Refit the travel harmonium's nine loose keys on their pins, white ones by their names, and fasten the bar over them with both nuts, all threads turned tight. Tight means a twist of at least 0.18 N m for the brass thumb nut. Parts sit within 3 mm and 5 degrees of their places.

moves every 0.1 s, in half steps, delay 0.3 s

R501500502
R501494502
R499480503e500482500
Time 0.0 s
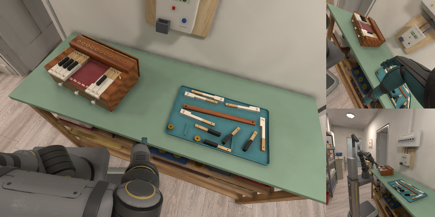C559 R490612277500600500500500600081t513490603i518589604m503590605e415565262

R499460503e500464500
R499444503e500448500
R501434502e500442500
R502434503e500442500
R502444503e500442500
R502462503e500450500
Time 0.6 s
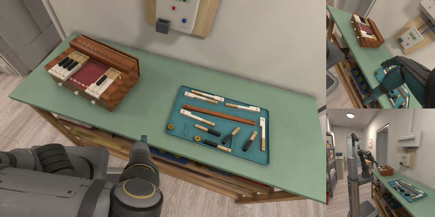C559 R489607277500600500500500600081t513490603i518589604m503590605e415561262

hold
R499492503
R499498503
hold
hold
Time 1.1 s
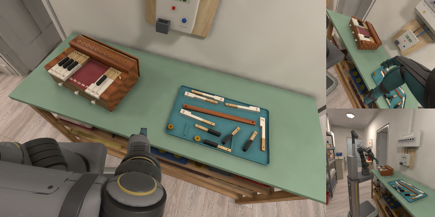C559 R490597277500600500501500600081t513490603i518589604m503590605e416550262

E503500
E521501
E549503
E575504
E584505
E568504
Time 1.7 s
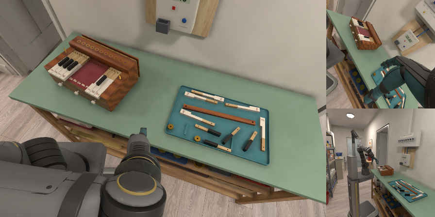C559 R490597277500600500500500600081t513490603i518589604m503590605e415550262

hold
hold
hold
hold
hold
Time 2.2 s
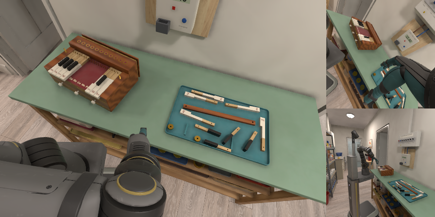C559 R490597277500600500500500600081t513490603i518589604m503590605e415550262

hold
hold
hold
Ri501500500
Rm501500500
Ri502500500m502500500
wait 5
B500497497
B500487489
B500473478
B500459467
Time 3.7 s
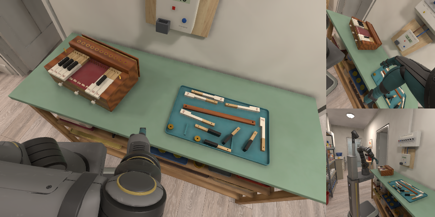C559 R490597277500600500500500600081t513490603i520589604m505590605e415550262

B500449458
B499441452
B498437448
B498436447
B499439449
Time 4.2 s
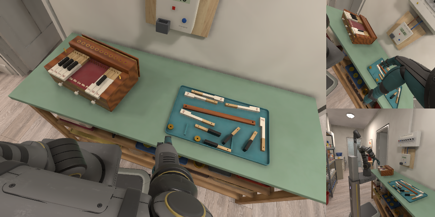C559 R506597271500600500509500600081t513490603i520589604m505590605e431550263

B499445455
B500455463
B500468474
B500482485
hold
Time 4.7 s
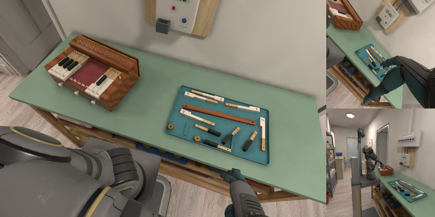C559 R538597254500600500527500596081t513490603i520589604m505590605e462550259

hold
hold
hold
hold
R512504505500502500500t500505501i500492501m500494500
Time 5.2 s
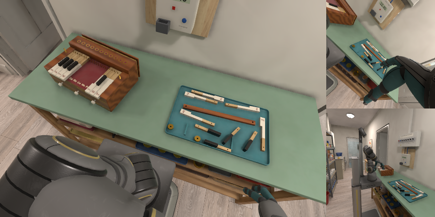C559 R546597248500600500532500595081t513490603i520589604m505590605e471550257

R523508507500506500500t500511501i500486501m500489500
R546516510500512500500t500512501i500486501m500488500
R567524516502520499500t500513500i500489500m500488500
R594536521502526499500t500511500i500489500m500488500
R616546527503534498500t500512500i500489500m500488500
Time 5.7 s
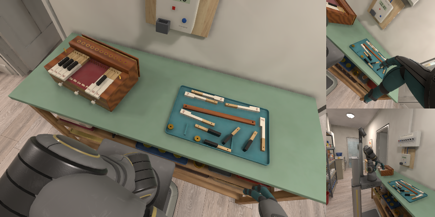C559 R547597248500600500533500594076t513494604i520581606m505585605e472550258

R633552533503538498500t500513500i500489500m500488500
R640558541502542496500t500511500i500488500m500488500
R635562552502546496500t500510500i500494500m500488500
R627564566501548495500t500509500i500494500m500495500
R614568584501552495500t500503500m500495500
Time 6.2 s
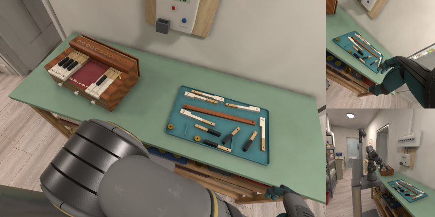C559 R565604252500600502549498587040t513512605i520564606m505566605e486548262

R603570600501554495500t500502500i500498500m500499500
R587574611503556494500t500505499i500496499m500495499
R574578621503558494500t500502500i500499500m500499500
R559584628503562494500t500504499i500497499m500497499
R548588629503566494500t500499500i500501500m500501500
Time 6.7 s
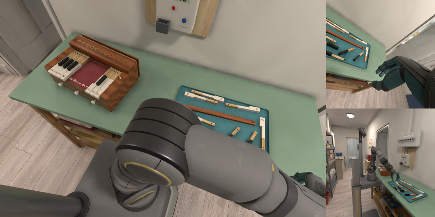C559 R590617265503600503574496567020t513522605i520555606m505555606e501549270

R543592628502570492500
R541596624500572493500
R548598620499572491500
R557594617498570489500
R563586607498564489500
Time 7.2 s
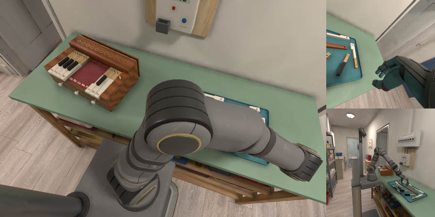C559 R603634288506600503595493530016t513525604i520553605m505554605e507552280

R565580594498556489500
R556574576498544489500
R543570558498534492500
R527560538500522496500
R514548520
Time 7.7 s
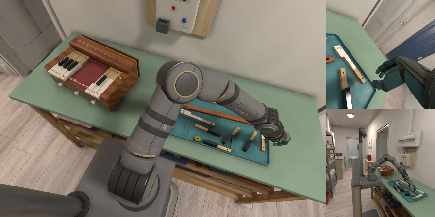C559 R614652309510599498598490484017t513524604i520554605m505554605e511576317

R507534508
R503522501
R501512502
hold
hold
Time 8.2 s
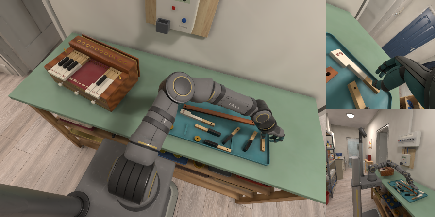C559 R620664317513599496594487469017t513524604i520554605m505554605e513597326

hold
R500502500
R499508498
R499516498
R498524497499502498500
R499530498
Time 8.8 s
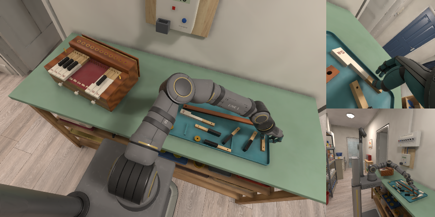C559 R620665317513599496594486469017t513524604i520554605m505554605e514598326

R499532498
R500526500500500500500
R502518499
R502510499
hold
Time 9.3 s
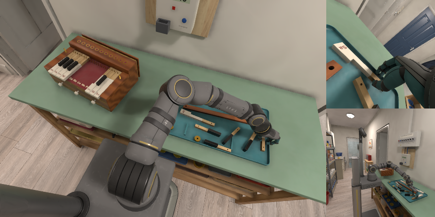C559 R619670317513599495594486468017t513524604i520554605m505554605e514600327

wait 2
Rt500502500i500498500m500498500
Rt500504500i500496500m500495500
Rt500504500i500495500
Rt500504500i500495500m500495500
Rt500499500m501500500
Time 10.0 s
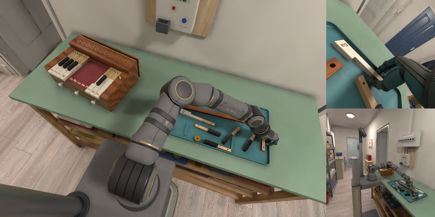C559 R620672317513599495594486469017t513524604i520554605m505554605e515601327

Rt500506498i499498499m500498499
Rt501512496i499496498m500495497
Rt502517494i499494497m499493496
Rt503515495
Ri499493498m499493497
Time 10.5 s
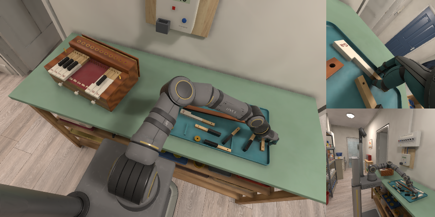C559 R620672317513599495594486469011t513526605i520550606m506550605e515601327

hold
hold
Rt502514495
Rt501514495
hold
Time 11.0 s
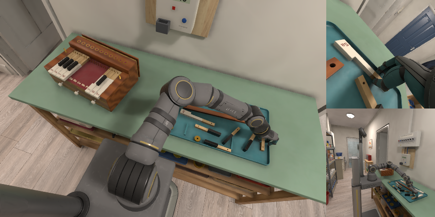C559 R620672317513599495594486469009t513528604i520550605m505549605e515601327

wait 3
R500494500
R500486500
R498472501
R497460502500498500500
R486448508500494500500
R470440516500486500500
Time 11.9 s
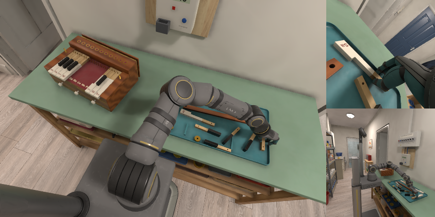C559 R620671317513599495594486469009t513528604i520550605m505549605e515601327

R445438528500476500500
R419442541500464500500
R392450552500452500500
R370456563501444502500
R356460571499438503500
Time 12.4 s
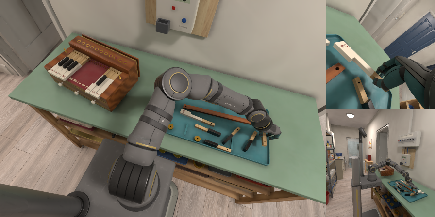C559 R614661319514599497596485477009t513528604i520550605m505549605e510592326

R350464577499434503500
R349464582499432503500
R354464586499434503500
R358464593498434501500
R362466600498438501500
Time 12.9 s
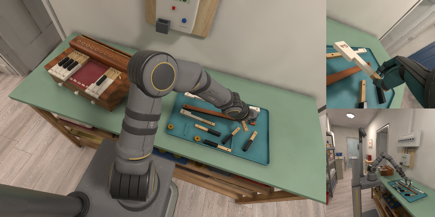C559 R588652333514599502598486515009t513528604i520550605m505549605e496565313

R367468609501438502500
R372468613501440502500
R375468615501442502500
R375466618499442503500
R375466618499442503500
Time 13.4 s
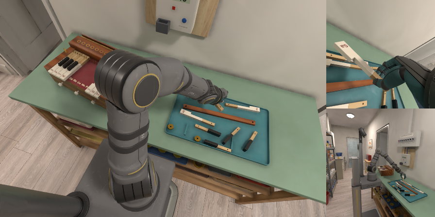C559 R561646352512599507582486555009t513528604i520550605m505549605e487553296

R374466616499442503500
R370466607501442502500
R363466595501442502500
R356468578501444502500
R348470562501444502500
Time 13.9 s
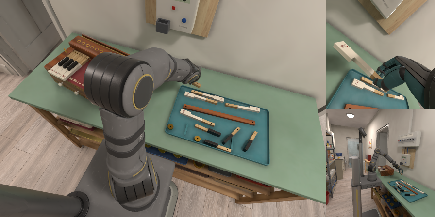C559 R536639375507599510554487583009t513528604i520550605m505549605e485552293

R340472543500444500500
R335476528500442500500
R330482514500440500500
R330488503501440502500e491496489
R328492499499438503500
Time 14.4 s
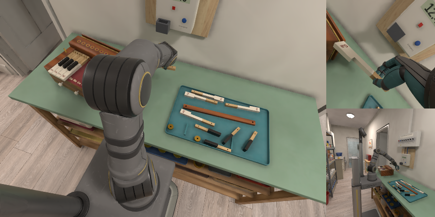C559 R506634389503599512519487597009t513528604i520550605m505549605e484552293

R327496498499436503500
R329498506498434501500
R331498513498432501500
R332498522498430501500
R333498531499430503500
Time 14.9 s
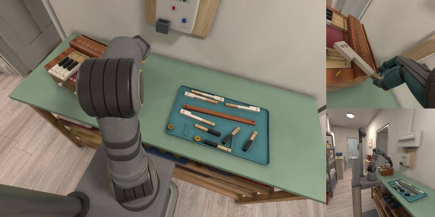C559 R472632390498599512477488597009t513528604i520550605m505549605e482551291

R332500539501430502500
R336500541501432502500
R349506540501436502500
R368512536499444503500
R396522529499454503500
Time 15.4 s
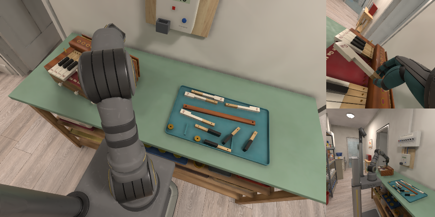C559 R438632396493599509435489575009t513528604i520550605m505549605e478557302

R424530521501466502500
R454536513501480502500e475550536
R476534507501490502500
R492528502
R499520503
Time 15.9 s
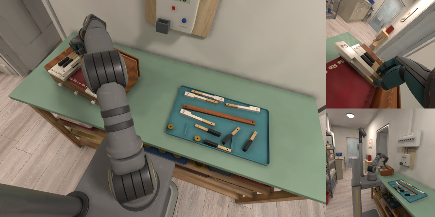C559 R414635402490599506413489549009t513528604i520550605m505549605e470571317

R501512502
hold
hold
hold
hold
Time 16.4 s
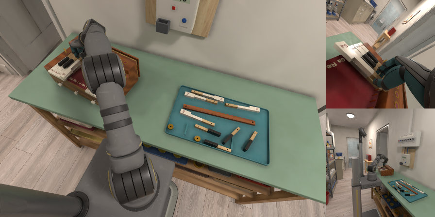C559 R412640402489599506412488546009t513528604i520550605m505549605e468575320

hold
R503498498
R506496499
hold
hold
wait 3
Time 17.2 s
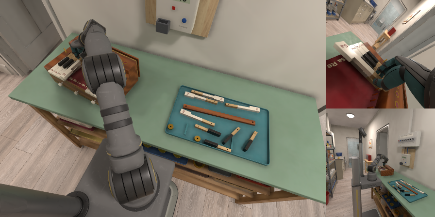C559 R412640402489599506412488546009t513528604i520550605m505549605e469575320

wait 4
R503500501498498501500
R503502501495498503500
R505504501491498508500
R506506503489498509500
R506508503490498511500
R504512502492498507500
R503516501496498505500
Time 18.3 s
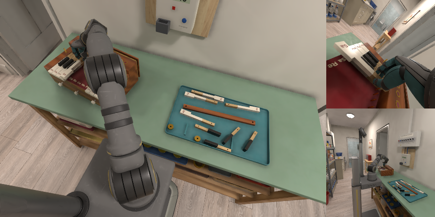C559 R413641403487599503412488546009t513528604i520550605m505549605e469576321

R503518501
R503518501502500499500
R502514499503500498500
R502510499505500497500
R501504497506502499500
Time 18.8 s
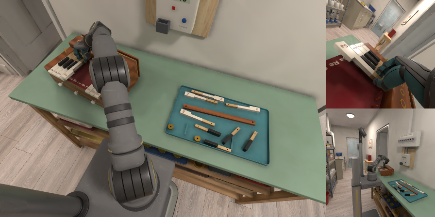C559 R413644403484599498412486545009t513528604i520550605m505549605e470579323

R502502499506502499500
hold
hold
hold
hold
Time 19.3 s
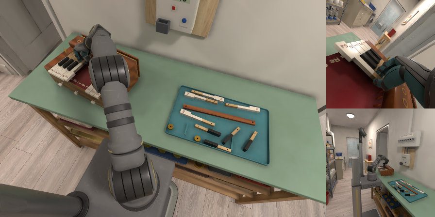C559 R413646403485599502412486546009t513528604i520550605m505549605e470579323

R503498498t500496500i500504500m500504500
Rt500493500
Rt501493500
Rt500493500i500504500m501504500
Rt500499500i499501500m499502500
Ri498500500m499500500
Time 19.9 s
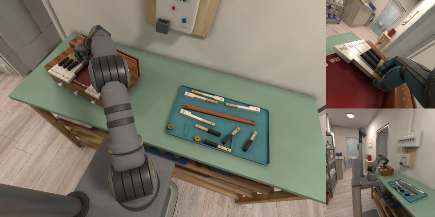C559 R413646403485599502412486546015t513525604i520553605m505552605e470578323

Rt500502501m498499501
Ri499499500
hold
hold
hold
R502492499t499501500i502502500m502501500
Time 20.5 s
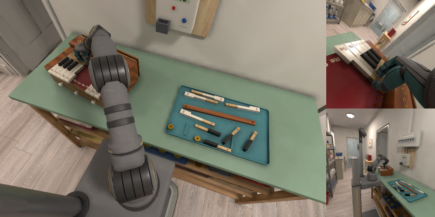C559 R413646403485599502412486546019t513522605i518554605m504554605e470578323

R502486499
R502472499
R504460500
R513448499500504500500
R526444496500512500500
R550446494501524502500
R575454489502536503500
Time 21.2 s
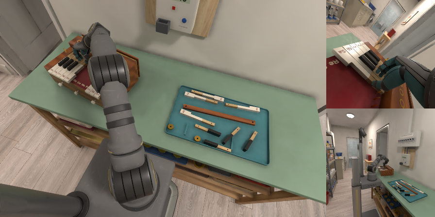C559 R413643403485599502412486546019t512523605i520555605m505555606e470577322

R607466485504550502500
R633480482505564504500
R654490481506574503500
R664496480506580503500
R670498481507582500500
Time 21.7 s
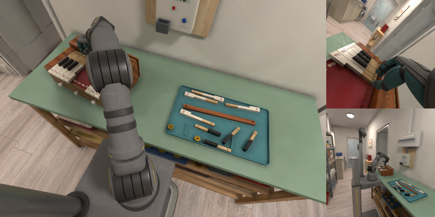C559 R423633402485599506422484560019t512523605i520556605m506555606e475567314

R672498485507584500500
R674500488506584499500
R673500491506584499500
R670504493508582498500
R665506496508580498500
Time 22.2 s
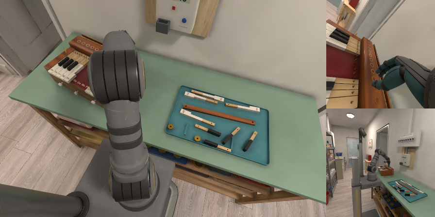C559 R454632399489598518463479590019t512523605i520556605m506555606e482555299

R662514495510580497500
R661522493509578495500
R657534486508576493500
R652548482507574491500
R645564475507572491500
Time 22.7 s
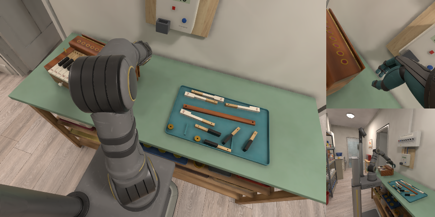C559 R488633397502597525517475595019t512523605i520556605m506555606e477553294

R639576469507570491500
R630584468505566492500
R618586468503558494500
R594580475503546494500
R572572481503536494500
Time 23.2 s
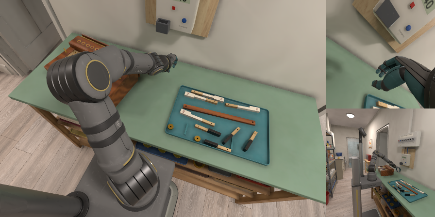C559 R518643393518595524560470574019t512523605i520556605m506555606e463563304

R548560488501524495500
R528550493
R514536496501506497500
R506524499
R503514501
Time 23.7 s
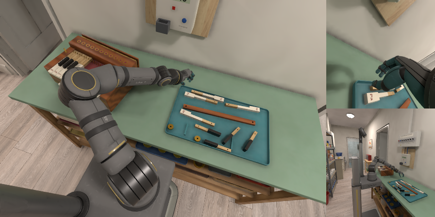C559 R537659387528594518579467551019t512523605i520556605m506555606e449590319

hold
hold
hold
hold
hold
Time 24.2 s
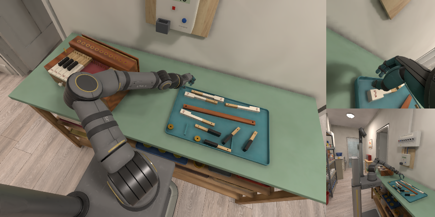C559 R539664387530594517580465549019t512523605i520556605m506555606e449595320

R501508497
R501516497501500502500
R502530496
R503536498
R503534498
R506524499
R509514495
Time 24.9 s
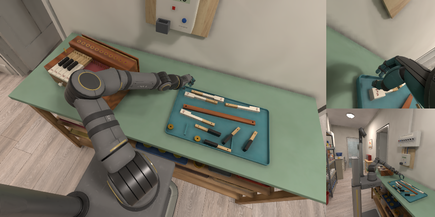C559 R538666386529594518581466548019t512523605i520556605m506555606e452592321

R513506490
R514502485
R517500481
R517500478
R517500478
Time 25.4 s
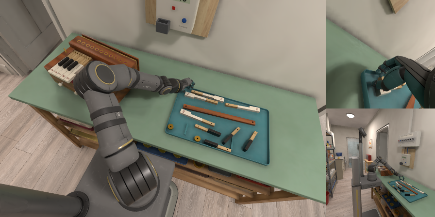C559 R540671386529594518580466548019t512523605i520556605m506555606e460586323

R516500476
R516498476
R516500476
R518500475
R516500476
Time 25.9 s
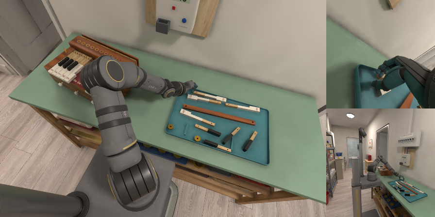C559 R543671382529594518580466548019t512523605i520556605m506555605e466581323

R516500476m500501500
R515498477
R513498478
R502498487
R492494495
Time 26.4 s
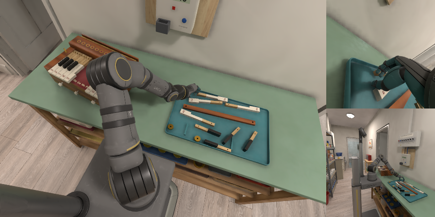C559 R546671377529594518580466548019t512523605i520555605m506555605e471577322

R487482501
R488468503
R490462503
R494464501
R498476501
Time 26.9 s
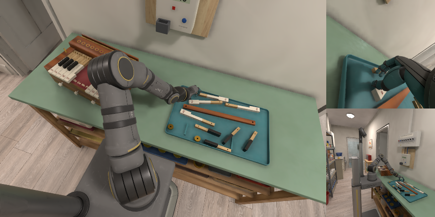C559 R546670374529594518581466548020t512523605i520555605m506555605e472575321

R500486500
hold
hold
hold
hold
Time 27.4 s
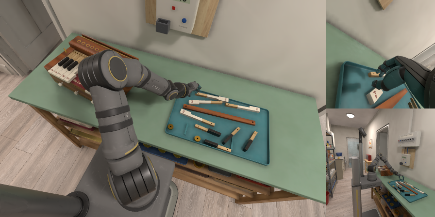C559 R544664375529594518581466548020t512523605i520555605m506555605e469572318

R500494500
R500488500
R502476499
R503466501
R508456498498494504500
R511454496496484505500
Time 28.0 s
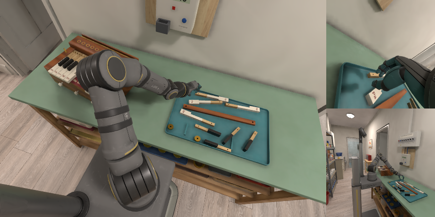C559 R544663375529594518581466548020t512523605i520555605m506555605e468572317

R522460490492470510500
R530468487491456512500
R533478490489450513500
R534486491491448512500
R530494492490448511500
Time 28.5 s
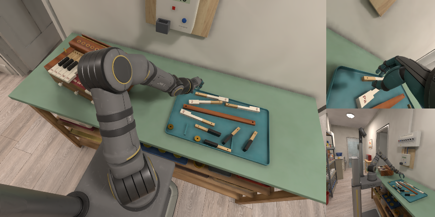C559 R546656374524595517577470557020t512523605i520555605m506555605e473565312

R530498492490450511500
R527500491489454509500
R526502489488458507500
R523506491488460507500
R523508491488460507500
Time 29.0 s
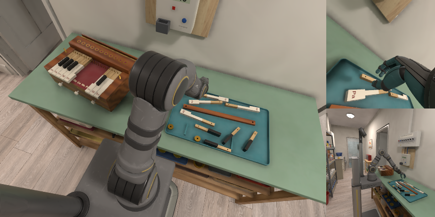C559 R551655372511598516554481582020t512523605i520555605m506555605e500557300

R529506494490458506500
R538504494489450504500e670628372
R544506492489446504500
R543512491489450504500
R533522490490460503500
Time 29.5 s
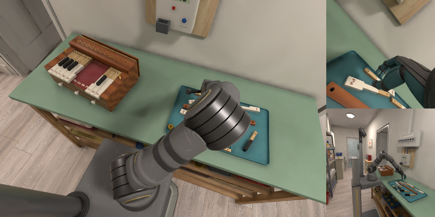C559 R555658369503600507529492595020t512523605i520555605m506555605e525562285

R516530495494472501500
R505532497
R502526499
R500518500
hold
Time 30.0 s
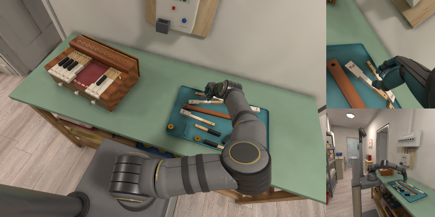C559 R561661368500600500500500600020t512523605i520555605m506555605e546586270

hold
hold
hold
hold
hold
R498500501
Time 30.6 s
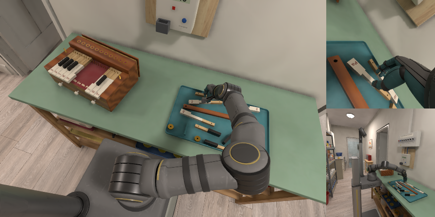C559 R561664368500600500499500600020t512523605i520555605m506555605e547589271

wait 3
R500494500
R500486500
R500472500
R501464502
R503464501
R505472501
R507490500
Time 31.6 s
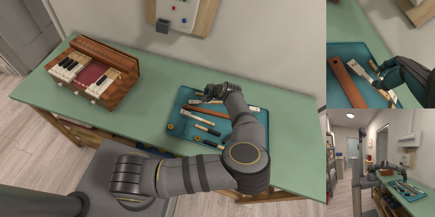C559 R561663368500600500499500600020t512523605i520555605m506555605e546588270

R509510499498500501500
R507528500
R504536500
R503532501
R502524499
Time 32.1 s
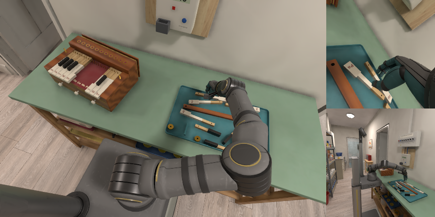C559 R562659368500600500499500600020t512523605i520555605m506555605e546587270

hold
hold
hold
hold
R501504502
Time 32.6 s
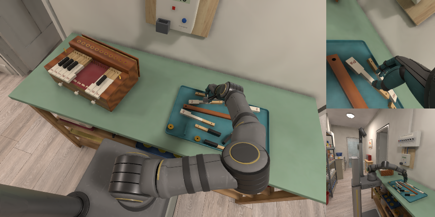C559 R563664367500600499499501600020t512523605i520555605m506555605e547589271

R501508502
R501518502
R501526502e506520503
R500532500
R500534500
R500528500
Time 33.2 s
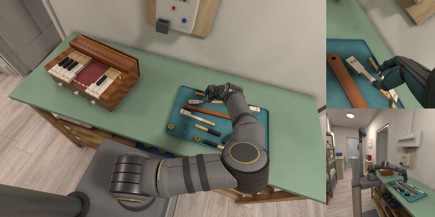C559 R563666368500600500499500600020t512523605i520555605m506555605e547590271

R501520502
hold
hold
hold
R500500500
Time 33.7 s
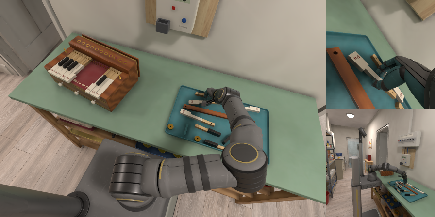C559 R563671368500600500499500600020t512523605i520555605m506555605e548593272

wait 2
Rt500506500i500495500m500495500
hold
Rt500506500i500495500m500495500
Rt500506500i500495500m500494500
Rt500502499i500499499m500499499
Rt501508497i499497499m500497498
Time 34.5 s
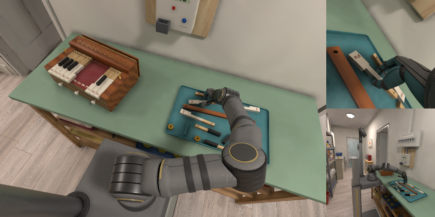C559 R563672368500600500499500600013t512527605i520552605m506552606e548594272

Rt502514495i498494498m499494497
Rt502518493i498492497m499492496
Rt503516494
hold
hold
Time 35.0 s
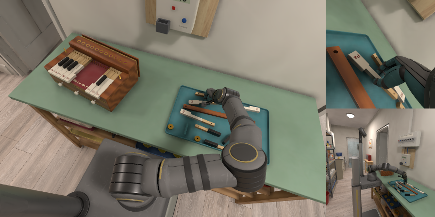C559 R563672368500600500499500600009t513530605i520551605m506551605e548594272

hold
hold
Rt501515494
hold
hold
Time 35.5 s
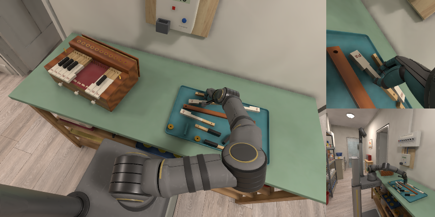C559 R563672368500600500499500600008t513530604i520551605m505550605e548594272

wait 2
R500494500
R500486500
R498472501
R496460500
R483444503501496502500
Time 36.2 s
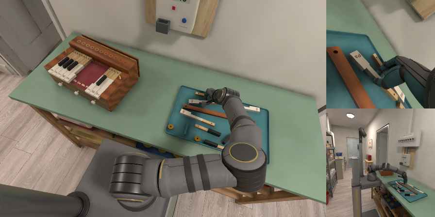C559 R563672368500600500499500600008t513530604i520550605m505550605e548594272

R468432505501492502500
R441426507500486500500
R417422509500480500500
R386424511500472500500e482458492
R366424514501468502500e480462498
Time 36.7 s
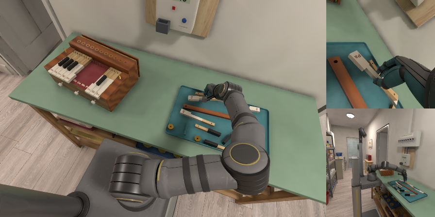C559 R560662368500600500497500600008t513530604i520550605m505550605e547590271

R351426516501464502500e481466507
R345426517500462500500e480466517
R341426522500462500500e480470526
R341430522500462500500
R339438523501462502500
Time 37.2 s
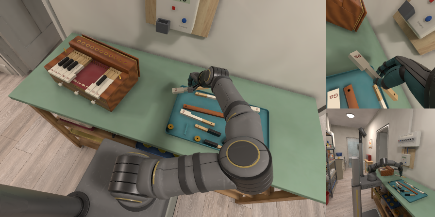C559 R536647371500600501477499597008t513530604i520550605m505550605e543581270

R338446521501460502500
R335460519501460502500
R332472518501458502500
R328484515501460502500e473498581
R326490512501458502500
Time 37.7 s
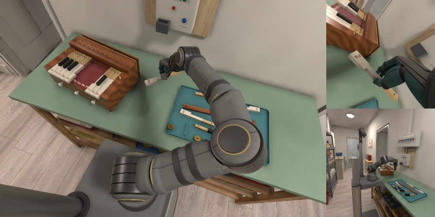C559 R505634375500600501452499588008t513530604i520550605m505550605e539575277

R325496510501458502500
R325498510501458502500
R326498512501460502500
R330500514501460502500
R343504514501462502500e430528597
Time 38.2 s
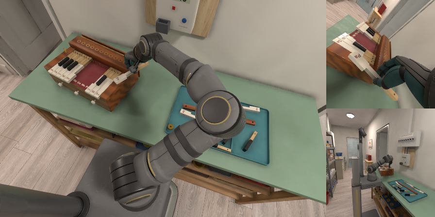C559 R470632378499600501430499571008t513530604i520550605m505550605e533574293

R361512512501466502500
R389522509501474502500
R418528507501480502500
R449532504
R474532504
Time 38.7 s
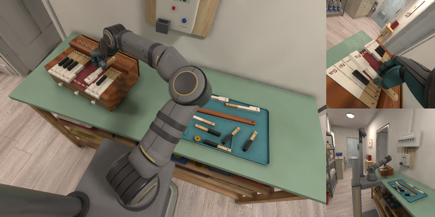C559 R438633381499600501413499550008t513530604i520550605m505550605e519577313

R489528502501498502500
R498520501
R500512500
hold
hold
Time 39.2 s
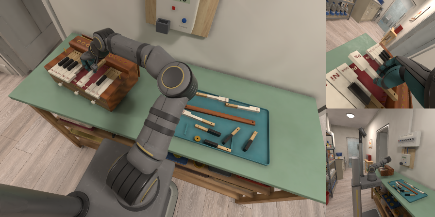C559 R429639382498600501410498544008t513530604i520550605m505550605e513581320

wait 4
R504498500
hold
hold
hold
R502498499
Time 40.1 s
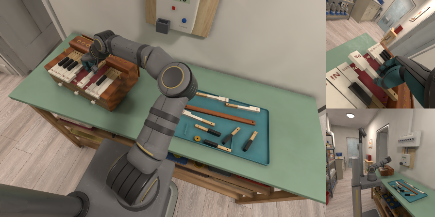C559 R430640382498600501410498544008t513530604i520550605m505550605e513582320

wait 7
R503500501498500501500
R504502502495500503500
R503504505491502505500
R504508507491502505500
R503512505493502504500
R504516502
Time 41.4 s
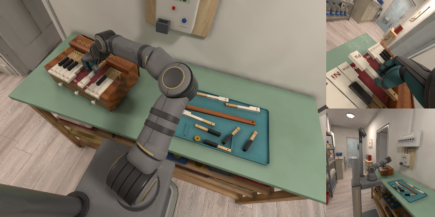C559 R430640382497600499410498544008t513530604i520550605m505550605e513583320

R503518501
R503518501
R502518499502500499500
R502518499505500497500
R501514497507498496500
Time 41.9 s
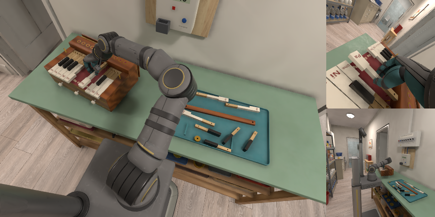C559 R430643383495600496411497545008t513530604i520550605m505550605e513585322

R502510499
hold
R502502499
hold
hold
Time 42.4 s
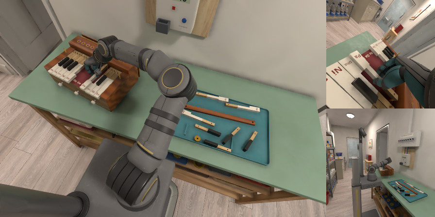C559 R430646383497600499410498544008t513530604i520550605m505550605e513585322

hold
Rt500493500i500504500m500504500
Rt501494500
Rt502494499m501504499
Rt501495500i500503500m501504500
Rt500498500i500501500m500502500
Rt498499501m499500501
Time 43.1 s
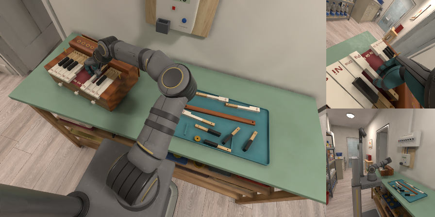C559 R430647382497600499410498544013t513527604i519553605m505552605e513585322

Rt497502501i500499500
Rt497504501
Rt497503501
Rt500501500i499500500
Rt501499500m499500500
hold
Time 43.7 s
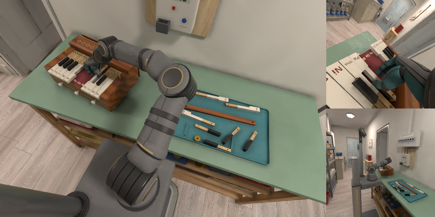C559 R430647382497600499410498544016t512526604i519554605m505554605e513585322

Rt501498500
Ri499500500
R502496499t501497500i501501500m501501500
R502490499
R502480499
R503466501
R507454500e505490492
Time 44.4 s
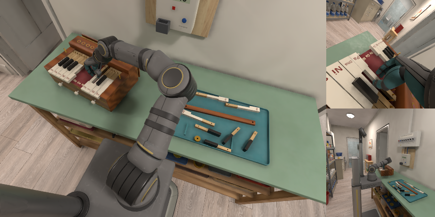C559 R430646382497600499410498544017t512525605i519555605m504555605e513585322

R515442498500502500500e510484485
R534442494500508500500e522478475
R558446492502512499500
R589458489500520500500
R619470485500526500500
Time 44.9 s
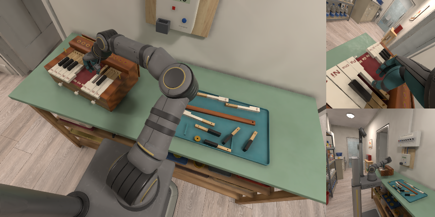C559 R431639382497600499411498545019t513523605i519555605m505555605e514583320

R643482483500530500500
R660492480499534498500e575482402
R669498479499536498500
R673500482499538498500
R673502482499538498500
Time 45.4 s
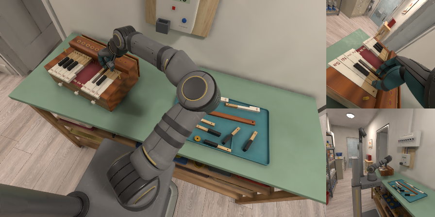C559 R451632380497600500419497558019t513523605i519555605m505555605e524577309

R673508482499538498500
R673514482499536498500e540512411
R673520479499536498500
R672526477499536498500
R670532477499538498500
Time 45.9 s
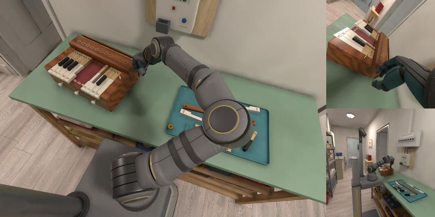C559 R485632376498600501436498577019t513523605i519555605m505555605e536575288

R668534478499538498500
R668536478499538498500e519526449
R671536478499536498500
R671538478499536498500
R669538479499536498500
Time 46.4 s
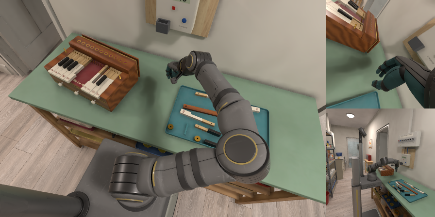C559 R519638372498600501457498590019t513523605i519555605m505555605e542579273

R669538479499538498500
R669538479499538498500
R669536479499538498500e517542502
R670536481499538498500
R668538482499536498500
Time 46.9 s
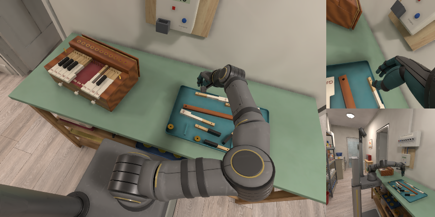C559 R553645368499600501481499598019t513523605i519555605m505555605e545585267

R661540482499536498500
R650540483501534497500
R628542485501530497500
R602544488501522497500
R572544492499516498500
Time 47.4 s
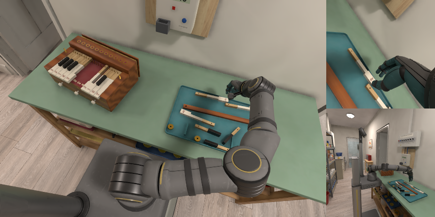C559 R586653364499600500506500600019t513523605i519555605m505555605e548594269

R545542497499510498500
R523534500
R510526501
R503516501
hold
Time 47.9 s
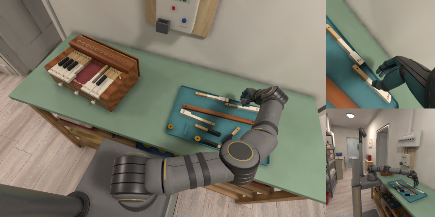C559 R603662361499600500520500598019t513523605i519555605m505555605e550603277

hold
hold
hold
hold
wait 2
R498500501
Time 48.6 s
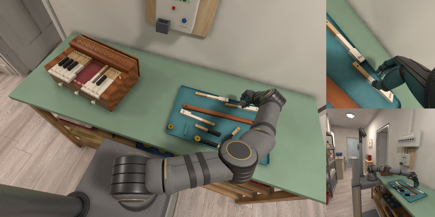C559 R604664361500600500520500598019t513523605i519555605m505555605e550605277

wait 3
R498502501
R498508501
R498516501
R499526503
R499530503
R499532503
R500528500e501522497
R500520500
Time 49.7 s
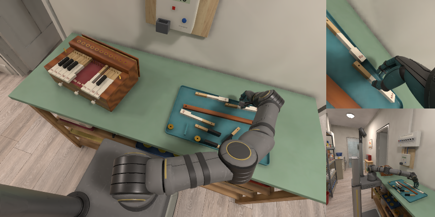C559 R604667362500600500520500598019t513523605i519555605m505555605e550606278

R500512500
hold
hold
hold
Rt500504500i501499500m500498500
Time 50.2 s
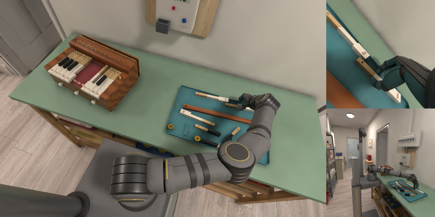C559 R604672362500600500520500598019t513523605i519555605m505555605e551609278

Rt500506500i501497500m500495500
hold
Rt500505500i500496500m500495500
Ri500496500m500499500
Rt500500499
Rt500503499i499500500m500498499
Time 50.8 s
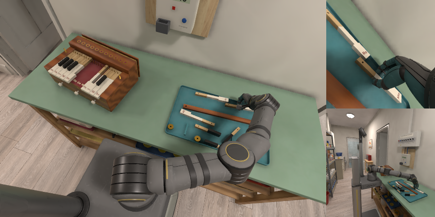C559 R604672362500600500520500598012t513528605i520553605m505552605e551609278

Rt501509497i499498499m500495498
hold
hold
hold
hold
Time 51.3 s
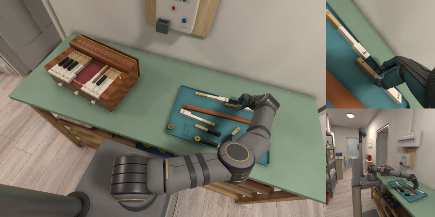C559 R604672362500600500520500598009t513529604i520551605m505551605e551609278

Rt500507498
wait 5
Rt500505499m500497499
Rt501511497i499495499m500494498
Rt502517494i499493498m500492497
hold
Ri499492497m499491496
Rt501516494
hold
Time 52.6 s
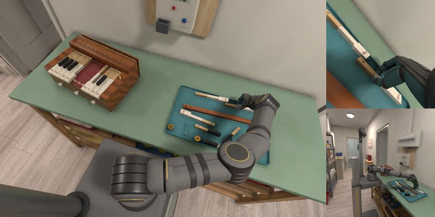C559 R604672362500600500520500598008t513530604i520551605m506550605e551609278

hold
Rt502516494
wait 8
R500492500
R500486500
R498472501
R496458500500502500500
R484440500500508500500
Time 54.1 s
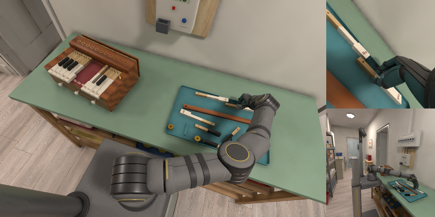C559 R604672362500600500520500598008t513530605i520550605m505550605e551609278

R468426500500518500500
R440416501500530500500
R415410501500544500500
R387410502500558500500
R366412500500568500500e386310516
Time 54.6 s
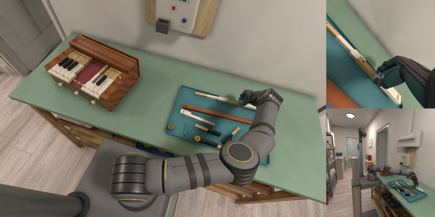C559 R602663362500600500524500597008t513530605i520550605m505550605e550602275

R355414497501574502500
R356416496501574502500
R371424497501568502500
R390434498501560502500
R417450500500546500500
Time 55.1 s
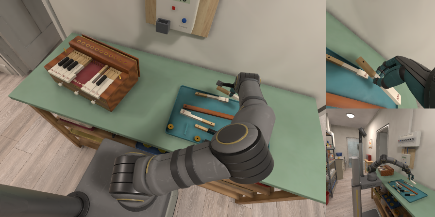C559 R581645362501600500558499582008t513530605i520550605m505550605e535569274

R443464501500532500500
R467478503
hold
hold
hold
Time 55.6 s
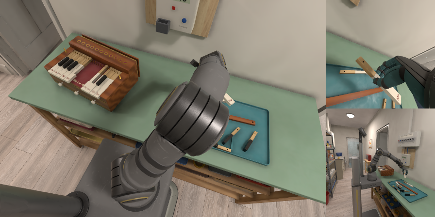C559 R560633362501600501584499554008t513530605i520550605m505550605e510553280

hold
hold
B500502500
B500510500
B500522500
B500534500
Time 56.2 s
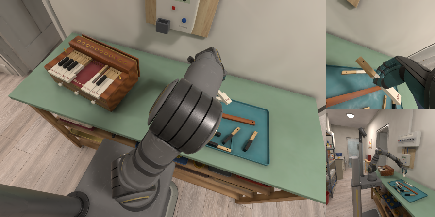C559 R558632362501600501586499551008t513530605i520550605m505550605e509552280

B500544500
B500553501
R498500501500502500500 B499560501
B499565501
B500568500
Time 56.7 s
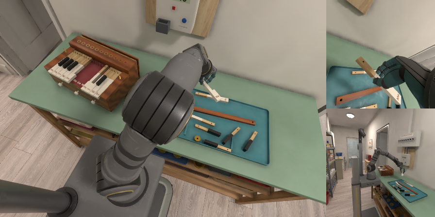C559 R546632366501600501586499551008t513530605i520550605m505550605e497552284

B500569500
B500568501
B499564501
B500559501
B500551500
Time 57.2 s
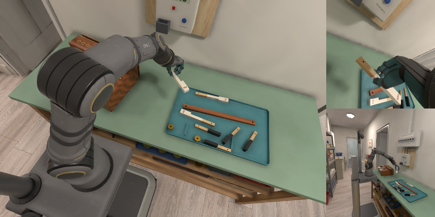C559 R513632377501600501586499551008t513530605i520550605m505550605e465552295

B500542500
B499531500
B500519500
hold
R504500500
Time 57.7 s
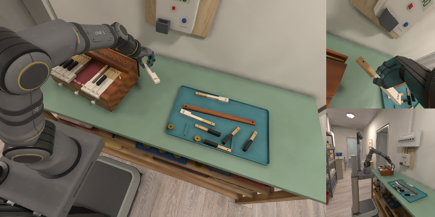C559 R485632386501600501586499551008t513530605i520550605m505550605e437552304

hold
hold
hold
hold
R498500501
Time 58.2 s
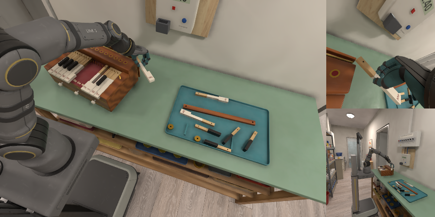C559 R481632387501600501586499551008t513530605i520550605m505550605e433552306

R488500503500506500500
R473500504500514500500
R447500505500530500500
R420500505500544500500
R385498505500560500500
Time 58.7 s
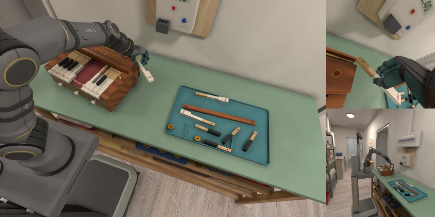C559 R480632388501600501587499550008t513530605i520550605m505550605e432552306

R358498502500572500500
R337498498500582500500
R330500495500588500500e497522567
R334504493499584498500
R348510494497578499500
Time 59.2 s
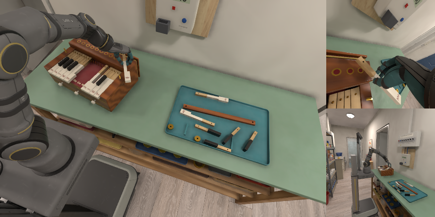C559 R461632389501600501599499517008t513530605i520550605m505550605e427551310

R374518495497564499500
R403528496498550501500
R439534499498532501500
R467534499498518501500
R486528499
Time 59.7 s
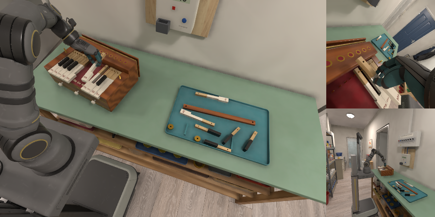C559 R431634388502600501593499464008t513530605i520550605m505550605e426556324

R496520500
R500512500
hold
hold
hold
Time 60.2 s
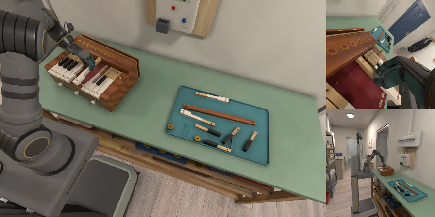C559 R424639388502600500589498454008t513530605i520550605m505550605e425561331

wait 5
R501502502498500501500
R502502503495500503500
R505506504493500504500
R505508504490500503500
R505512504
R504516502
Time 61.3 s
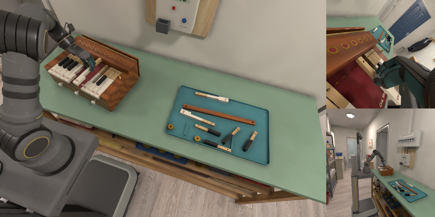C559 R424640388501600499589498454008t513530605i520550605m505550605e425561331

R503518501
R503520501e510510508
R500520500502500499500
R500520500506500499500
R501516497508498498500
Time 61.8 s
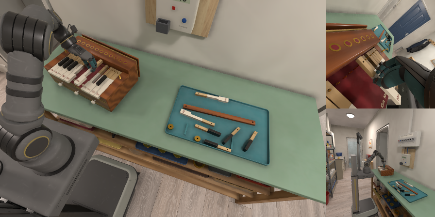C559 R425643388500600495589498454008t513530605i520550605m505550605e426563334

R501512497
hold
hold
hold
hold
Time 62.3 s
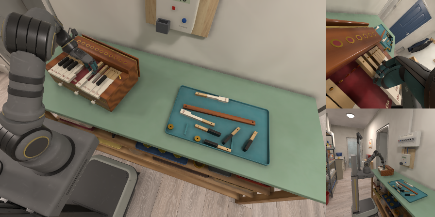C559 R425646388501600498589498455008t513530605i520550605m505550605e427564334

Rt500494500i500504500m500504500
hold
Rt500495499m501504499
Rt500495500i500505500m501505500
Rt500499500i499502500m499502500
Ri498501500
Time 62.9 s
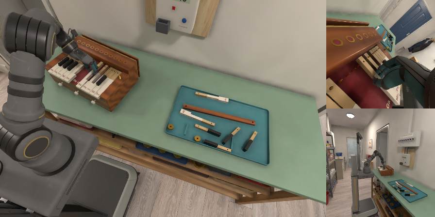C559 R425647388501600498589498455013t513527604i520553605m505552605e427564334

Rt500502500m498499500
hold
hold
R503494501t499499500i502499500m502500500
R503486501
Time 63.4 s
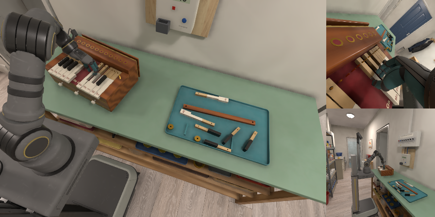C559 R425647388501600498589498455018t513525604i518556605m504555605e427564334

R502472499
R502460499t500499500
R511448498500498500500
R522440499500492500500
R548442495500484500500
R573450490500474500500e505466441
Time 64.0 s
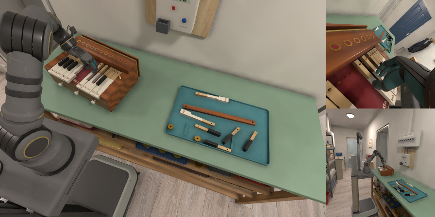C559 R425642388501600498589498455018t513524604i520555605m506555605e427563333

R609466485500462500500e510464429
R635478481500452500500
R657488475499446498500
R667494469499442498500
R672496465502442499500
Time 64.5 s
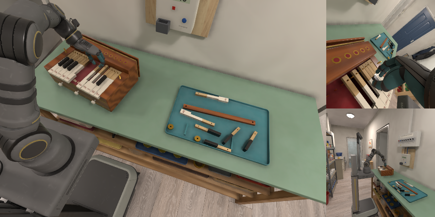C559 R438633387501600499595499470019t513524604i520555605m506555605e427557324

R674498461502442499500
R671502456502444499500
R669506448502444499500e524498458
R664516439500444500500
R658524429502442499500
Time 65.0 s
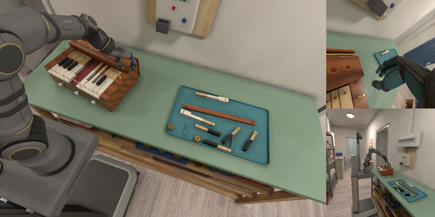C559 R470632381501600499600499508019t513524604i520555605m506555605e426551309

R648538420502440499500
R641548413502440499500
R640556411502440499500e624568402
R641560413502440499500
R645560420502440499500
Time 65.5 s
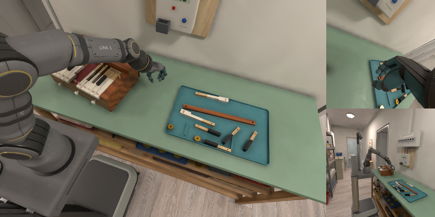C559 R501636368500600499589500546019t513524604i520555605m506555605e434552301

R649558427502440499500
R646560436502444499500
R633564443502450499500
R608568455502458499500
R582566466500468500500
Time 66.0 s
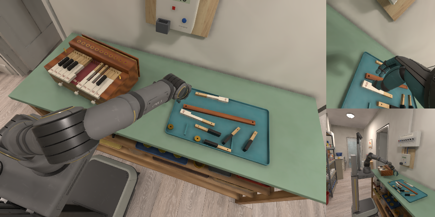C559 R530648352500600499563500578019t513524604i520555605m506555605e459572280

R552560479499478498500
R530550487499488498500
R513536495
R506522499
R503512501
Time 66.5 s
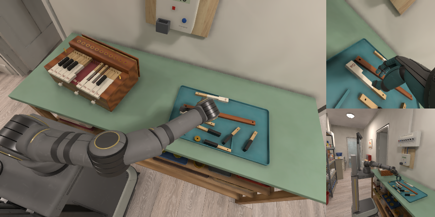C559 R548660344500600500542500591019t513524604i520555605m506555605e473600280

hold
hold
hold
hold
hold
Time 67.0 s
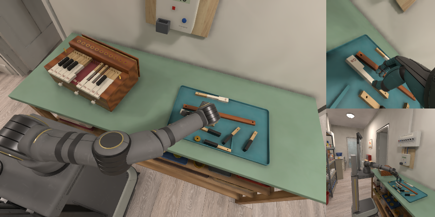C559 R550664344500600500540500591019t513524604i520555605m506555605e474604282

R499502503
R499508503
R498518504
R498526504
R498532504
R499532503500498500500
R499528503
R499520503
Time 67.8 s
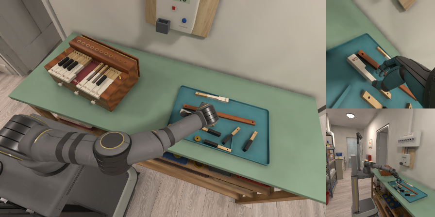C559 R549667344500600500541500591019t513524604i520555605m506555605e474605282

hold
hold
hold
R500500500
hold
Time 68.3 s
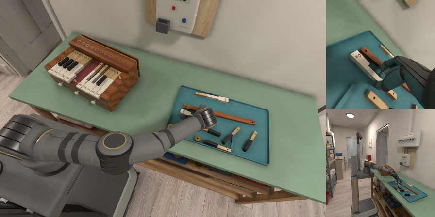C559 R549672344500600500540500592019t513524604i520555605m506555605e474608283

hold
Rt500504500i500496500m500496500
hold
Rt500504500m500495500
Rt500504500i500496500m500495500
Rt500499500i500496500m500495500
Ri500496500m499500500
Rt501506498i499499499m499498498
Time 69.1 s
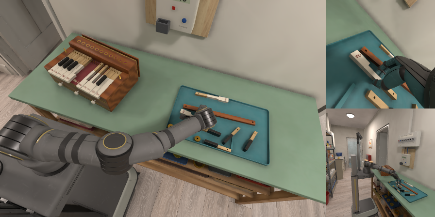C559 R549672344500600500540500592012t513527604i520551605m506551605e474608283

Rt501514496i499498499m499496498
Rt502514496
Rt501511497i499496499m500495498
Ri499495498
hold
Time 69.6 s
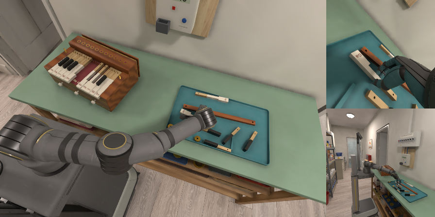C559 R549672344500600500540500592009t513528604i520550605m505550605e474608283

hold
Ri499496499
hold
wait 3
R499494503
R499488503
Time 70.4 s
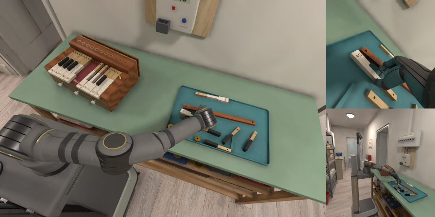C559 R549672344500600500540500592009t513528604i520550605m506550605e474608283

R499474503
R498462501e500486496
R489448504500498500500e495474487
R476438510500494500500e490466478
R455428517500488500500
R433424525500482500500
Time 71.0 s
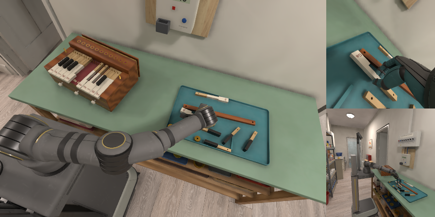C559 R549669344501600500540500592009t513528604i520550605m505550605e474606283

R406424534500476500500
R385424541500470500500
R369426546499466503500
R363426550499464503500e468444470
R359428552499464503500e469450474
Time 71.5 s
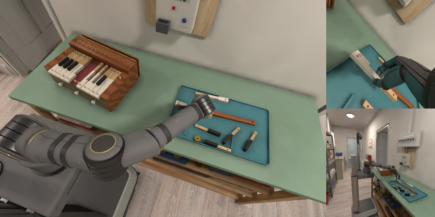C559 R540655348501600500532499595009t513528604i520550605m505550605e471597277

R357430553501462502500
R355436552501462502500
R353444553501462502500
R355458552501462502500
R359470552501462502500e489480504
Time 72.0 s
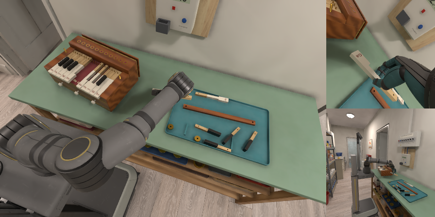C559 R514641357501600500509500600009t513528604i520550605m505550605e465585271

R374482546501466502500e496488509
R393490539499472503500e500494512
R420496530499480503500
R445498521501486502500
R469498514500492500500
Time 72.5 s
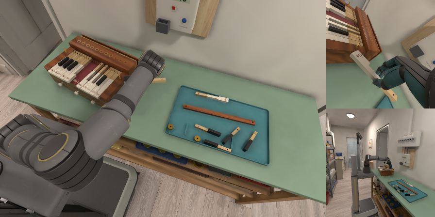C559 R486632367501600501484499599009t513528604i520550605m505550605e461579271

hold
R495500503500498500500
hold
hold
hold
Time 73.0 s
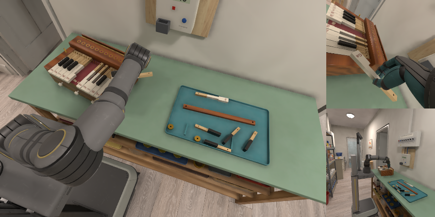C559 R475632372500600501474499597009t513528604i520550605m505550605e461578272

B500497500
B500486500
B500471500
B500457500
B500447501
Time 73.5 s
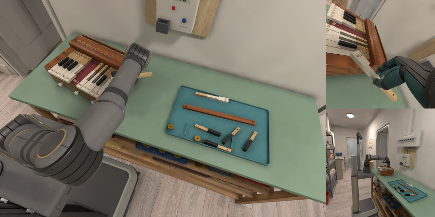C559 R475632371500600501474499596009t513528604i520550605m505550605e461578272

B500441501
B500439500
B500443500
B500452501
B500464501
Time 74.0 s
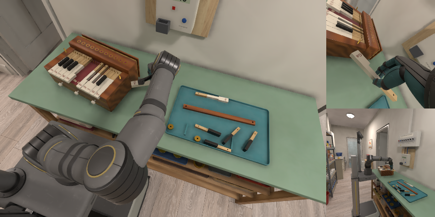C559 R499632363500600501474499596009t513528604i520550605m505550605e482578265

B500479500
hold
hold
hold
hold
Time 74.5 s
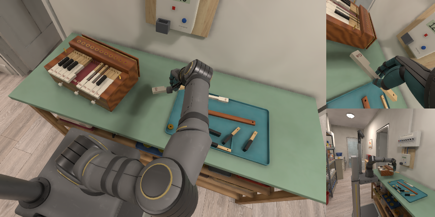C559 R518632357500600501474499596009t513528604i520550605m505550605e503578258

hold
hold
hold
R492500507500498500500
R480500514500494500500
R459500529500488500500
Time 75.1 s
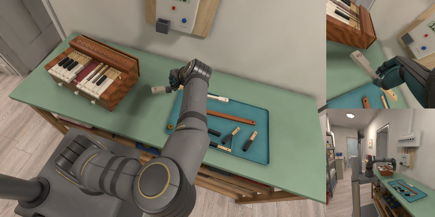C559 R517632358500600501474499596009t513528604i520550605m505550605e503578258

R439500542500480500500
R413500557500474500500
R391500568500468500500
R371500573500464500500
R358500573501462502500
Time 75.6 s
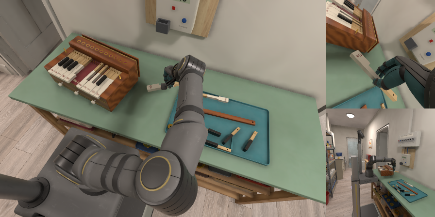C559 R510632362500600501467499594009t513528604i520550605m505550605e504577261

R349500567501462502500e506496587
R344498558501462502500e500496588
R341498548501462502500e494496589
R340498542501462502500e485494590
R337500534501464502500e479494591
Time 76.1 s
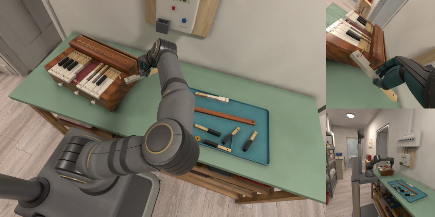C559 R484632376500600501445499583009t513528604i520550605m505550605e506576276

R335500526501464502500e473494592
R336500521500464500500e466496594
R339502517502462499500
R351506515503466501500
R368512512501468502500
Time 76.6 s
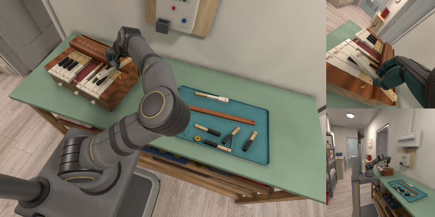C559 R452632384499600501425499567009t513528604i520550605m505550605e503574294

R397520509501476502500
R423526507501482502500
R452530505501488502500
R475530501
R491524501
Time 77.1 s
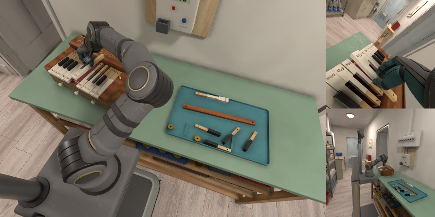C559 R425634387499600501413499549009t513528604i520550605m505550605e495575312

R497518499
R500510500
hold
hold
hold
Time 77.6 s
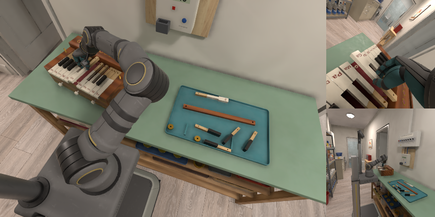C559 R420639387498600501411498545009t513528604i520550605m505550605e493577317

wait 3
R504500500
hold
hold
R502498499
hold
hold
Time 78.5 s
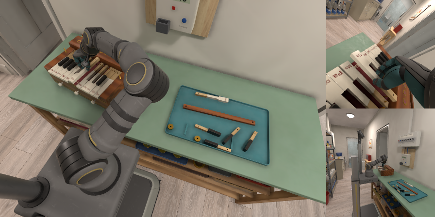C559 R420640387498600501411498545009t513528604i520550605m505550605e493577317

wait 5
R501500502498500501500
R502502503498500504500
R503504505494500506500
R504506507493500508500
R503510505
R502514503
R501516502
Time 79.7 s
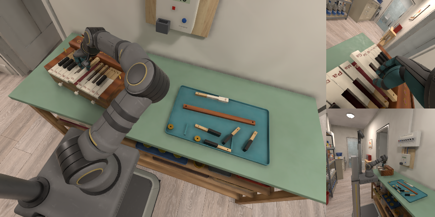C559 R421640387497600500411498545009t513528604i520550605m505550605e493578317

R501518502
R500516500502498499500
R502516499505498497500
R501512497
R502508499505498497500
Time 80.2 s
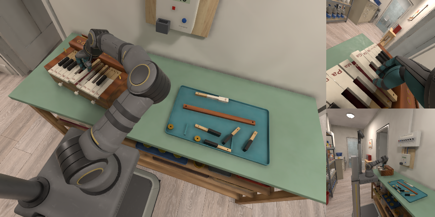C559 R421643388494600497411496546009t513528604i520550605m505550605e494581319

R502502499
hold
R502500499
hold
hold
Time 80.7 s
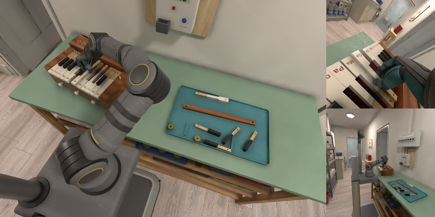C559 R421645388496600500410496544009t513528604i520550605m505550605e494581319

Rt500494500i500504500m500504500
Rt500493500
Ri500504500
Rt499492500i500503500m501503500
Rt499495500i500501500m500501500
Rt499498500i500499500m500499500
Rt500502500
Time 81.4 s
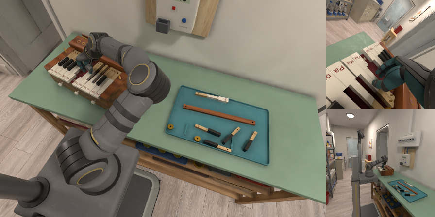C559 R421645388496600500410496544017t513524604i520554605m506553605e494581319

Rt500504500i499499500m499499500
Rm498500500
Rt500506501
Rt500504501
Rt500504501
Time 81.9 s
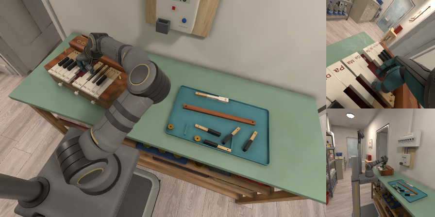C559 R421645388496600500410496544020t513521604i520554605m506553605e494581319

Rt501504500
hold
R498502501499498498500t501503498
R498504501498496492500t500498498
R498504504493494483500
R496504505488492472500t500496499
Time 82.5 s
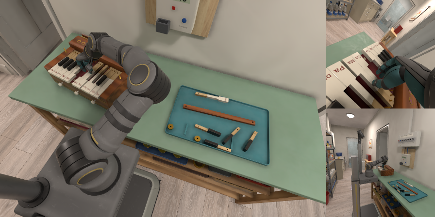C559 R421645388496600500410497544015t513526605i519554605m504553605e494581319

R494504506484490465500t499494500
R491504505485488462500t500496501
R495502503487490466500t500499501
R498500501490492476500t500502501i499500500
R502500499
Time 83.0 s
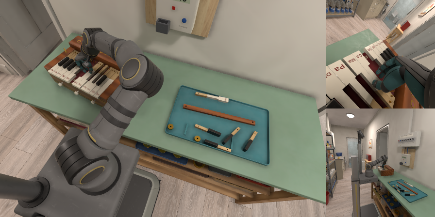C559 R421646388509600495409510540017t513524603i519554605m504553605e488578322

R506500499
hold
R503498498
Re504504500
R500498500
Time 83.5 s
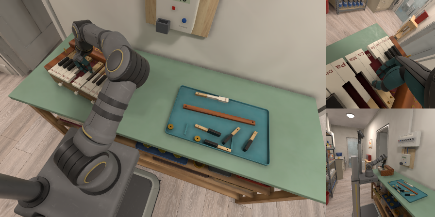C559 R421647388525596489410527534018t513524604i518554605m504553605e481577327

R500498500
hold
hold
hold
hold
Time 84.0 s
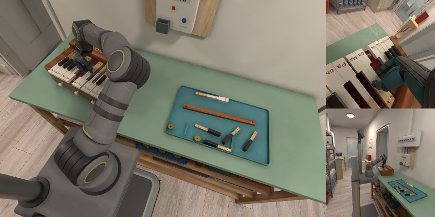C559 R421646388525596489410527534017t513524604i518554605m504553605e481577327

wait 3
R502500499499498498500
R502500499499494498500
R503500498
R505500497500494500500
hold
hold
R504498500
hold
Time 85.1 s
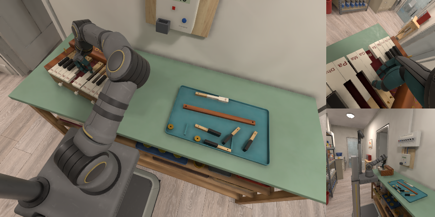C559 R421647388526596490409528532017t513524604i518554605m504553605e481578327

hold
hold
R502494499i502500500m502500500
R502486499t500501500m502501500
R502472499
R502460499i502499500
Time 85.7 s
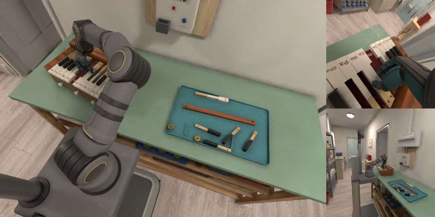C559 R421646388526596490409528531017t513524604i518554605m504553605e482578327

R511448498500502500500i501499500
R522442499501506502500
R549444497501514502500i499500500
R573450495503522505500e541480451
R609464492504530507500
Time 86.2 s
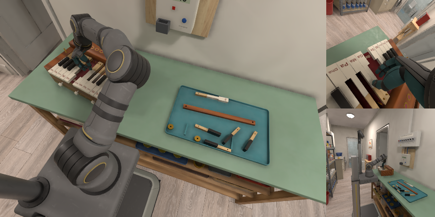C559 R422640388526596490409528531017t513525604i521554605m506554605e481576325

R636478491506538510500
R658488489506544510500
R669494488507548512500
R675496486509550511500
R677498485509550511500e550506406
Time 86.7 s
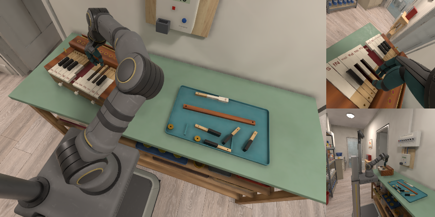C559 R440632387519597489415522548017t513525604i520554605m506554605e489572315

R678500484509550508500e542512413
R677502485509550508500e537516421
R676510484511550507500e531518429
R674518485511550507500e527522438
R671528484512550505500e525526448
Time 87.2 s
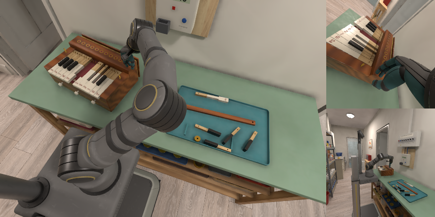C559 R474632384508599490435513575017t513525604i520554605m506554605e501571296

R669538485512550505500
R668544486514548504500
R668550486514548504500
R665554485514548501500
R665556485513548499500
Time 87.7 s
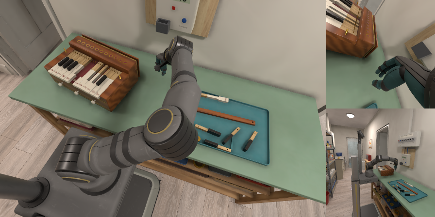C559 R508636381501600497464503593017t513525604i520554605m506554605e506576284

R665556485513548499500
R663556486513548499500e525558504
R652556488512546497500
R639558489512542497500
R612556490510534497500
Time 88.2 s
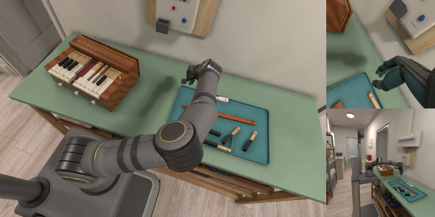C559 R541647378499600506496494600017t513525604i520554605m506554605e511585280

R587556494507526496500
R556550497505518497500
R532542500
R514532501
R505522501
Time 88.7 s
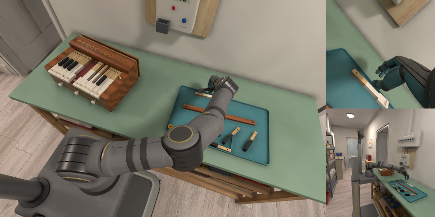C559 R565658376503599513520487597017t513525604i520554605m506554605e515596283

hold
hold
hold
hold
hold
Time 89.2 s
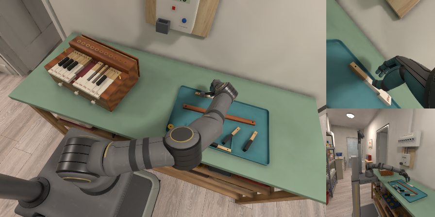C559 R568664376504599514523486596017t513525604i520554605m506554605e516600284

hold
R498500501
hold
hold
R498498501
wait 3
R498504501
R498510501
R498520501
R496526500498500501500
R497532499
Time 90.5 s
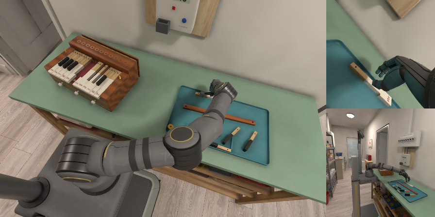C559 R568664376504599514523486596017t513525604i520554605m506554605e516600284

R497534499
R498530501
R499520503
R499512503
hold
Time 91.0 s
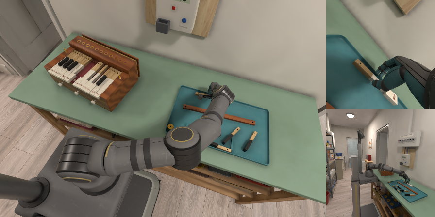C559 R567670376503599513523486596017t513525604i520554605m506554605e517603285

hold
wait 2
Rt500504500i500495500m500495500
hold
Rt500504500i500494500m500495500
Rt500499500i500496500m500499500
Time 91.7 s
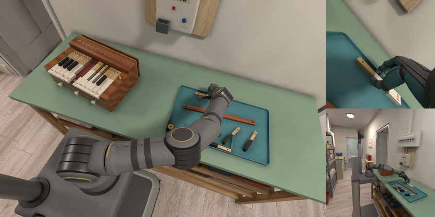C559 R567672377503599513523486596017t513525604i520554605m506554605e517604286

Rt500506499i500497499m499497499
Rt501512496i499495497m499495497
Rt502518494i499493497m499493497
Rm500493497
Rt502515494
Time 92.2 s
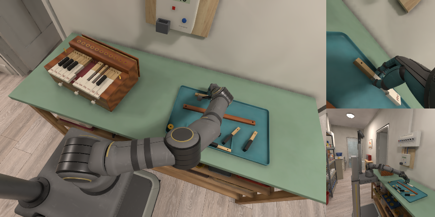C559 R567672377503599513523486596011t513526605i520549606m506550606e517604286

hold
Ri498492497
Rt501514495
hold
hold
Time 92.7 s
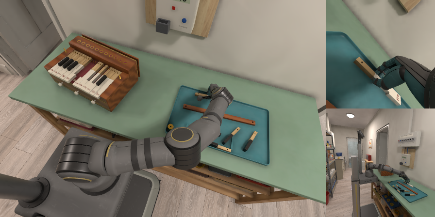C559 R567672376503599513523486596009t513529604i521550605m506550605e517604286

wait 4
R500494500
R500486500
R500474500
R496462500
R487446501500506500500
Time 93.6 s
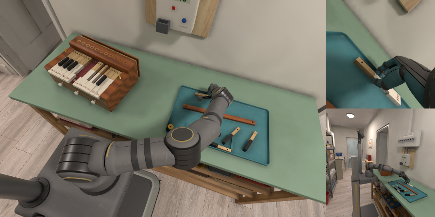C559 R567671376503599513523486596009t513529604i520549605m506550605e517604286

R472434504500512500500
R449426509500522500500
R425424511500532500500
R396424512498542501500
R375428512498552501500
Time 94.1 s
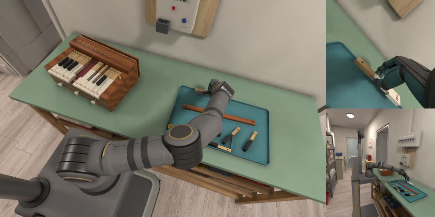C559 R565662377504599513527486595009t513528604i520549605m506550605e516597284

R373432511498556501500e323336593
R379430510500558500500e311374589
R381426511501556502500e318410564
R376422514503558501500e336436535
R377424516503558501500
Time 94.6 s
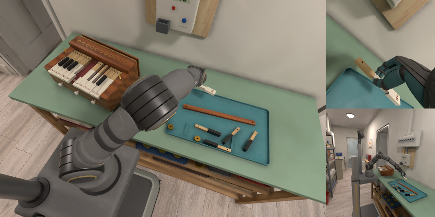C559 R543649379507599510554488583009t513529604i520549605m506550605e496566294

R389434516502552499500
R410448513499542498500
R433464509499530498500
R457476506497520499500
R477488504
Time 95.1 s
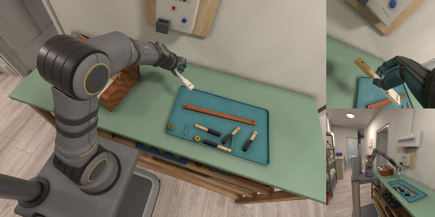C559 R520635382510599508581487557009t513528604i520549605m506550605e465552302

hold
hold
hold
R500500500500500500500
hold
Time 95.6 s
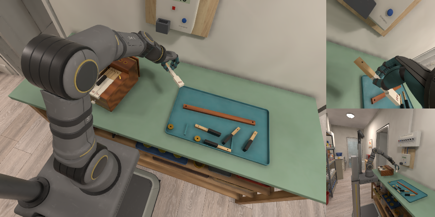C559 R513632383511599506587488548009t513529604i520549605m506550605e461551300

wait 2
B500508500
B500523500
B500539500
B500549501
B500553501
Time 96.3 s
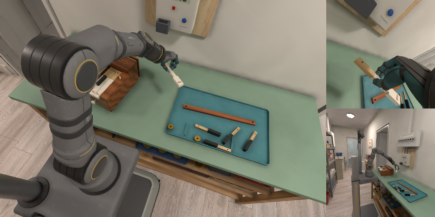C559 R512632383510599506587488548009t513529604i520549605m506550605e460551301

B500549500
B500537500
B500521500
hold
hold
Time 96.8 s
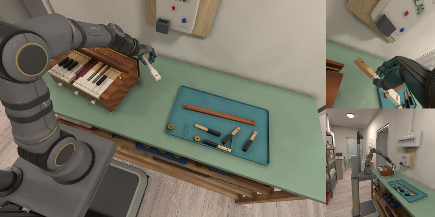C559 R487632391511599506587487548009t513529604i520549605m506550605e438551308

hold
hold
hold
hold
R500500500
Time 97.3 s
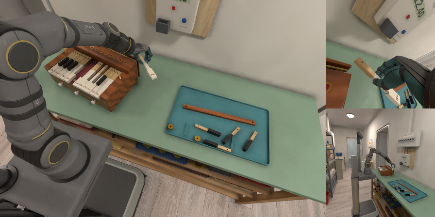C559 R484632392511599506587488548009t513529604i520549605m506550605e433551310

R489500502500504500500
R475500501500512500500
R447500501500522500500
R421500499500534500500
R387498501500548500500
R360498502498560501500
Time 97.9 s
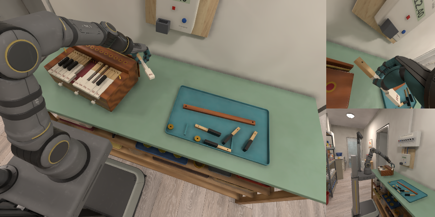C559 R482632392511599506588488545009t513529604i520549605m506550605e432551310

R341500502498568501500
R330500501498572501500
R324500500498574501500
R324502500498574501500
R336506500498570501500
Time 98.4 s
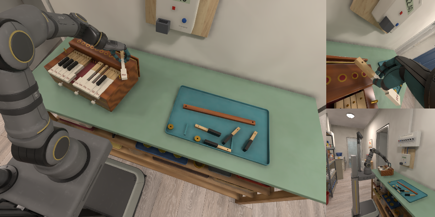C559 R458632392512599502599488511009t513529604i520549605m506550605e427552314

R351512498498564501500
R379520498498552501500
R407528499498540501500
R442534499499526503500
R468534500
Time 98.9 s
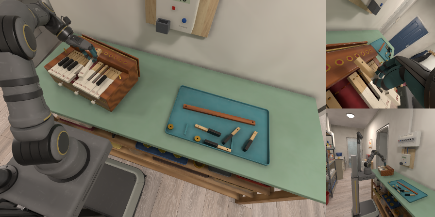C559 R426632392511599496593488465009t513529604i520549605m506550605e418561329

R488528500
R496520500
hold
hold
hold
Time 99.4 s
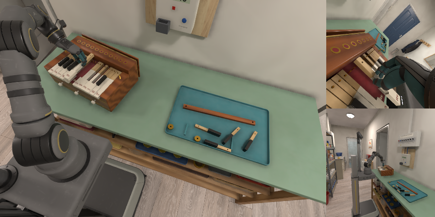C559 R415639392510599494587489451009t513529604i520549605m506550605e413568336

hold
hold
hold
R503500498
hold
hold
R504498500
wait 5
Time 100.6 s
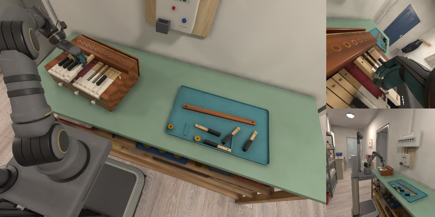C559 R415640392510599494587489451009t513529604i520549605m506550605e413569337

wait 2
R503502501497502502500
R504502502494502501500
R503506505490502503500
R504508507489500504500
R503514505
R504518502
R503520501
R503522501500500500500
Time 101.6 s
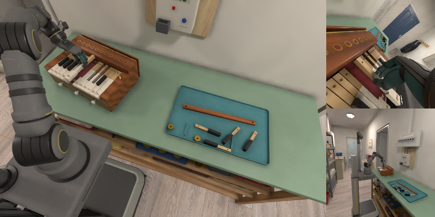C559 R416640393508599490586488451009t513529604i520549605m506550605e414571339

R502522499503500498500
R502520499505500497500
R501516497507500496500
R502514499
hold
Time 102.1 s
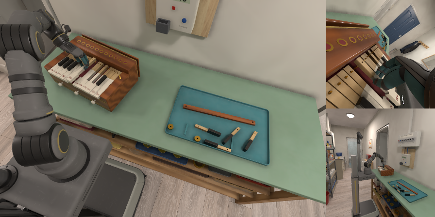C559 R416645393508599488587488452009t513529604i520549605m506550605e413573340

hold
hold
hold
Rt500497500i500504500m501504500
Rt500493500
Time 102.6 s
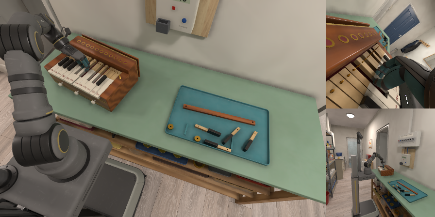C559 R416647393509599491586487451009t513529604i520549605m506550605e413573340

Ri500504500
Rt500493500i500503500m500503500
Rt500496500i500501500m499501500
Rm499500500
Rt500498501i500499500m499499500
Rt500499502
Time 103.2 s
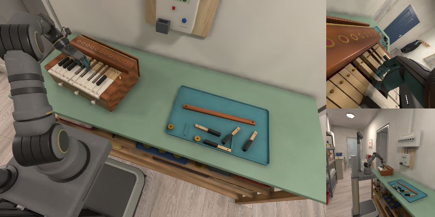C559 R416647393509599491586487451018t513524604i520554605m507554605e413573340

Rt500501502
hold
Rt499500501
R502500499t499500499
Rt499497499
Rt499496499
R502496499t500499500i500502500m500502500
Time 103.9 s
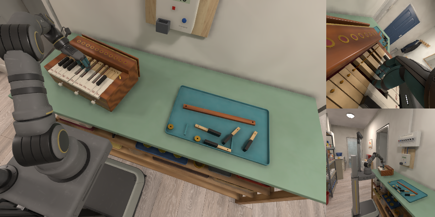C559 R416647393509599491586488451016t513524605i520553605m505553605e413573340

R502490499
R500480500
R502468499
R506454499
R511444496500498500500e513476483
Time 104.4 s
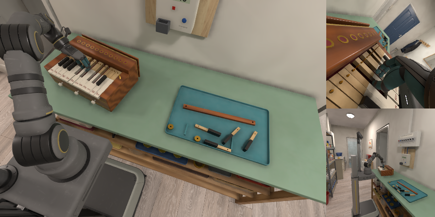C559 R416647393509599491586488451019t512523604i520555605m506555605e413573340

R527440491500492500500e521466472
R547444482500484500500
R576454472501476502500
R604466460501468502500
R631480454502460503500
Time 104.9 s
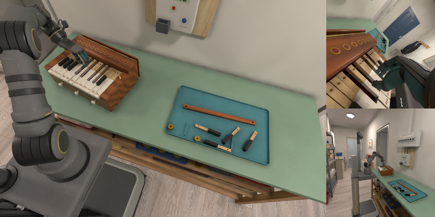C559 R418637392509599492587488453019t512524605i520555605m506555605e414569337

R649490451501454502500
R659494454501450502500
R664498460501450502500
R667498473502452503500
R670498482502454503500
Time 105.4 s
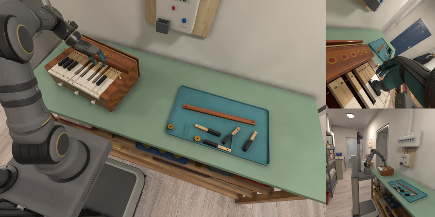C559 R440632385509599495596490476019t512524605i520555605m506555605e422556322

R671500489501456502500
R671502491501456502500
R667508482501456502500
R661514467501458502500
R651522445501458502500
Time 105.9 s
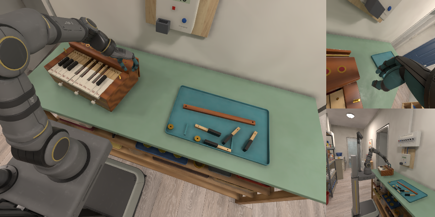C559 R473632380508600499599492508019t512524605i520555605m505555605e428550309

R638530423501458502500
R623534408501458502500
R605534402501460502500
R592534400501462502500
R587532406500464500500
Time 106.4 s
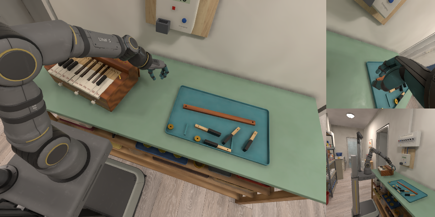C559 R503636371505600500593495537019t512524605i520555605m505555605e435550306

R586532409500466500500
R591530413498466501500e591526422
R604532412499462503500e605546407
R617536411501456502500
R633540414501452502500
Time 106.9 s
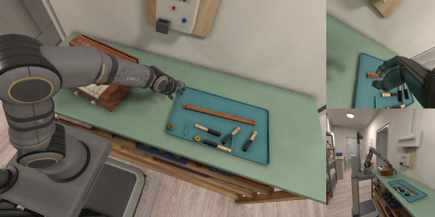C559 R520644352503600501581497559019t512524605i520555605m505555605e446552299

R642542418500452500500
R637546425500454500500
R624550435498458501500
R602554448498466501500
R577554462497474499500
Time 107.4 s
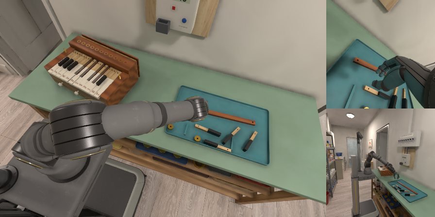C559 R545651336501600501559499580019t512524605i520555605m505555605e468565280

R549550474499484498500
R529540486499492498500
R512530493
R504520500
R501512502
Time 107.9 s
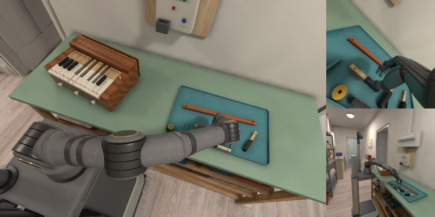C559 R562661327500600501542500591019t512524605i520555605m505555605e483588277

hold
hold
hold
hold
hold
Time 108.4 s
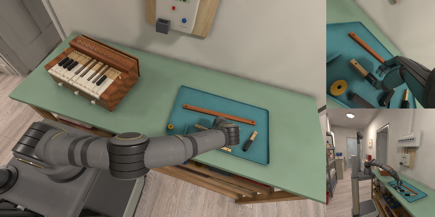C559 R563665326500600500541500591019t512524605i520555605m505555605e485592277

hold
R498498504
hold
hold
R498500501
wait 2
R499504503
R499508503
R500518504500498500500
R500524504
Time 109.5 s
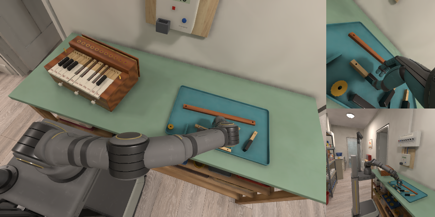C559 R563665327500600500541500591019t512524605i520555605m505555605e485592277

R500524504
R499518503
hold
hold
R500502500
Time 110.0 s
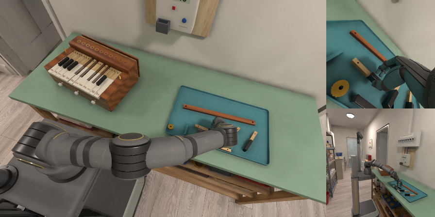C559 R563668327500600500540500592019t512524605i520555605m505555605e486594277

hold
hold
hold
Rt500506500i500496500m500495500
hold
Rt500506500i500496500m500495500
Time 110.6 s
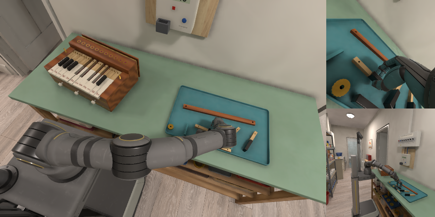C559 R563669327500600500540500592019t512524605i520555605m505555605e486595277

Rt500505500i500495500m500495500
Rt500500499i500495500m500499500
Rt501505498i500499499m500498499
Rt501511496i499497498m499496497
Rt502518494i499495498m499493497
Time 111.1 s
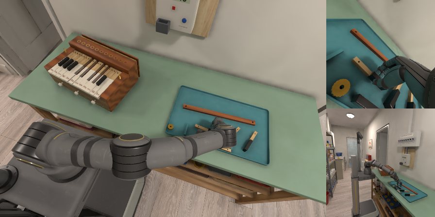C559 R563669327500600500540499592010t512528605i520551606m506551606e486595277

Rt503516495i499494498
Rm500493497
Rt503513495i498493497
Rt502513495
hold
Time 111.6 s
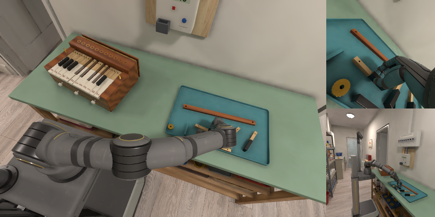C559 R563669327500600500540500592008t513531604i520551605m505551605e486595277

Rt500513495
hold
hold
hold
hold
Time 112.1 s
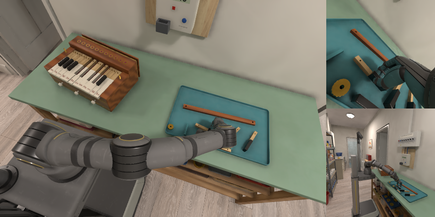C559 R563669327500600500540500592008t514530604i519551605m506550605e486595277

R498494501
R498486501
R498472501
R497460502
R486448508500504500500
R470438515500510500500
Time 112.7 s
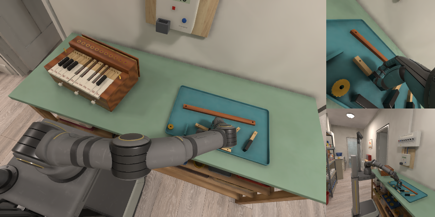C559 R563668327500600500540500592008t513530604i519551605m506550605e486594277

R443432526500518500500
R419432535500526500500
R394438548499536503500
R372444558499542503500
R362448568499548503500
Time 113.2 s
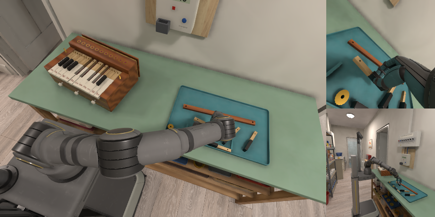C559 R558657330501600500546499589008t513530604i519551605m506550605e482585276

R362452577498550501500
R375454584498548501500
R392456588500546500500
R403454593501544502500
R411454598501542502500
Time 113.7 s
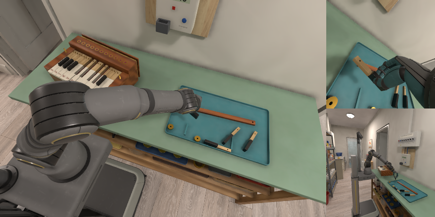C559 R533647342500600499570500571008t513530604i519551605m506550605e462560285

R412454604501542502500
R403454604502544499500
R391456603502546499500
R375462591501546497500
R361470578501546497500
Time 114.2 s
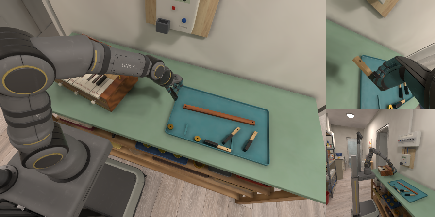C559 R514638361499600499588501548008t513530604i519551605m506550605e442551302

R349480562500544500500
R339488549500544500500
R334494536500544500500e477500516
R330498529500546500500
R328500523501548502500
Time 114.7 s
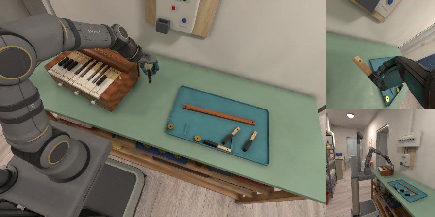C559 R488632377500600500598500519008t513530604i519551605m506550605e432550306

R326502520499550503500
R329504516499550503500
R336506512499550503500
R357512509499544503500
R381518506498538504500
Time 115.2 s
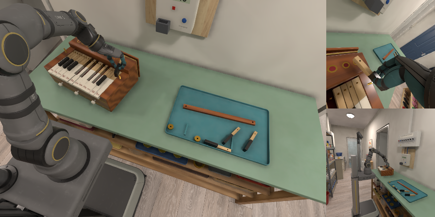C559 R454631383500600501599500487008t513530604i519551605m506550605e427551311

R415524505498528504500
R444524503498518501500
R469522502
R487518501
R496512500499502503500
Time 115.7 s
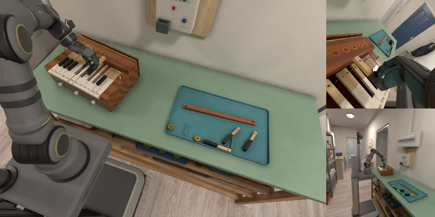C559 R429634384500600500592500461008t513530604i519551605m506550605e422556321

hold
hold
hold
hold
hold
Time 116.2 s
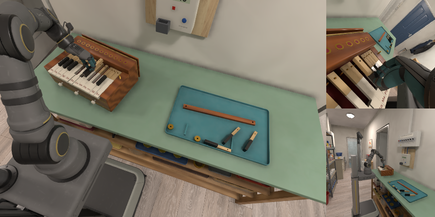C559 R426637385499600500591501459008t513530604i519551605m506550605e421557324

R504498500
R506498499
hold
hold
hold
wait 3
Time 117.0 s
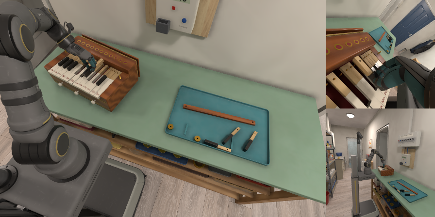C559 R427637384499600500591501459008t513530604i519551605m506550605e421557324

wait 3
R503502501497500499500
R504506502495502499500
R505512504493502500500
R505516504
R504518502496500500500
R504520502
R503520501500500500500
R503522501
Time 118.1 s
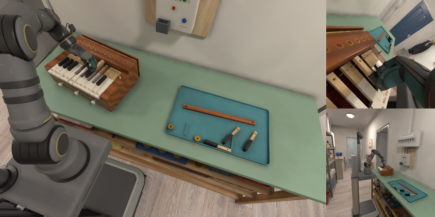C559 R427639385499600496591499458008t513530604i519551605m506550605e421559326

R502520499503500498500
R502520499505500497500
R502518499507500496500
R501514497
hold
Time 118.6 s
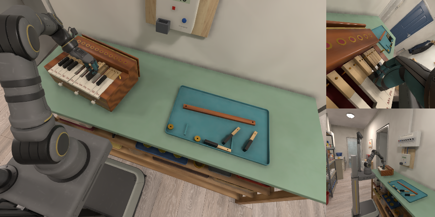C559 R427643385500600497591499458008t513530604i519551605m506550605e421560328

R502504499
hold
hold
hold
Rt500497500i500504500m501505500
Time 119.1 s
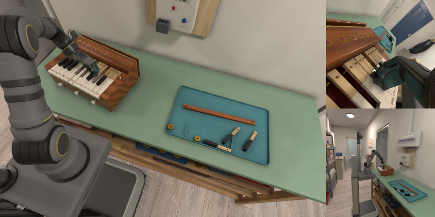C559 R427645385501600499591498458008t513530604i519551605m506550605e421560328

Rt500495500m501504500
Rt500494500
Ri500504500m500504500
Rt500499500i499502500m499502500
Rt500501500i499501500m498500500
hold
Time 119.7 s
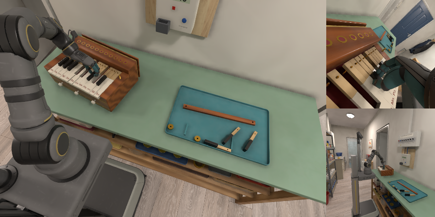C559 R427645385501600499591498458016t513526604i519555605m506554605e421560328

Rm498499500
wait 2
R500494500t500499500i501502500m501500500
R500486500t500498500i502499500
R502472499
R504460500
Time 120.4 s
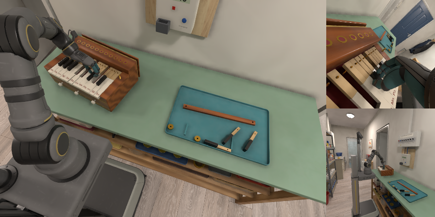C559 R427645385501600499591498458017t513526604i518556605m504555605e421560328

R516448500500496500500
R531444498500490500500
R560448495500482500500
R588458493500472500500
R621472490500462500500
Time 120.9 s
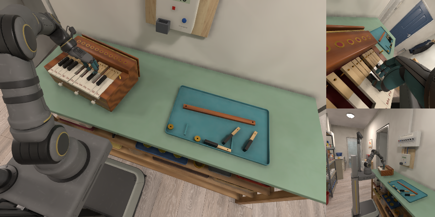C559 R428640385502600499591498458019t513524604i520555605m505555605e421558326

R645484490500454500500
R661492487500450500500
R672496486500448500500
R675500482500450500500
R673504476500452500500
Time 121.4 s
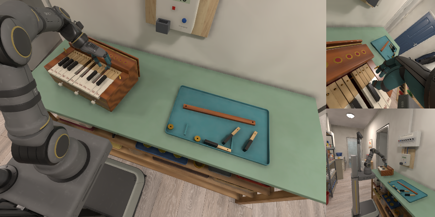C559 R445632384501600500597499477019t513524604i520555605m505555605e425553316

R670510466502456499500
R668516456502458499500
R662520441502460499500
R654526427502460499500
R641530409502460499500
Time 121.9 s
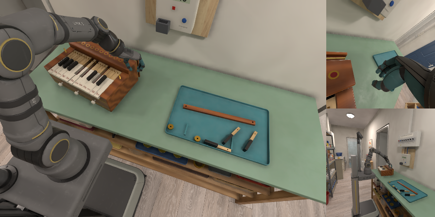C559 R479633380500600500599500510019t513524604i520555605m505555605e431550308

R628534398502458499500
R609534389500458500500
R591532385500458500500
R578532383501460497500
R573532382501460497500e567516415
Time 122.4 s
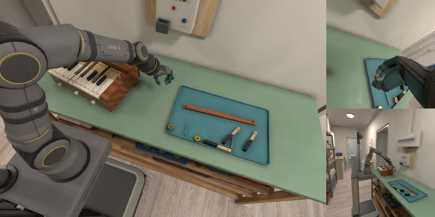C559 R508638365500600500593500537019t513524604i520555605m505555605e438551305

R574532381501458497500e571526403
R586532381502454499500
R599534383502450499500
R619536390502448499500
R630540397502448499500
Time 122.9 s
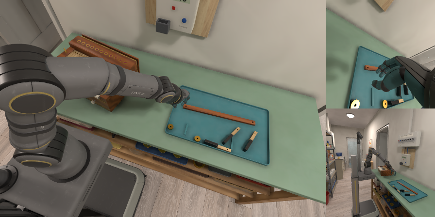C559 R524645343499600500579501561019t513524604i520555605m505555605e450553292

R631546410502452499500
R623550422499456498500
R603552438499464498500
R581552453499472498500
R552548470499482498500
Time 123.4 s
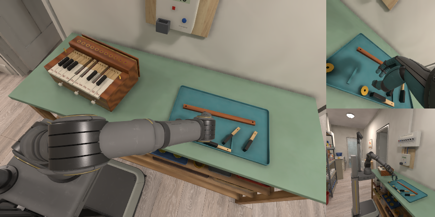C559 R546652322499600501553500585019t513524604i520555605m505555605e470569273

R529542483499490498500
R514532492
R506522499
hold
hold
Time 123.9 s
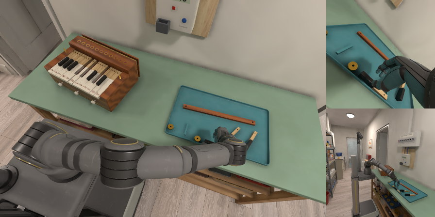C559 R562662312499600501536500593019t513524604i520555605m505555605e483590272

hold
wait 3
R497498502
hold
hold
hold
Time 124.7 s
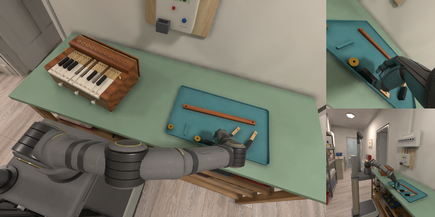C559 R563665312500600500535500594019t513524604i520555605m505555605e484592273

hold
R499504503
R499508503
R498516504
R498520504499498498500
R499520503
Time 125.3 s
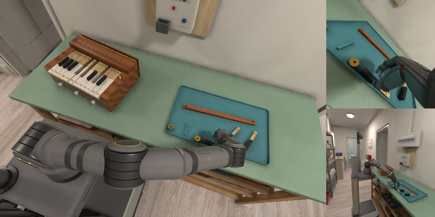C559 R562665312500600500535500594019t513524604i520555605m505555605e484592273

R499518503
hold
hold
hold
hold
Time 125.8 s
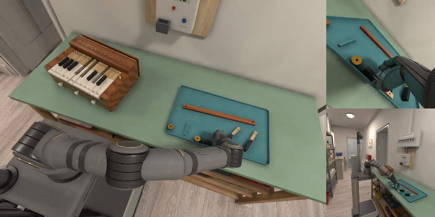C559 R562669312500600500535500594019t513524604i520555605m505555605e484593273

Rt500502500i500499500m501498500
Rt500504500i500497500m501496500
Rm500496500
Rt500503500i500497500m500495500
Rt500503500i500497500m500495500
Rt500501500i500497500m500501500
Rt500499500i500497501m500501500
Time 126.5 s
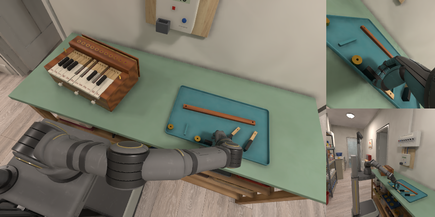C559 R562670312500600500534500594013t513527604i520553605m505551605e484594273

Ri499496501
hold
hold
Rt499501500i500498499
Ri500499499
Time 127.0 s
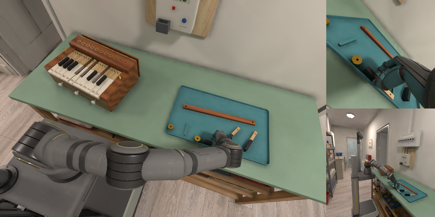C559 R562669312500600500534500594012t513526604i520550606m506551605e484594273

hold
hold
hold
hold
hold
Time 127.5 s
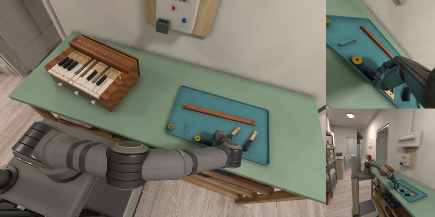C559 R562669312500600500535500594012t512525605i520549606m506551605e484594273

hold
Rt501501500m500494500
hold
Rm500494500
Rt500505499i500497499m500499499
Rt501512496i499495498m499497497
Rt502518494i498493497m499494496
Rt502518494i498492497m499492496
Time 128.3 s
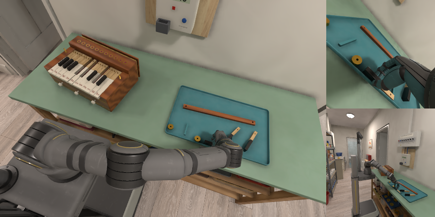C559 R562669312500600500535500594011t513525605i520548606m506548606e484594273

hold
Rt503516495
hold
hold
hold
Rt502515495
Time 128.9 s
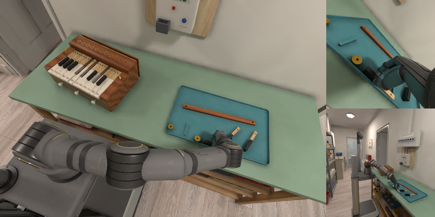C559 R562670312500600500534500594008t513528604i520548605m505548605e484594273

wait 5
R498494501
R498488501
R498474501
R498462504
R490448510500498500500
R474440519500494500500
R454434536500490500500
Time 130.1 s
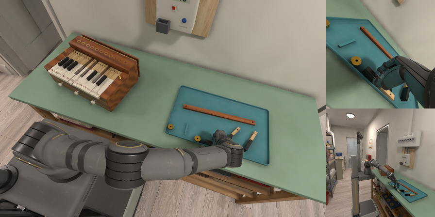C559 R562667312501600500535500594008t513528604i520548605m505548605e484593272

R434436550498484501500
R410440568499480503500
R391444584499474503500
R378448593501472502500
R372450597500470500500
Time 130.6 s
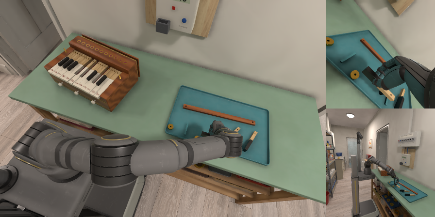C559 R555655318501600500529500596008t513528604i520548605m505548605e480583272

R368450599501470502500
R368452599499468503500
R368452599499468503500
R368452599499468503500e452454525
R368452599501470502500
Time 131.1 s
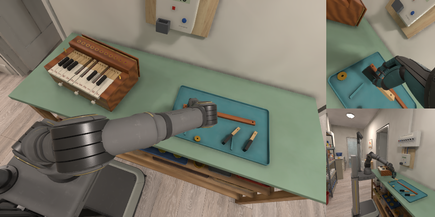C559 R531645336501600500510500599008t513528604i520548605m505548605e469568275

R368454599501470502500
R370462598500470500500
R375468595500470500500
R390476585500474500500
R405484571501478502500
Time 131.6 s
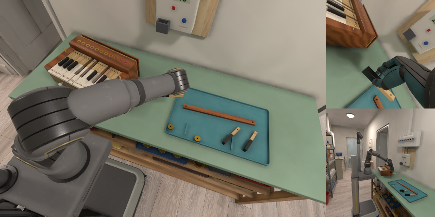C559 R505636356500600500489500599008t513528604i520548605m505548605e459558280

R429492553501484502500
R452496537501488502500
R474498522
hold
hold
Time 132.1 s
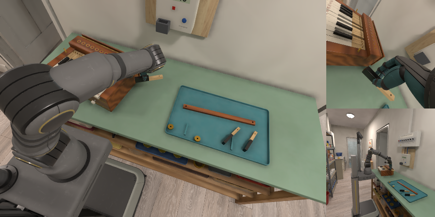C559 R485632371500600500474500596008t513528604i520548605m505548605e454555287

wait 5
R502500499
hold
hold
R503500501
hold
hold
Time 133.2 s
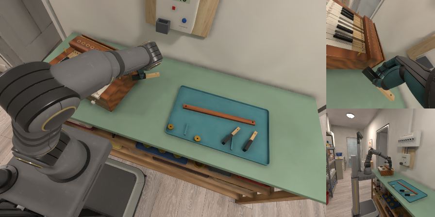C559 R483632373500600500472500596008t513528604i520548605m505548605e454555288

hold
B500494500
B500483500
B500470500
B500459500
B500450500
B499442500
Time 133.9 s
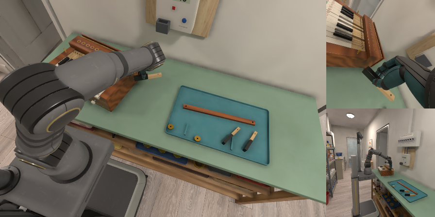C559 R486632372500600500472500596008t513528604i520548605m505548605e457555287

B499436500
B499432499
B500432499
B500433500
B500437500
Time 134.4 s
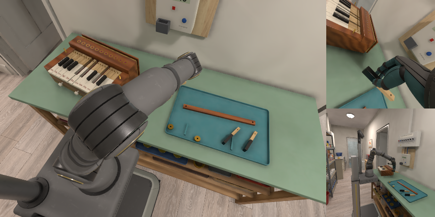C559 R514632362500600500472500596008t513528604i520548605m505548605e482555278

B500443500
B500452500
B499462500
B499474500
B500486500
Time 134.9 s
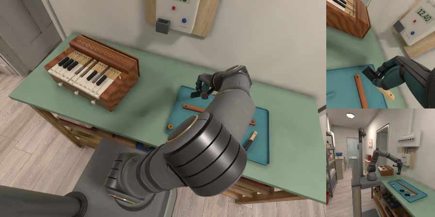C559 R546632352500600500472500596008t513528604i520548605m505548605e514555268

hold
hold
hold
hold
R501500502
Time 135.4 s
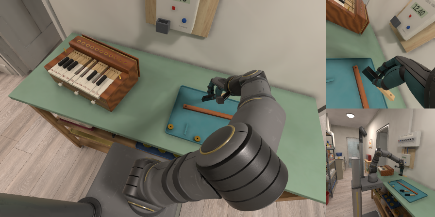C559 R554632349500600500472500596008t513528604i520548605m505548605e526555264

R491500508500498500500
R478500513500496500500
R453500527500492500500
R430500543500486500500
R401498560500482500500
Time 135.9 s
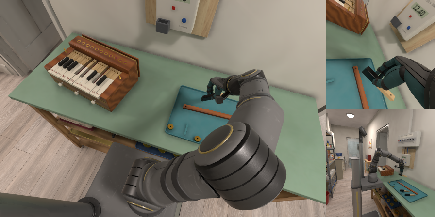C559 R554632349500600500471500596008t513528604i520548605m505548605e525555264

R379500570500478500500
R360500574500474500500
R348500572500472500500
R342498566500472500500
R337498558500474500500
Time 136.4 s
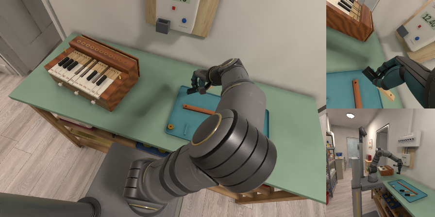C559 R537632359500600500461500592008t513528604i520548605m505548605e524554269

R334498548501474502500
R329500539501474502500
R326500531501474502500
R326500527500474500500
R326498523500474500500
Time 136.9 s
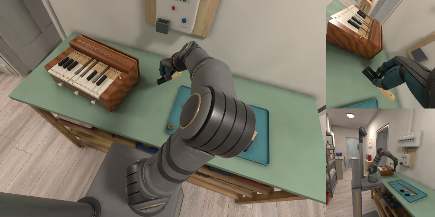C559 R505632371500600499445501584008t513528604i520548605m505548605e520554279

R326498523501472502500
R327498524501472502500
R326498527501472502500
R328500530500472500500
R328500535500472500500
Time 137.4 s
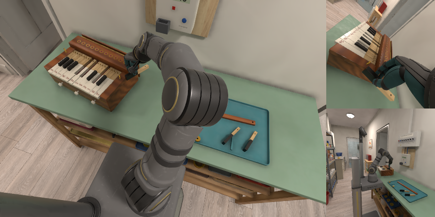C559 R470632377500600499431501572008t513528604i520548605m505548605e514555290

R335502538500472500500
R343504540501474502500
R364510537501478502500
R389518532501482502500
R421522523501488502500
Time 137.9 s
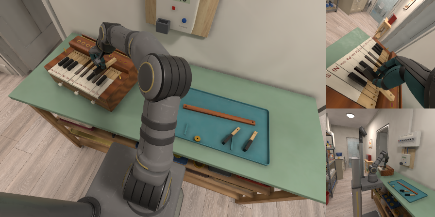C559 R436632384500600498418501557008t513528604i520548605m505548605e502562307

R449524516503492501500
R475522508
R491516505
R499510503
hold
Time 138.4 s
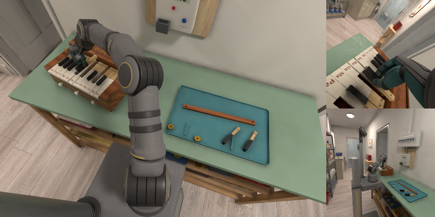C559 R417636389500600498412501548008t513528604i520548605m505548605e490574318

hold
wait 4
R503496498
hold
hold
R504498500
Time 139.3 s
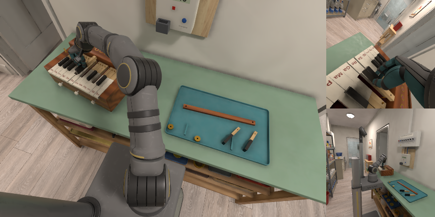C559 R416638389500600499412500548008t513528604i520548605m505548605e488576319

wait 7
R504500500498498501500
R505500501496496500500
R508502502492494502500
R509506504490494503500
R508510502493494504500
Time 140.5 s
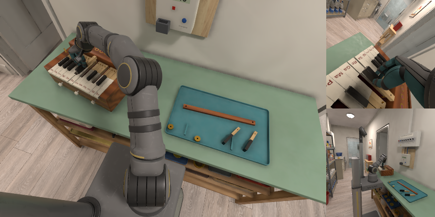C559 R417638389500600499412500548008t513528604i520548605m505548605e489576319

R505514501495496503500
R503514501
R503516501
R503516501502500499500
R503518501
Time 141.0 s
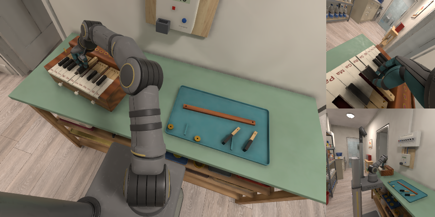C559 R418639390499600494410501544008t513528604i520548605m505548605e490579321

R502518499503500498500
R501518497505500497500
R501516497505500497500
R501510497505500497500
R502506499
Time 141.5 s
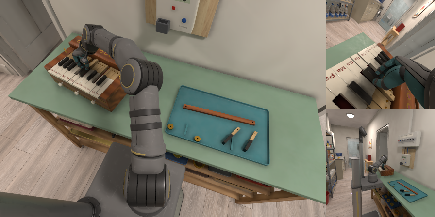C559 R418643390499600495410501544008t513528604i520548605m505548605e490580322

hold
hold
hold
Rt500498500i500501500m500503500
Rt500492500i500502500m500504500
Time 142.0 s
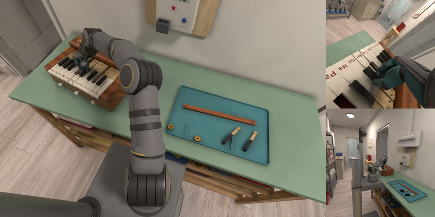C559 R418645390501600497410502544008t513528604i520548605m505548605e489580322

Rt501493500i500503500
Rt501493500m501503500
Rt500496500i499501500m499500500
Rt499499500i499499500m499499500
Rt499501500i498499500m498498500
hold
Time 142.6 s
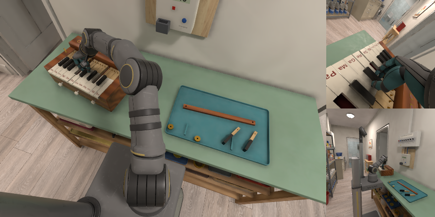C559 R418645390501600498410502544018t514521604i520551605m505552605e489580322

hold
R502492499t500504500i502505500m501505500
R502484499
R502470499
R506460499m501502500
R515450494
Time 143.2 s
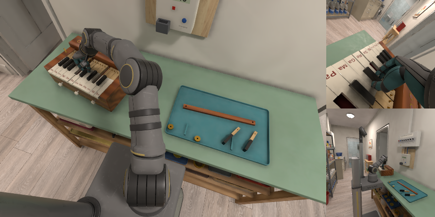C559 R418645390501600498410502544018t513522604i519552605m504552605e489580322

R531444489500502500500
R554446478
R580456467500506500500
R612472454500508500500
R635484445500510500500
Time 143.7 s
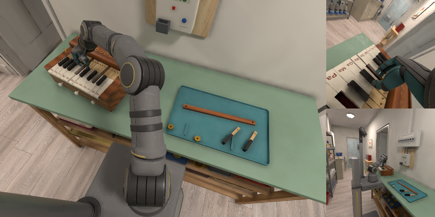C559 R420637389501600498411502545019t513524604i520555605m505555605e490576320

R652494439500510500500e596440414
R662498436500510500500
R667500440500510500500
R670502445500512500500
R670504454497512499500
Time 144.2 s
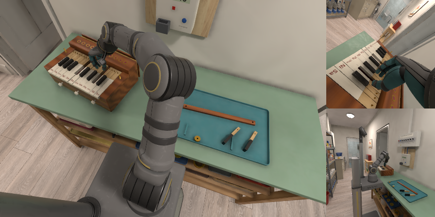C559 R443632380500600499413501550019t513524604i520555605m505555605e505563307

R673508460497512499500
R673512464497510499500
R672518462500510500500
R669524457500510500500
R665530450500510500500
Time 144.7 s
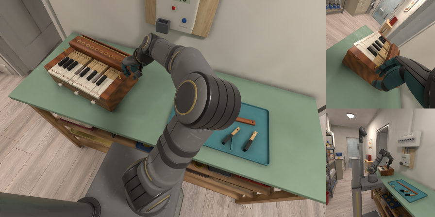C559 R476633370500600499418501557019t513524604i520555605m505555605e519557289

R659534440500510500500
R656538430500510500500
R653538421500512500500
R650538415500512500500
R649538414499512498500
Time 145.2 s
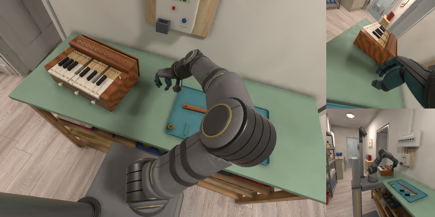C559 R509638360500600500422500562019t513524604i520555605m505555605e530558277

R647538415499510498500
R648540416499510498500
R649540418500510500500
R652542419500512500500
R651542422500512500500
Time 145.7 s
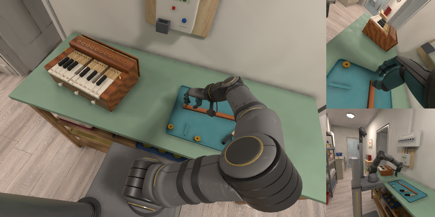C559 R539646344500600500427500568019t513524604i520555605m505555605e537562263

R642544427499512498500
R629546435499510498500
R605548446499508498500
R583548459499506498500
R554546473
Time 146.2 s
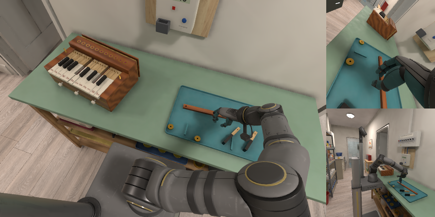C559 R568654328499600501432499574019t513524604i520555605m505555605e545571256

R530540487
R513530495
R506522499
R502512499
hold
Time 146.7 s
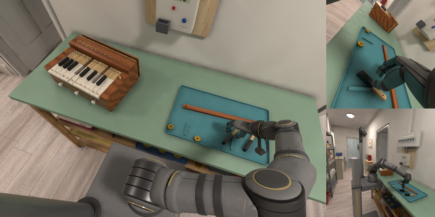C559 R582663321500600500435499576019t513524604i520555605m505555605e551580254

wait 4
R498500504
hold
hold
hold
R498500501
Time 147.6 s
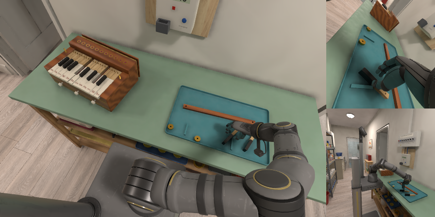C559 R582665321500600500435500576019t513524604i520555605m505555605e552582255

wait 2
R500504500
R500508500
R500516500
R499522498
R499522498
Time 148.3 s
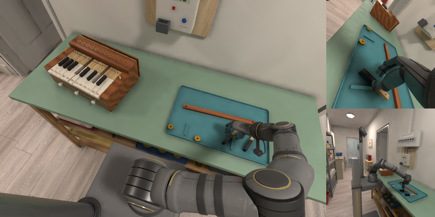C559 R582665321500600500435500576019t513524604i520555605m505555605e552582255

R500518500
hold
hold
hold
R500500500
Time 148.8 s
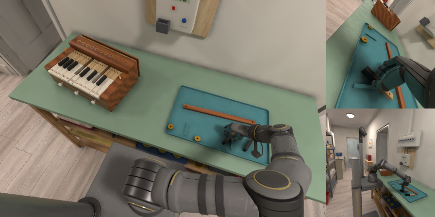C559 R582669321500600500435500576019t513524604i520555605m505555605e553584255

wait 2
Rt500505500i500495500m500495500
hold
Rt500505500i500495500m500495500
Rt500505500i500494500m500495500
Rt499500500i500499500m500495500
Rt500504499i499498499m500498499
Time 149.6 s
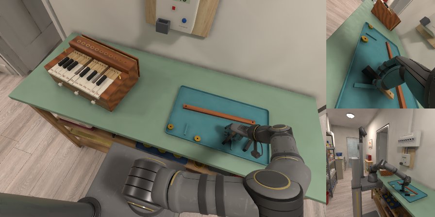C559 R582670320500600500435500576012t513527605i520551605m505551605e553584255

Rt501511496i499496498m500496497
Rt502518493i499493497m499494496
hold
Rt502515494i498492497m499493497
hold
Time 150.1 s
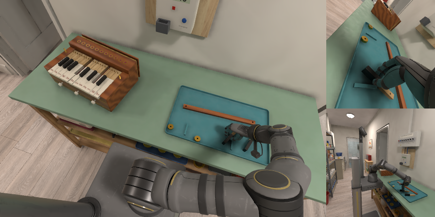C559 R582670320500600500435500576009t513528605i520550605m506550605e553584255

Rt501514495
hold
hold
hold
hold
hold
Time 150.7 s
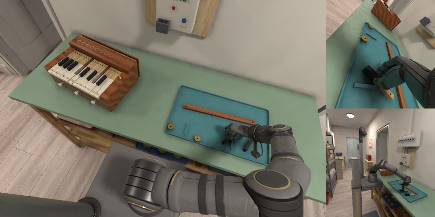C559 R582670321500600500435500576008t513530604i519550605m505550605e553584255

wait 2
R501494502
R501486502
R499472503
R495460503e491484492
R484448509
R470440515
R445436529500496500500
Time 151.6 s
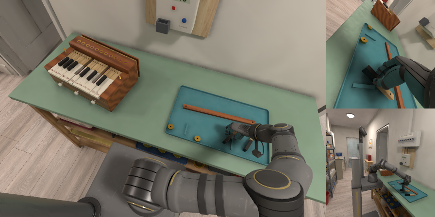C559 R582667321500600500435500576008t513530604i519550605m505550605e552583255

R421438543500494500500
R392444558499492503500
R372450570499490503500
R360454577499490503500
R353456581501490502500
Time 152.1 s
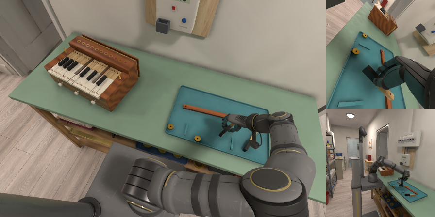C559 R573655326500600500433500575008t513530604i519550605m505550605e548576254

R351456582501490502500
R349458583501490502500
R352460584501490502500
R352460584501490502500
R352460584501490502500
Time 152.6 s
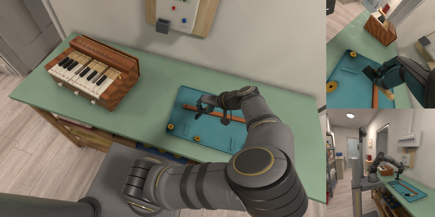C559 R545646341500600500429500570008t513530604i519550605m505550605e540565260

R350460585501490502500
R350460580501490502500
R347462575501490502500
R344466565501490502500
R339470557503490501500
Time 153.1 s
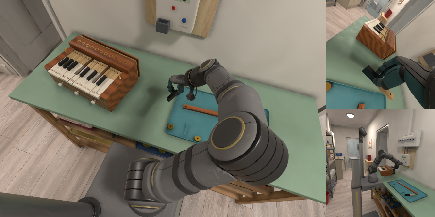C559 R515638358499600500424499565008t513530604i519550605m505550605e533559271

R335478547503490501500
R333484539503490501500
R331490536501490502500
R331496536501490502500
R331498540501490502500
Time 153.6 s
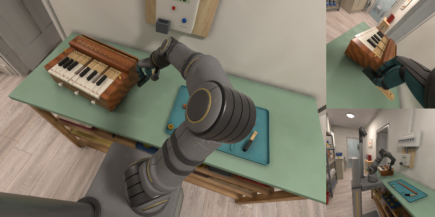C559 R484633370499600500420499559008t513530604i519550605m505550605e524557284

R333500546501490502500
R335498554501490502500
R336500560503490501500
R343502564503490501500
R352506560503490501500
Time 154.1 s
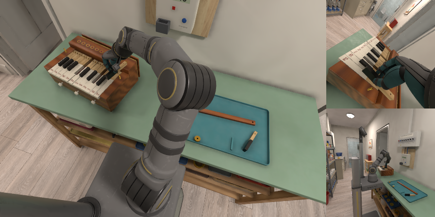C559 R450632378498600500415499553008t513530604i519550605m505550605e512559300

R373514555502492499500
R397520546502494499500
R427526533502496499500
R453526523
R478524513
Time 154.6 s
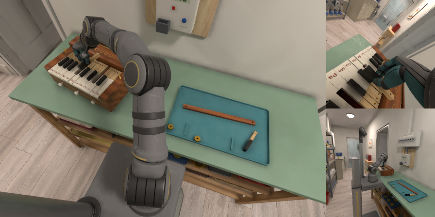C559 R420632390498600500412498547008t513530604i519550605m505550605e494572317

R492518507
R499510503
hold
hold
hold
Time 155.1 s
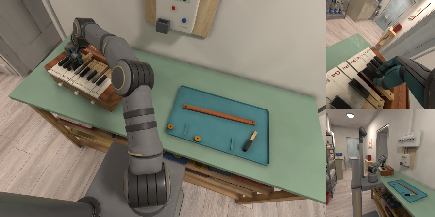C559 R412637393498600500411499546008t513530604i519550605m505550605e484580321

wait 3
R503498498
R505498497
hold
hold
R503498501
hold
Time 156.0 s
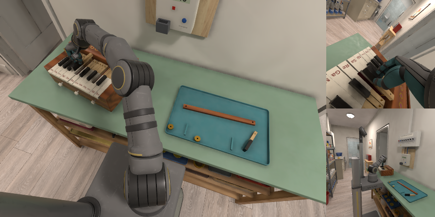C559 R412637393498600500411498546008t513530604i519550605m505550605e484580322

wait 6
R502500499499498503500
R502502499498496504500
R503504501494496506500
R503508501494496506500
R503512501
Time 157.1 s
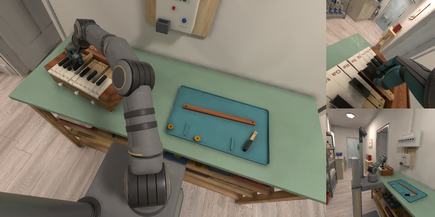C559 R412637393498600500411498546008t513530604i519550605m505550605e485580322

R503514501497498502500
R503516501
R503516501
R502518499
R502518499503500501500
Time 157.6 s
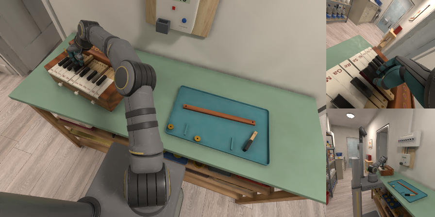C559 R412640393495600497410497544008t513530604i519550605m505550605e485583323

R502518499504500500500
R502518499506500499500
R501514497505500497500
R501510497505500497500
R501506497
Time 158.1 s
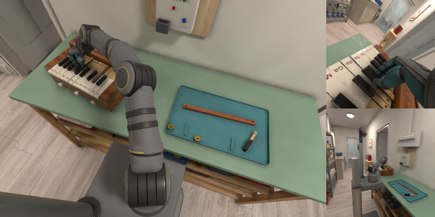C559 R412644393495600498410497544008t513530604i519550605m505550605e485584324

R502502499
hold
hold
Rt500496500i500504500m500504500
Rt500494500
Ri499504500
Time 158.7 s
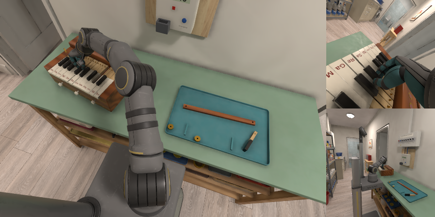C559 R412645393497600501410497544008t513530604i519550605m505550605e485584323

Rt499493500i500504500m501504500
Rt499496500m501502500
Rt499499500i501501500m500501500
Rt500503501m500499500
Rt499503501
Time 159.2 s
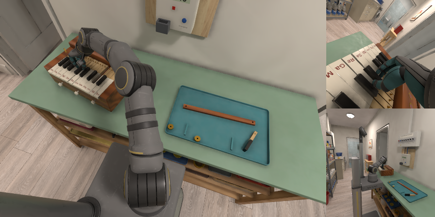C559 R412646393497600501410497544018t513524604i519555605m505554605e485584323

Rm500499500
hold
hold
hold
R503496501t501498500m500501500
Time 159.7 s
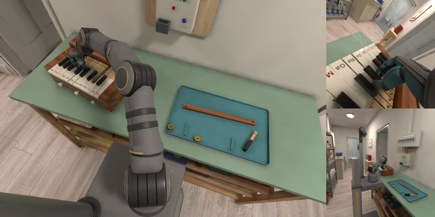C559 R412645393497600501410497544017t512525605i520555605m506554605e485584323

R503488501t501497500
R503474501
R503458498
R513448495
R530444487t500501500
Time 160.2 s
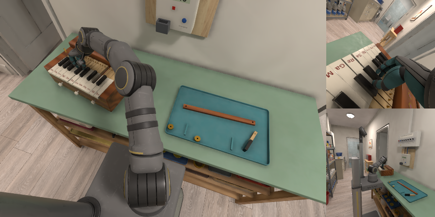C559 R412645393497600500410497544019t513524605i520555605m506555605e485583323

R554448478500502500500t500501500
R580456467500504500500
R610470455
R635482445499506498500
R651492438499506498500
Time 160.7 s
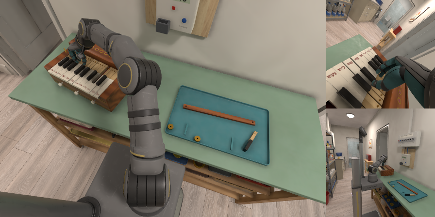C559 R417635391497600501410497544019t513524605i520555605m506555605e489578321

R658498434497506499500e601444416
R663502433497506499500e597454412
R665502434497506499500e587464408
R667502438499506498500e577472406
R668504442499506498500
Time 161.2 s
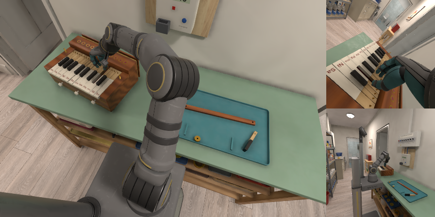C559 R444632380497600501412497548019t513524605i520555605m506555605e507564308

R668508446497506499500
R670514450497506499500
R669520453497506499500
R669524453499506498500
R667528449499506498500
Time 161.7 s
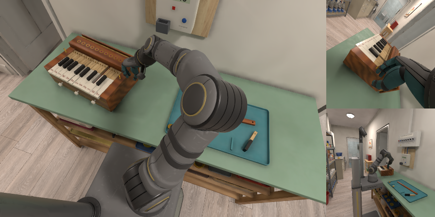C559 R476633369498600501415497552019t513524605i520555605m506555605e523558289

R664530444499506498500
R662530436497506499500
R658530429499506498500
R654532422499506498500
R652532419499506498500
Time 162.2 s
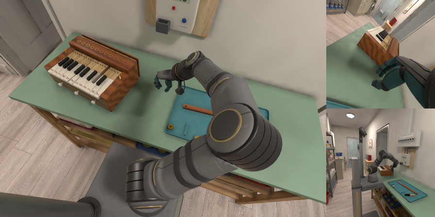C559 R509638359498600501417498556019t513524605i520555605m506555605e533560276

R652532416499506498500
R651532414497506499500
R653532418499506498500
R653534421499506498500
R656534426499506498500
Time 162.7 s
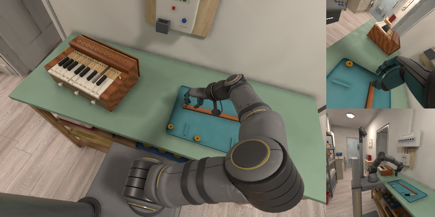C559 R539644343499600501419499559019t513524605i520555605m506555605e540565263

R657534427497508499500
R659534431
R656534435499506498500
R648536440499506498500
R635538445499506498500
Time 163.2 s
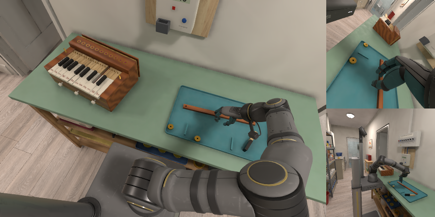C559 R570651328499600501422499562019t513524605i520555605m506555605e547574257

R610542455499506498500
R584544465
R555542480
R531538489
R514530496
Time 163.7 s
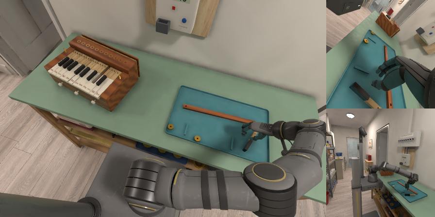C559 R597658316499600501424499565019t513524605i520555605m506555605e556589259

R504522500
hold
hold
hold
hold
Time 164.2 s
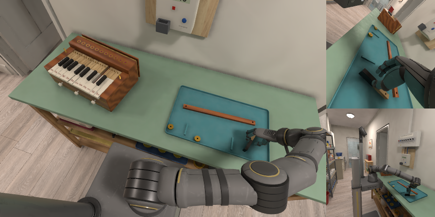C559 R603665314499600501425499566019t513524605i520555605m506555605e559597262

hold
hold
hold
R497500502
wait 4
R501502502
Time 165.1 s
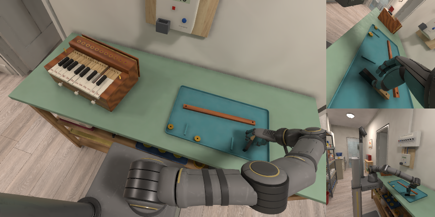C559 R602665314500600500425499566019t513524605i520555605m506555605e559597262

R501508502
R501516502
R500520500499502498500
R500520500
R498516501
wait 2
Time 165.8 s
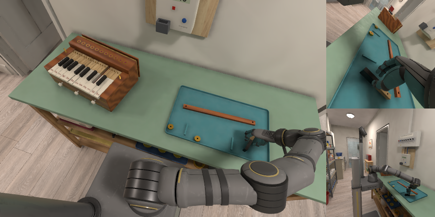C559 R602667314500600500425499566019t513524605i520555605m506555605e559598263

hold
R500500500
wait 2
Rt500506500i500495500m500495500
hold
Ri500495500m500495500
Rt500505500i500495500m500495500
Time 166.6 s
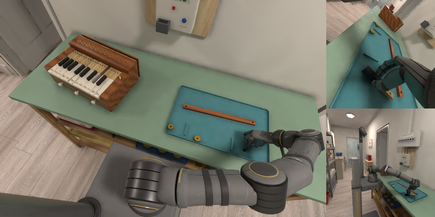C559 R602669314500600500425500567019t513524605i520555605m506555605e559599262

Rt500500499i500495500m499500500
Rt500506498i500498499m500498499
Rt501512496i499496498m499496498
Rt502519493i499495497m500493496
Rt502517494i499494497
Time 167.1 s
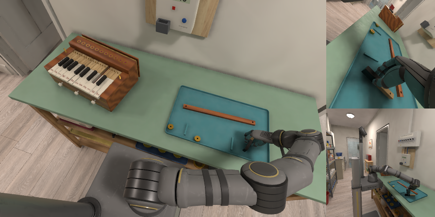C559 R602669314500600500425500567010t513528605i520550606m506550606e559598262

Ri499493497m500492496
Rt502515495
hold
Ri498493498
Rt501515495
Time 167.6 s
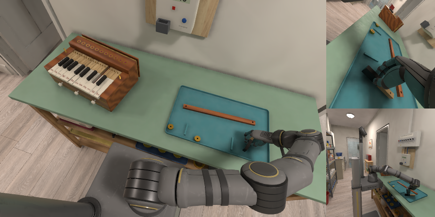C559 R602669314500600500425500567008t513530604i520550605m506550605e559599262

hold
hold
hold
hold
R499494503
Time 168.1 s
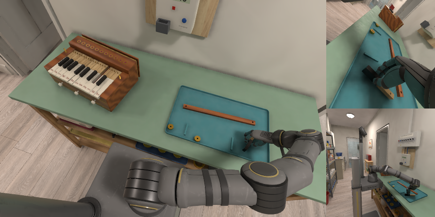C559 R602669314500600500425500567008t514530604i520550605m506550605e559599262

R499486503
R498474501
R497462502
R485450506
R469442514500498500500
R444438523
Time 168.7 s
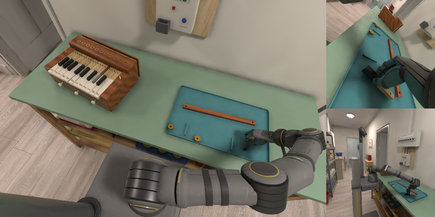C559 R602667314501600500425500567008t514530604i520550605m506550605e559598262

R418440534500496500500e472432472
R391448543499496503500
R368456551499494503500
R353460558499494503500
R344462563501494502500
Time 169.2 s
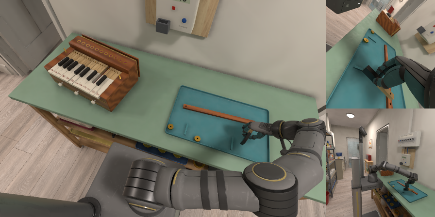C559 R593656318501600500425501566008t514530604i520550605m506550605e555588259

R343464568501494502500
R345464572501492502500
R348464577499492503500
R351464582499492503500
R350464585501494502500
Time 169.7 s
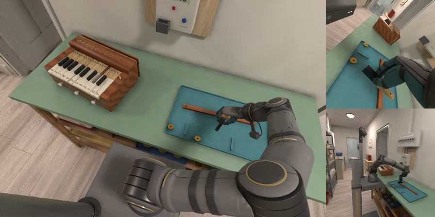C559 R564648330501600500422500563008t514530604i520550605m506550605e546572256

R351464586501494502500
R352464584501494502500
R351464582501494502500
R348464577501494502500
R346466573501494502500
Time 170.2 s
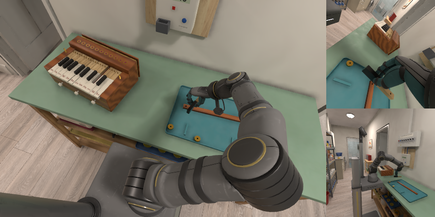C559 R535641346500600500419500559008t514530604i520550605m506550605e538563263

R343470564501492502500
R341474557
R339478550501494502500
R336482544501494502500
R334488541501494502500
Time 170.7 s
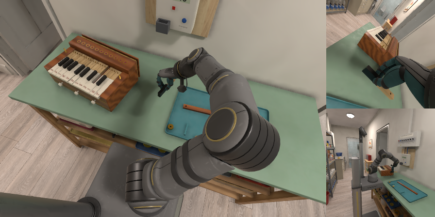C559 R504635361500600499417500555008t514530604i520550605m506550605e531559275

R331494540501494502500
R332496542503494501500
R333498544503492501500
R339500545
R348504544501494502500
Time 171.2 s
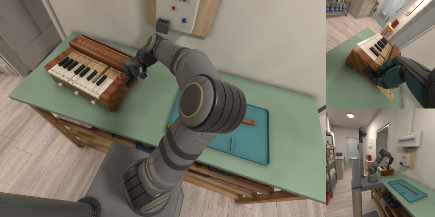C559 R472632369499600499414500552008t514530604i520550605m506550605e521557288

R368512540501496502500
R391518531501496502500
R424524524
R451524515503498501500
R476522510
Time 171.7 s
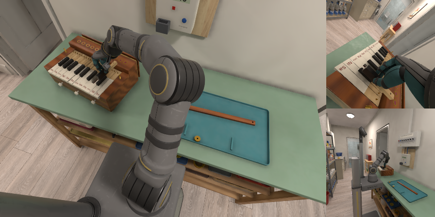C559 R441633378499600499412499548008t514530604i520550605m506550605e508562304

R491516505
R499510503
hold
hold
hold
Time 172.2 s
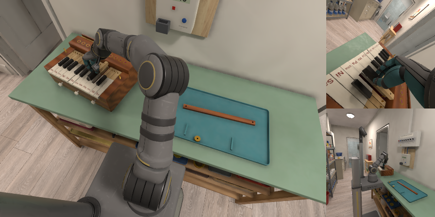C559 R433637380499600500412499547008t514530604i520550605m506550605e502566311

hold
hold
R503498498
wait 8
R504500502497500502500
R506502506495498503500
R507508508492498502500
R507512508
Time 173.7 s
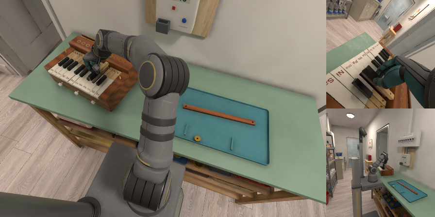C559 R433638380499600500412499547008t514530604i520550605m506550605e502566311

R506516506496500500500
R505518504498500501500
R503520501500500500500
R502520499503500498500
R502516499505500497500
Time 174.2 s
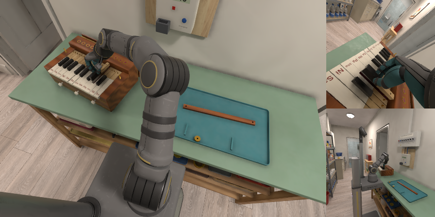C559 R434639381497600497411499546008t514530604i520550605m506550605e503568313

R501512497508500498500
hold
R502504499
hold
hold
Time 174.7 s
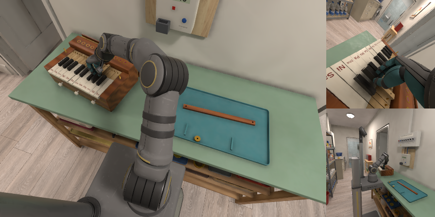C559 R434643382499600498411500546008t514530604i520550605m506550605e503569314

hold
Rt500499499i500504500m501505500
Rt499494500m501504500
Rt500495499i500504500m501504499
Rt499493500i500503500m500504500
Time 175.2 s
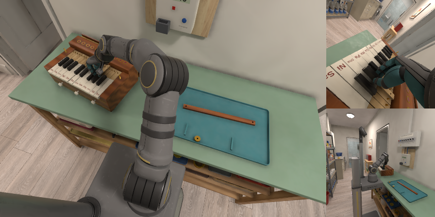C559 R434644382499600500411499546008t514530604i520550605m506550605e503569313

Rt500497500i499501500m498502500
Rt500499501i499500500m498500501
Rt500500501i499499500
Rt500502501
Rt499502501
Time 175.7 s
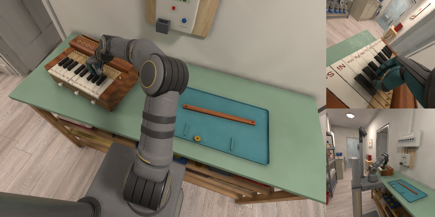C559 R434644382499600500411499546018t513525604i519555605m506556605e503569313

hold
Rt499500500
Rt500499500m499500500
Rt500499499i499500500
Rm499500500
R502496499t500494500i502504500m501504500
R502490499t500492500i502506500m501506500
R502480499m501505500
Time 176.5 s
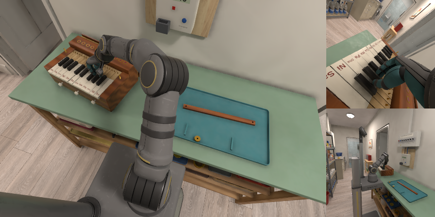C559 R434644382499600500411499546016t512526605i518554605m504555605e503569313

R504468500t501493500
R512458497500504500500t501494500
R528450496500508500500t500498500
R554452489500514500500t500501500
R581458483499520498500t500501500
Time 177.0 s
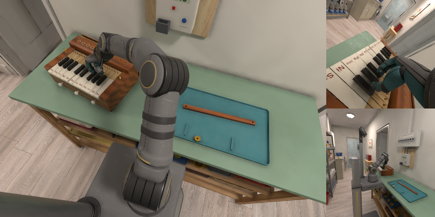C559 R434641381499600500411499546029t513519604i520560605m505560605e503568313

R611470477499528498500t500501500
R637480473499534498500
R654492475500540500500
R665498478500542500500
R669504485499544498500
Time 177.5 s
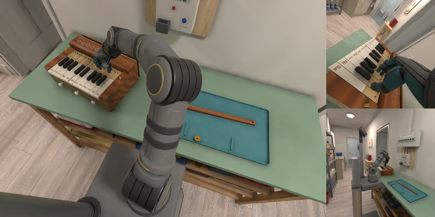C559 R447632379499600500418499557030t513518604i520560605m505560605e507561304

R672508493497544499500
R672514497497544499500
R672522497499542498500
R669528492499542498500
R667534484499540498500
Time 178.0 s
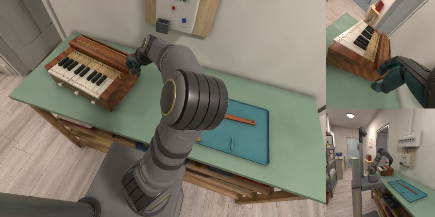C559 R479632376499600500438499578030t513518604i520560605m505560605e513554288

R666536475500540500500
R664540465500540500500
R662540457499542498500
R661542450499542498500
R659542447499542498500
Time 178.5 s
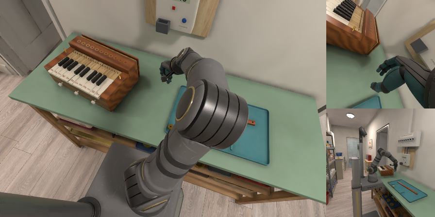C559 R513638373499600500462500592030t513518604i520560605m505560605e519554282

R660542444499542498500
R659544443499544498500
R658544441499544498500
R650546443499544498500
R637548446500540500500
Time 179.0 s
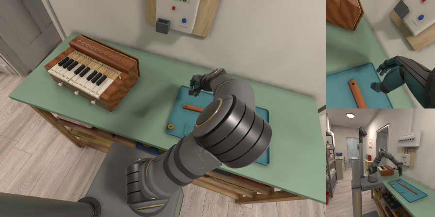C559 R544647363500600500490500599030t513518604i520560605m505560605e527556277

R618548452500536500500
R595550461499528498500
R567548472499520498500
R542544485
R521536492
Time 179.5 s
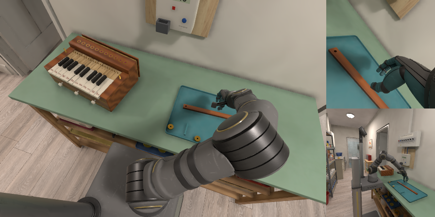C559 R572656352499600500518500598030t513518604i520560605m505560605e536562274

R508526498502504499500
R502516499
R500508500
hold
hold
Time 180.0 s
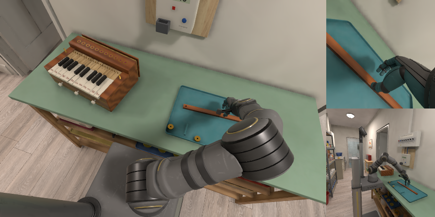C559 R579664349500600500525500597030t513518604i520560605m505560605e541567274

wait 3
R498500501
hold
hold
R498500501
hold
hold
R501504502
R501508502
R501518502
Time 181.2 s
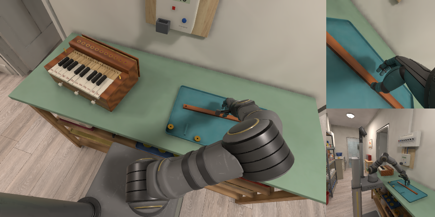C559 R579665349500600500525500597030t513518604i520560605m505560605e542567273

R501526502
R501532502
R501534502
R500528500498498501500
R500522500
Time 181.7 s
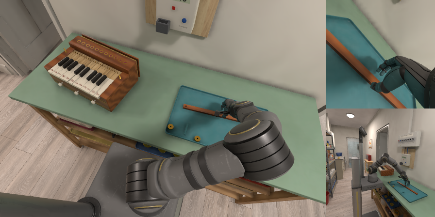C559 R579668350500600500525500597030t513518604i520560605m505560605e543569274

hold
hold
hold
hold
Rt500502500i500498500m500497500
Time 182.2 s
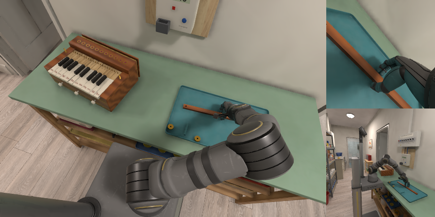C559 R579672350500600500524500597030t513518604i520560605m505560605e546572275

Rt500505500i500495500m500495500
hold
Rt500504500i500495500m500495500
Rt500504500i500495500m500495500
Rt500499500i500495500m500499500
Rt500504499i500498499m500498499
Rt501512496i499496498m500495497
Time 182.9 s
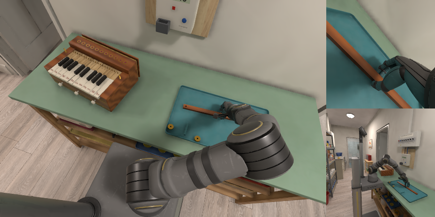C559 R579672350500600500524500597021t513522604i520556605m505556605e546572275

hold
hold
hold
Rt500510498i499495499
hold
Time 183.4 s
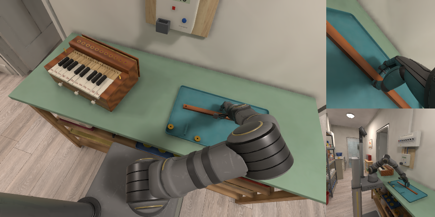C559 R579672350500600500524500597018t513524604i520554605m505554605e546572275

hold
hold
hold
hold
hold
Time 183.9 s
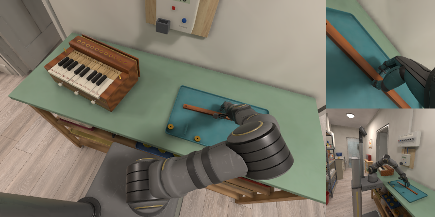C559 R579672350500600500524500597018t513524604i520554605m505554605e546572275

R500494500
R500486500
R500472500
R497460502
R486444508
R472434519500502500500
R449426532
R428424547500504500500
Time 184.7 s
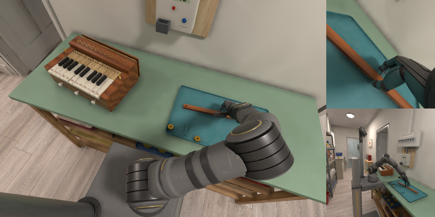C559 R579669350500600500524500597018t513524604i520554605m505554605e544570274

R404424558500506500500
R386426571500506500500
R371428577500506500500
R363430579500506500500
R359430575500506500500
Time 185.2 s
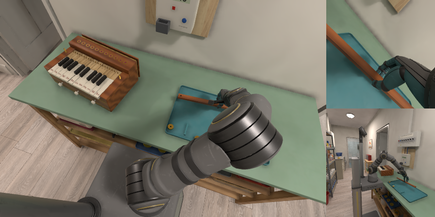C559 R569655356500600500526500596018t513524604i520554605m505554605e532560278

R355430573500506500500
R350436564500506500500
R345442560501508502500
R339454550501508502500
R335464543501508502500
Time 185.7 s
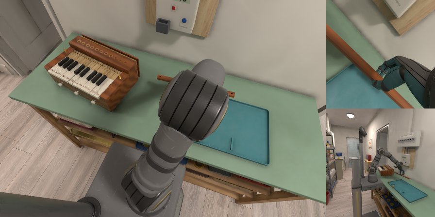C559 R542642371500600499530501595018t513524604i519554605m505554605e510552285

R332478533500508500500
R329486525
R326494520500508500500
R327496517501508502500
R325498518501508502500
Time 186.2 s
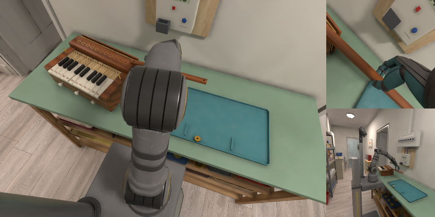C559 R511633381500600499535501594018t513524604i519554605m505554605e497551286

R326498520503508501500
R328500523503508501500
R329500528501508502500e440542560
R330500534501508502500
R334500541501508502500
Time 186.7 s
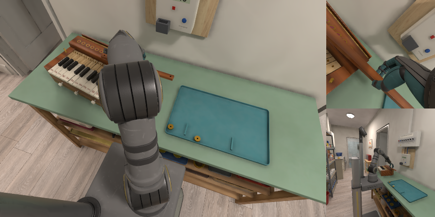C559 R476632385500600499540501592018t513524604i519554605m505554605e488553291

R347504543500506500500
R363508538500506500500
R389510532
R415510524501504502500
R446510518
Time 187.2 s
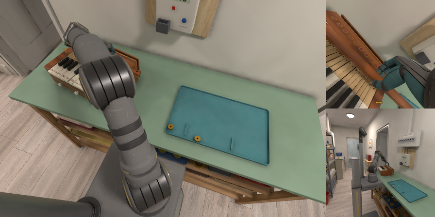C559 R443632392500600499545500589018t513524604i519554605m505554605e474564304

R471510510
R489506504
hold
hold
hold
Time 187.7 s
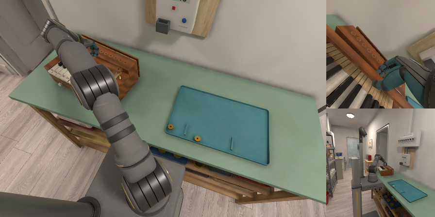C559 R426635397500600499547501588018t513524604i519554605m505554605e464578311

hold
hold
hold
R504498500
hold
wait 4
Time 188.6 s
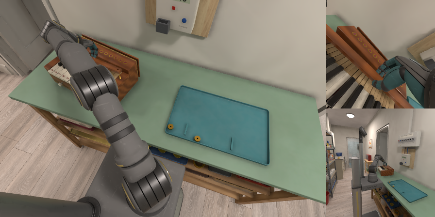C559 R425635397500600499547501588018t513524604i519554605m505554605e464578312

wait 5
R502500499501500502500
R503502498
R504506500502502503500
R504508500503502505500
R504510500502502508500
R504510500
R504510500501500506500
R503510501
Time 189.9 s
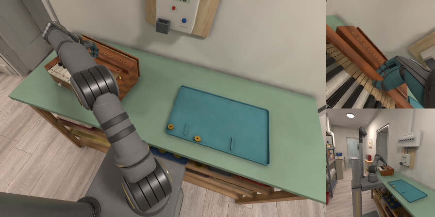C559 R426636397498600500548501588018t513524604i519554605m505554605e464577311

R502510499
R502510499
R502510499
R502512499
R503512501
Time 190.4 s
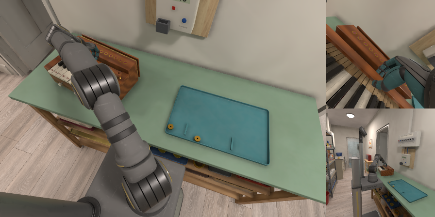C559 R426639398495600501548501588018t513524604i519554605m505554605e465576311

R503514501
R503514501
R502514499
R502514499
R502512499
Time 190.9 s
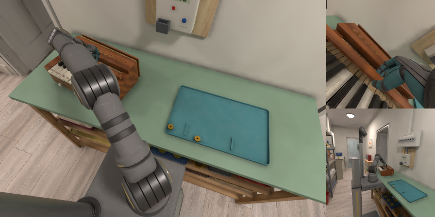C559 R426641398495600501548501588018t513524604i519554605m505554605e465577311

R503508501
R503504501
hold
hold
Rt500499500i500504500m500504500
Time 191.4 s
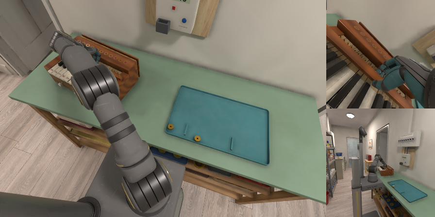C559 R426644397495600501548501588018t513524604i519554605m505554605e464578312

Rt500491500i500506500m500506500
Rt501489499i500505499
Rt501489500i500503500m501506500
Rt500498500i500499500
Rt500504500m502502500
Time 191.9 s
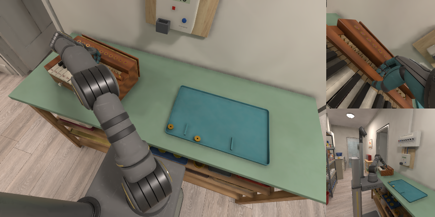C559 R426644398495600501548501588025t513520604i520558605m505557604e464578312

Rm501500501
Rt500504500m501498501
Rm500495501
Rm500495501
Rm499495500
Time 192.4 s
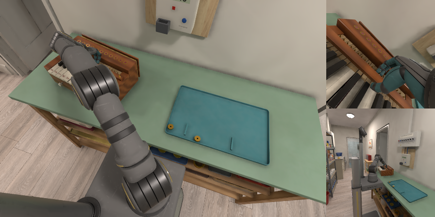C559 R426644397495600501548501588029t513518604i519558605m506559604e464578312

hold
Rt500501500m499501499
Ri500499500m499504499
R502496499t500497500i501505500m500510499
R502490499m500508500
R502480499
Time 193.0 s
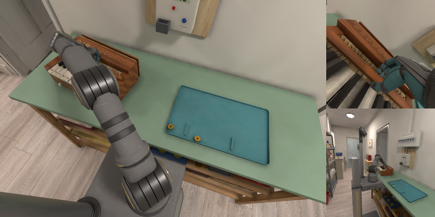C559 R426644398495600501548501588025t513519604i519558605m505554605e464578312

R504470500
R511460498m500501501
R523452496
R544450493m500499500
R571454487
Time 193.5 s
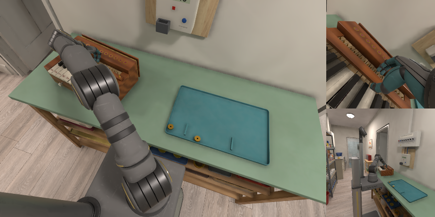C559 R426642397495600501548501588034t513516604i520563605m505563605e465577311

R598466482
R626478478499500498500
R646488473
R659494470
R665498469499502498500
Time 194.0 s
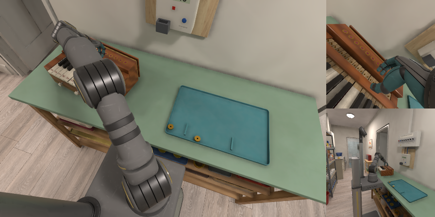C559 R435633396495600502548501588034t513516604i520563605m505563605e471568307

R666500468
R667500470
R668500467
R666498468499500498500
R660500469
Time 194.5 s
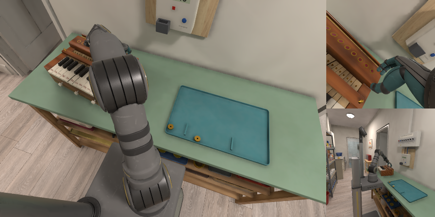C559 R465632390496600502548501588034t513516604i520563605m505563605e484556297

R646498473
R628500477499502498500
R602500480
R574500487
R548500491499500498500
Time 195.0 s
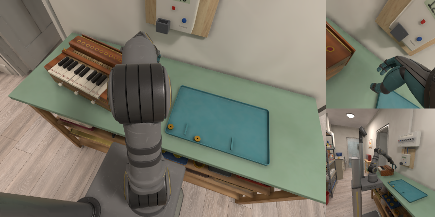C559 R497632384496600502548501588034t513516604i520563605m505563605e493551288

R526498497
hold
hold
hold
hold
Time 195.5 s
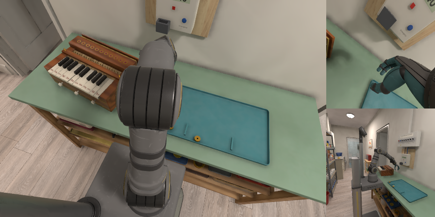C559 R511632381497600501548501588034t513516604i520563605m505563605e496551286

hold
hold
R500502500
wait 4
B500502500
B500509500
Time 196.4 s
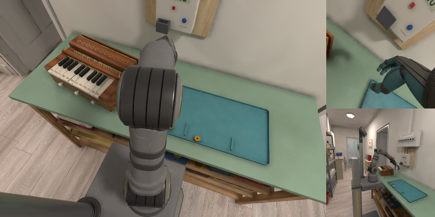C559 R512632381497600501548501588034t513516604i520563605m505563605e496551286

B500519500
B500529500
B500539500
B500548500
B500555500
B500561500
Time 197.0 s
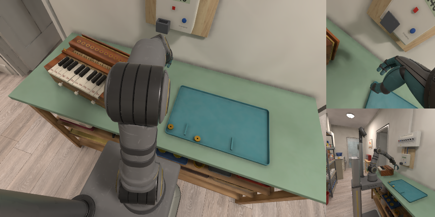C559 R505632383497600501548501588034t513516604i520563605m505563605e490551289

B500566500
B501570500
B501572500
B500572500
B500570500
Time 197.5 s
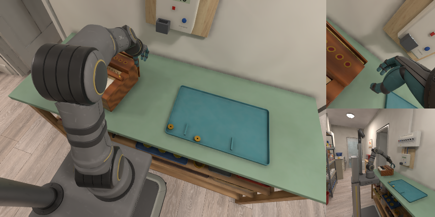C559 R478632393497600501548501588034t513516604i520563605m505563605e462551298

B500567500
B500563500
B500557500
R503498501 B500550500
B500542499
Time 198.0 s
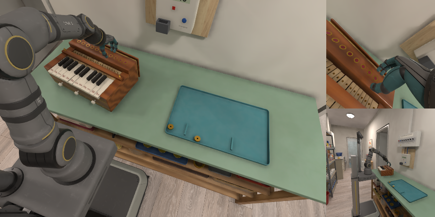C559 R443632404497600501548500588034t513516604i520563605m505563605e427551310

B500533499
B500523500
B500512500
hold
hold
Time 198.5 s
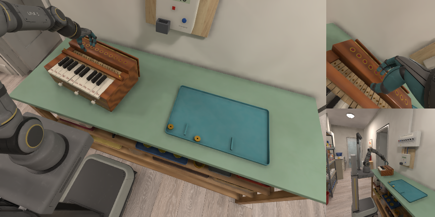C559 R419632412497600501549500587034t513516604i520563605m505563605e404551317

hold
hold
R512500497
R528500493
R555500487
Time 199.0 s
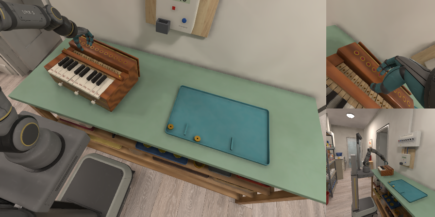C559 R417632413497600501549501587034t513516604i520563605m505563605e401551318

R580498479
R611498468
R634498456
R649500446499500498500
R654500435
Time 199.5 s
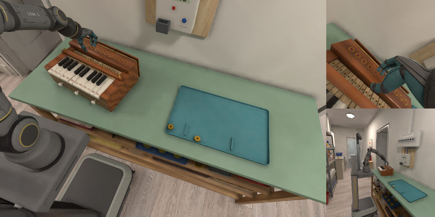C559 R423632412497600501548501587034t513516604i520563605m505563605e403550317

R654500422
R649498411
R645498399501500497500
R638498392
R631502384
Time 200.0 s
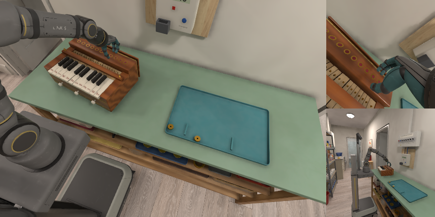C559 R451632401497600501549501587034t513516604i520563605m505563605e409550314

R621504378499500498500
R610514371
R601526367
R595544368499500498500
R592558372
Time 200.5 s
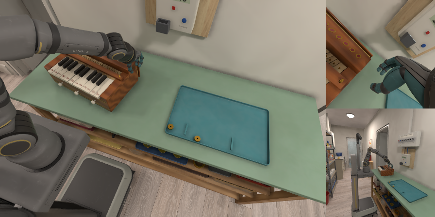C559 R478632379498600501549500587034t513516604i520563605m505563605e416550309

R594572376
R595580382499500498500
R593584393
R587586407
R574582424
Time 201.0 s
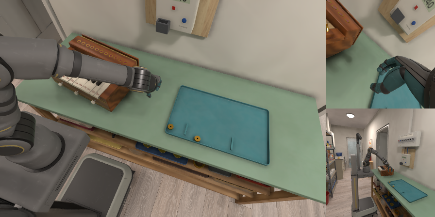C559 R497641353499600501549500587034t513516604i520563605m505563605e426553305

R559574442499502498500
R538562462
R522550478
R509536492
R503524498
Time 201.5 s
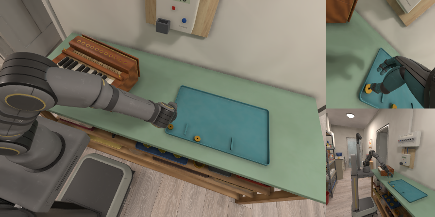C559 R514657335499600500549500587034t513516604i520563605m505563605e442563301

hold
hold
hold
hold
hold
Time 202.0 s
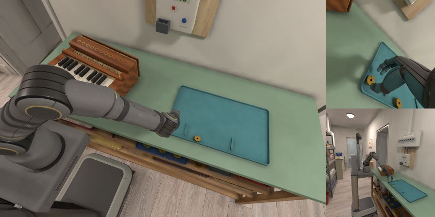C559 R517664332500600500550500587034t513516604i520563605m505563605e447567299

hold
hold
R498500501
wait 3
R499502503
R499508503
R501516502
R500524500
R500530500
R498532501
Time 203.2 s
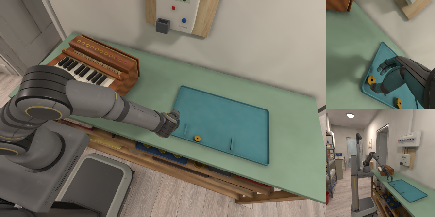C559 R516665333500600500550500587034t513516604i520563605m505563605e447567299

R501528502
R501520502
hold
hold
hold
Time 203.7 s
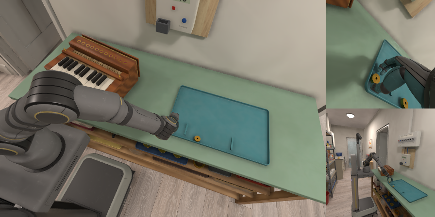C559 R516671333500600500550500587034t513516604i520563605m505563605e450570298

R500500500
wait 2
Rt500504500i500496500m500496500
hold
Rt500504500i500496500m500496500
Rt500504500i500496500m500496500
Ri500496500m500496500
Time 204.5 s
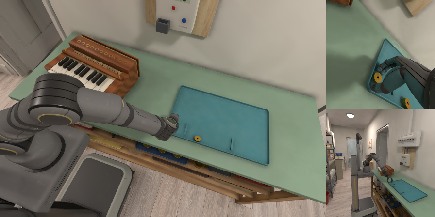C559 R517672332500600500550500587033t513517604i520562605m505562605e451571298

Rt499503500i500496500m500496500
Rt499503500i500496500m500496500
Rt500499500i500496500m500501500
hold
hold
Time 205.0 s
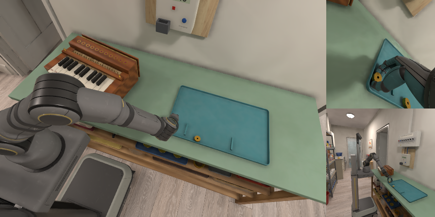C559 R517672332500600500550500587022t513521604i520556605m505556605e451571298

hold
Rt500501500
Rt500501500
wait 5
Ri499499500m500495500
hold
hold
Rt500503499i500498499m500500499
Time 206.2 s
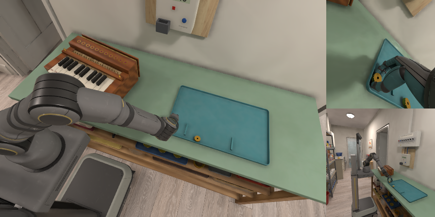C559 R517672332500600500550500587023t513520604i521554605m505557605e451571298

Rt501510498i499495498m500497498
Rt501516496i499492498m500494497
Rt501517496i499492498m500493498
hold
Rt503515496
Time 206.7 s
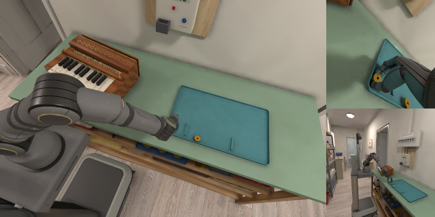C559 R517672332500600500550500587021t513520604i520553605m505554605e451571298

Ri498492497m500493497
Rt504515496
hold
Rt502515496
Rt501515496
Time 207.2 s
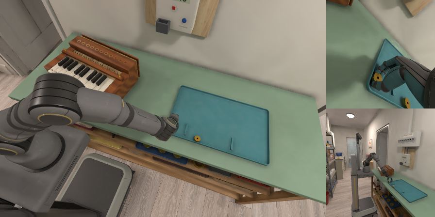C559 R517672332500600500550500587019t513522604i521553605m505553605e451571298

hold
hold
hold
hold
R499494503
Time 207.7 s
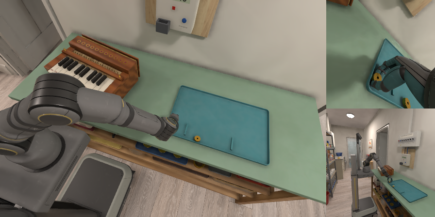C559 R517672332500600500550500587019t514522604i520553605m505553605e451571298

R499486503
R498472501
R497458502500498500500
R487442510500496500500
R476430519500492500500
R455420533500484500500
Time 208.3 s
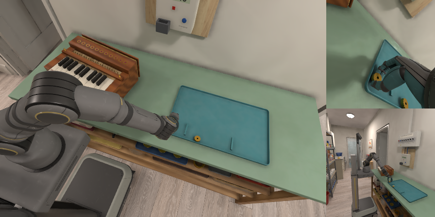C559 R516670333500600500550500587019t514522604i520553605m505553605e450570298

R436414549500478500500
R414410564500470500500
R399408577500466500500
R390410585500462500500
R385412593498460501500
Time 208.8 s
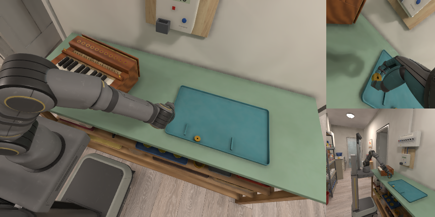C559 R509655338500600500542500591019t514522604i520553605m505553605e441562300

R384422598498458501500
R383432605498458501500
R382450611501456502500
R380464616501456502500
R377480615501456502500
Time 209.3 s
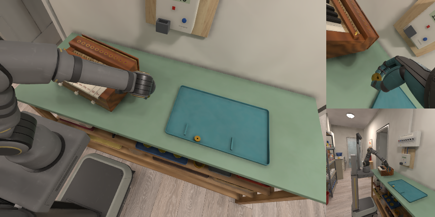C559 R488638355501600500517500599019t514522604i520553605m505553605e425552303

R371490612500456500500
R364496605500456500500
R357498597500456500500
R351500589501456502500
R346500581501458502500
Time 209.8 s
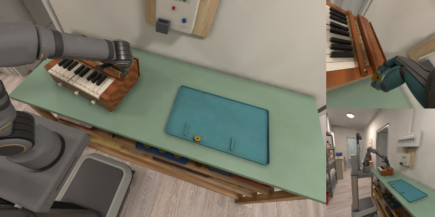C559 R463632378501600500487500599019t514522604i520553605m505553605e417550306

R344500577501458502500
R343500576500458500500
R343500576500456500500
R343500576500456500500
R345500576501456502500
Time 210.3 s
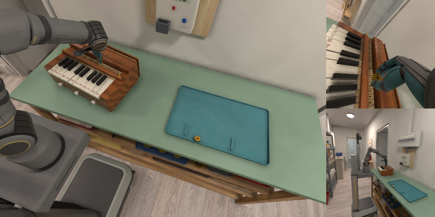C559 R433632395501600500458500591019t514522604i520553605m505553605e414550310

R350500576501456502500
R364506568501460502500
R382512560501466502500
R411516545501474502500
R436518533501482502500
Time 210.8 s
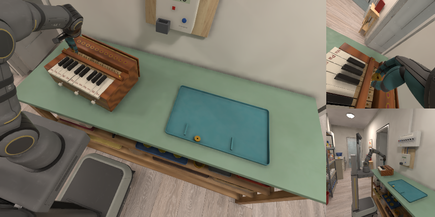C559 R403633410501600500433501574019t514522604i520553605m505553605e415553320

R463516519500488500500
R483514510
hold
hold
hold
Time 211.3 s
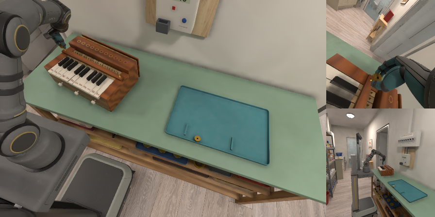C559 R387636418501600500422501563019t514522604i520553605m505553605e415559331

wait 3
R503500498
hold
hold
R502498499
hold
hold
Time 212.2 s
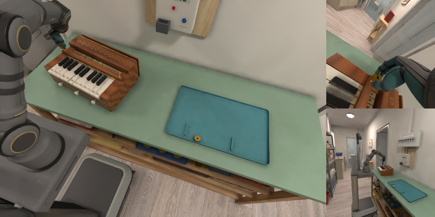C559 R387637418501600500422501562019t514522604i520553605m505553605e415560332

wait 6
R501502502
R502504503501502502500
R501506506
R502510503
R502512503
R501512502
R503512501500502500500
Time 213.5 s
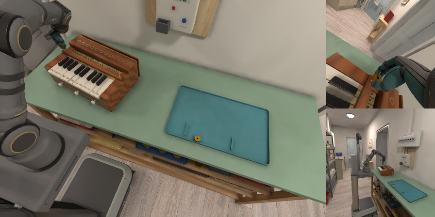C559 R387637419500600500422500563019t514522604i520553605m505553605e415560333

R502510499500508500500
R502508499500518500500
R500504500500528500500
R503500501500538500500
R503500501500544500500
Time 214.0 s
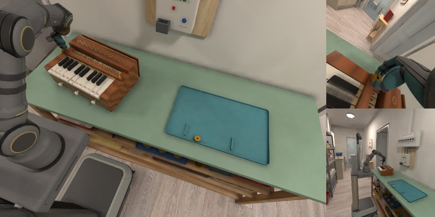C559 R387640419500600500423500564019t514522604i520553605m505553605e416561334

R503500501500546500500
R503500501500544500500
R503500501501536502500
R501500502503526501500
hold
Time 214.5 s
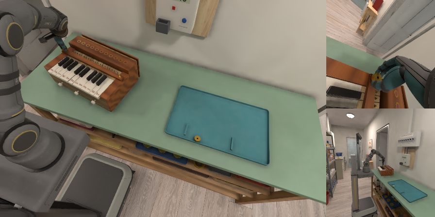C559 R387640419500600500441500581019t514522604i520553605m505553605e412558331

hold
R503500501500502500500
hold
hold
R502500499t501512497i499493498m500495498
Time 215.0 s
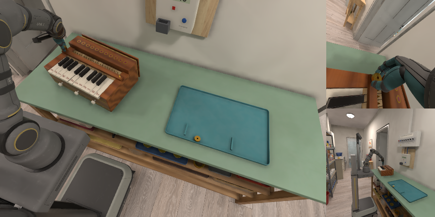C559 R387640419500600501456499590019t514522604i520553605m505553605e408556329

R502502499499502498500t500505499i500498499m500498499
Rt500499500i500501500m500501500
R502502499i500501500m500501500
Rt500498500i500502500m500502500
R504502500t500498500i500502500m500502500
R517500506t500495500i500506500m500506500
R528500516t500496500i499506500m500506500
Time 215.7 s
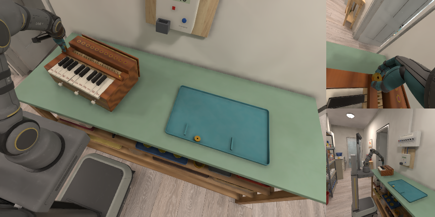C559 R387641419500600500457500590022t514520605i520555605m505555605e407556328

R520498530t499498500
R502500538
R485500522i500501500
R480500502
R476500486t500501500m500505502
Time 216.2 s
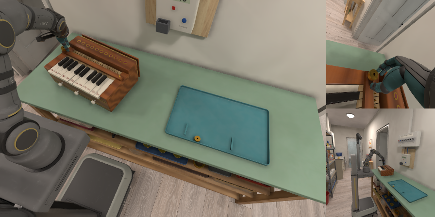C559 R390641422500600500457500590032t513516605i520561605m506561605e409557330

R471500482m500505502
R462500487t504503500m500502501
R461500488t507504500m499500500
R482500464t509507500m500499500
R510500441t509511499
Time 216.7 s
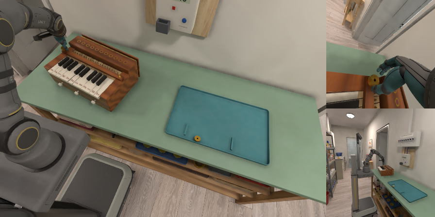C559 R387641422501600500457500590037t507513604i520562605m506562606e407557331

R531500450t504508499
R534498478t499501500
R532500507t497498500m500498499
R537500516m499493498
R541500511m498492498
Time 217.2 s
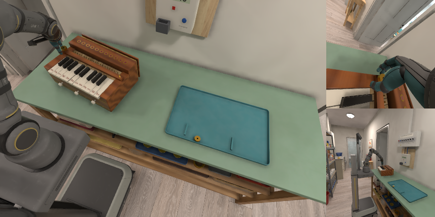C559 R385641415500600501457500590032t516519604i520562605m506566606e406554326

R540500509m498491498
R517500534i499495500m499492498
R490500559i498491499m500497499
R473500548i499490499m501501500
R470500520i500497500m501503501
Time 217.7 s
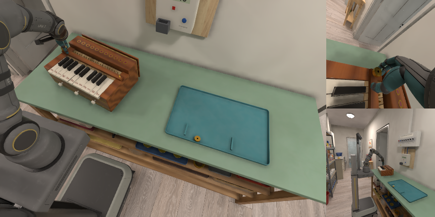C559 R391641417500600500457500590035t513517604i521569606m505560605e409555326

R473500493i500501500
R469500483m500505502
R462500487t503502501m500502501
R461500488t506504501
R484500465t508507501
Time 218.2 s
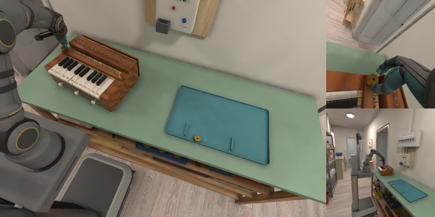C559 R388641423501600500457500590033t509515604i520560605m506561605e408557331

R512500442t507511500
R532500451
R535498480t499501499
R532500507m500498499
R537500516m499493498
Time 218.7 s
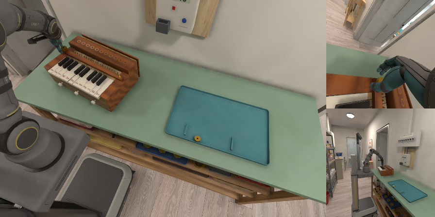C559 R384641416500600500457500590032t515518605i520561605m505562606e406555328

R541500511t499498500m499492498
R540500509m499491498
R517500534i499495500m499492498
R490500559i499491500m499496499
R473500548i499491499m500501500
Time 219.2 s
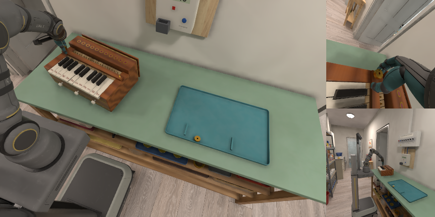C559 R390641417500600500456500590036t513517604i521568605m506564605e409555326

R470500520i500497500m500503501
R473500493i500501500m501505502
R469500483t501502500m500505502
R462500487
R462500487t506504500
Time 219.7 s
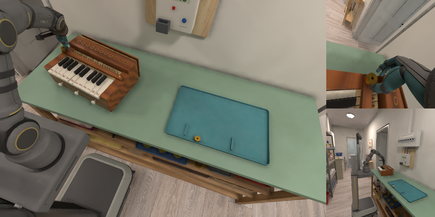C559 R388641423501600500457500590032t511515604i520560605m505559604e408558332

R484500465t508508500
R512500442t507511500m500499500
R531500450
R535500480t499501500
R532500507t498498500
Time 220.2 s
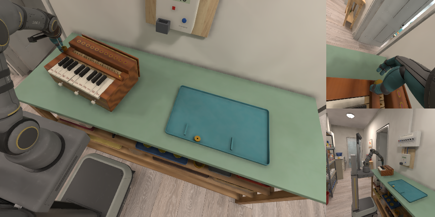C559 R383641419500600500457500590034t513515605i520562605m505562606e406556330

R537502516m500493498
R541500511m499492498
R540500509t499499500m499491498
R519500533i499495500m499492498
R492500558i498491499
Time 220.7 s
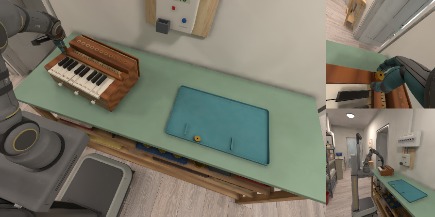C559 R388641416500600500456500590035t513518605i521564606m506567606e408554326

R475500549i498491499m500501500
R470500520i499497500m500503501
R471500494i500501500m501505502
R470500485m501506502
R462500487t504502500m500502501
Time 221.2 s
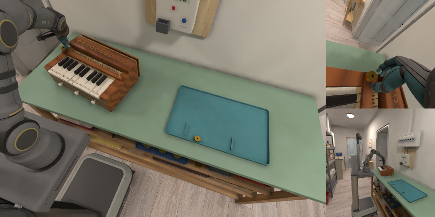C559 R389641423500600500457500590029t512517605i520560605m505556604e409558331

R459500494m500501500
R465500500t508507500
Rt508510499
Rt505511499
Rt502507499
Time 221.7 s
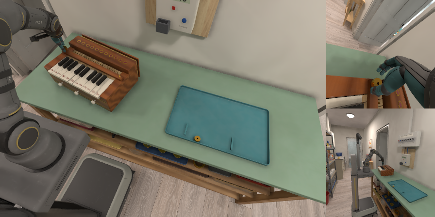C559 R383641421501600500457500590040t510509605i520561605m505562606e406557331

Rt499501500
Rt497498500
R511500480t497497501
R527498447500498500500
R539498440t498497500
R539498463t499499500
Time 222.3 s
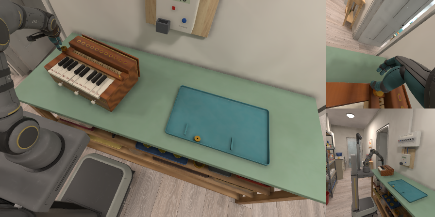C559 R381641422500600500457500590030t515520604i520561605m506562605e405557331

R533500497
R533502513498500501500m499495499
R540502514m499492499
R543500507m498491498
R532500519m499491498
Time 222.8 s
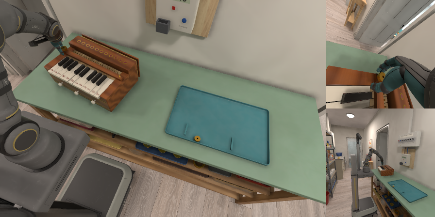C559 R386641415500600501456500590035t513517604i520561605m507568606e408554325

R503500549i499492500m499493498
R480502558i498489499m500499500
R470502536m501503501
R471500505i500499500
R471500487i500502500m500507502
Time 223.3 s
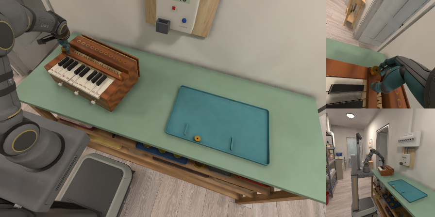C559 R392641419500600500456500590033t513517605i521565606m505559604e410556328

R466500485
R460500491t505502500m500501500
R471500478t507505500
R499500450t508509500
R522500443t506510499
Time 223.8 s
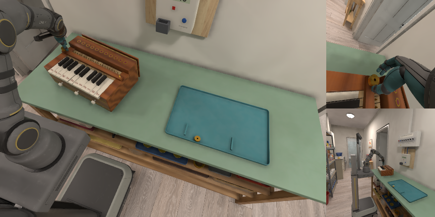C559 R387641422500600500456500590036t507513604i520561605m505562605e408557331

R534498464t501503500
R532498495t499500500
R533500513t498498500m499495499
R540500514m499492499
R543500507t499499500m498491498
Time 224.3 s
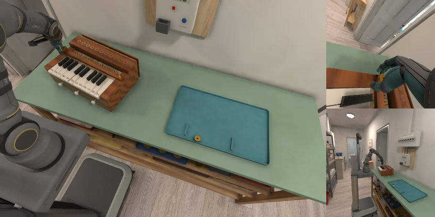C559 R385641415500600500456500590033t515519604i520562605m506567606e408554325

R533500520m499491498
R504500551i499492500m499492498
R480502558i499489500m500499500
R469502534m501502501
R470500504i500499500m501504501
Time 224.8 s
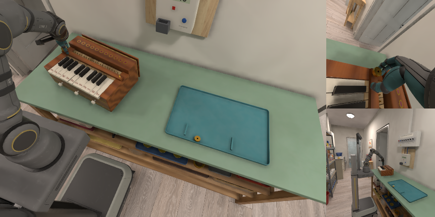C559 R391641417500600500456500590036t513517604i521570605m505561605e410555327

R471500487i500502500m500507502
R467500487m500504501
R460500491m500501500
R471500478t507505500
R499500450t508509500
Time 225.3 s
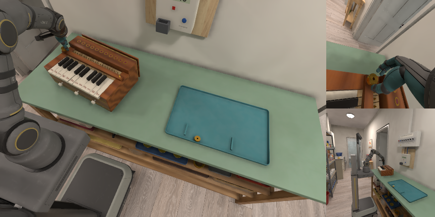C559 R388641422500600500456500590033t509515604i520560605m505561605e408557331

R522500443t506511500
R534498464t501504500
R532498495t498500500
R533500513t497498500m499495499
R540500514t498498500m499492499
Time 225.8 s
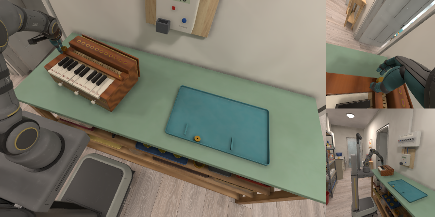C559 R384641416500600500456500590032t515518605i520562606m505562605e407555327

R543500507m499491499
R532502519m499491498
R504500551i498492499m499492498
R482502557i498489499m500498500
R470500536m500502501
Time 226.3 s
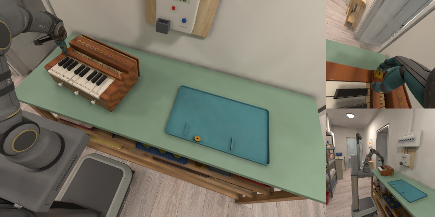C559 R390641417500600500456500590036t513518605i521568606m506565606e410555326

R470500504i500499500m501504501
R472500488i500502500m500507501
R466500485m500505501
R460500491t505502500m500501500
R471500478t507505500
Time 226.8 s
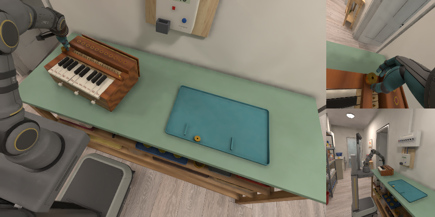C559 R388641423500600500456500590030t511516605i520559605m505558605e409558332

R499500450t508508500
R522500443t506510499
R534498464t501503500
R532500495t499500500
R533500513t498498500
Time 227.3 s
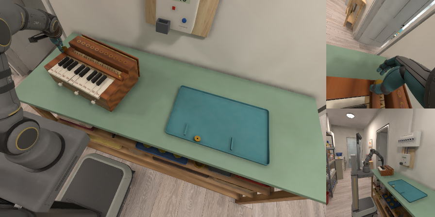C559 R383641419500600500456500590034t513515605i520562605m505562605e407556329

R540500514m499492499
R545500506t499499500m499491498
R533500520m499491498
R504500551i499492500m499492498
R480500558i499489499m500498500
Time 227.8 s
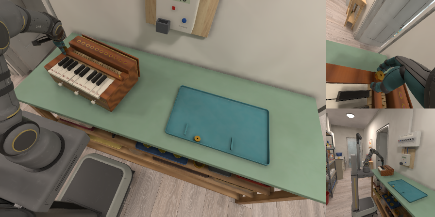C559 R388641416500600500456500590036t514517604i520565605m506567606e409555326

R469502534m500502501
R470500504i500499500m500504501
R473502486i500502501m500507502
R467500487m500505501
R460500491t504503500i500501500m500501500
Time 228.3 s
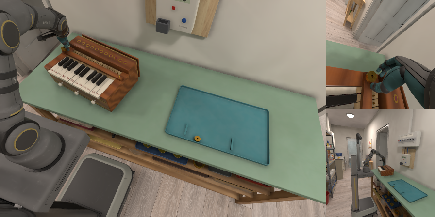C559 R389641423500600500456500590029t513516604i520560605m505556604e410558332

R461500497t506505500
Rt508509500
Rt506511500
Rt503510499
hold
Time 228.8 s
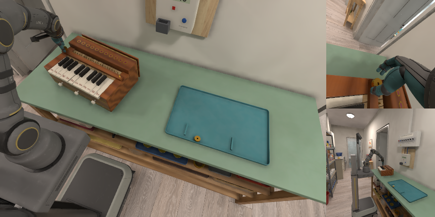C559 R383641421500600500456500590040t510510605i520561605m505562605e407557331

Rt498500500
R503498494t497497500
R519498466t497496500
R534498439t497496500
R540500449t498497500
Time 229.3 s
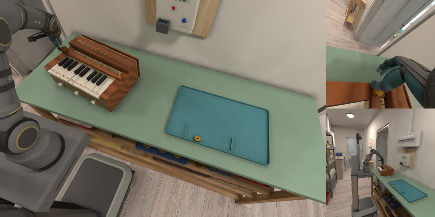C559 R381642421500600500456500590028t515521604i520561605m505562605e406557331

R535500480
R532502507500500500500
R537502516m500493499
R543500510m499492499
R540500509m499491499
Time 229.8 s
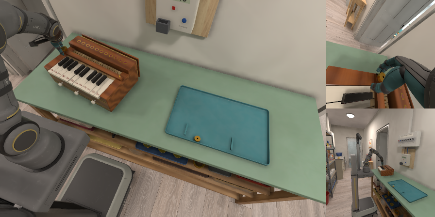C559 R386641415500600500456500590035t512517604i520561605m506568606e408554325

R517500534t500501500m499492498
R490500559i498490499
R474500550i498490499m500501500
R470500520i499497500m500503501
R473500493i500501500m500506502
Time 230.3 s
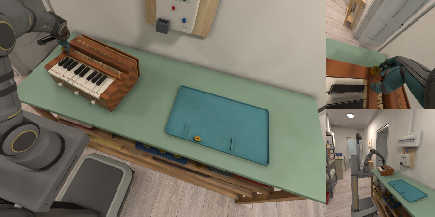C559 R392641419500600501456499590033t512517604i521565606m505559605e411556327

R470502485m500507502
R462502487t504501500m500503500
R461500488t507503500m500501500
R482500464t509506500m500499499
R510500441t508510500m500499500
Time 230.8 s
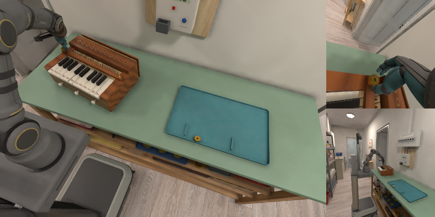C559 R387641422500600500456500590035t507514604i520561605m505562605e409557331

R531500450t503507500
R535500480t499501500
R532500507t497499500
R537502516m500493499
R544500512m499492498
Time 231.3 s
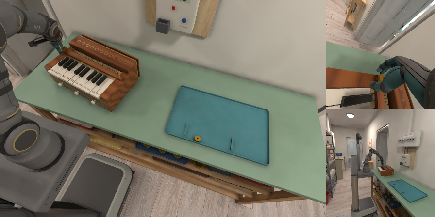C559 R385641415500600501456499590032t516519604i520561605m505566606e408554326

R541500511m499491498
R517500534t500499500m499491498
R490500559i498491499m500496499
R473502548i498490499m500501500
R469500518i499497500m500503501
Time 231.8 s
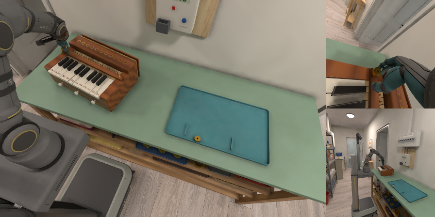C559 R391641417500600501456499590035t513518604i521569606m505561605e411555327

R473500493i500501500m500507502
R470500485m500507502
R462500487m500503501
R461500488t506503500m500500501
R483500463t509506500m500499500
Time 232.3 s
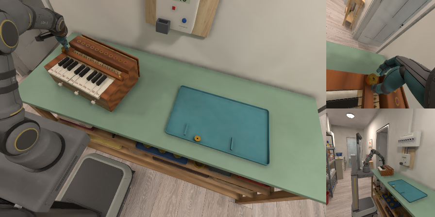C559 R388641423500600501456500590033t509515604i519560605m505561605e409558331

R509500439t510510500
R529500451t506509500
R533500481t500502500
R532502507t498499500
R537502516t497498500m500493498
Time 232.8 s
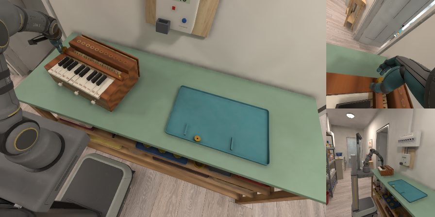C559 R384642416500600501456499590032t515517604i520562605m505562605e407555328

R543500510m499492498
R543500510m499491498
R523498535i499496500m499491498
R496500560i497492500m499491498
R475500549i498490500m500499500
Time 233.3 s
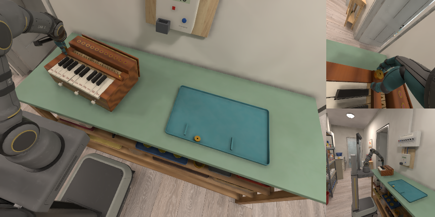C559 R389642416500600501455499590036t513518604i522567605m506566606e410555327

R468500521i499497500m500503501
R473500493i500501500m501507502
R470500485m500508502
R462500487t504502500m500503501
R461500488t507503500
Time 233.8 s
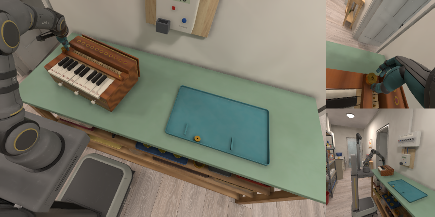C559 R388641423500600500456500590031t510516604i519560605m505558604e410558332

R482500464t509506500m500499500
R510500441t510510500
R531500450t505508500
R535500480t499502500
R532500507t497499500
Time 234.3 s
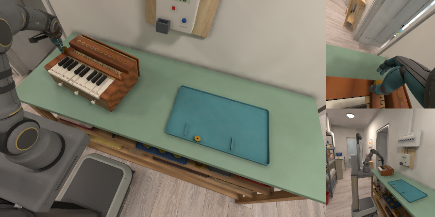C559 R383642419500600500456500590035t513515604i520562605m505562605e407557330

R537500516m499494499
R544500512m498492499
R543500507500500500500i500499500m499491498
R529500518500494500500m499491498
R509500532500486500500i497491499m500492498
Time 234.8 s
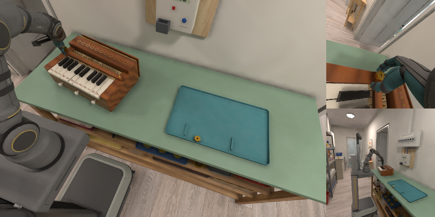C559 R388641416500600501455499590035t513518604i521564606m506568606e409555326

R489500525500472500500i497488499m501500500e509520532
R475498508500460500500i498491499m501503501e511516523
R478496494500454500500i500499500m500504501e518514515
R486496487500454500500i501502500
R495496491500466500500
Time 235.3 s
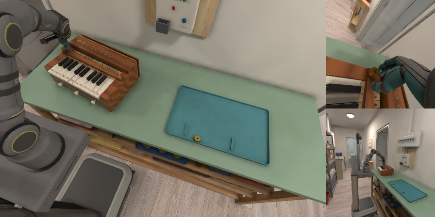C559 R391642420500600500448500585029t513517604i519560605m505558604e413557330

hold
hold
hold
hold
Rt500503500i500498500m500497500
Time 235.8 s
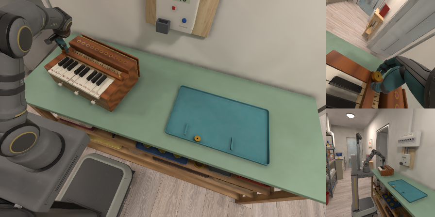C559 R388641418500600501429500570032t513517604i520561605m505561605e416560332

R500500500500498500500t500505500i500496500m500495500
Ri500496500
Rt500504500i500501500m500495500
Rt500504500i500501500m500501500
Rt500504500m500501500
hold
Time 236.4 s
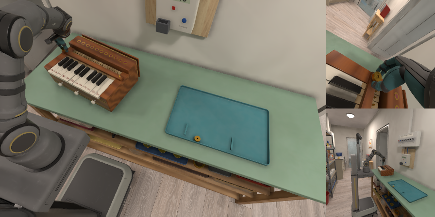C559 R388641419500600501428500569024t513522604i520559605m505558605e416560332

Rt499500500m500498500
Rt500508498i499495499m500494498
Rt501513496i499493499m500491497
Rm500492497
Rt502515495i499493499m500492497
Rt502517494i499492498m500490497
Rt502519493i499491497m500490496
R502498499498510501500t503521492i499489497m499488496
R501498497498526501500
R501498497500542500500t503522491i499489497m499488495
R501498497500550500500t503523490i498488497m500488495
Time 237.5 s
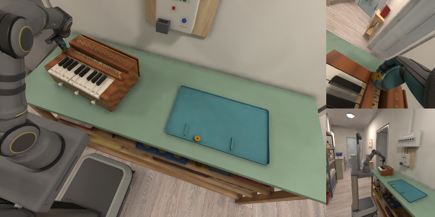C559 R388641419500600501428500569019t513526604i520558605m505557605e416560332

R501498497500554500500t505526488i498486496m500486494
R499498498500556500500t507527488
R499498498500548500500i497486496m500485494
hold
R502498499t510527488
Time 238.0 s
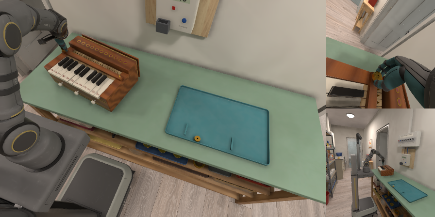C559 R388641418500600500447500585017t509528603i521557605m504556605e411557329

hold
hold
Rt512527487
R502498499500504500500
R502498499500512500500
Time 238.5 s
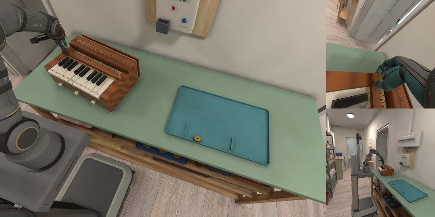C559 R388641418500600500465500594016t508528603i521557605m504556605e406555327

R502498499502524499500
R502498499502532499500t512527487i497485495
R502498499502534499500
R502498499500526500500
hold
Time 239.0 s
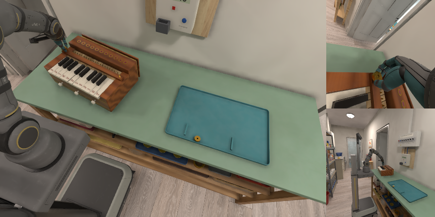C559 R388641418500600500470500595016t509528603i521557605m504556605e405554327

hold
hold
hold
Rt513527487
R502498499500504500500
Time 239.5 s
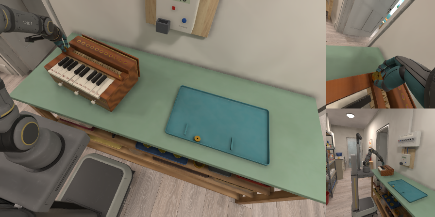C559 R388641418500600500485500599016t510528604i521557605m504555605e400554326

R500498500500512500500
R500496500500516500500
hold
hold
hold
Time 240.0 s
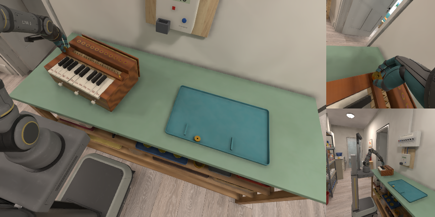C559 R388641418500600500487500599017t514527604i521557605m504556605e399554325

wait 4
R504496500
hold
hold
R505496501500510500500
R505496501500518500500
hold
R505496501500512500500t507528487
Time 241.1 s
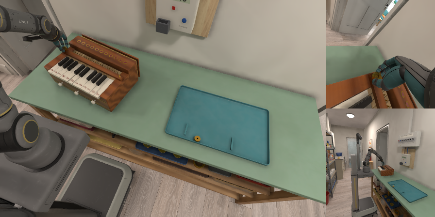C559 R387641418500600500491500600017t514527604i520557605m504556605e397554325

hold
hold
hold
hold
Rt503515495i498492498m500492497
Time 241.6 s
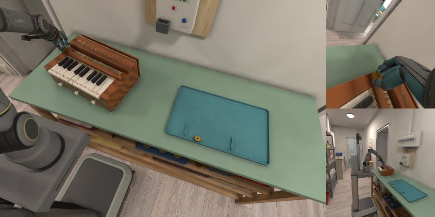C559 R387641418500600500498500600017t514527604i520557605m504556605e395554325

R504496500t500501500i500499500m500499500
Rt500499500i500501500m500501500
R504496500t501499500i500502500m500502500
Rt501499500i500502500m500502500
Rt501498500i500502500m500503500
Rt500490500i499508500m500507500
Rt499491500i499507500m501505500
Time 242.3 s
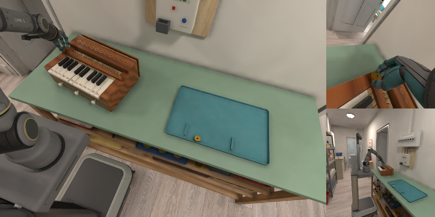C559 R388641418500600500499500600022t514524605i521560605m504557606e394553325

Ri499504500
R500500500t499498500i500499500
R499502498i500497500
hold
hold
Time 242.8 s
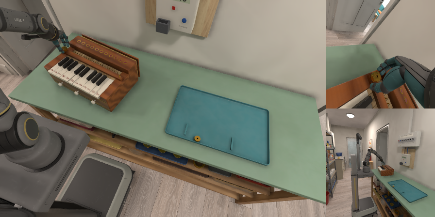C559 R388641418500600500500500600037t514515605i520566605m505563606e394553325

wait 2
R503494501t499501500i500499500
R503488501
R507476500
R515468498500504500500
R534462494500508500500
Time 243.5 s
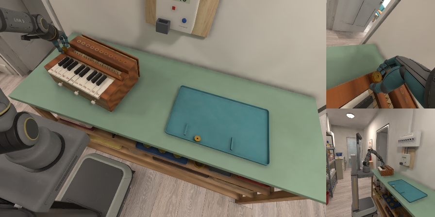C559 R388641418500600500499500600035t513515605i520563605m505563606e394553325

R558462489500516500500
R591466486500522500500
R619476482500530500500
R642486477500536500500
R657492471500540500500
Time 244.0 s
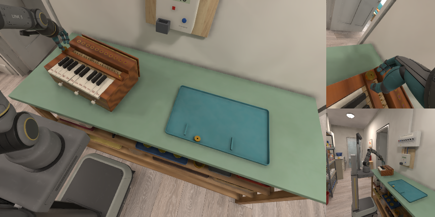C559 R392635417500600500503500600034t512516605i520563605m505563606e396552321

R664496464500540500500
R665498457500540500500
R663500449500540500500
R659500440499538498500
R656500430499536498500
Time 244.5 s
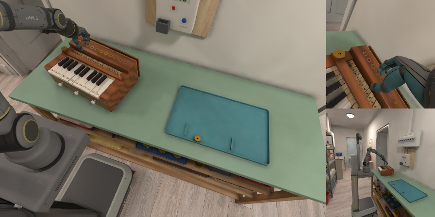C559 R418632413500600500526500597034t512516605i520563605m505563606e400550318

R654500422499536498500
R651500417500536500500
R650500412500536500500
R647500410500534500500
R644500405500534500500
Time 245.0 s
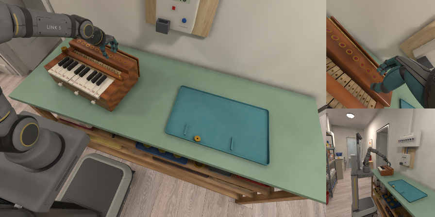C559 R450632401500600500550500587034t512516605i520563605m505563606e405550315

R635502398500536500500
R628504390499536498500
R618510380499538498500
R609518374499538498500
R600530370500540500500
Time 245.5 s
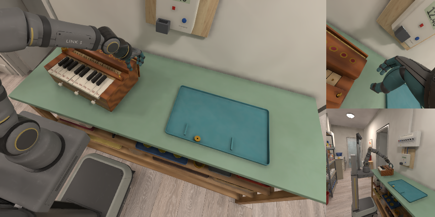C559 R478632382500600500569500572034t512516605i520563605m505563606e410550314

R597540369500540500500
R597548372500540500500
R602554378498540501500
R610556387498542501500
R619556394499542498500
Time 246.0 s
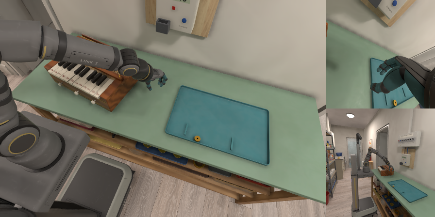C559 R500636358500600500586500551034t512516605i520563605m505563606e416551313

R625556401499540498500
R628556407499540498500
R623556417499536498500
R610556427499534498500
R590556440501526497500e571580514
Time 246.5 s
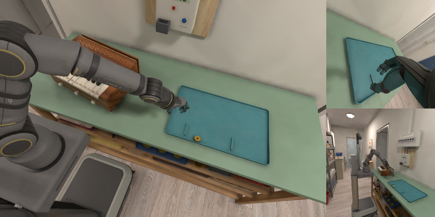C559 R522647335500600500597500526034t512516605i520563605m505563606e431559316

R570554457501520497500e557570511
R547548473501514497500
R527540487
R510532494
R504522500
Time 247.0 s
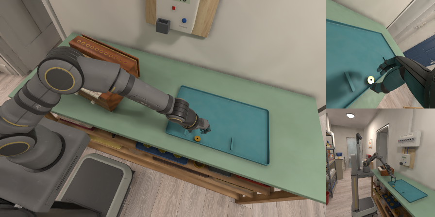C559 R543658320499600500600501504034t512516605i520563605m505563606e448574319

hold
hold
hold
hold
hold
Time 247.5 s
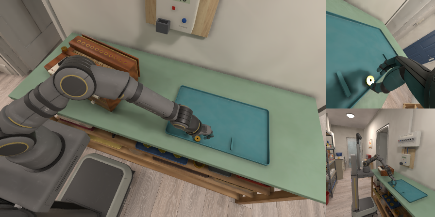C559 R546664318500600500600500501034t512516605i520563605m505563606e451579320

hold
R497498502
hold
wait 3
R501504502
R500508500
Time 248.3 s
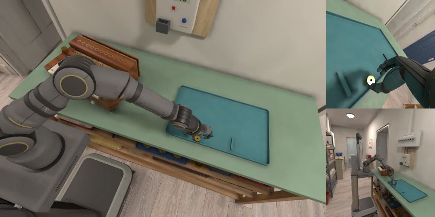C559 R546664319500600500600500501034t512516605i520563605m505563606e451579320

R498518501
R498526501498500501500
R498532501
R498534501
R500528500
R500520500
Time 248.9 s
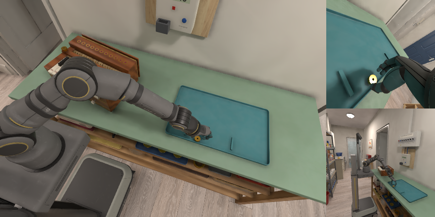C559 R546667319500600500600500501034t512516605i520563605m505563606e452580320

hold
hold
hold
R498500501
hold
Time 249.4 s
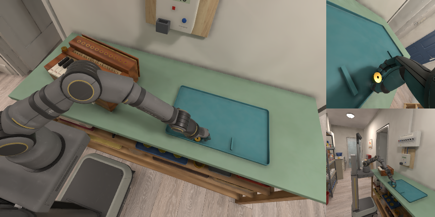C559 R546672319500600499600500501034t512516605i520563605m505563606e454582319

hold
Rt500505500i500495500m500494500
hold
Rt500506500i500494500m500494500
Rt500505500i500494500m500494500
Rt500505500i500494500m500494500
Rt500501499i500499499m500498499
Rt501507498i499497499m500497498
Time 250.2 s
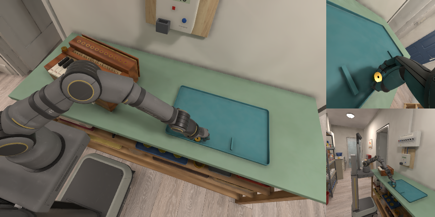C559 R545672319500600499600500501025t513521605i520558605m505558606e454582319

Rt501514496i499495498m500495497
hold
Rt501512497
hold
hold
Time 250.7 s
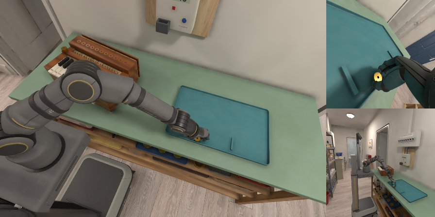C559 R545672319500600499600500501020t513523604i520555605m505555605e454582319

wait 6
R501492502
R501484502
R501470502
R498456504
R490438511500496500500
R479420519500494500500
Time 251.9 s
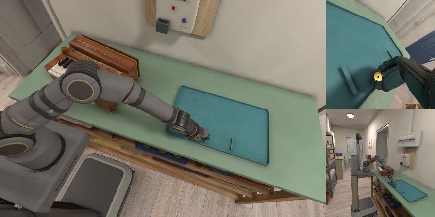C559 R546671319500600499600500501019t513523604i520555605m505555605e453582319

R463404536501488502500
R450392553501484502500
R435386568500478500500
R427386577500474500500
R426396576500474500500
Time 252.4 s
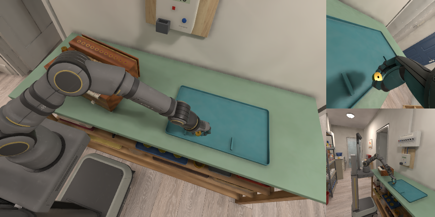C559 R543659321500600500600500504019t513523604i520555605m505555605e448575320

R434410566501478502500
R450432550499484503500
R466452536499488503500
R480474521
hold
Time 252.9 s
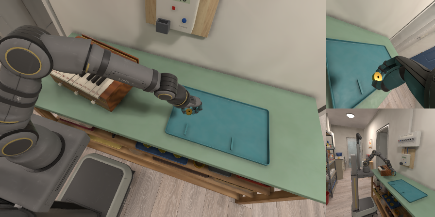C559 R530638335501600500598499519019t513523604i520555605m505555605e433561321

R498494504
hold
R501498502
hold
B500504500
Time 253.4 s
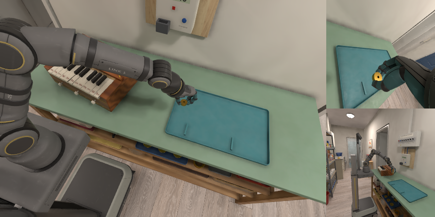C559 R525632339500600500597500524019t513523604i520555605m505555605e428558320

B500514500
B500529500
B500543500
B500554500
B500560499
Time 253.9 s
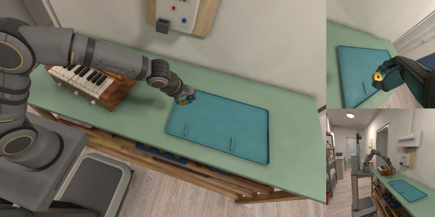C559 R523632340499600500597501524019t513523604i520555605m505555605e426558321

B501561499
B501557500
B500548500
B500536500
B500522500
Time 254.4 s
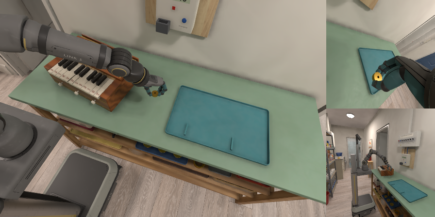C559 R495632350500600500597500524019t513523604i520555605m505555605e400558329

hold
hold
hold
hold
hold
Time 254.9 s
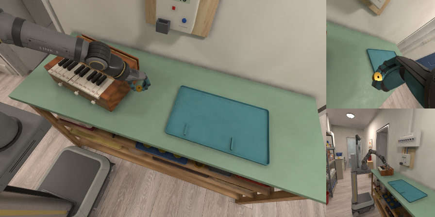C559 R482632354500600500597500524019t513523604i520555605m505555605e385558335

R492500510500498500500
R483500519500494500500
R464500537500488500500
R447498556500482500500
R425500578500474500500
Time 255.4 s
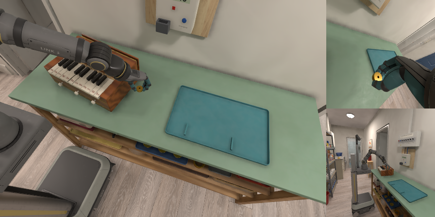C559 R482632354500600500597500525019t513523604i520555605m505555605e385558335

R411502594500470500500
R408506596500468500500
R415512589500470500500
R434516569500476500500
R452518549501482502500
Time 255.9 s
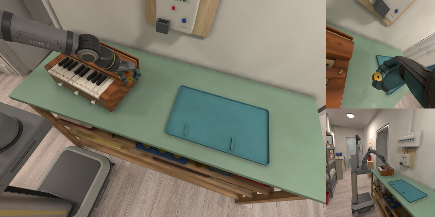C559 R470632367500600500592500539019t513523604i520555605m505555605e379555334

R472516531
R486514515
hold
hold
R500502500
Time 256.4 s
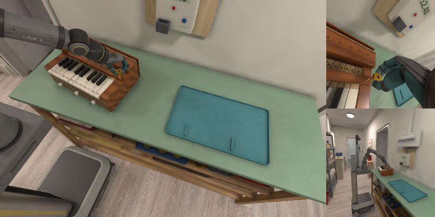C559 R459635379500600500586500551019t513523604i520555605m505555605e374553333

hold
hold
hold
hold
hold
R503500501
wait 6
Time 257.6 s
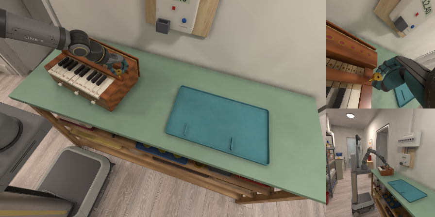C559 R458636379500600500586500551019t513523604i520555605m505555605e375553333

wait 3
R500500500499500498500
R500504500
R498506501
R497510499497500499500
R497514499
R498514501
R498514501
R501514502500502500500
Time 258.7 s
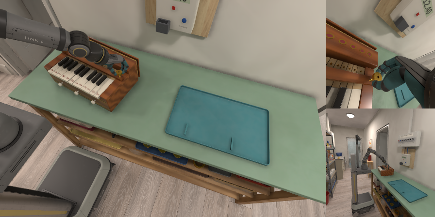C559 R458637379501600499586500551019t513523604i520555605m505555605e375554334

R500512500500512500500
R500510500500522500500
R500506500500534500500
R500502500500540500500
R500500500500546500500
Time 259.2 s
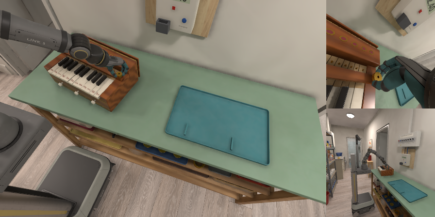C559 R458640379500600499587500549019t513524604i520555605m505555605e375554335

R500500500500548500500
R500500500500542500500
R500500500499534498500
R502500499499522498500
hold
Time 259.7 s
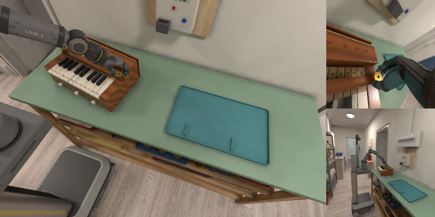C559 R458641379500600499597500523019t512524604i520556605m505555605e369557344

R502500499
hold
hold
R502500499501500502500t502509498i499496499m500496499
R503502501503500501500t501503499i500498499m500498499
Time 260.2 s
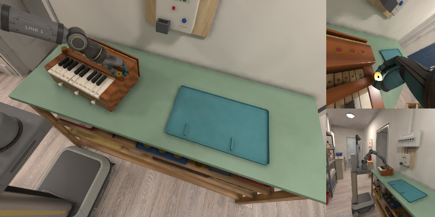C559 R458640379500600499599500510019t512524604i520555605m505555605e365560350

Rt500499500i500501500m500501500
Rt500499500
Rt500499500i500503500m500502500
R501500497t500498500i500503500m500503500
R504500484t500496500i500505500m500505500
R508500470t500495500
R523500472t500497500
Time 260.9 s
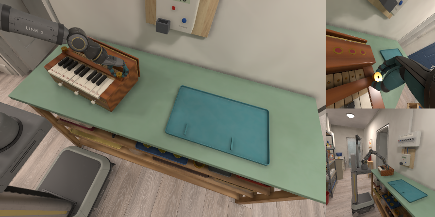C559 R458641380500600500599500510023t512521604i520557605m506557605e366560350

R536500486
R527500507
R509500520
R495500531
R492500537t502501500
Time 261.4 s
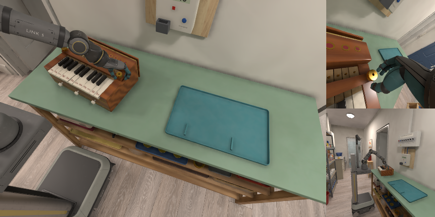C559 R461641376500600500599500510032t512517604i520562605m506561605e368559348

R499500542t505501500
R502500543t509503500
R473500530t511507500
R442500511t510511500
R444500491t505509499
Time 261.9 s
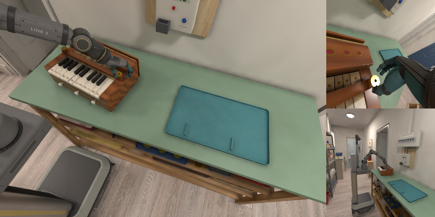C559 R461641380500600500599500511038t505512604i520562605m506562605e369561351

R470498476t499502500
R497500467t496499500
R503502461m499493498
R497502460t497498500m498492498
R497500463i499498500m499491498
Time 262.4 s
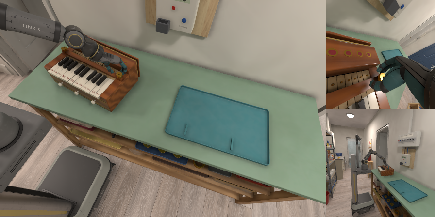C559 R455641383501600500599499511032t517520604i520562605m506567606e363560350

R527500475i498494500m499492499
R559500491i497491500m500497500
R556502509i498490499m500502500
R531502521i500497499m500503500
R504500530i501501500m500503501
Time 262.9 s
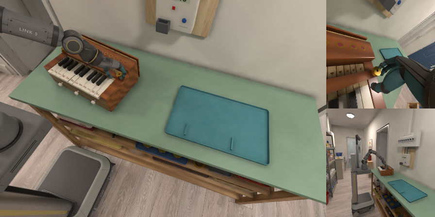C559 R455641376500600500599500511034t513517604i521568606m505559604e364558347

R495498535t502501500
R501500541t504502500
R502500543t507504501
R473500530t509508501
R443500510t509511500
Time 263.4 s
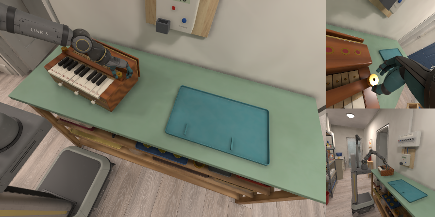C559 R461641379500600500599500511034t507514604i520561605m505562605e369561350

R444500491t505508499
R470500476t499501500
R497500467
R503502461t497498500m500493498
R497500460m500492498
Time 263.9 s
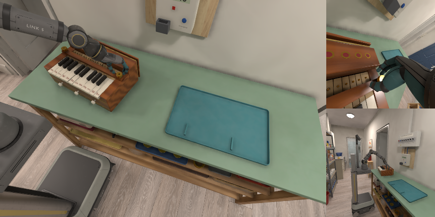C559 R455641383500600500599500511031t516519605i520561605m505564606e364560351

R496500461t499499500m500491498
R526500473t499499500m499492498
R559502491i497491499m499496499
R556500509i498490499m500501501
R531500521i499497499m500503501
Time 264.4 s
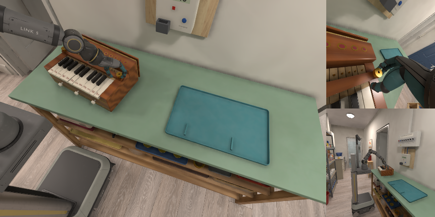C559 R455641377501600500599499511035t513518605i522569606m506562605e364558347

R504500530i500501500
R495500535m500502500e493516523
R503500540t504502500
R504500542t507504500
R473500530t509507500
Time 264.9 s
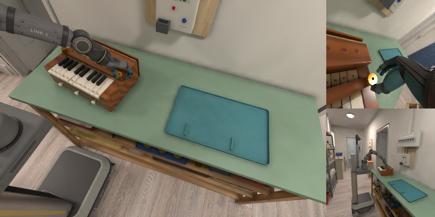C559 R462641378500600500599500511033t509515605i519560605m505561605e369560349

R442500511t508511499
R444500491t504509499i501500500
R470500476t499502500
R497500467t497499500
R505502460t497497500m499493499
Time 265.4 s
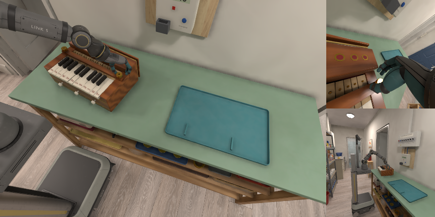C559 R458641384500600500599500511033t515516605i519561605m505562605e366562352

R496500458m499492499
R496500461m499491498
R527500475m500492498
R559502491i497490499m500497499
R556500509i498490499m500501500
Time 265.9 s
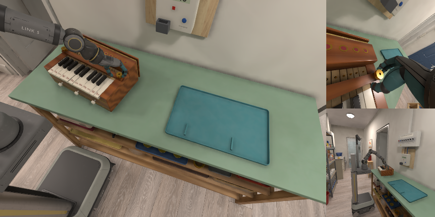C559 R455641379501600500599499511036t513517604i522566606m505565606e363559348

R531502521i499497500m500503501
R504500530i500501500m500503501
R496500537
R501500541
R508500542t507504501
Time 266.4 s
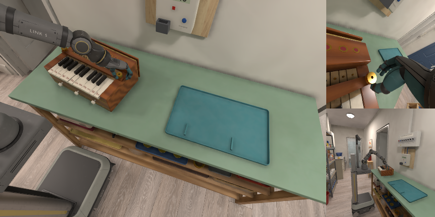C559 R462641377500600500599500510032t512515604i519559605m505560605e369560349

R512500532t509508501
Rt508511500
Rt504511499
Rt501509499i501502501
Ri502503501
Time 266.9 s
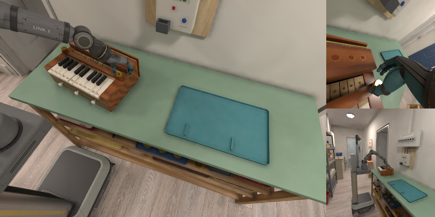C559 R462641383500600500599500511038t512510605i519561605m505561605e369563352

Rt498504500
R480500502i502502500
R441500495t497500500
R430498488t497499500
R449500481t496497500i500493500
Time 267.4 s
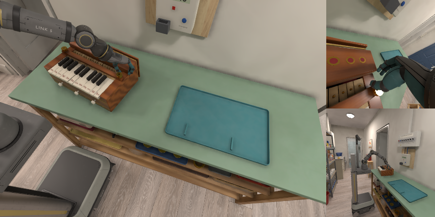C559 R463641384500600500599500510028t517521604i520563606m505561605e370563353

R477500476t498496500i500482500
R500502468t499496500i499495500
R500502461m499493499
R492500458m499492498
R509500464m500491498
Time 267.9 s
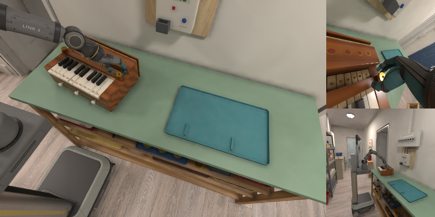C559 R455641382501600500599499511033t513520604i521563606m506568606e363560350

R546500480i498493499m500493498
R562502499i498490498m500499500
R544500516m500502501
R515500526i500499500m500503501
R497500534i500501501
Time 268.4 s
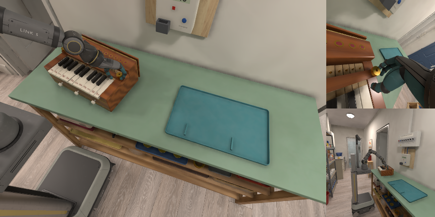C559 R456641376500600500599500511032t512518604i521565606m505559604e365558347

R497500539t503501500i500502501
R506500543t506502500m500501500
R491500536t509505500
R454500520t509509500
R439500499t506511500
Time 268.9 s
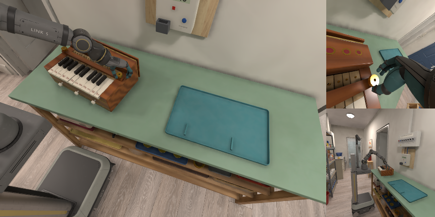C559 R461641379500600500599500510036t506513604i520561605m505561605e369561350

R456500484t501504500
R486500471t498500500
R502502464
R500502461t498498500m499493499
R493500460m499491499
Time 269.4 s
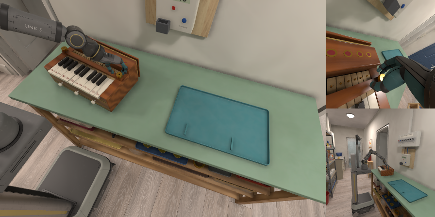C559 R455641383501600500599499511032t516519604i520562605m506566606e363560350

R510500466m499491498
R547500482i499492499m500493498
R562500499i498489499m500499500
R544500516i499494499m500503501
R515500526i500499500
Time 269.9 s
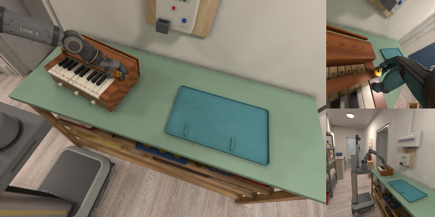C559 R455641377501600500599499511035t513517604i521569606m505560605e364558347

R497500534i500502500
R497500539t502502500
R506500543t505503500
R491500536t507506500
R454500520t509510500
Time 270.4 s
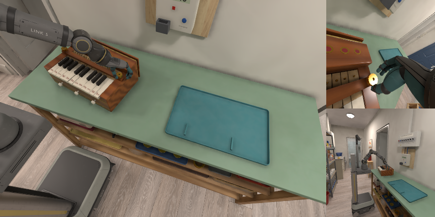C559 R462641378500600500599500510033t508515604i520560605m505561605e369561349

R439500499t506511499
R456500484t502505500
R486500471t498500500
R502502464t497498500
R502502460m499492498
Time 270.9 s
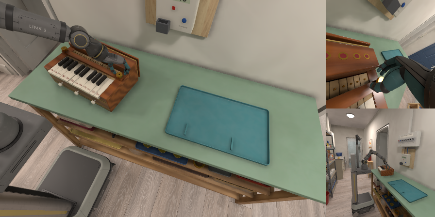C559 R457641383500600500599500511031t515518604i519561605m505561605e365561351

R492500458t499498500m499491498
R510502466m500491498
R547500482i499492500
R563502500i499489500m501500500
R544500516m500503501
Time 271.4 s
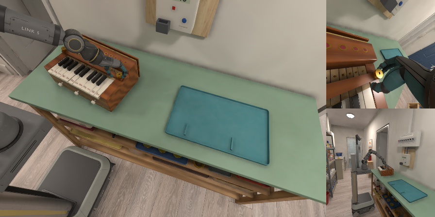C559 R455641378501600500599499511036t513518604i521568605m505563605e364558347

R513500527i500499500
R496498533i500502500
R497500539t502502500
R506500543t505503500
R491500536t507506500
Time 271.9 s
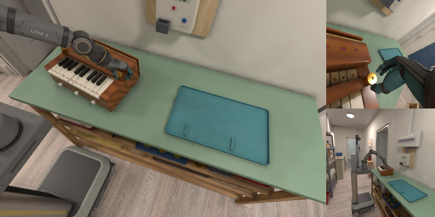C559 R462641377500600500599500510032t511515604i520559605m505561605e370560348

R456500519t508510500e459496505
R441500498t506511500
R456500484t502505500
R487500473t499500500
R500502465t497497500
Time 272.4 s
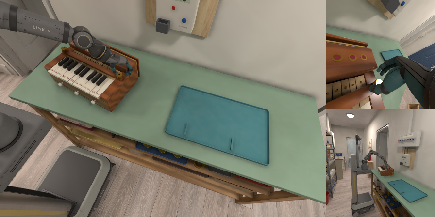C559 R460641383500600500599500510034t513515605i520561605m505561605e368562351

R500502461m499493499
R492500458m499492498
R510500466m499491498
R547500482i498492499m500493498
R562502499i498490499m500499500
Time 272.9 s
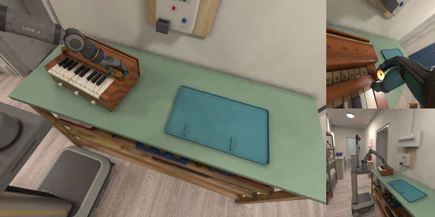C559 R455641379501600500599499511036t513518605i521565606m506567606e364559348

R544500516i499494499m500503501
R515500526i500499500
R497500534i500501500
R497500539i500502500
R506500543t506503500
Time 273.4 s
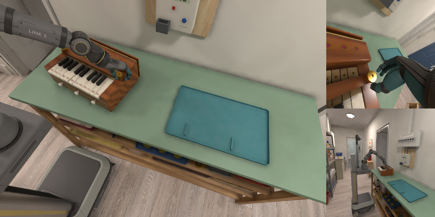C559 R462642376500600500599500510031t512517605i520560605m505559605e369560348

R511500538t508506500
Rt509510500
Rt506512499
Rt503511499
Rt501508499i501502501
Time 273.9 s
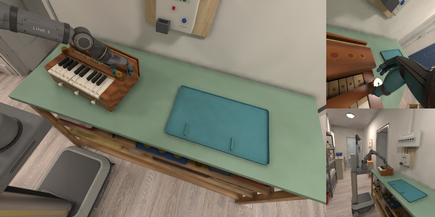C559 R462641383500600500599500511040t510509605i520561605m505561605e369562352

Rt499505499i502503501
R495498503t498503499
R463498501t497501500
R431500494t496500500
R438500485t496498501
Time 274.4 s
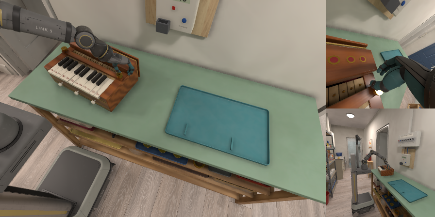C559 R463642384500600500599500510028t517521604i519560605m505561605e370563353

R463502480t497497501i501488500
R493500469t499496500i500495499
R504502463t500497500m500493498
R496502458i499500500m500492498
R496500461m500491498
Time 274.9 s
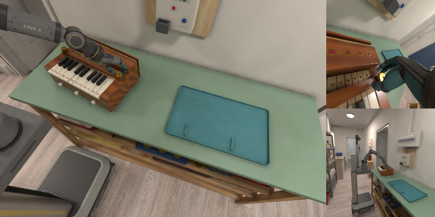C559 R455641382501600500599499510032t513521604i521563606m505567606e363560350

R526500473t500499500m500492498
R558500489i497491499
R558502508i498490498m500501500
R531502521i499497499m500503501
R504500530i500501500
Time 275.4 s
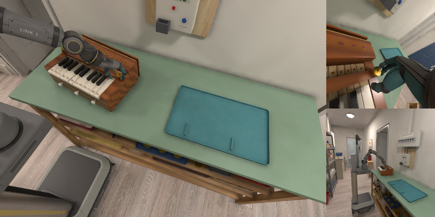C559 R455641376500600500599500511034t513518604i521568606m506560604e364558347

R493498536
R501500541t504502500
R503500540t507504500
R473500530t509508500
R443500510t508511500
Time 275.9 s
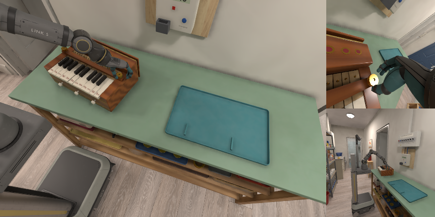C559 R461642379500600500599500511035t507514604i519561605m506561605e369561350

R444500491t505509499i501500500
R470500476t500501500
R495500468t497498500
R505502460
R496500458m498492498
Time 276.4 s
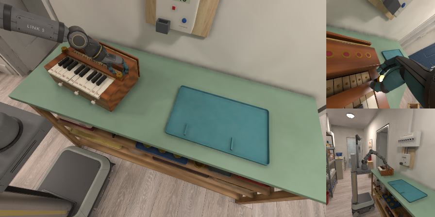C559 R455641383501600500599499511031t516519604i520561605m506563605e364560351

R497500460m498491498
R526502473i498495500m499492499
R559502491i497491500m500497500
R556500509i498490499m500501500
R531500521i500497499m500503500
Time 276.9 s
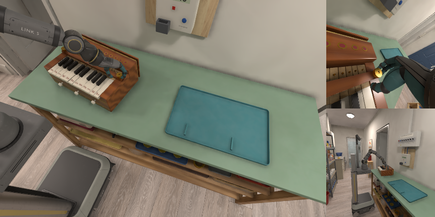C559 R455641377501600500599499511036t513517604i522569606m505562605e364558347

R504500530i501501500
R496500537
R501500541t504502500
R503500540t507504500
R472500528t509508501
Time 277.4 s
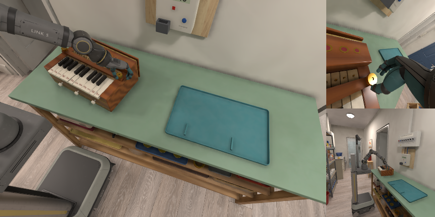C559 R462642377500600500599500510033t509515604i520560605m505561605e370560349

R442498511t510511500
R445500493t507510500
R471500478t500502500
R498502469t497499500m500498500
R505502460t496497500m500493500
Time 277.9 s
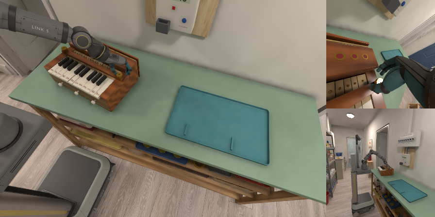C559 R458642383500600500599500511033t514516605i520561605m505562605e367561351

R496500458m499492499
R496500458i499499500m499491499
R527500470m499492498
R559500486i496491499m500493498
R556500509i497490499m501500500
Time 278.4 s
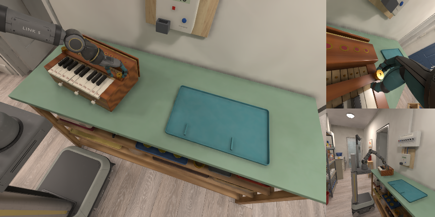C559 R455642379501600500599499511036t513518605i522566606m506566606e364558347

R530500524i499497500m500503501
R504500530i501501500
R495500535
R503500540t505502500m500501500
R502500543t508502500
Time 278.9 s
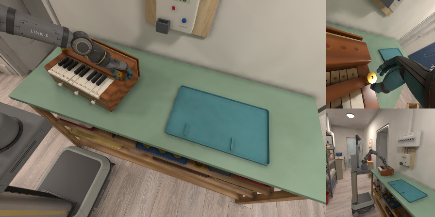C559 R462642377500600500599500510031t511516605i519560605m506559605e370560348

R471500533t513504501
R438498520t516507501
R445498497t516511500
R471500478t503503500
R497500467t498499500
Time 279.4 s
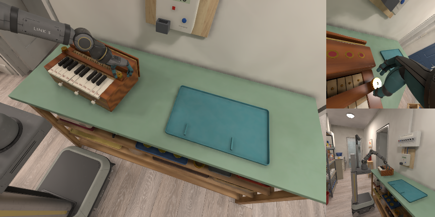C559 R461642382500600500599500511039t504510604i520562605m505562605e369562351

R503502461t495498500m499494499
R498502457m499492498
R495502459m499491498
R510502466499494503500i498497500m499490498
R527500482499484503500i497492499m499491498
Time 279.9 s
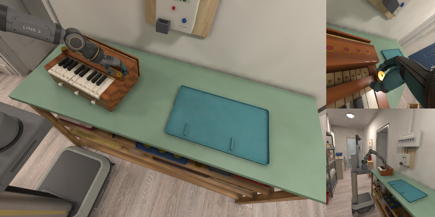C559 R455642380501600500599499511035t515518605i521562605m506568606e364559348

R528500504499472503500i497489499m500498500
R517498520500462500500i498491499m500502501
R504496523500454500500i499497500m500504501
R497494518502454499500i500501500
R496494509502464499500i501502500m500502500
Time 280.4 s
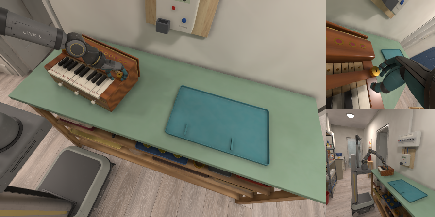C559 R457642376499600500598501518030t513517604i520562605m505557604e369557344

hold
R499496503
hold
hold
hold
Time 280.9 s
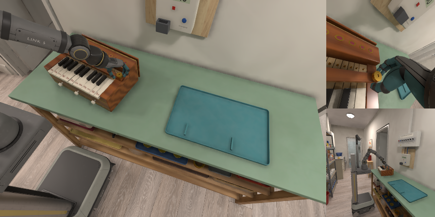C559 R458641379500600500590500543032t513517604i520561605m505562605e375554335

Rt500505500i500496500m500495500
hold
Ri500496500
Rt500504500i500501500m500495500
Rt500504500m501500500
hold
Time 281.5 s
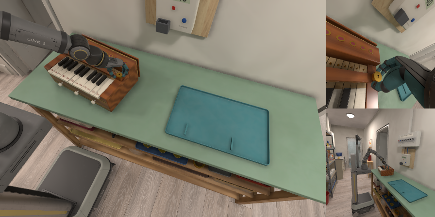C559 R458641379500600500590500544025t513521604i520559605m505558605e375554335

Rt500504500m500501500
Rt500503499i499497500m500496499
Rt501510497i499493499m499492498
Rt501512496i499492499m500491497
Rt501514495i499493498m500491496
Rt501516494i499492498m500490496
Rt502519493i499491497m499489496
hold
R498500501500510500500
R498500501498526501500
R498500501498542501500
R498498501497550499500t503521492i498490498m500488495
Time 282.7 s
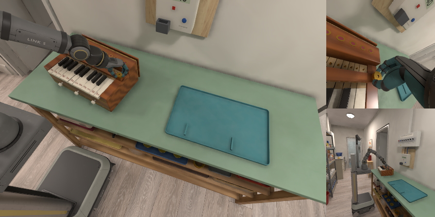C559 R458641379500600500590500544018t513526604i520558605m505556605e375554335

R498498501499554498500t504523490i498489497m500486494e448532574
R498498501499556498500t505526488i498487496m500484493
R499496503501548497500t506525489
R499496503
Rt509524489i497487496
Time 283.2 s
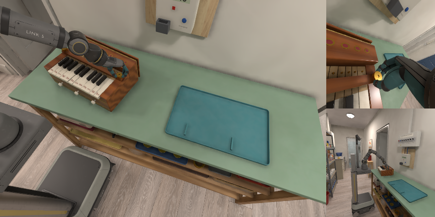C559 R457641379499600500598501521017t511527603i520558605m505556605e369557344

hold
hold
Rt511525489
R499498503500504500500
R499498503501516502500
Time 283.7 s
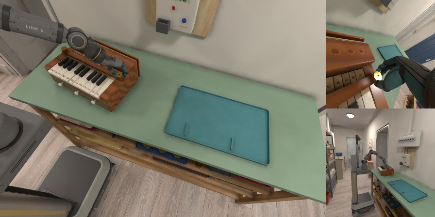C559 R457641379500600500600500500016t508528603i521557605m506556605e364562352

R499496503501528502500
R500496504500538500500t511525488
R500496504500540500500
R500498504500532500500
Rt513525488i497486496
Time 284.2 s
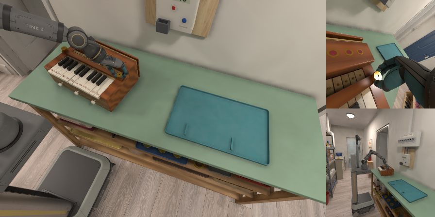C559 R457641379500600500600500494016t509528603i521557605m506556605e363563354

hold
hold
R499498503500502500500
hold
Rt514526487
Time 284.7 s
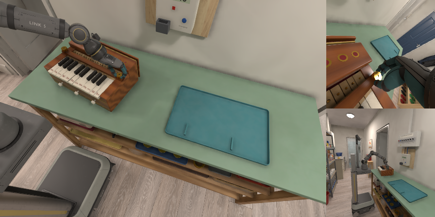C559 R457641379500600500597500476016t509528603i521557605m506556605e361568359

R500498504500506500500
R500498504500516500500
R501498506500524500500
R501498506500530500500
R501498506500526500500
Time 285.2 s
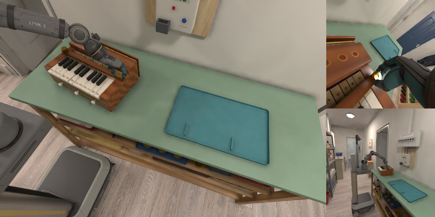C559 R457641379500600500597500475017t511528603i521558605m506555605e361568359

hold
Rt514526487i497485495m498485493
hold
hold
R502498503t510520492i497488497m500490496
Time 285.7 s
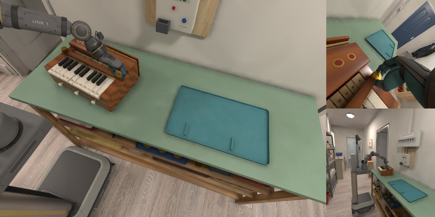C559 R457641379500600500592500461017t510527603i521558605m506555605e361572363

R500498500t504507498i499496499m501497499
Rt500499500i500501500m501501500
Ri500501500m500502500
Rt501498500i500502500m500502500
Rt501498500i500502500m500502500
Rt502492500i500505500m500505500
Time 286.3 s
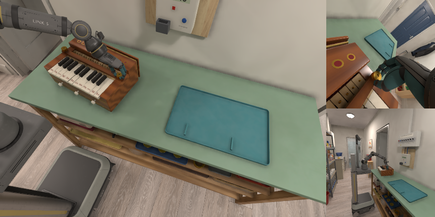C559 R457641379500600500592500460018t510527603i521559605m505556605e361572363

Rt502490501i499507500m500507500
Ri499505500m500505500
Rt501495501i499501500
R500496500t501498500i500497500
R500490500i500497500
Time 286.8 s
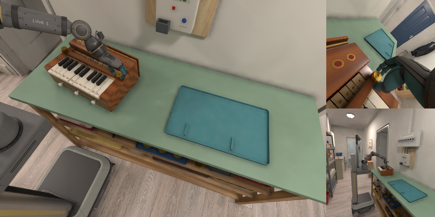C559 R457641379500600500592500460030t511520604i521564605m505561605e361572363

R500476500
R500462500
R498444492
R494432482
R490420464
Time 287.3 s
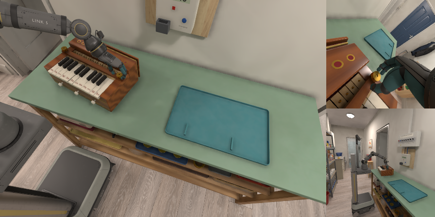C559 R457640379500600500591500460036t512515604i520564605m505564605e360572363

R484414445
R479416433
R477424430
R481438439
R486454453
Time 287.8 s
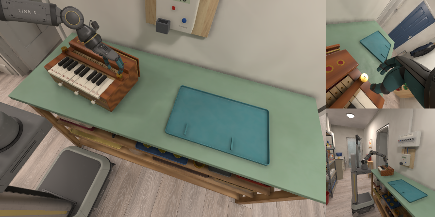C559 R455626375500600500592500460036t512515604i520564605m505564605e358565357

R491470468
hold
R499492494498500501500
hold
hold
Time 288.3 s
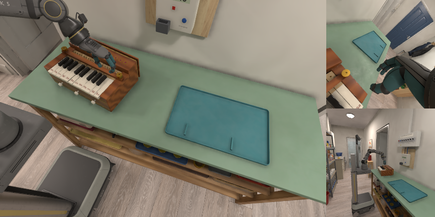C559 R452614364500600500592500460036t512515604i520564605m505564605e353558347

hold
hold
hold
hold
hold
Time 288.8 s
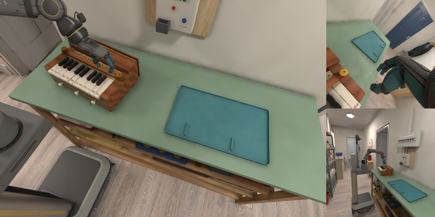C559 R451613363500600499592500460036t512515604i520564605m505564605e352558347

hold
hold
hold
hold
hold
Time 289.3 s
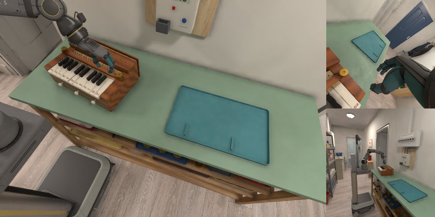C559 R451613363500600499592500460036t512515604i520564605m505564605e352558347

done
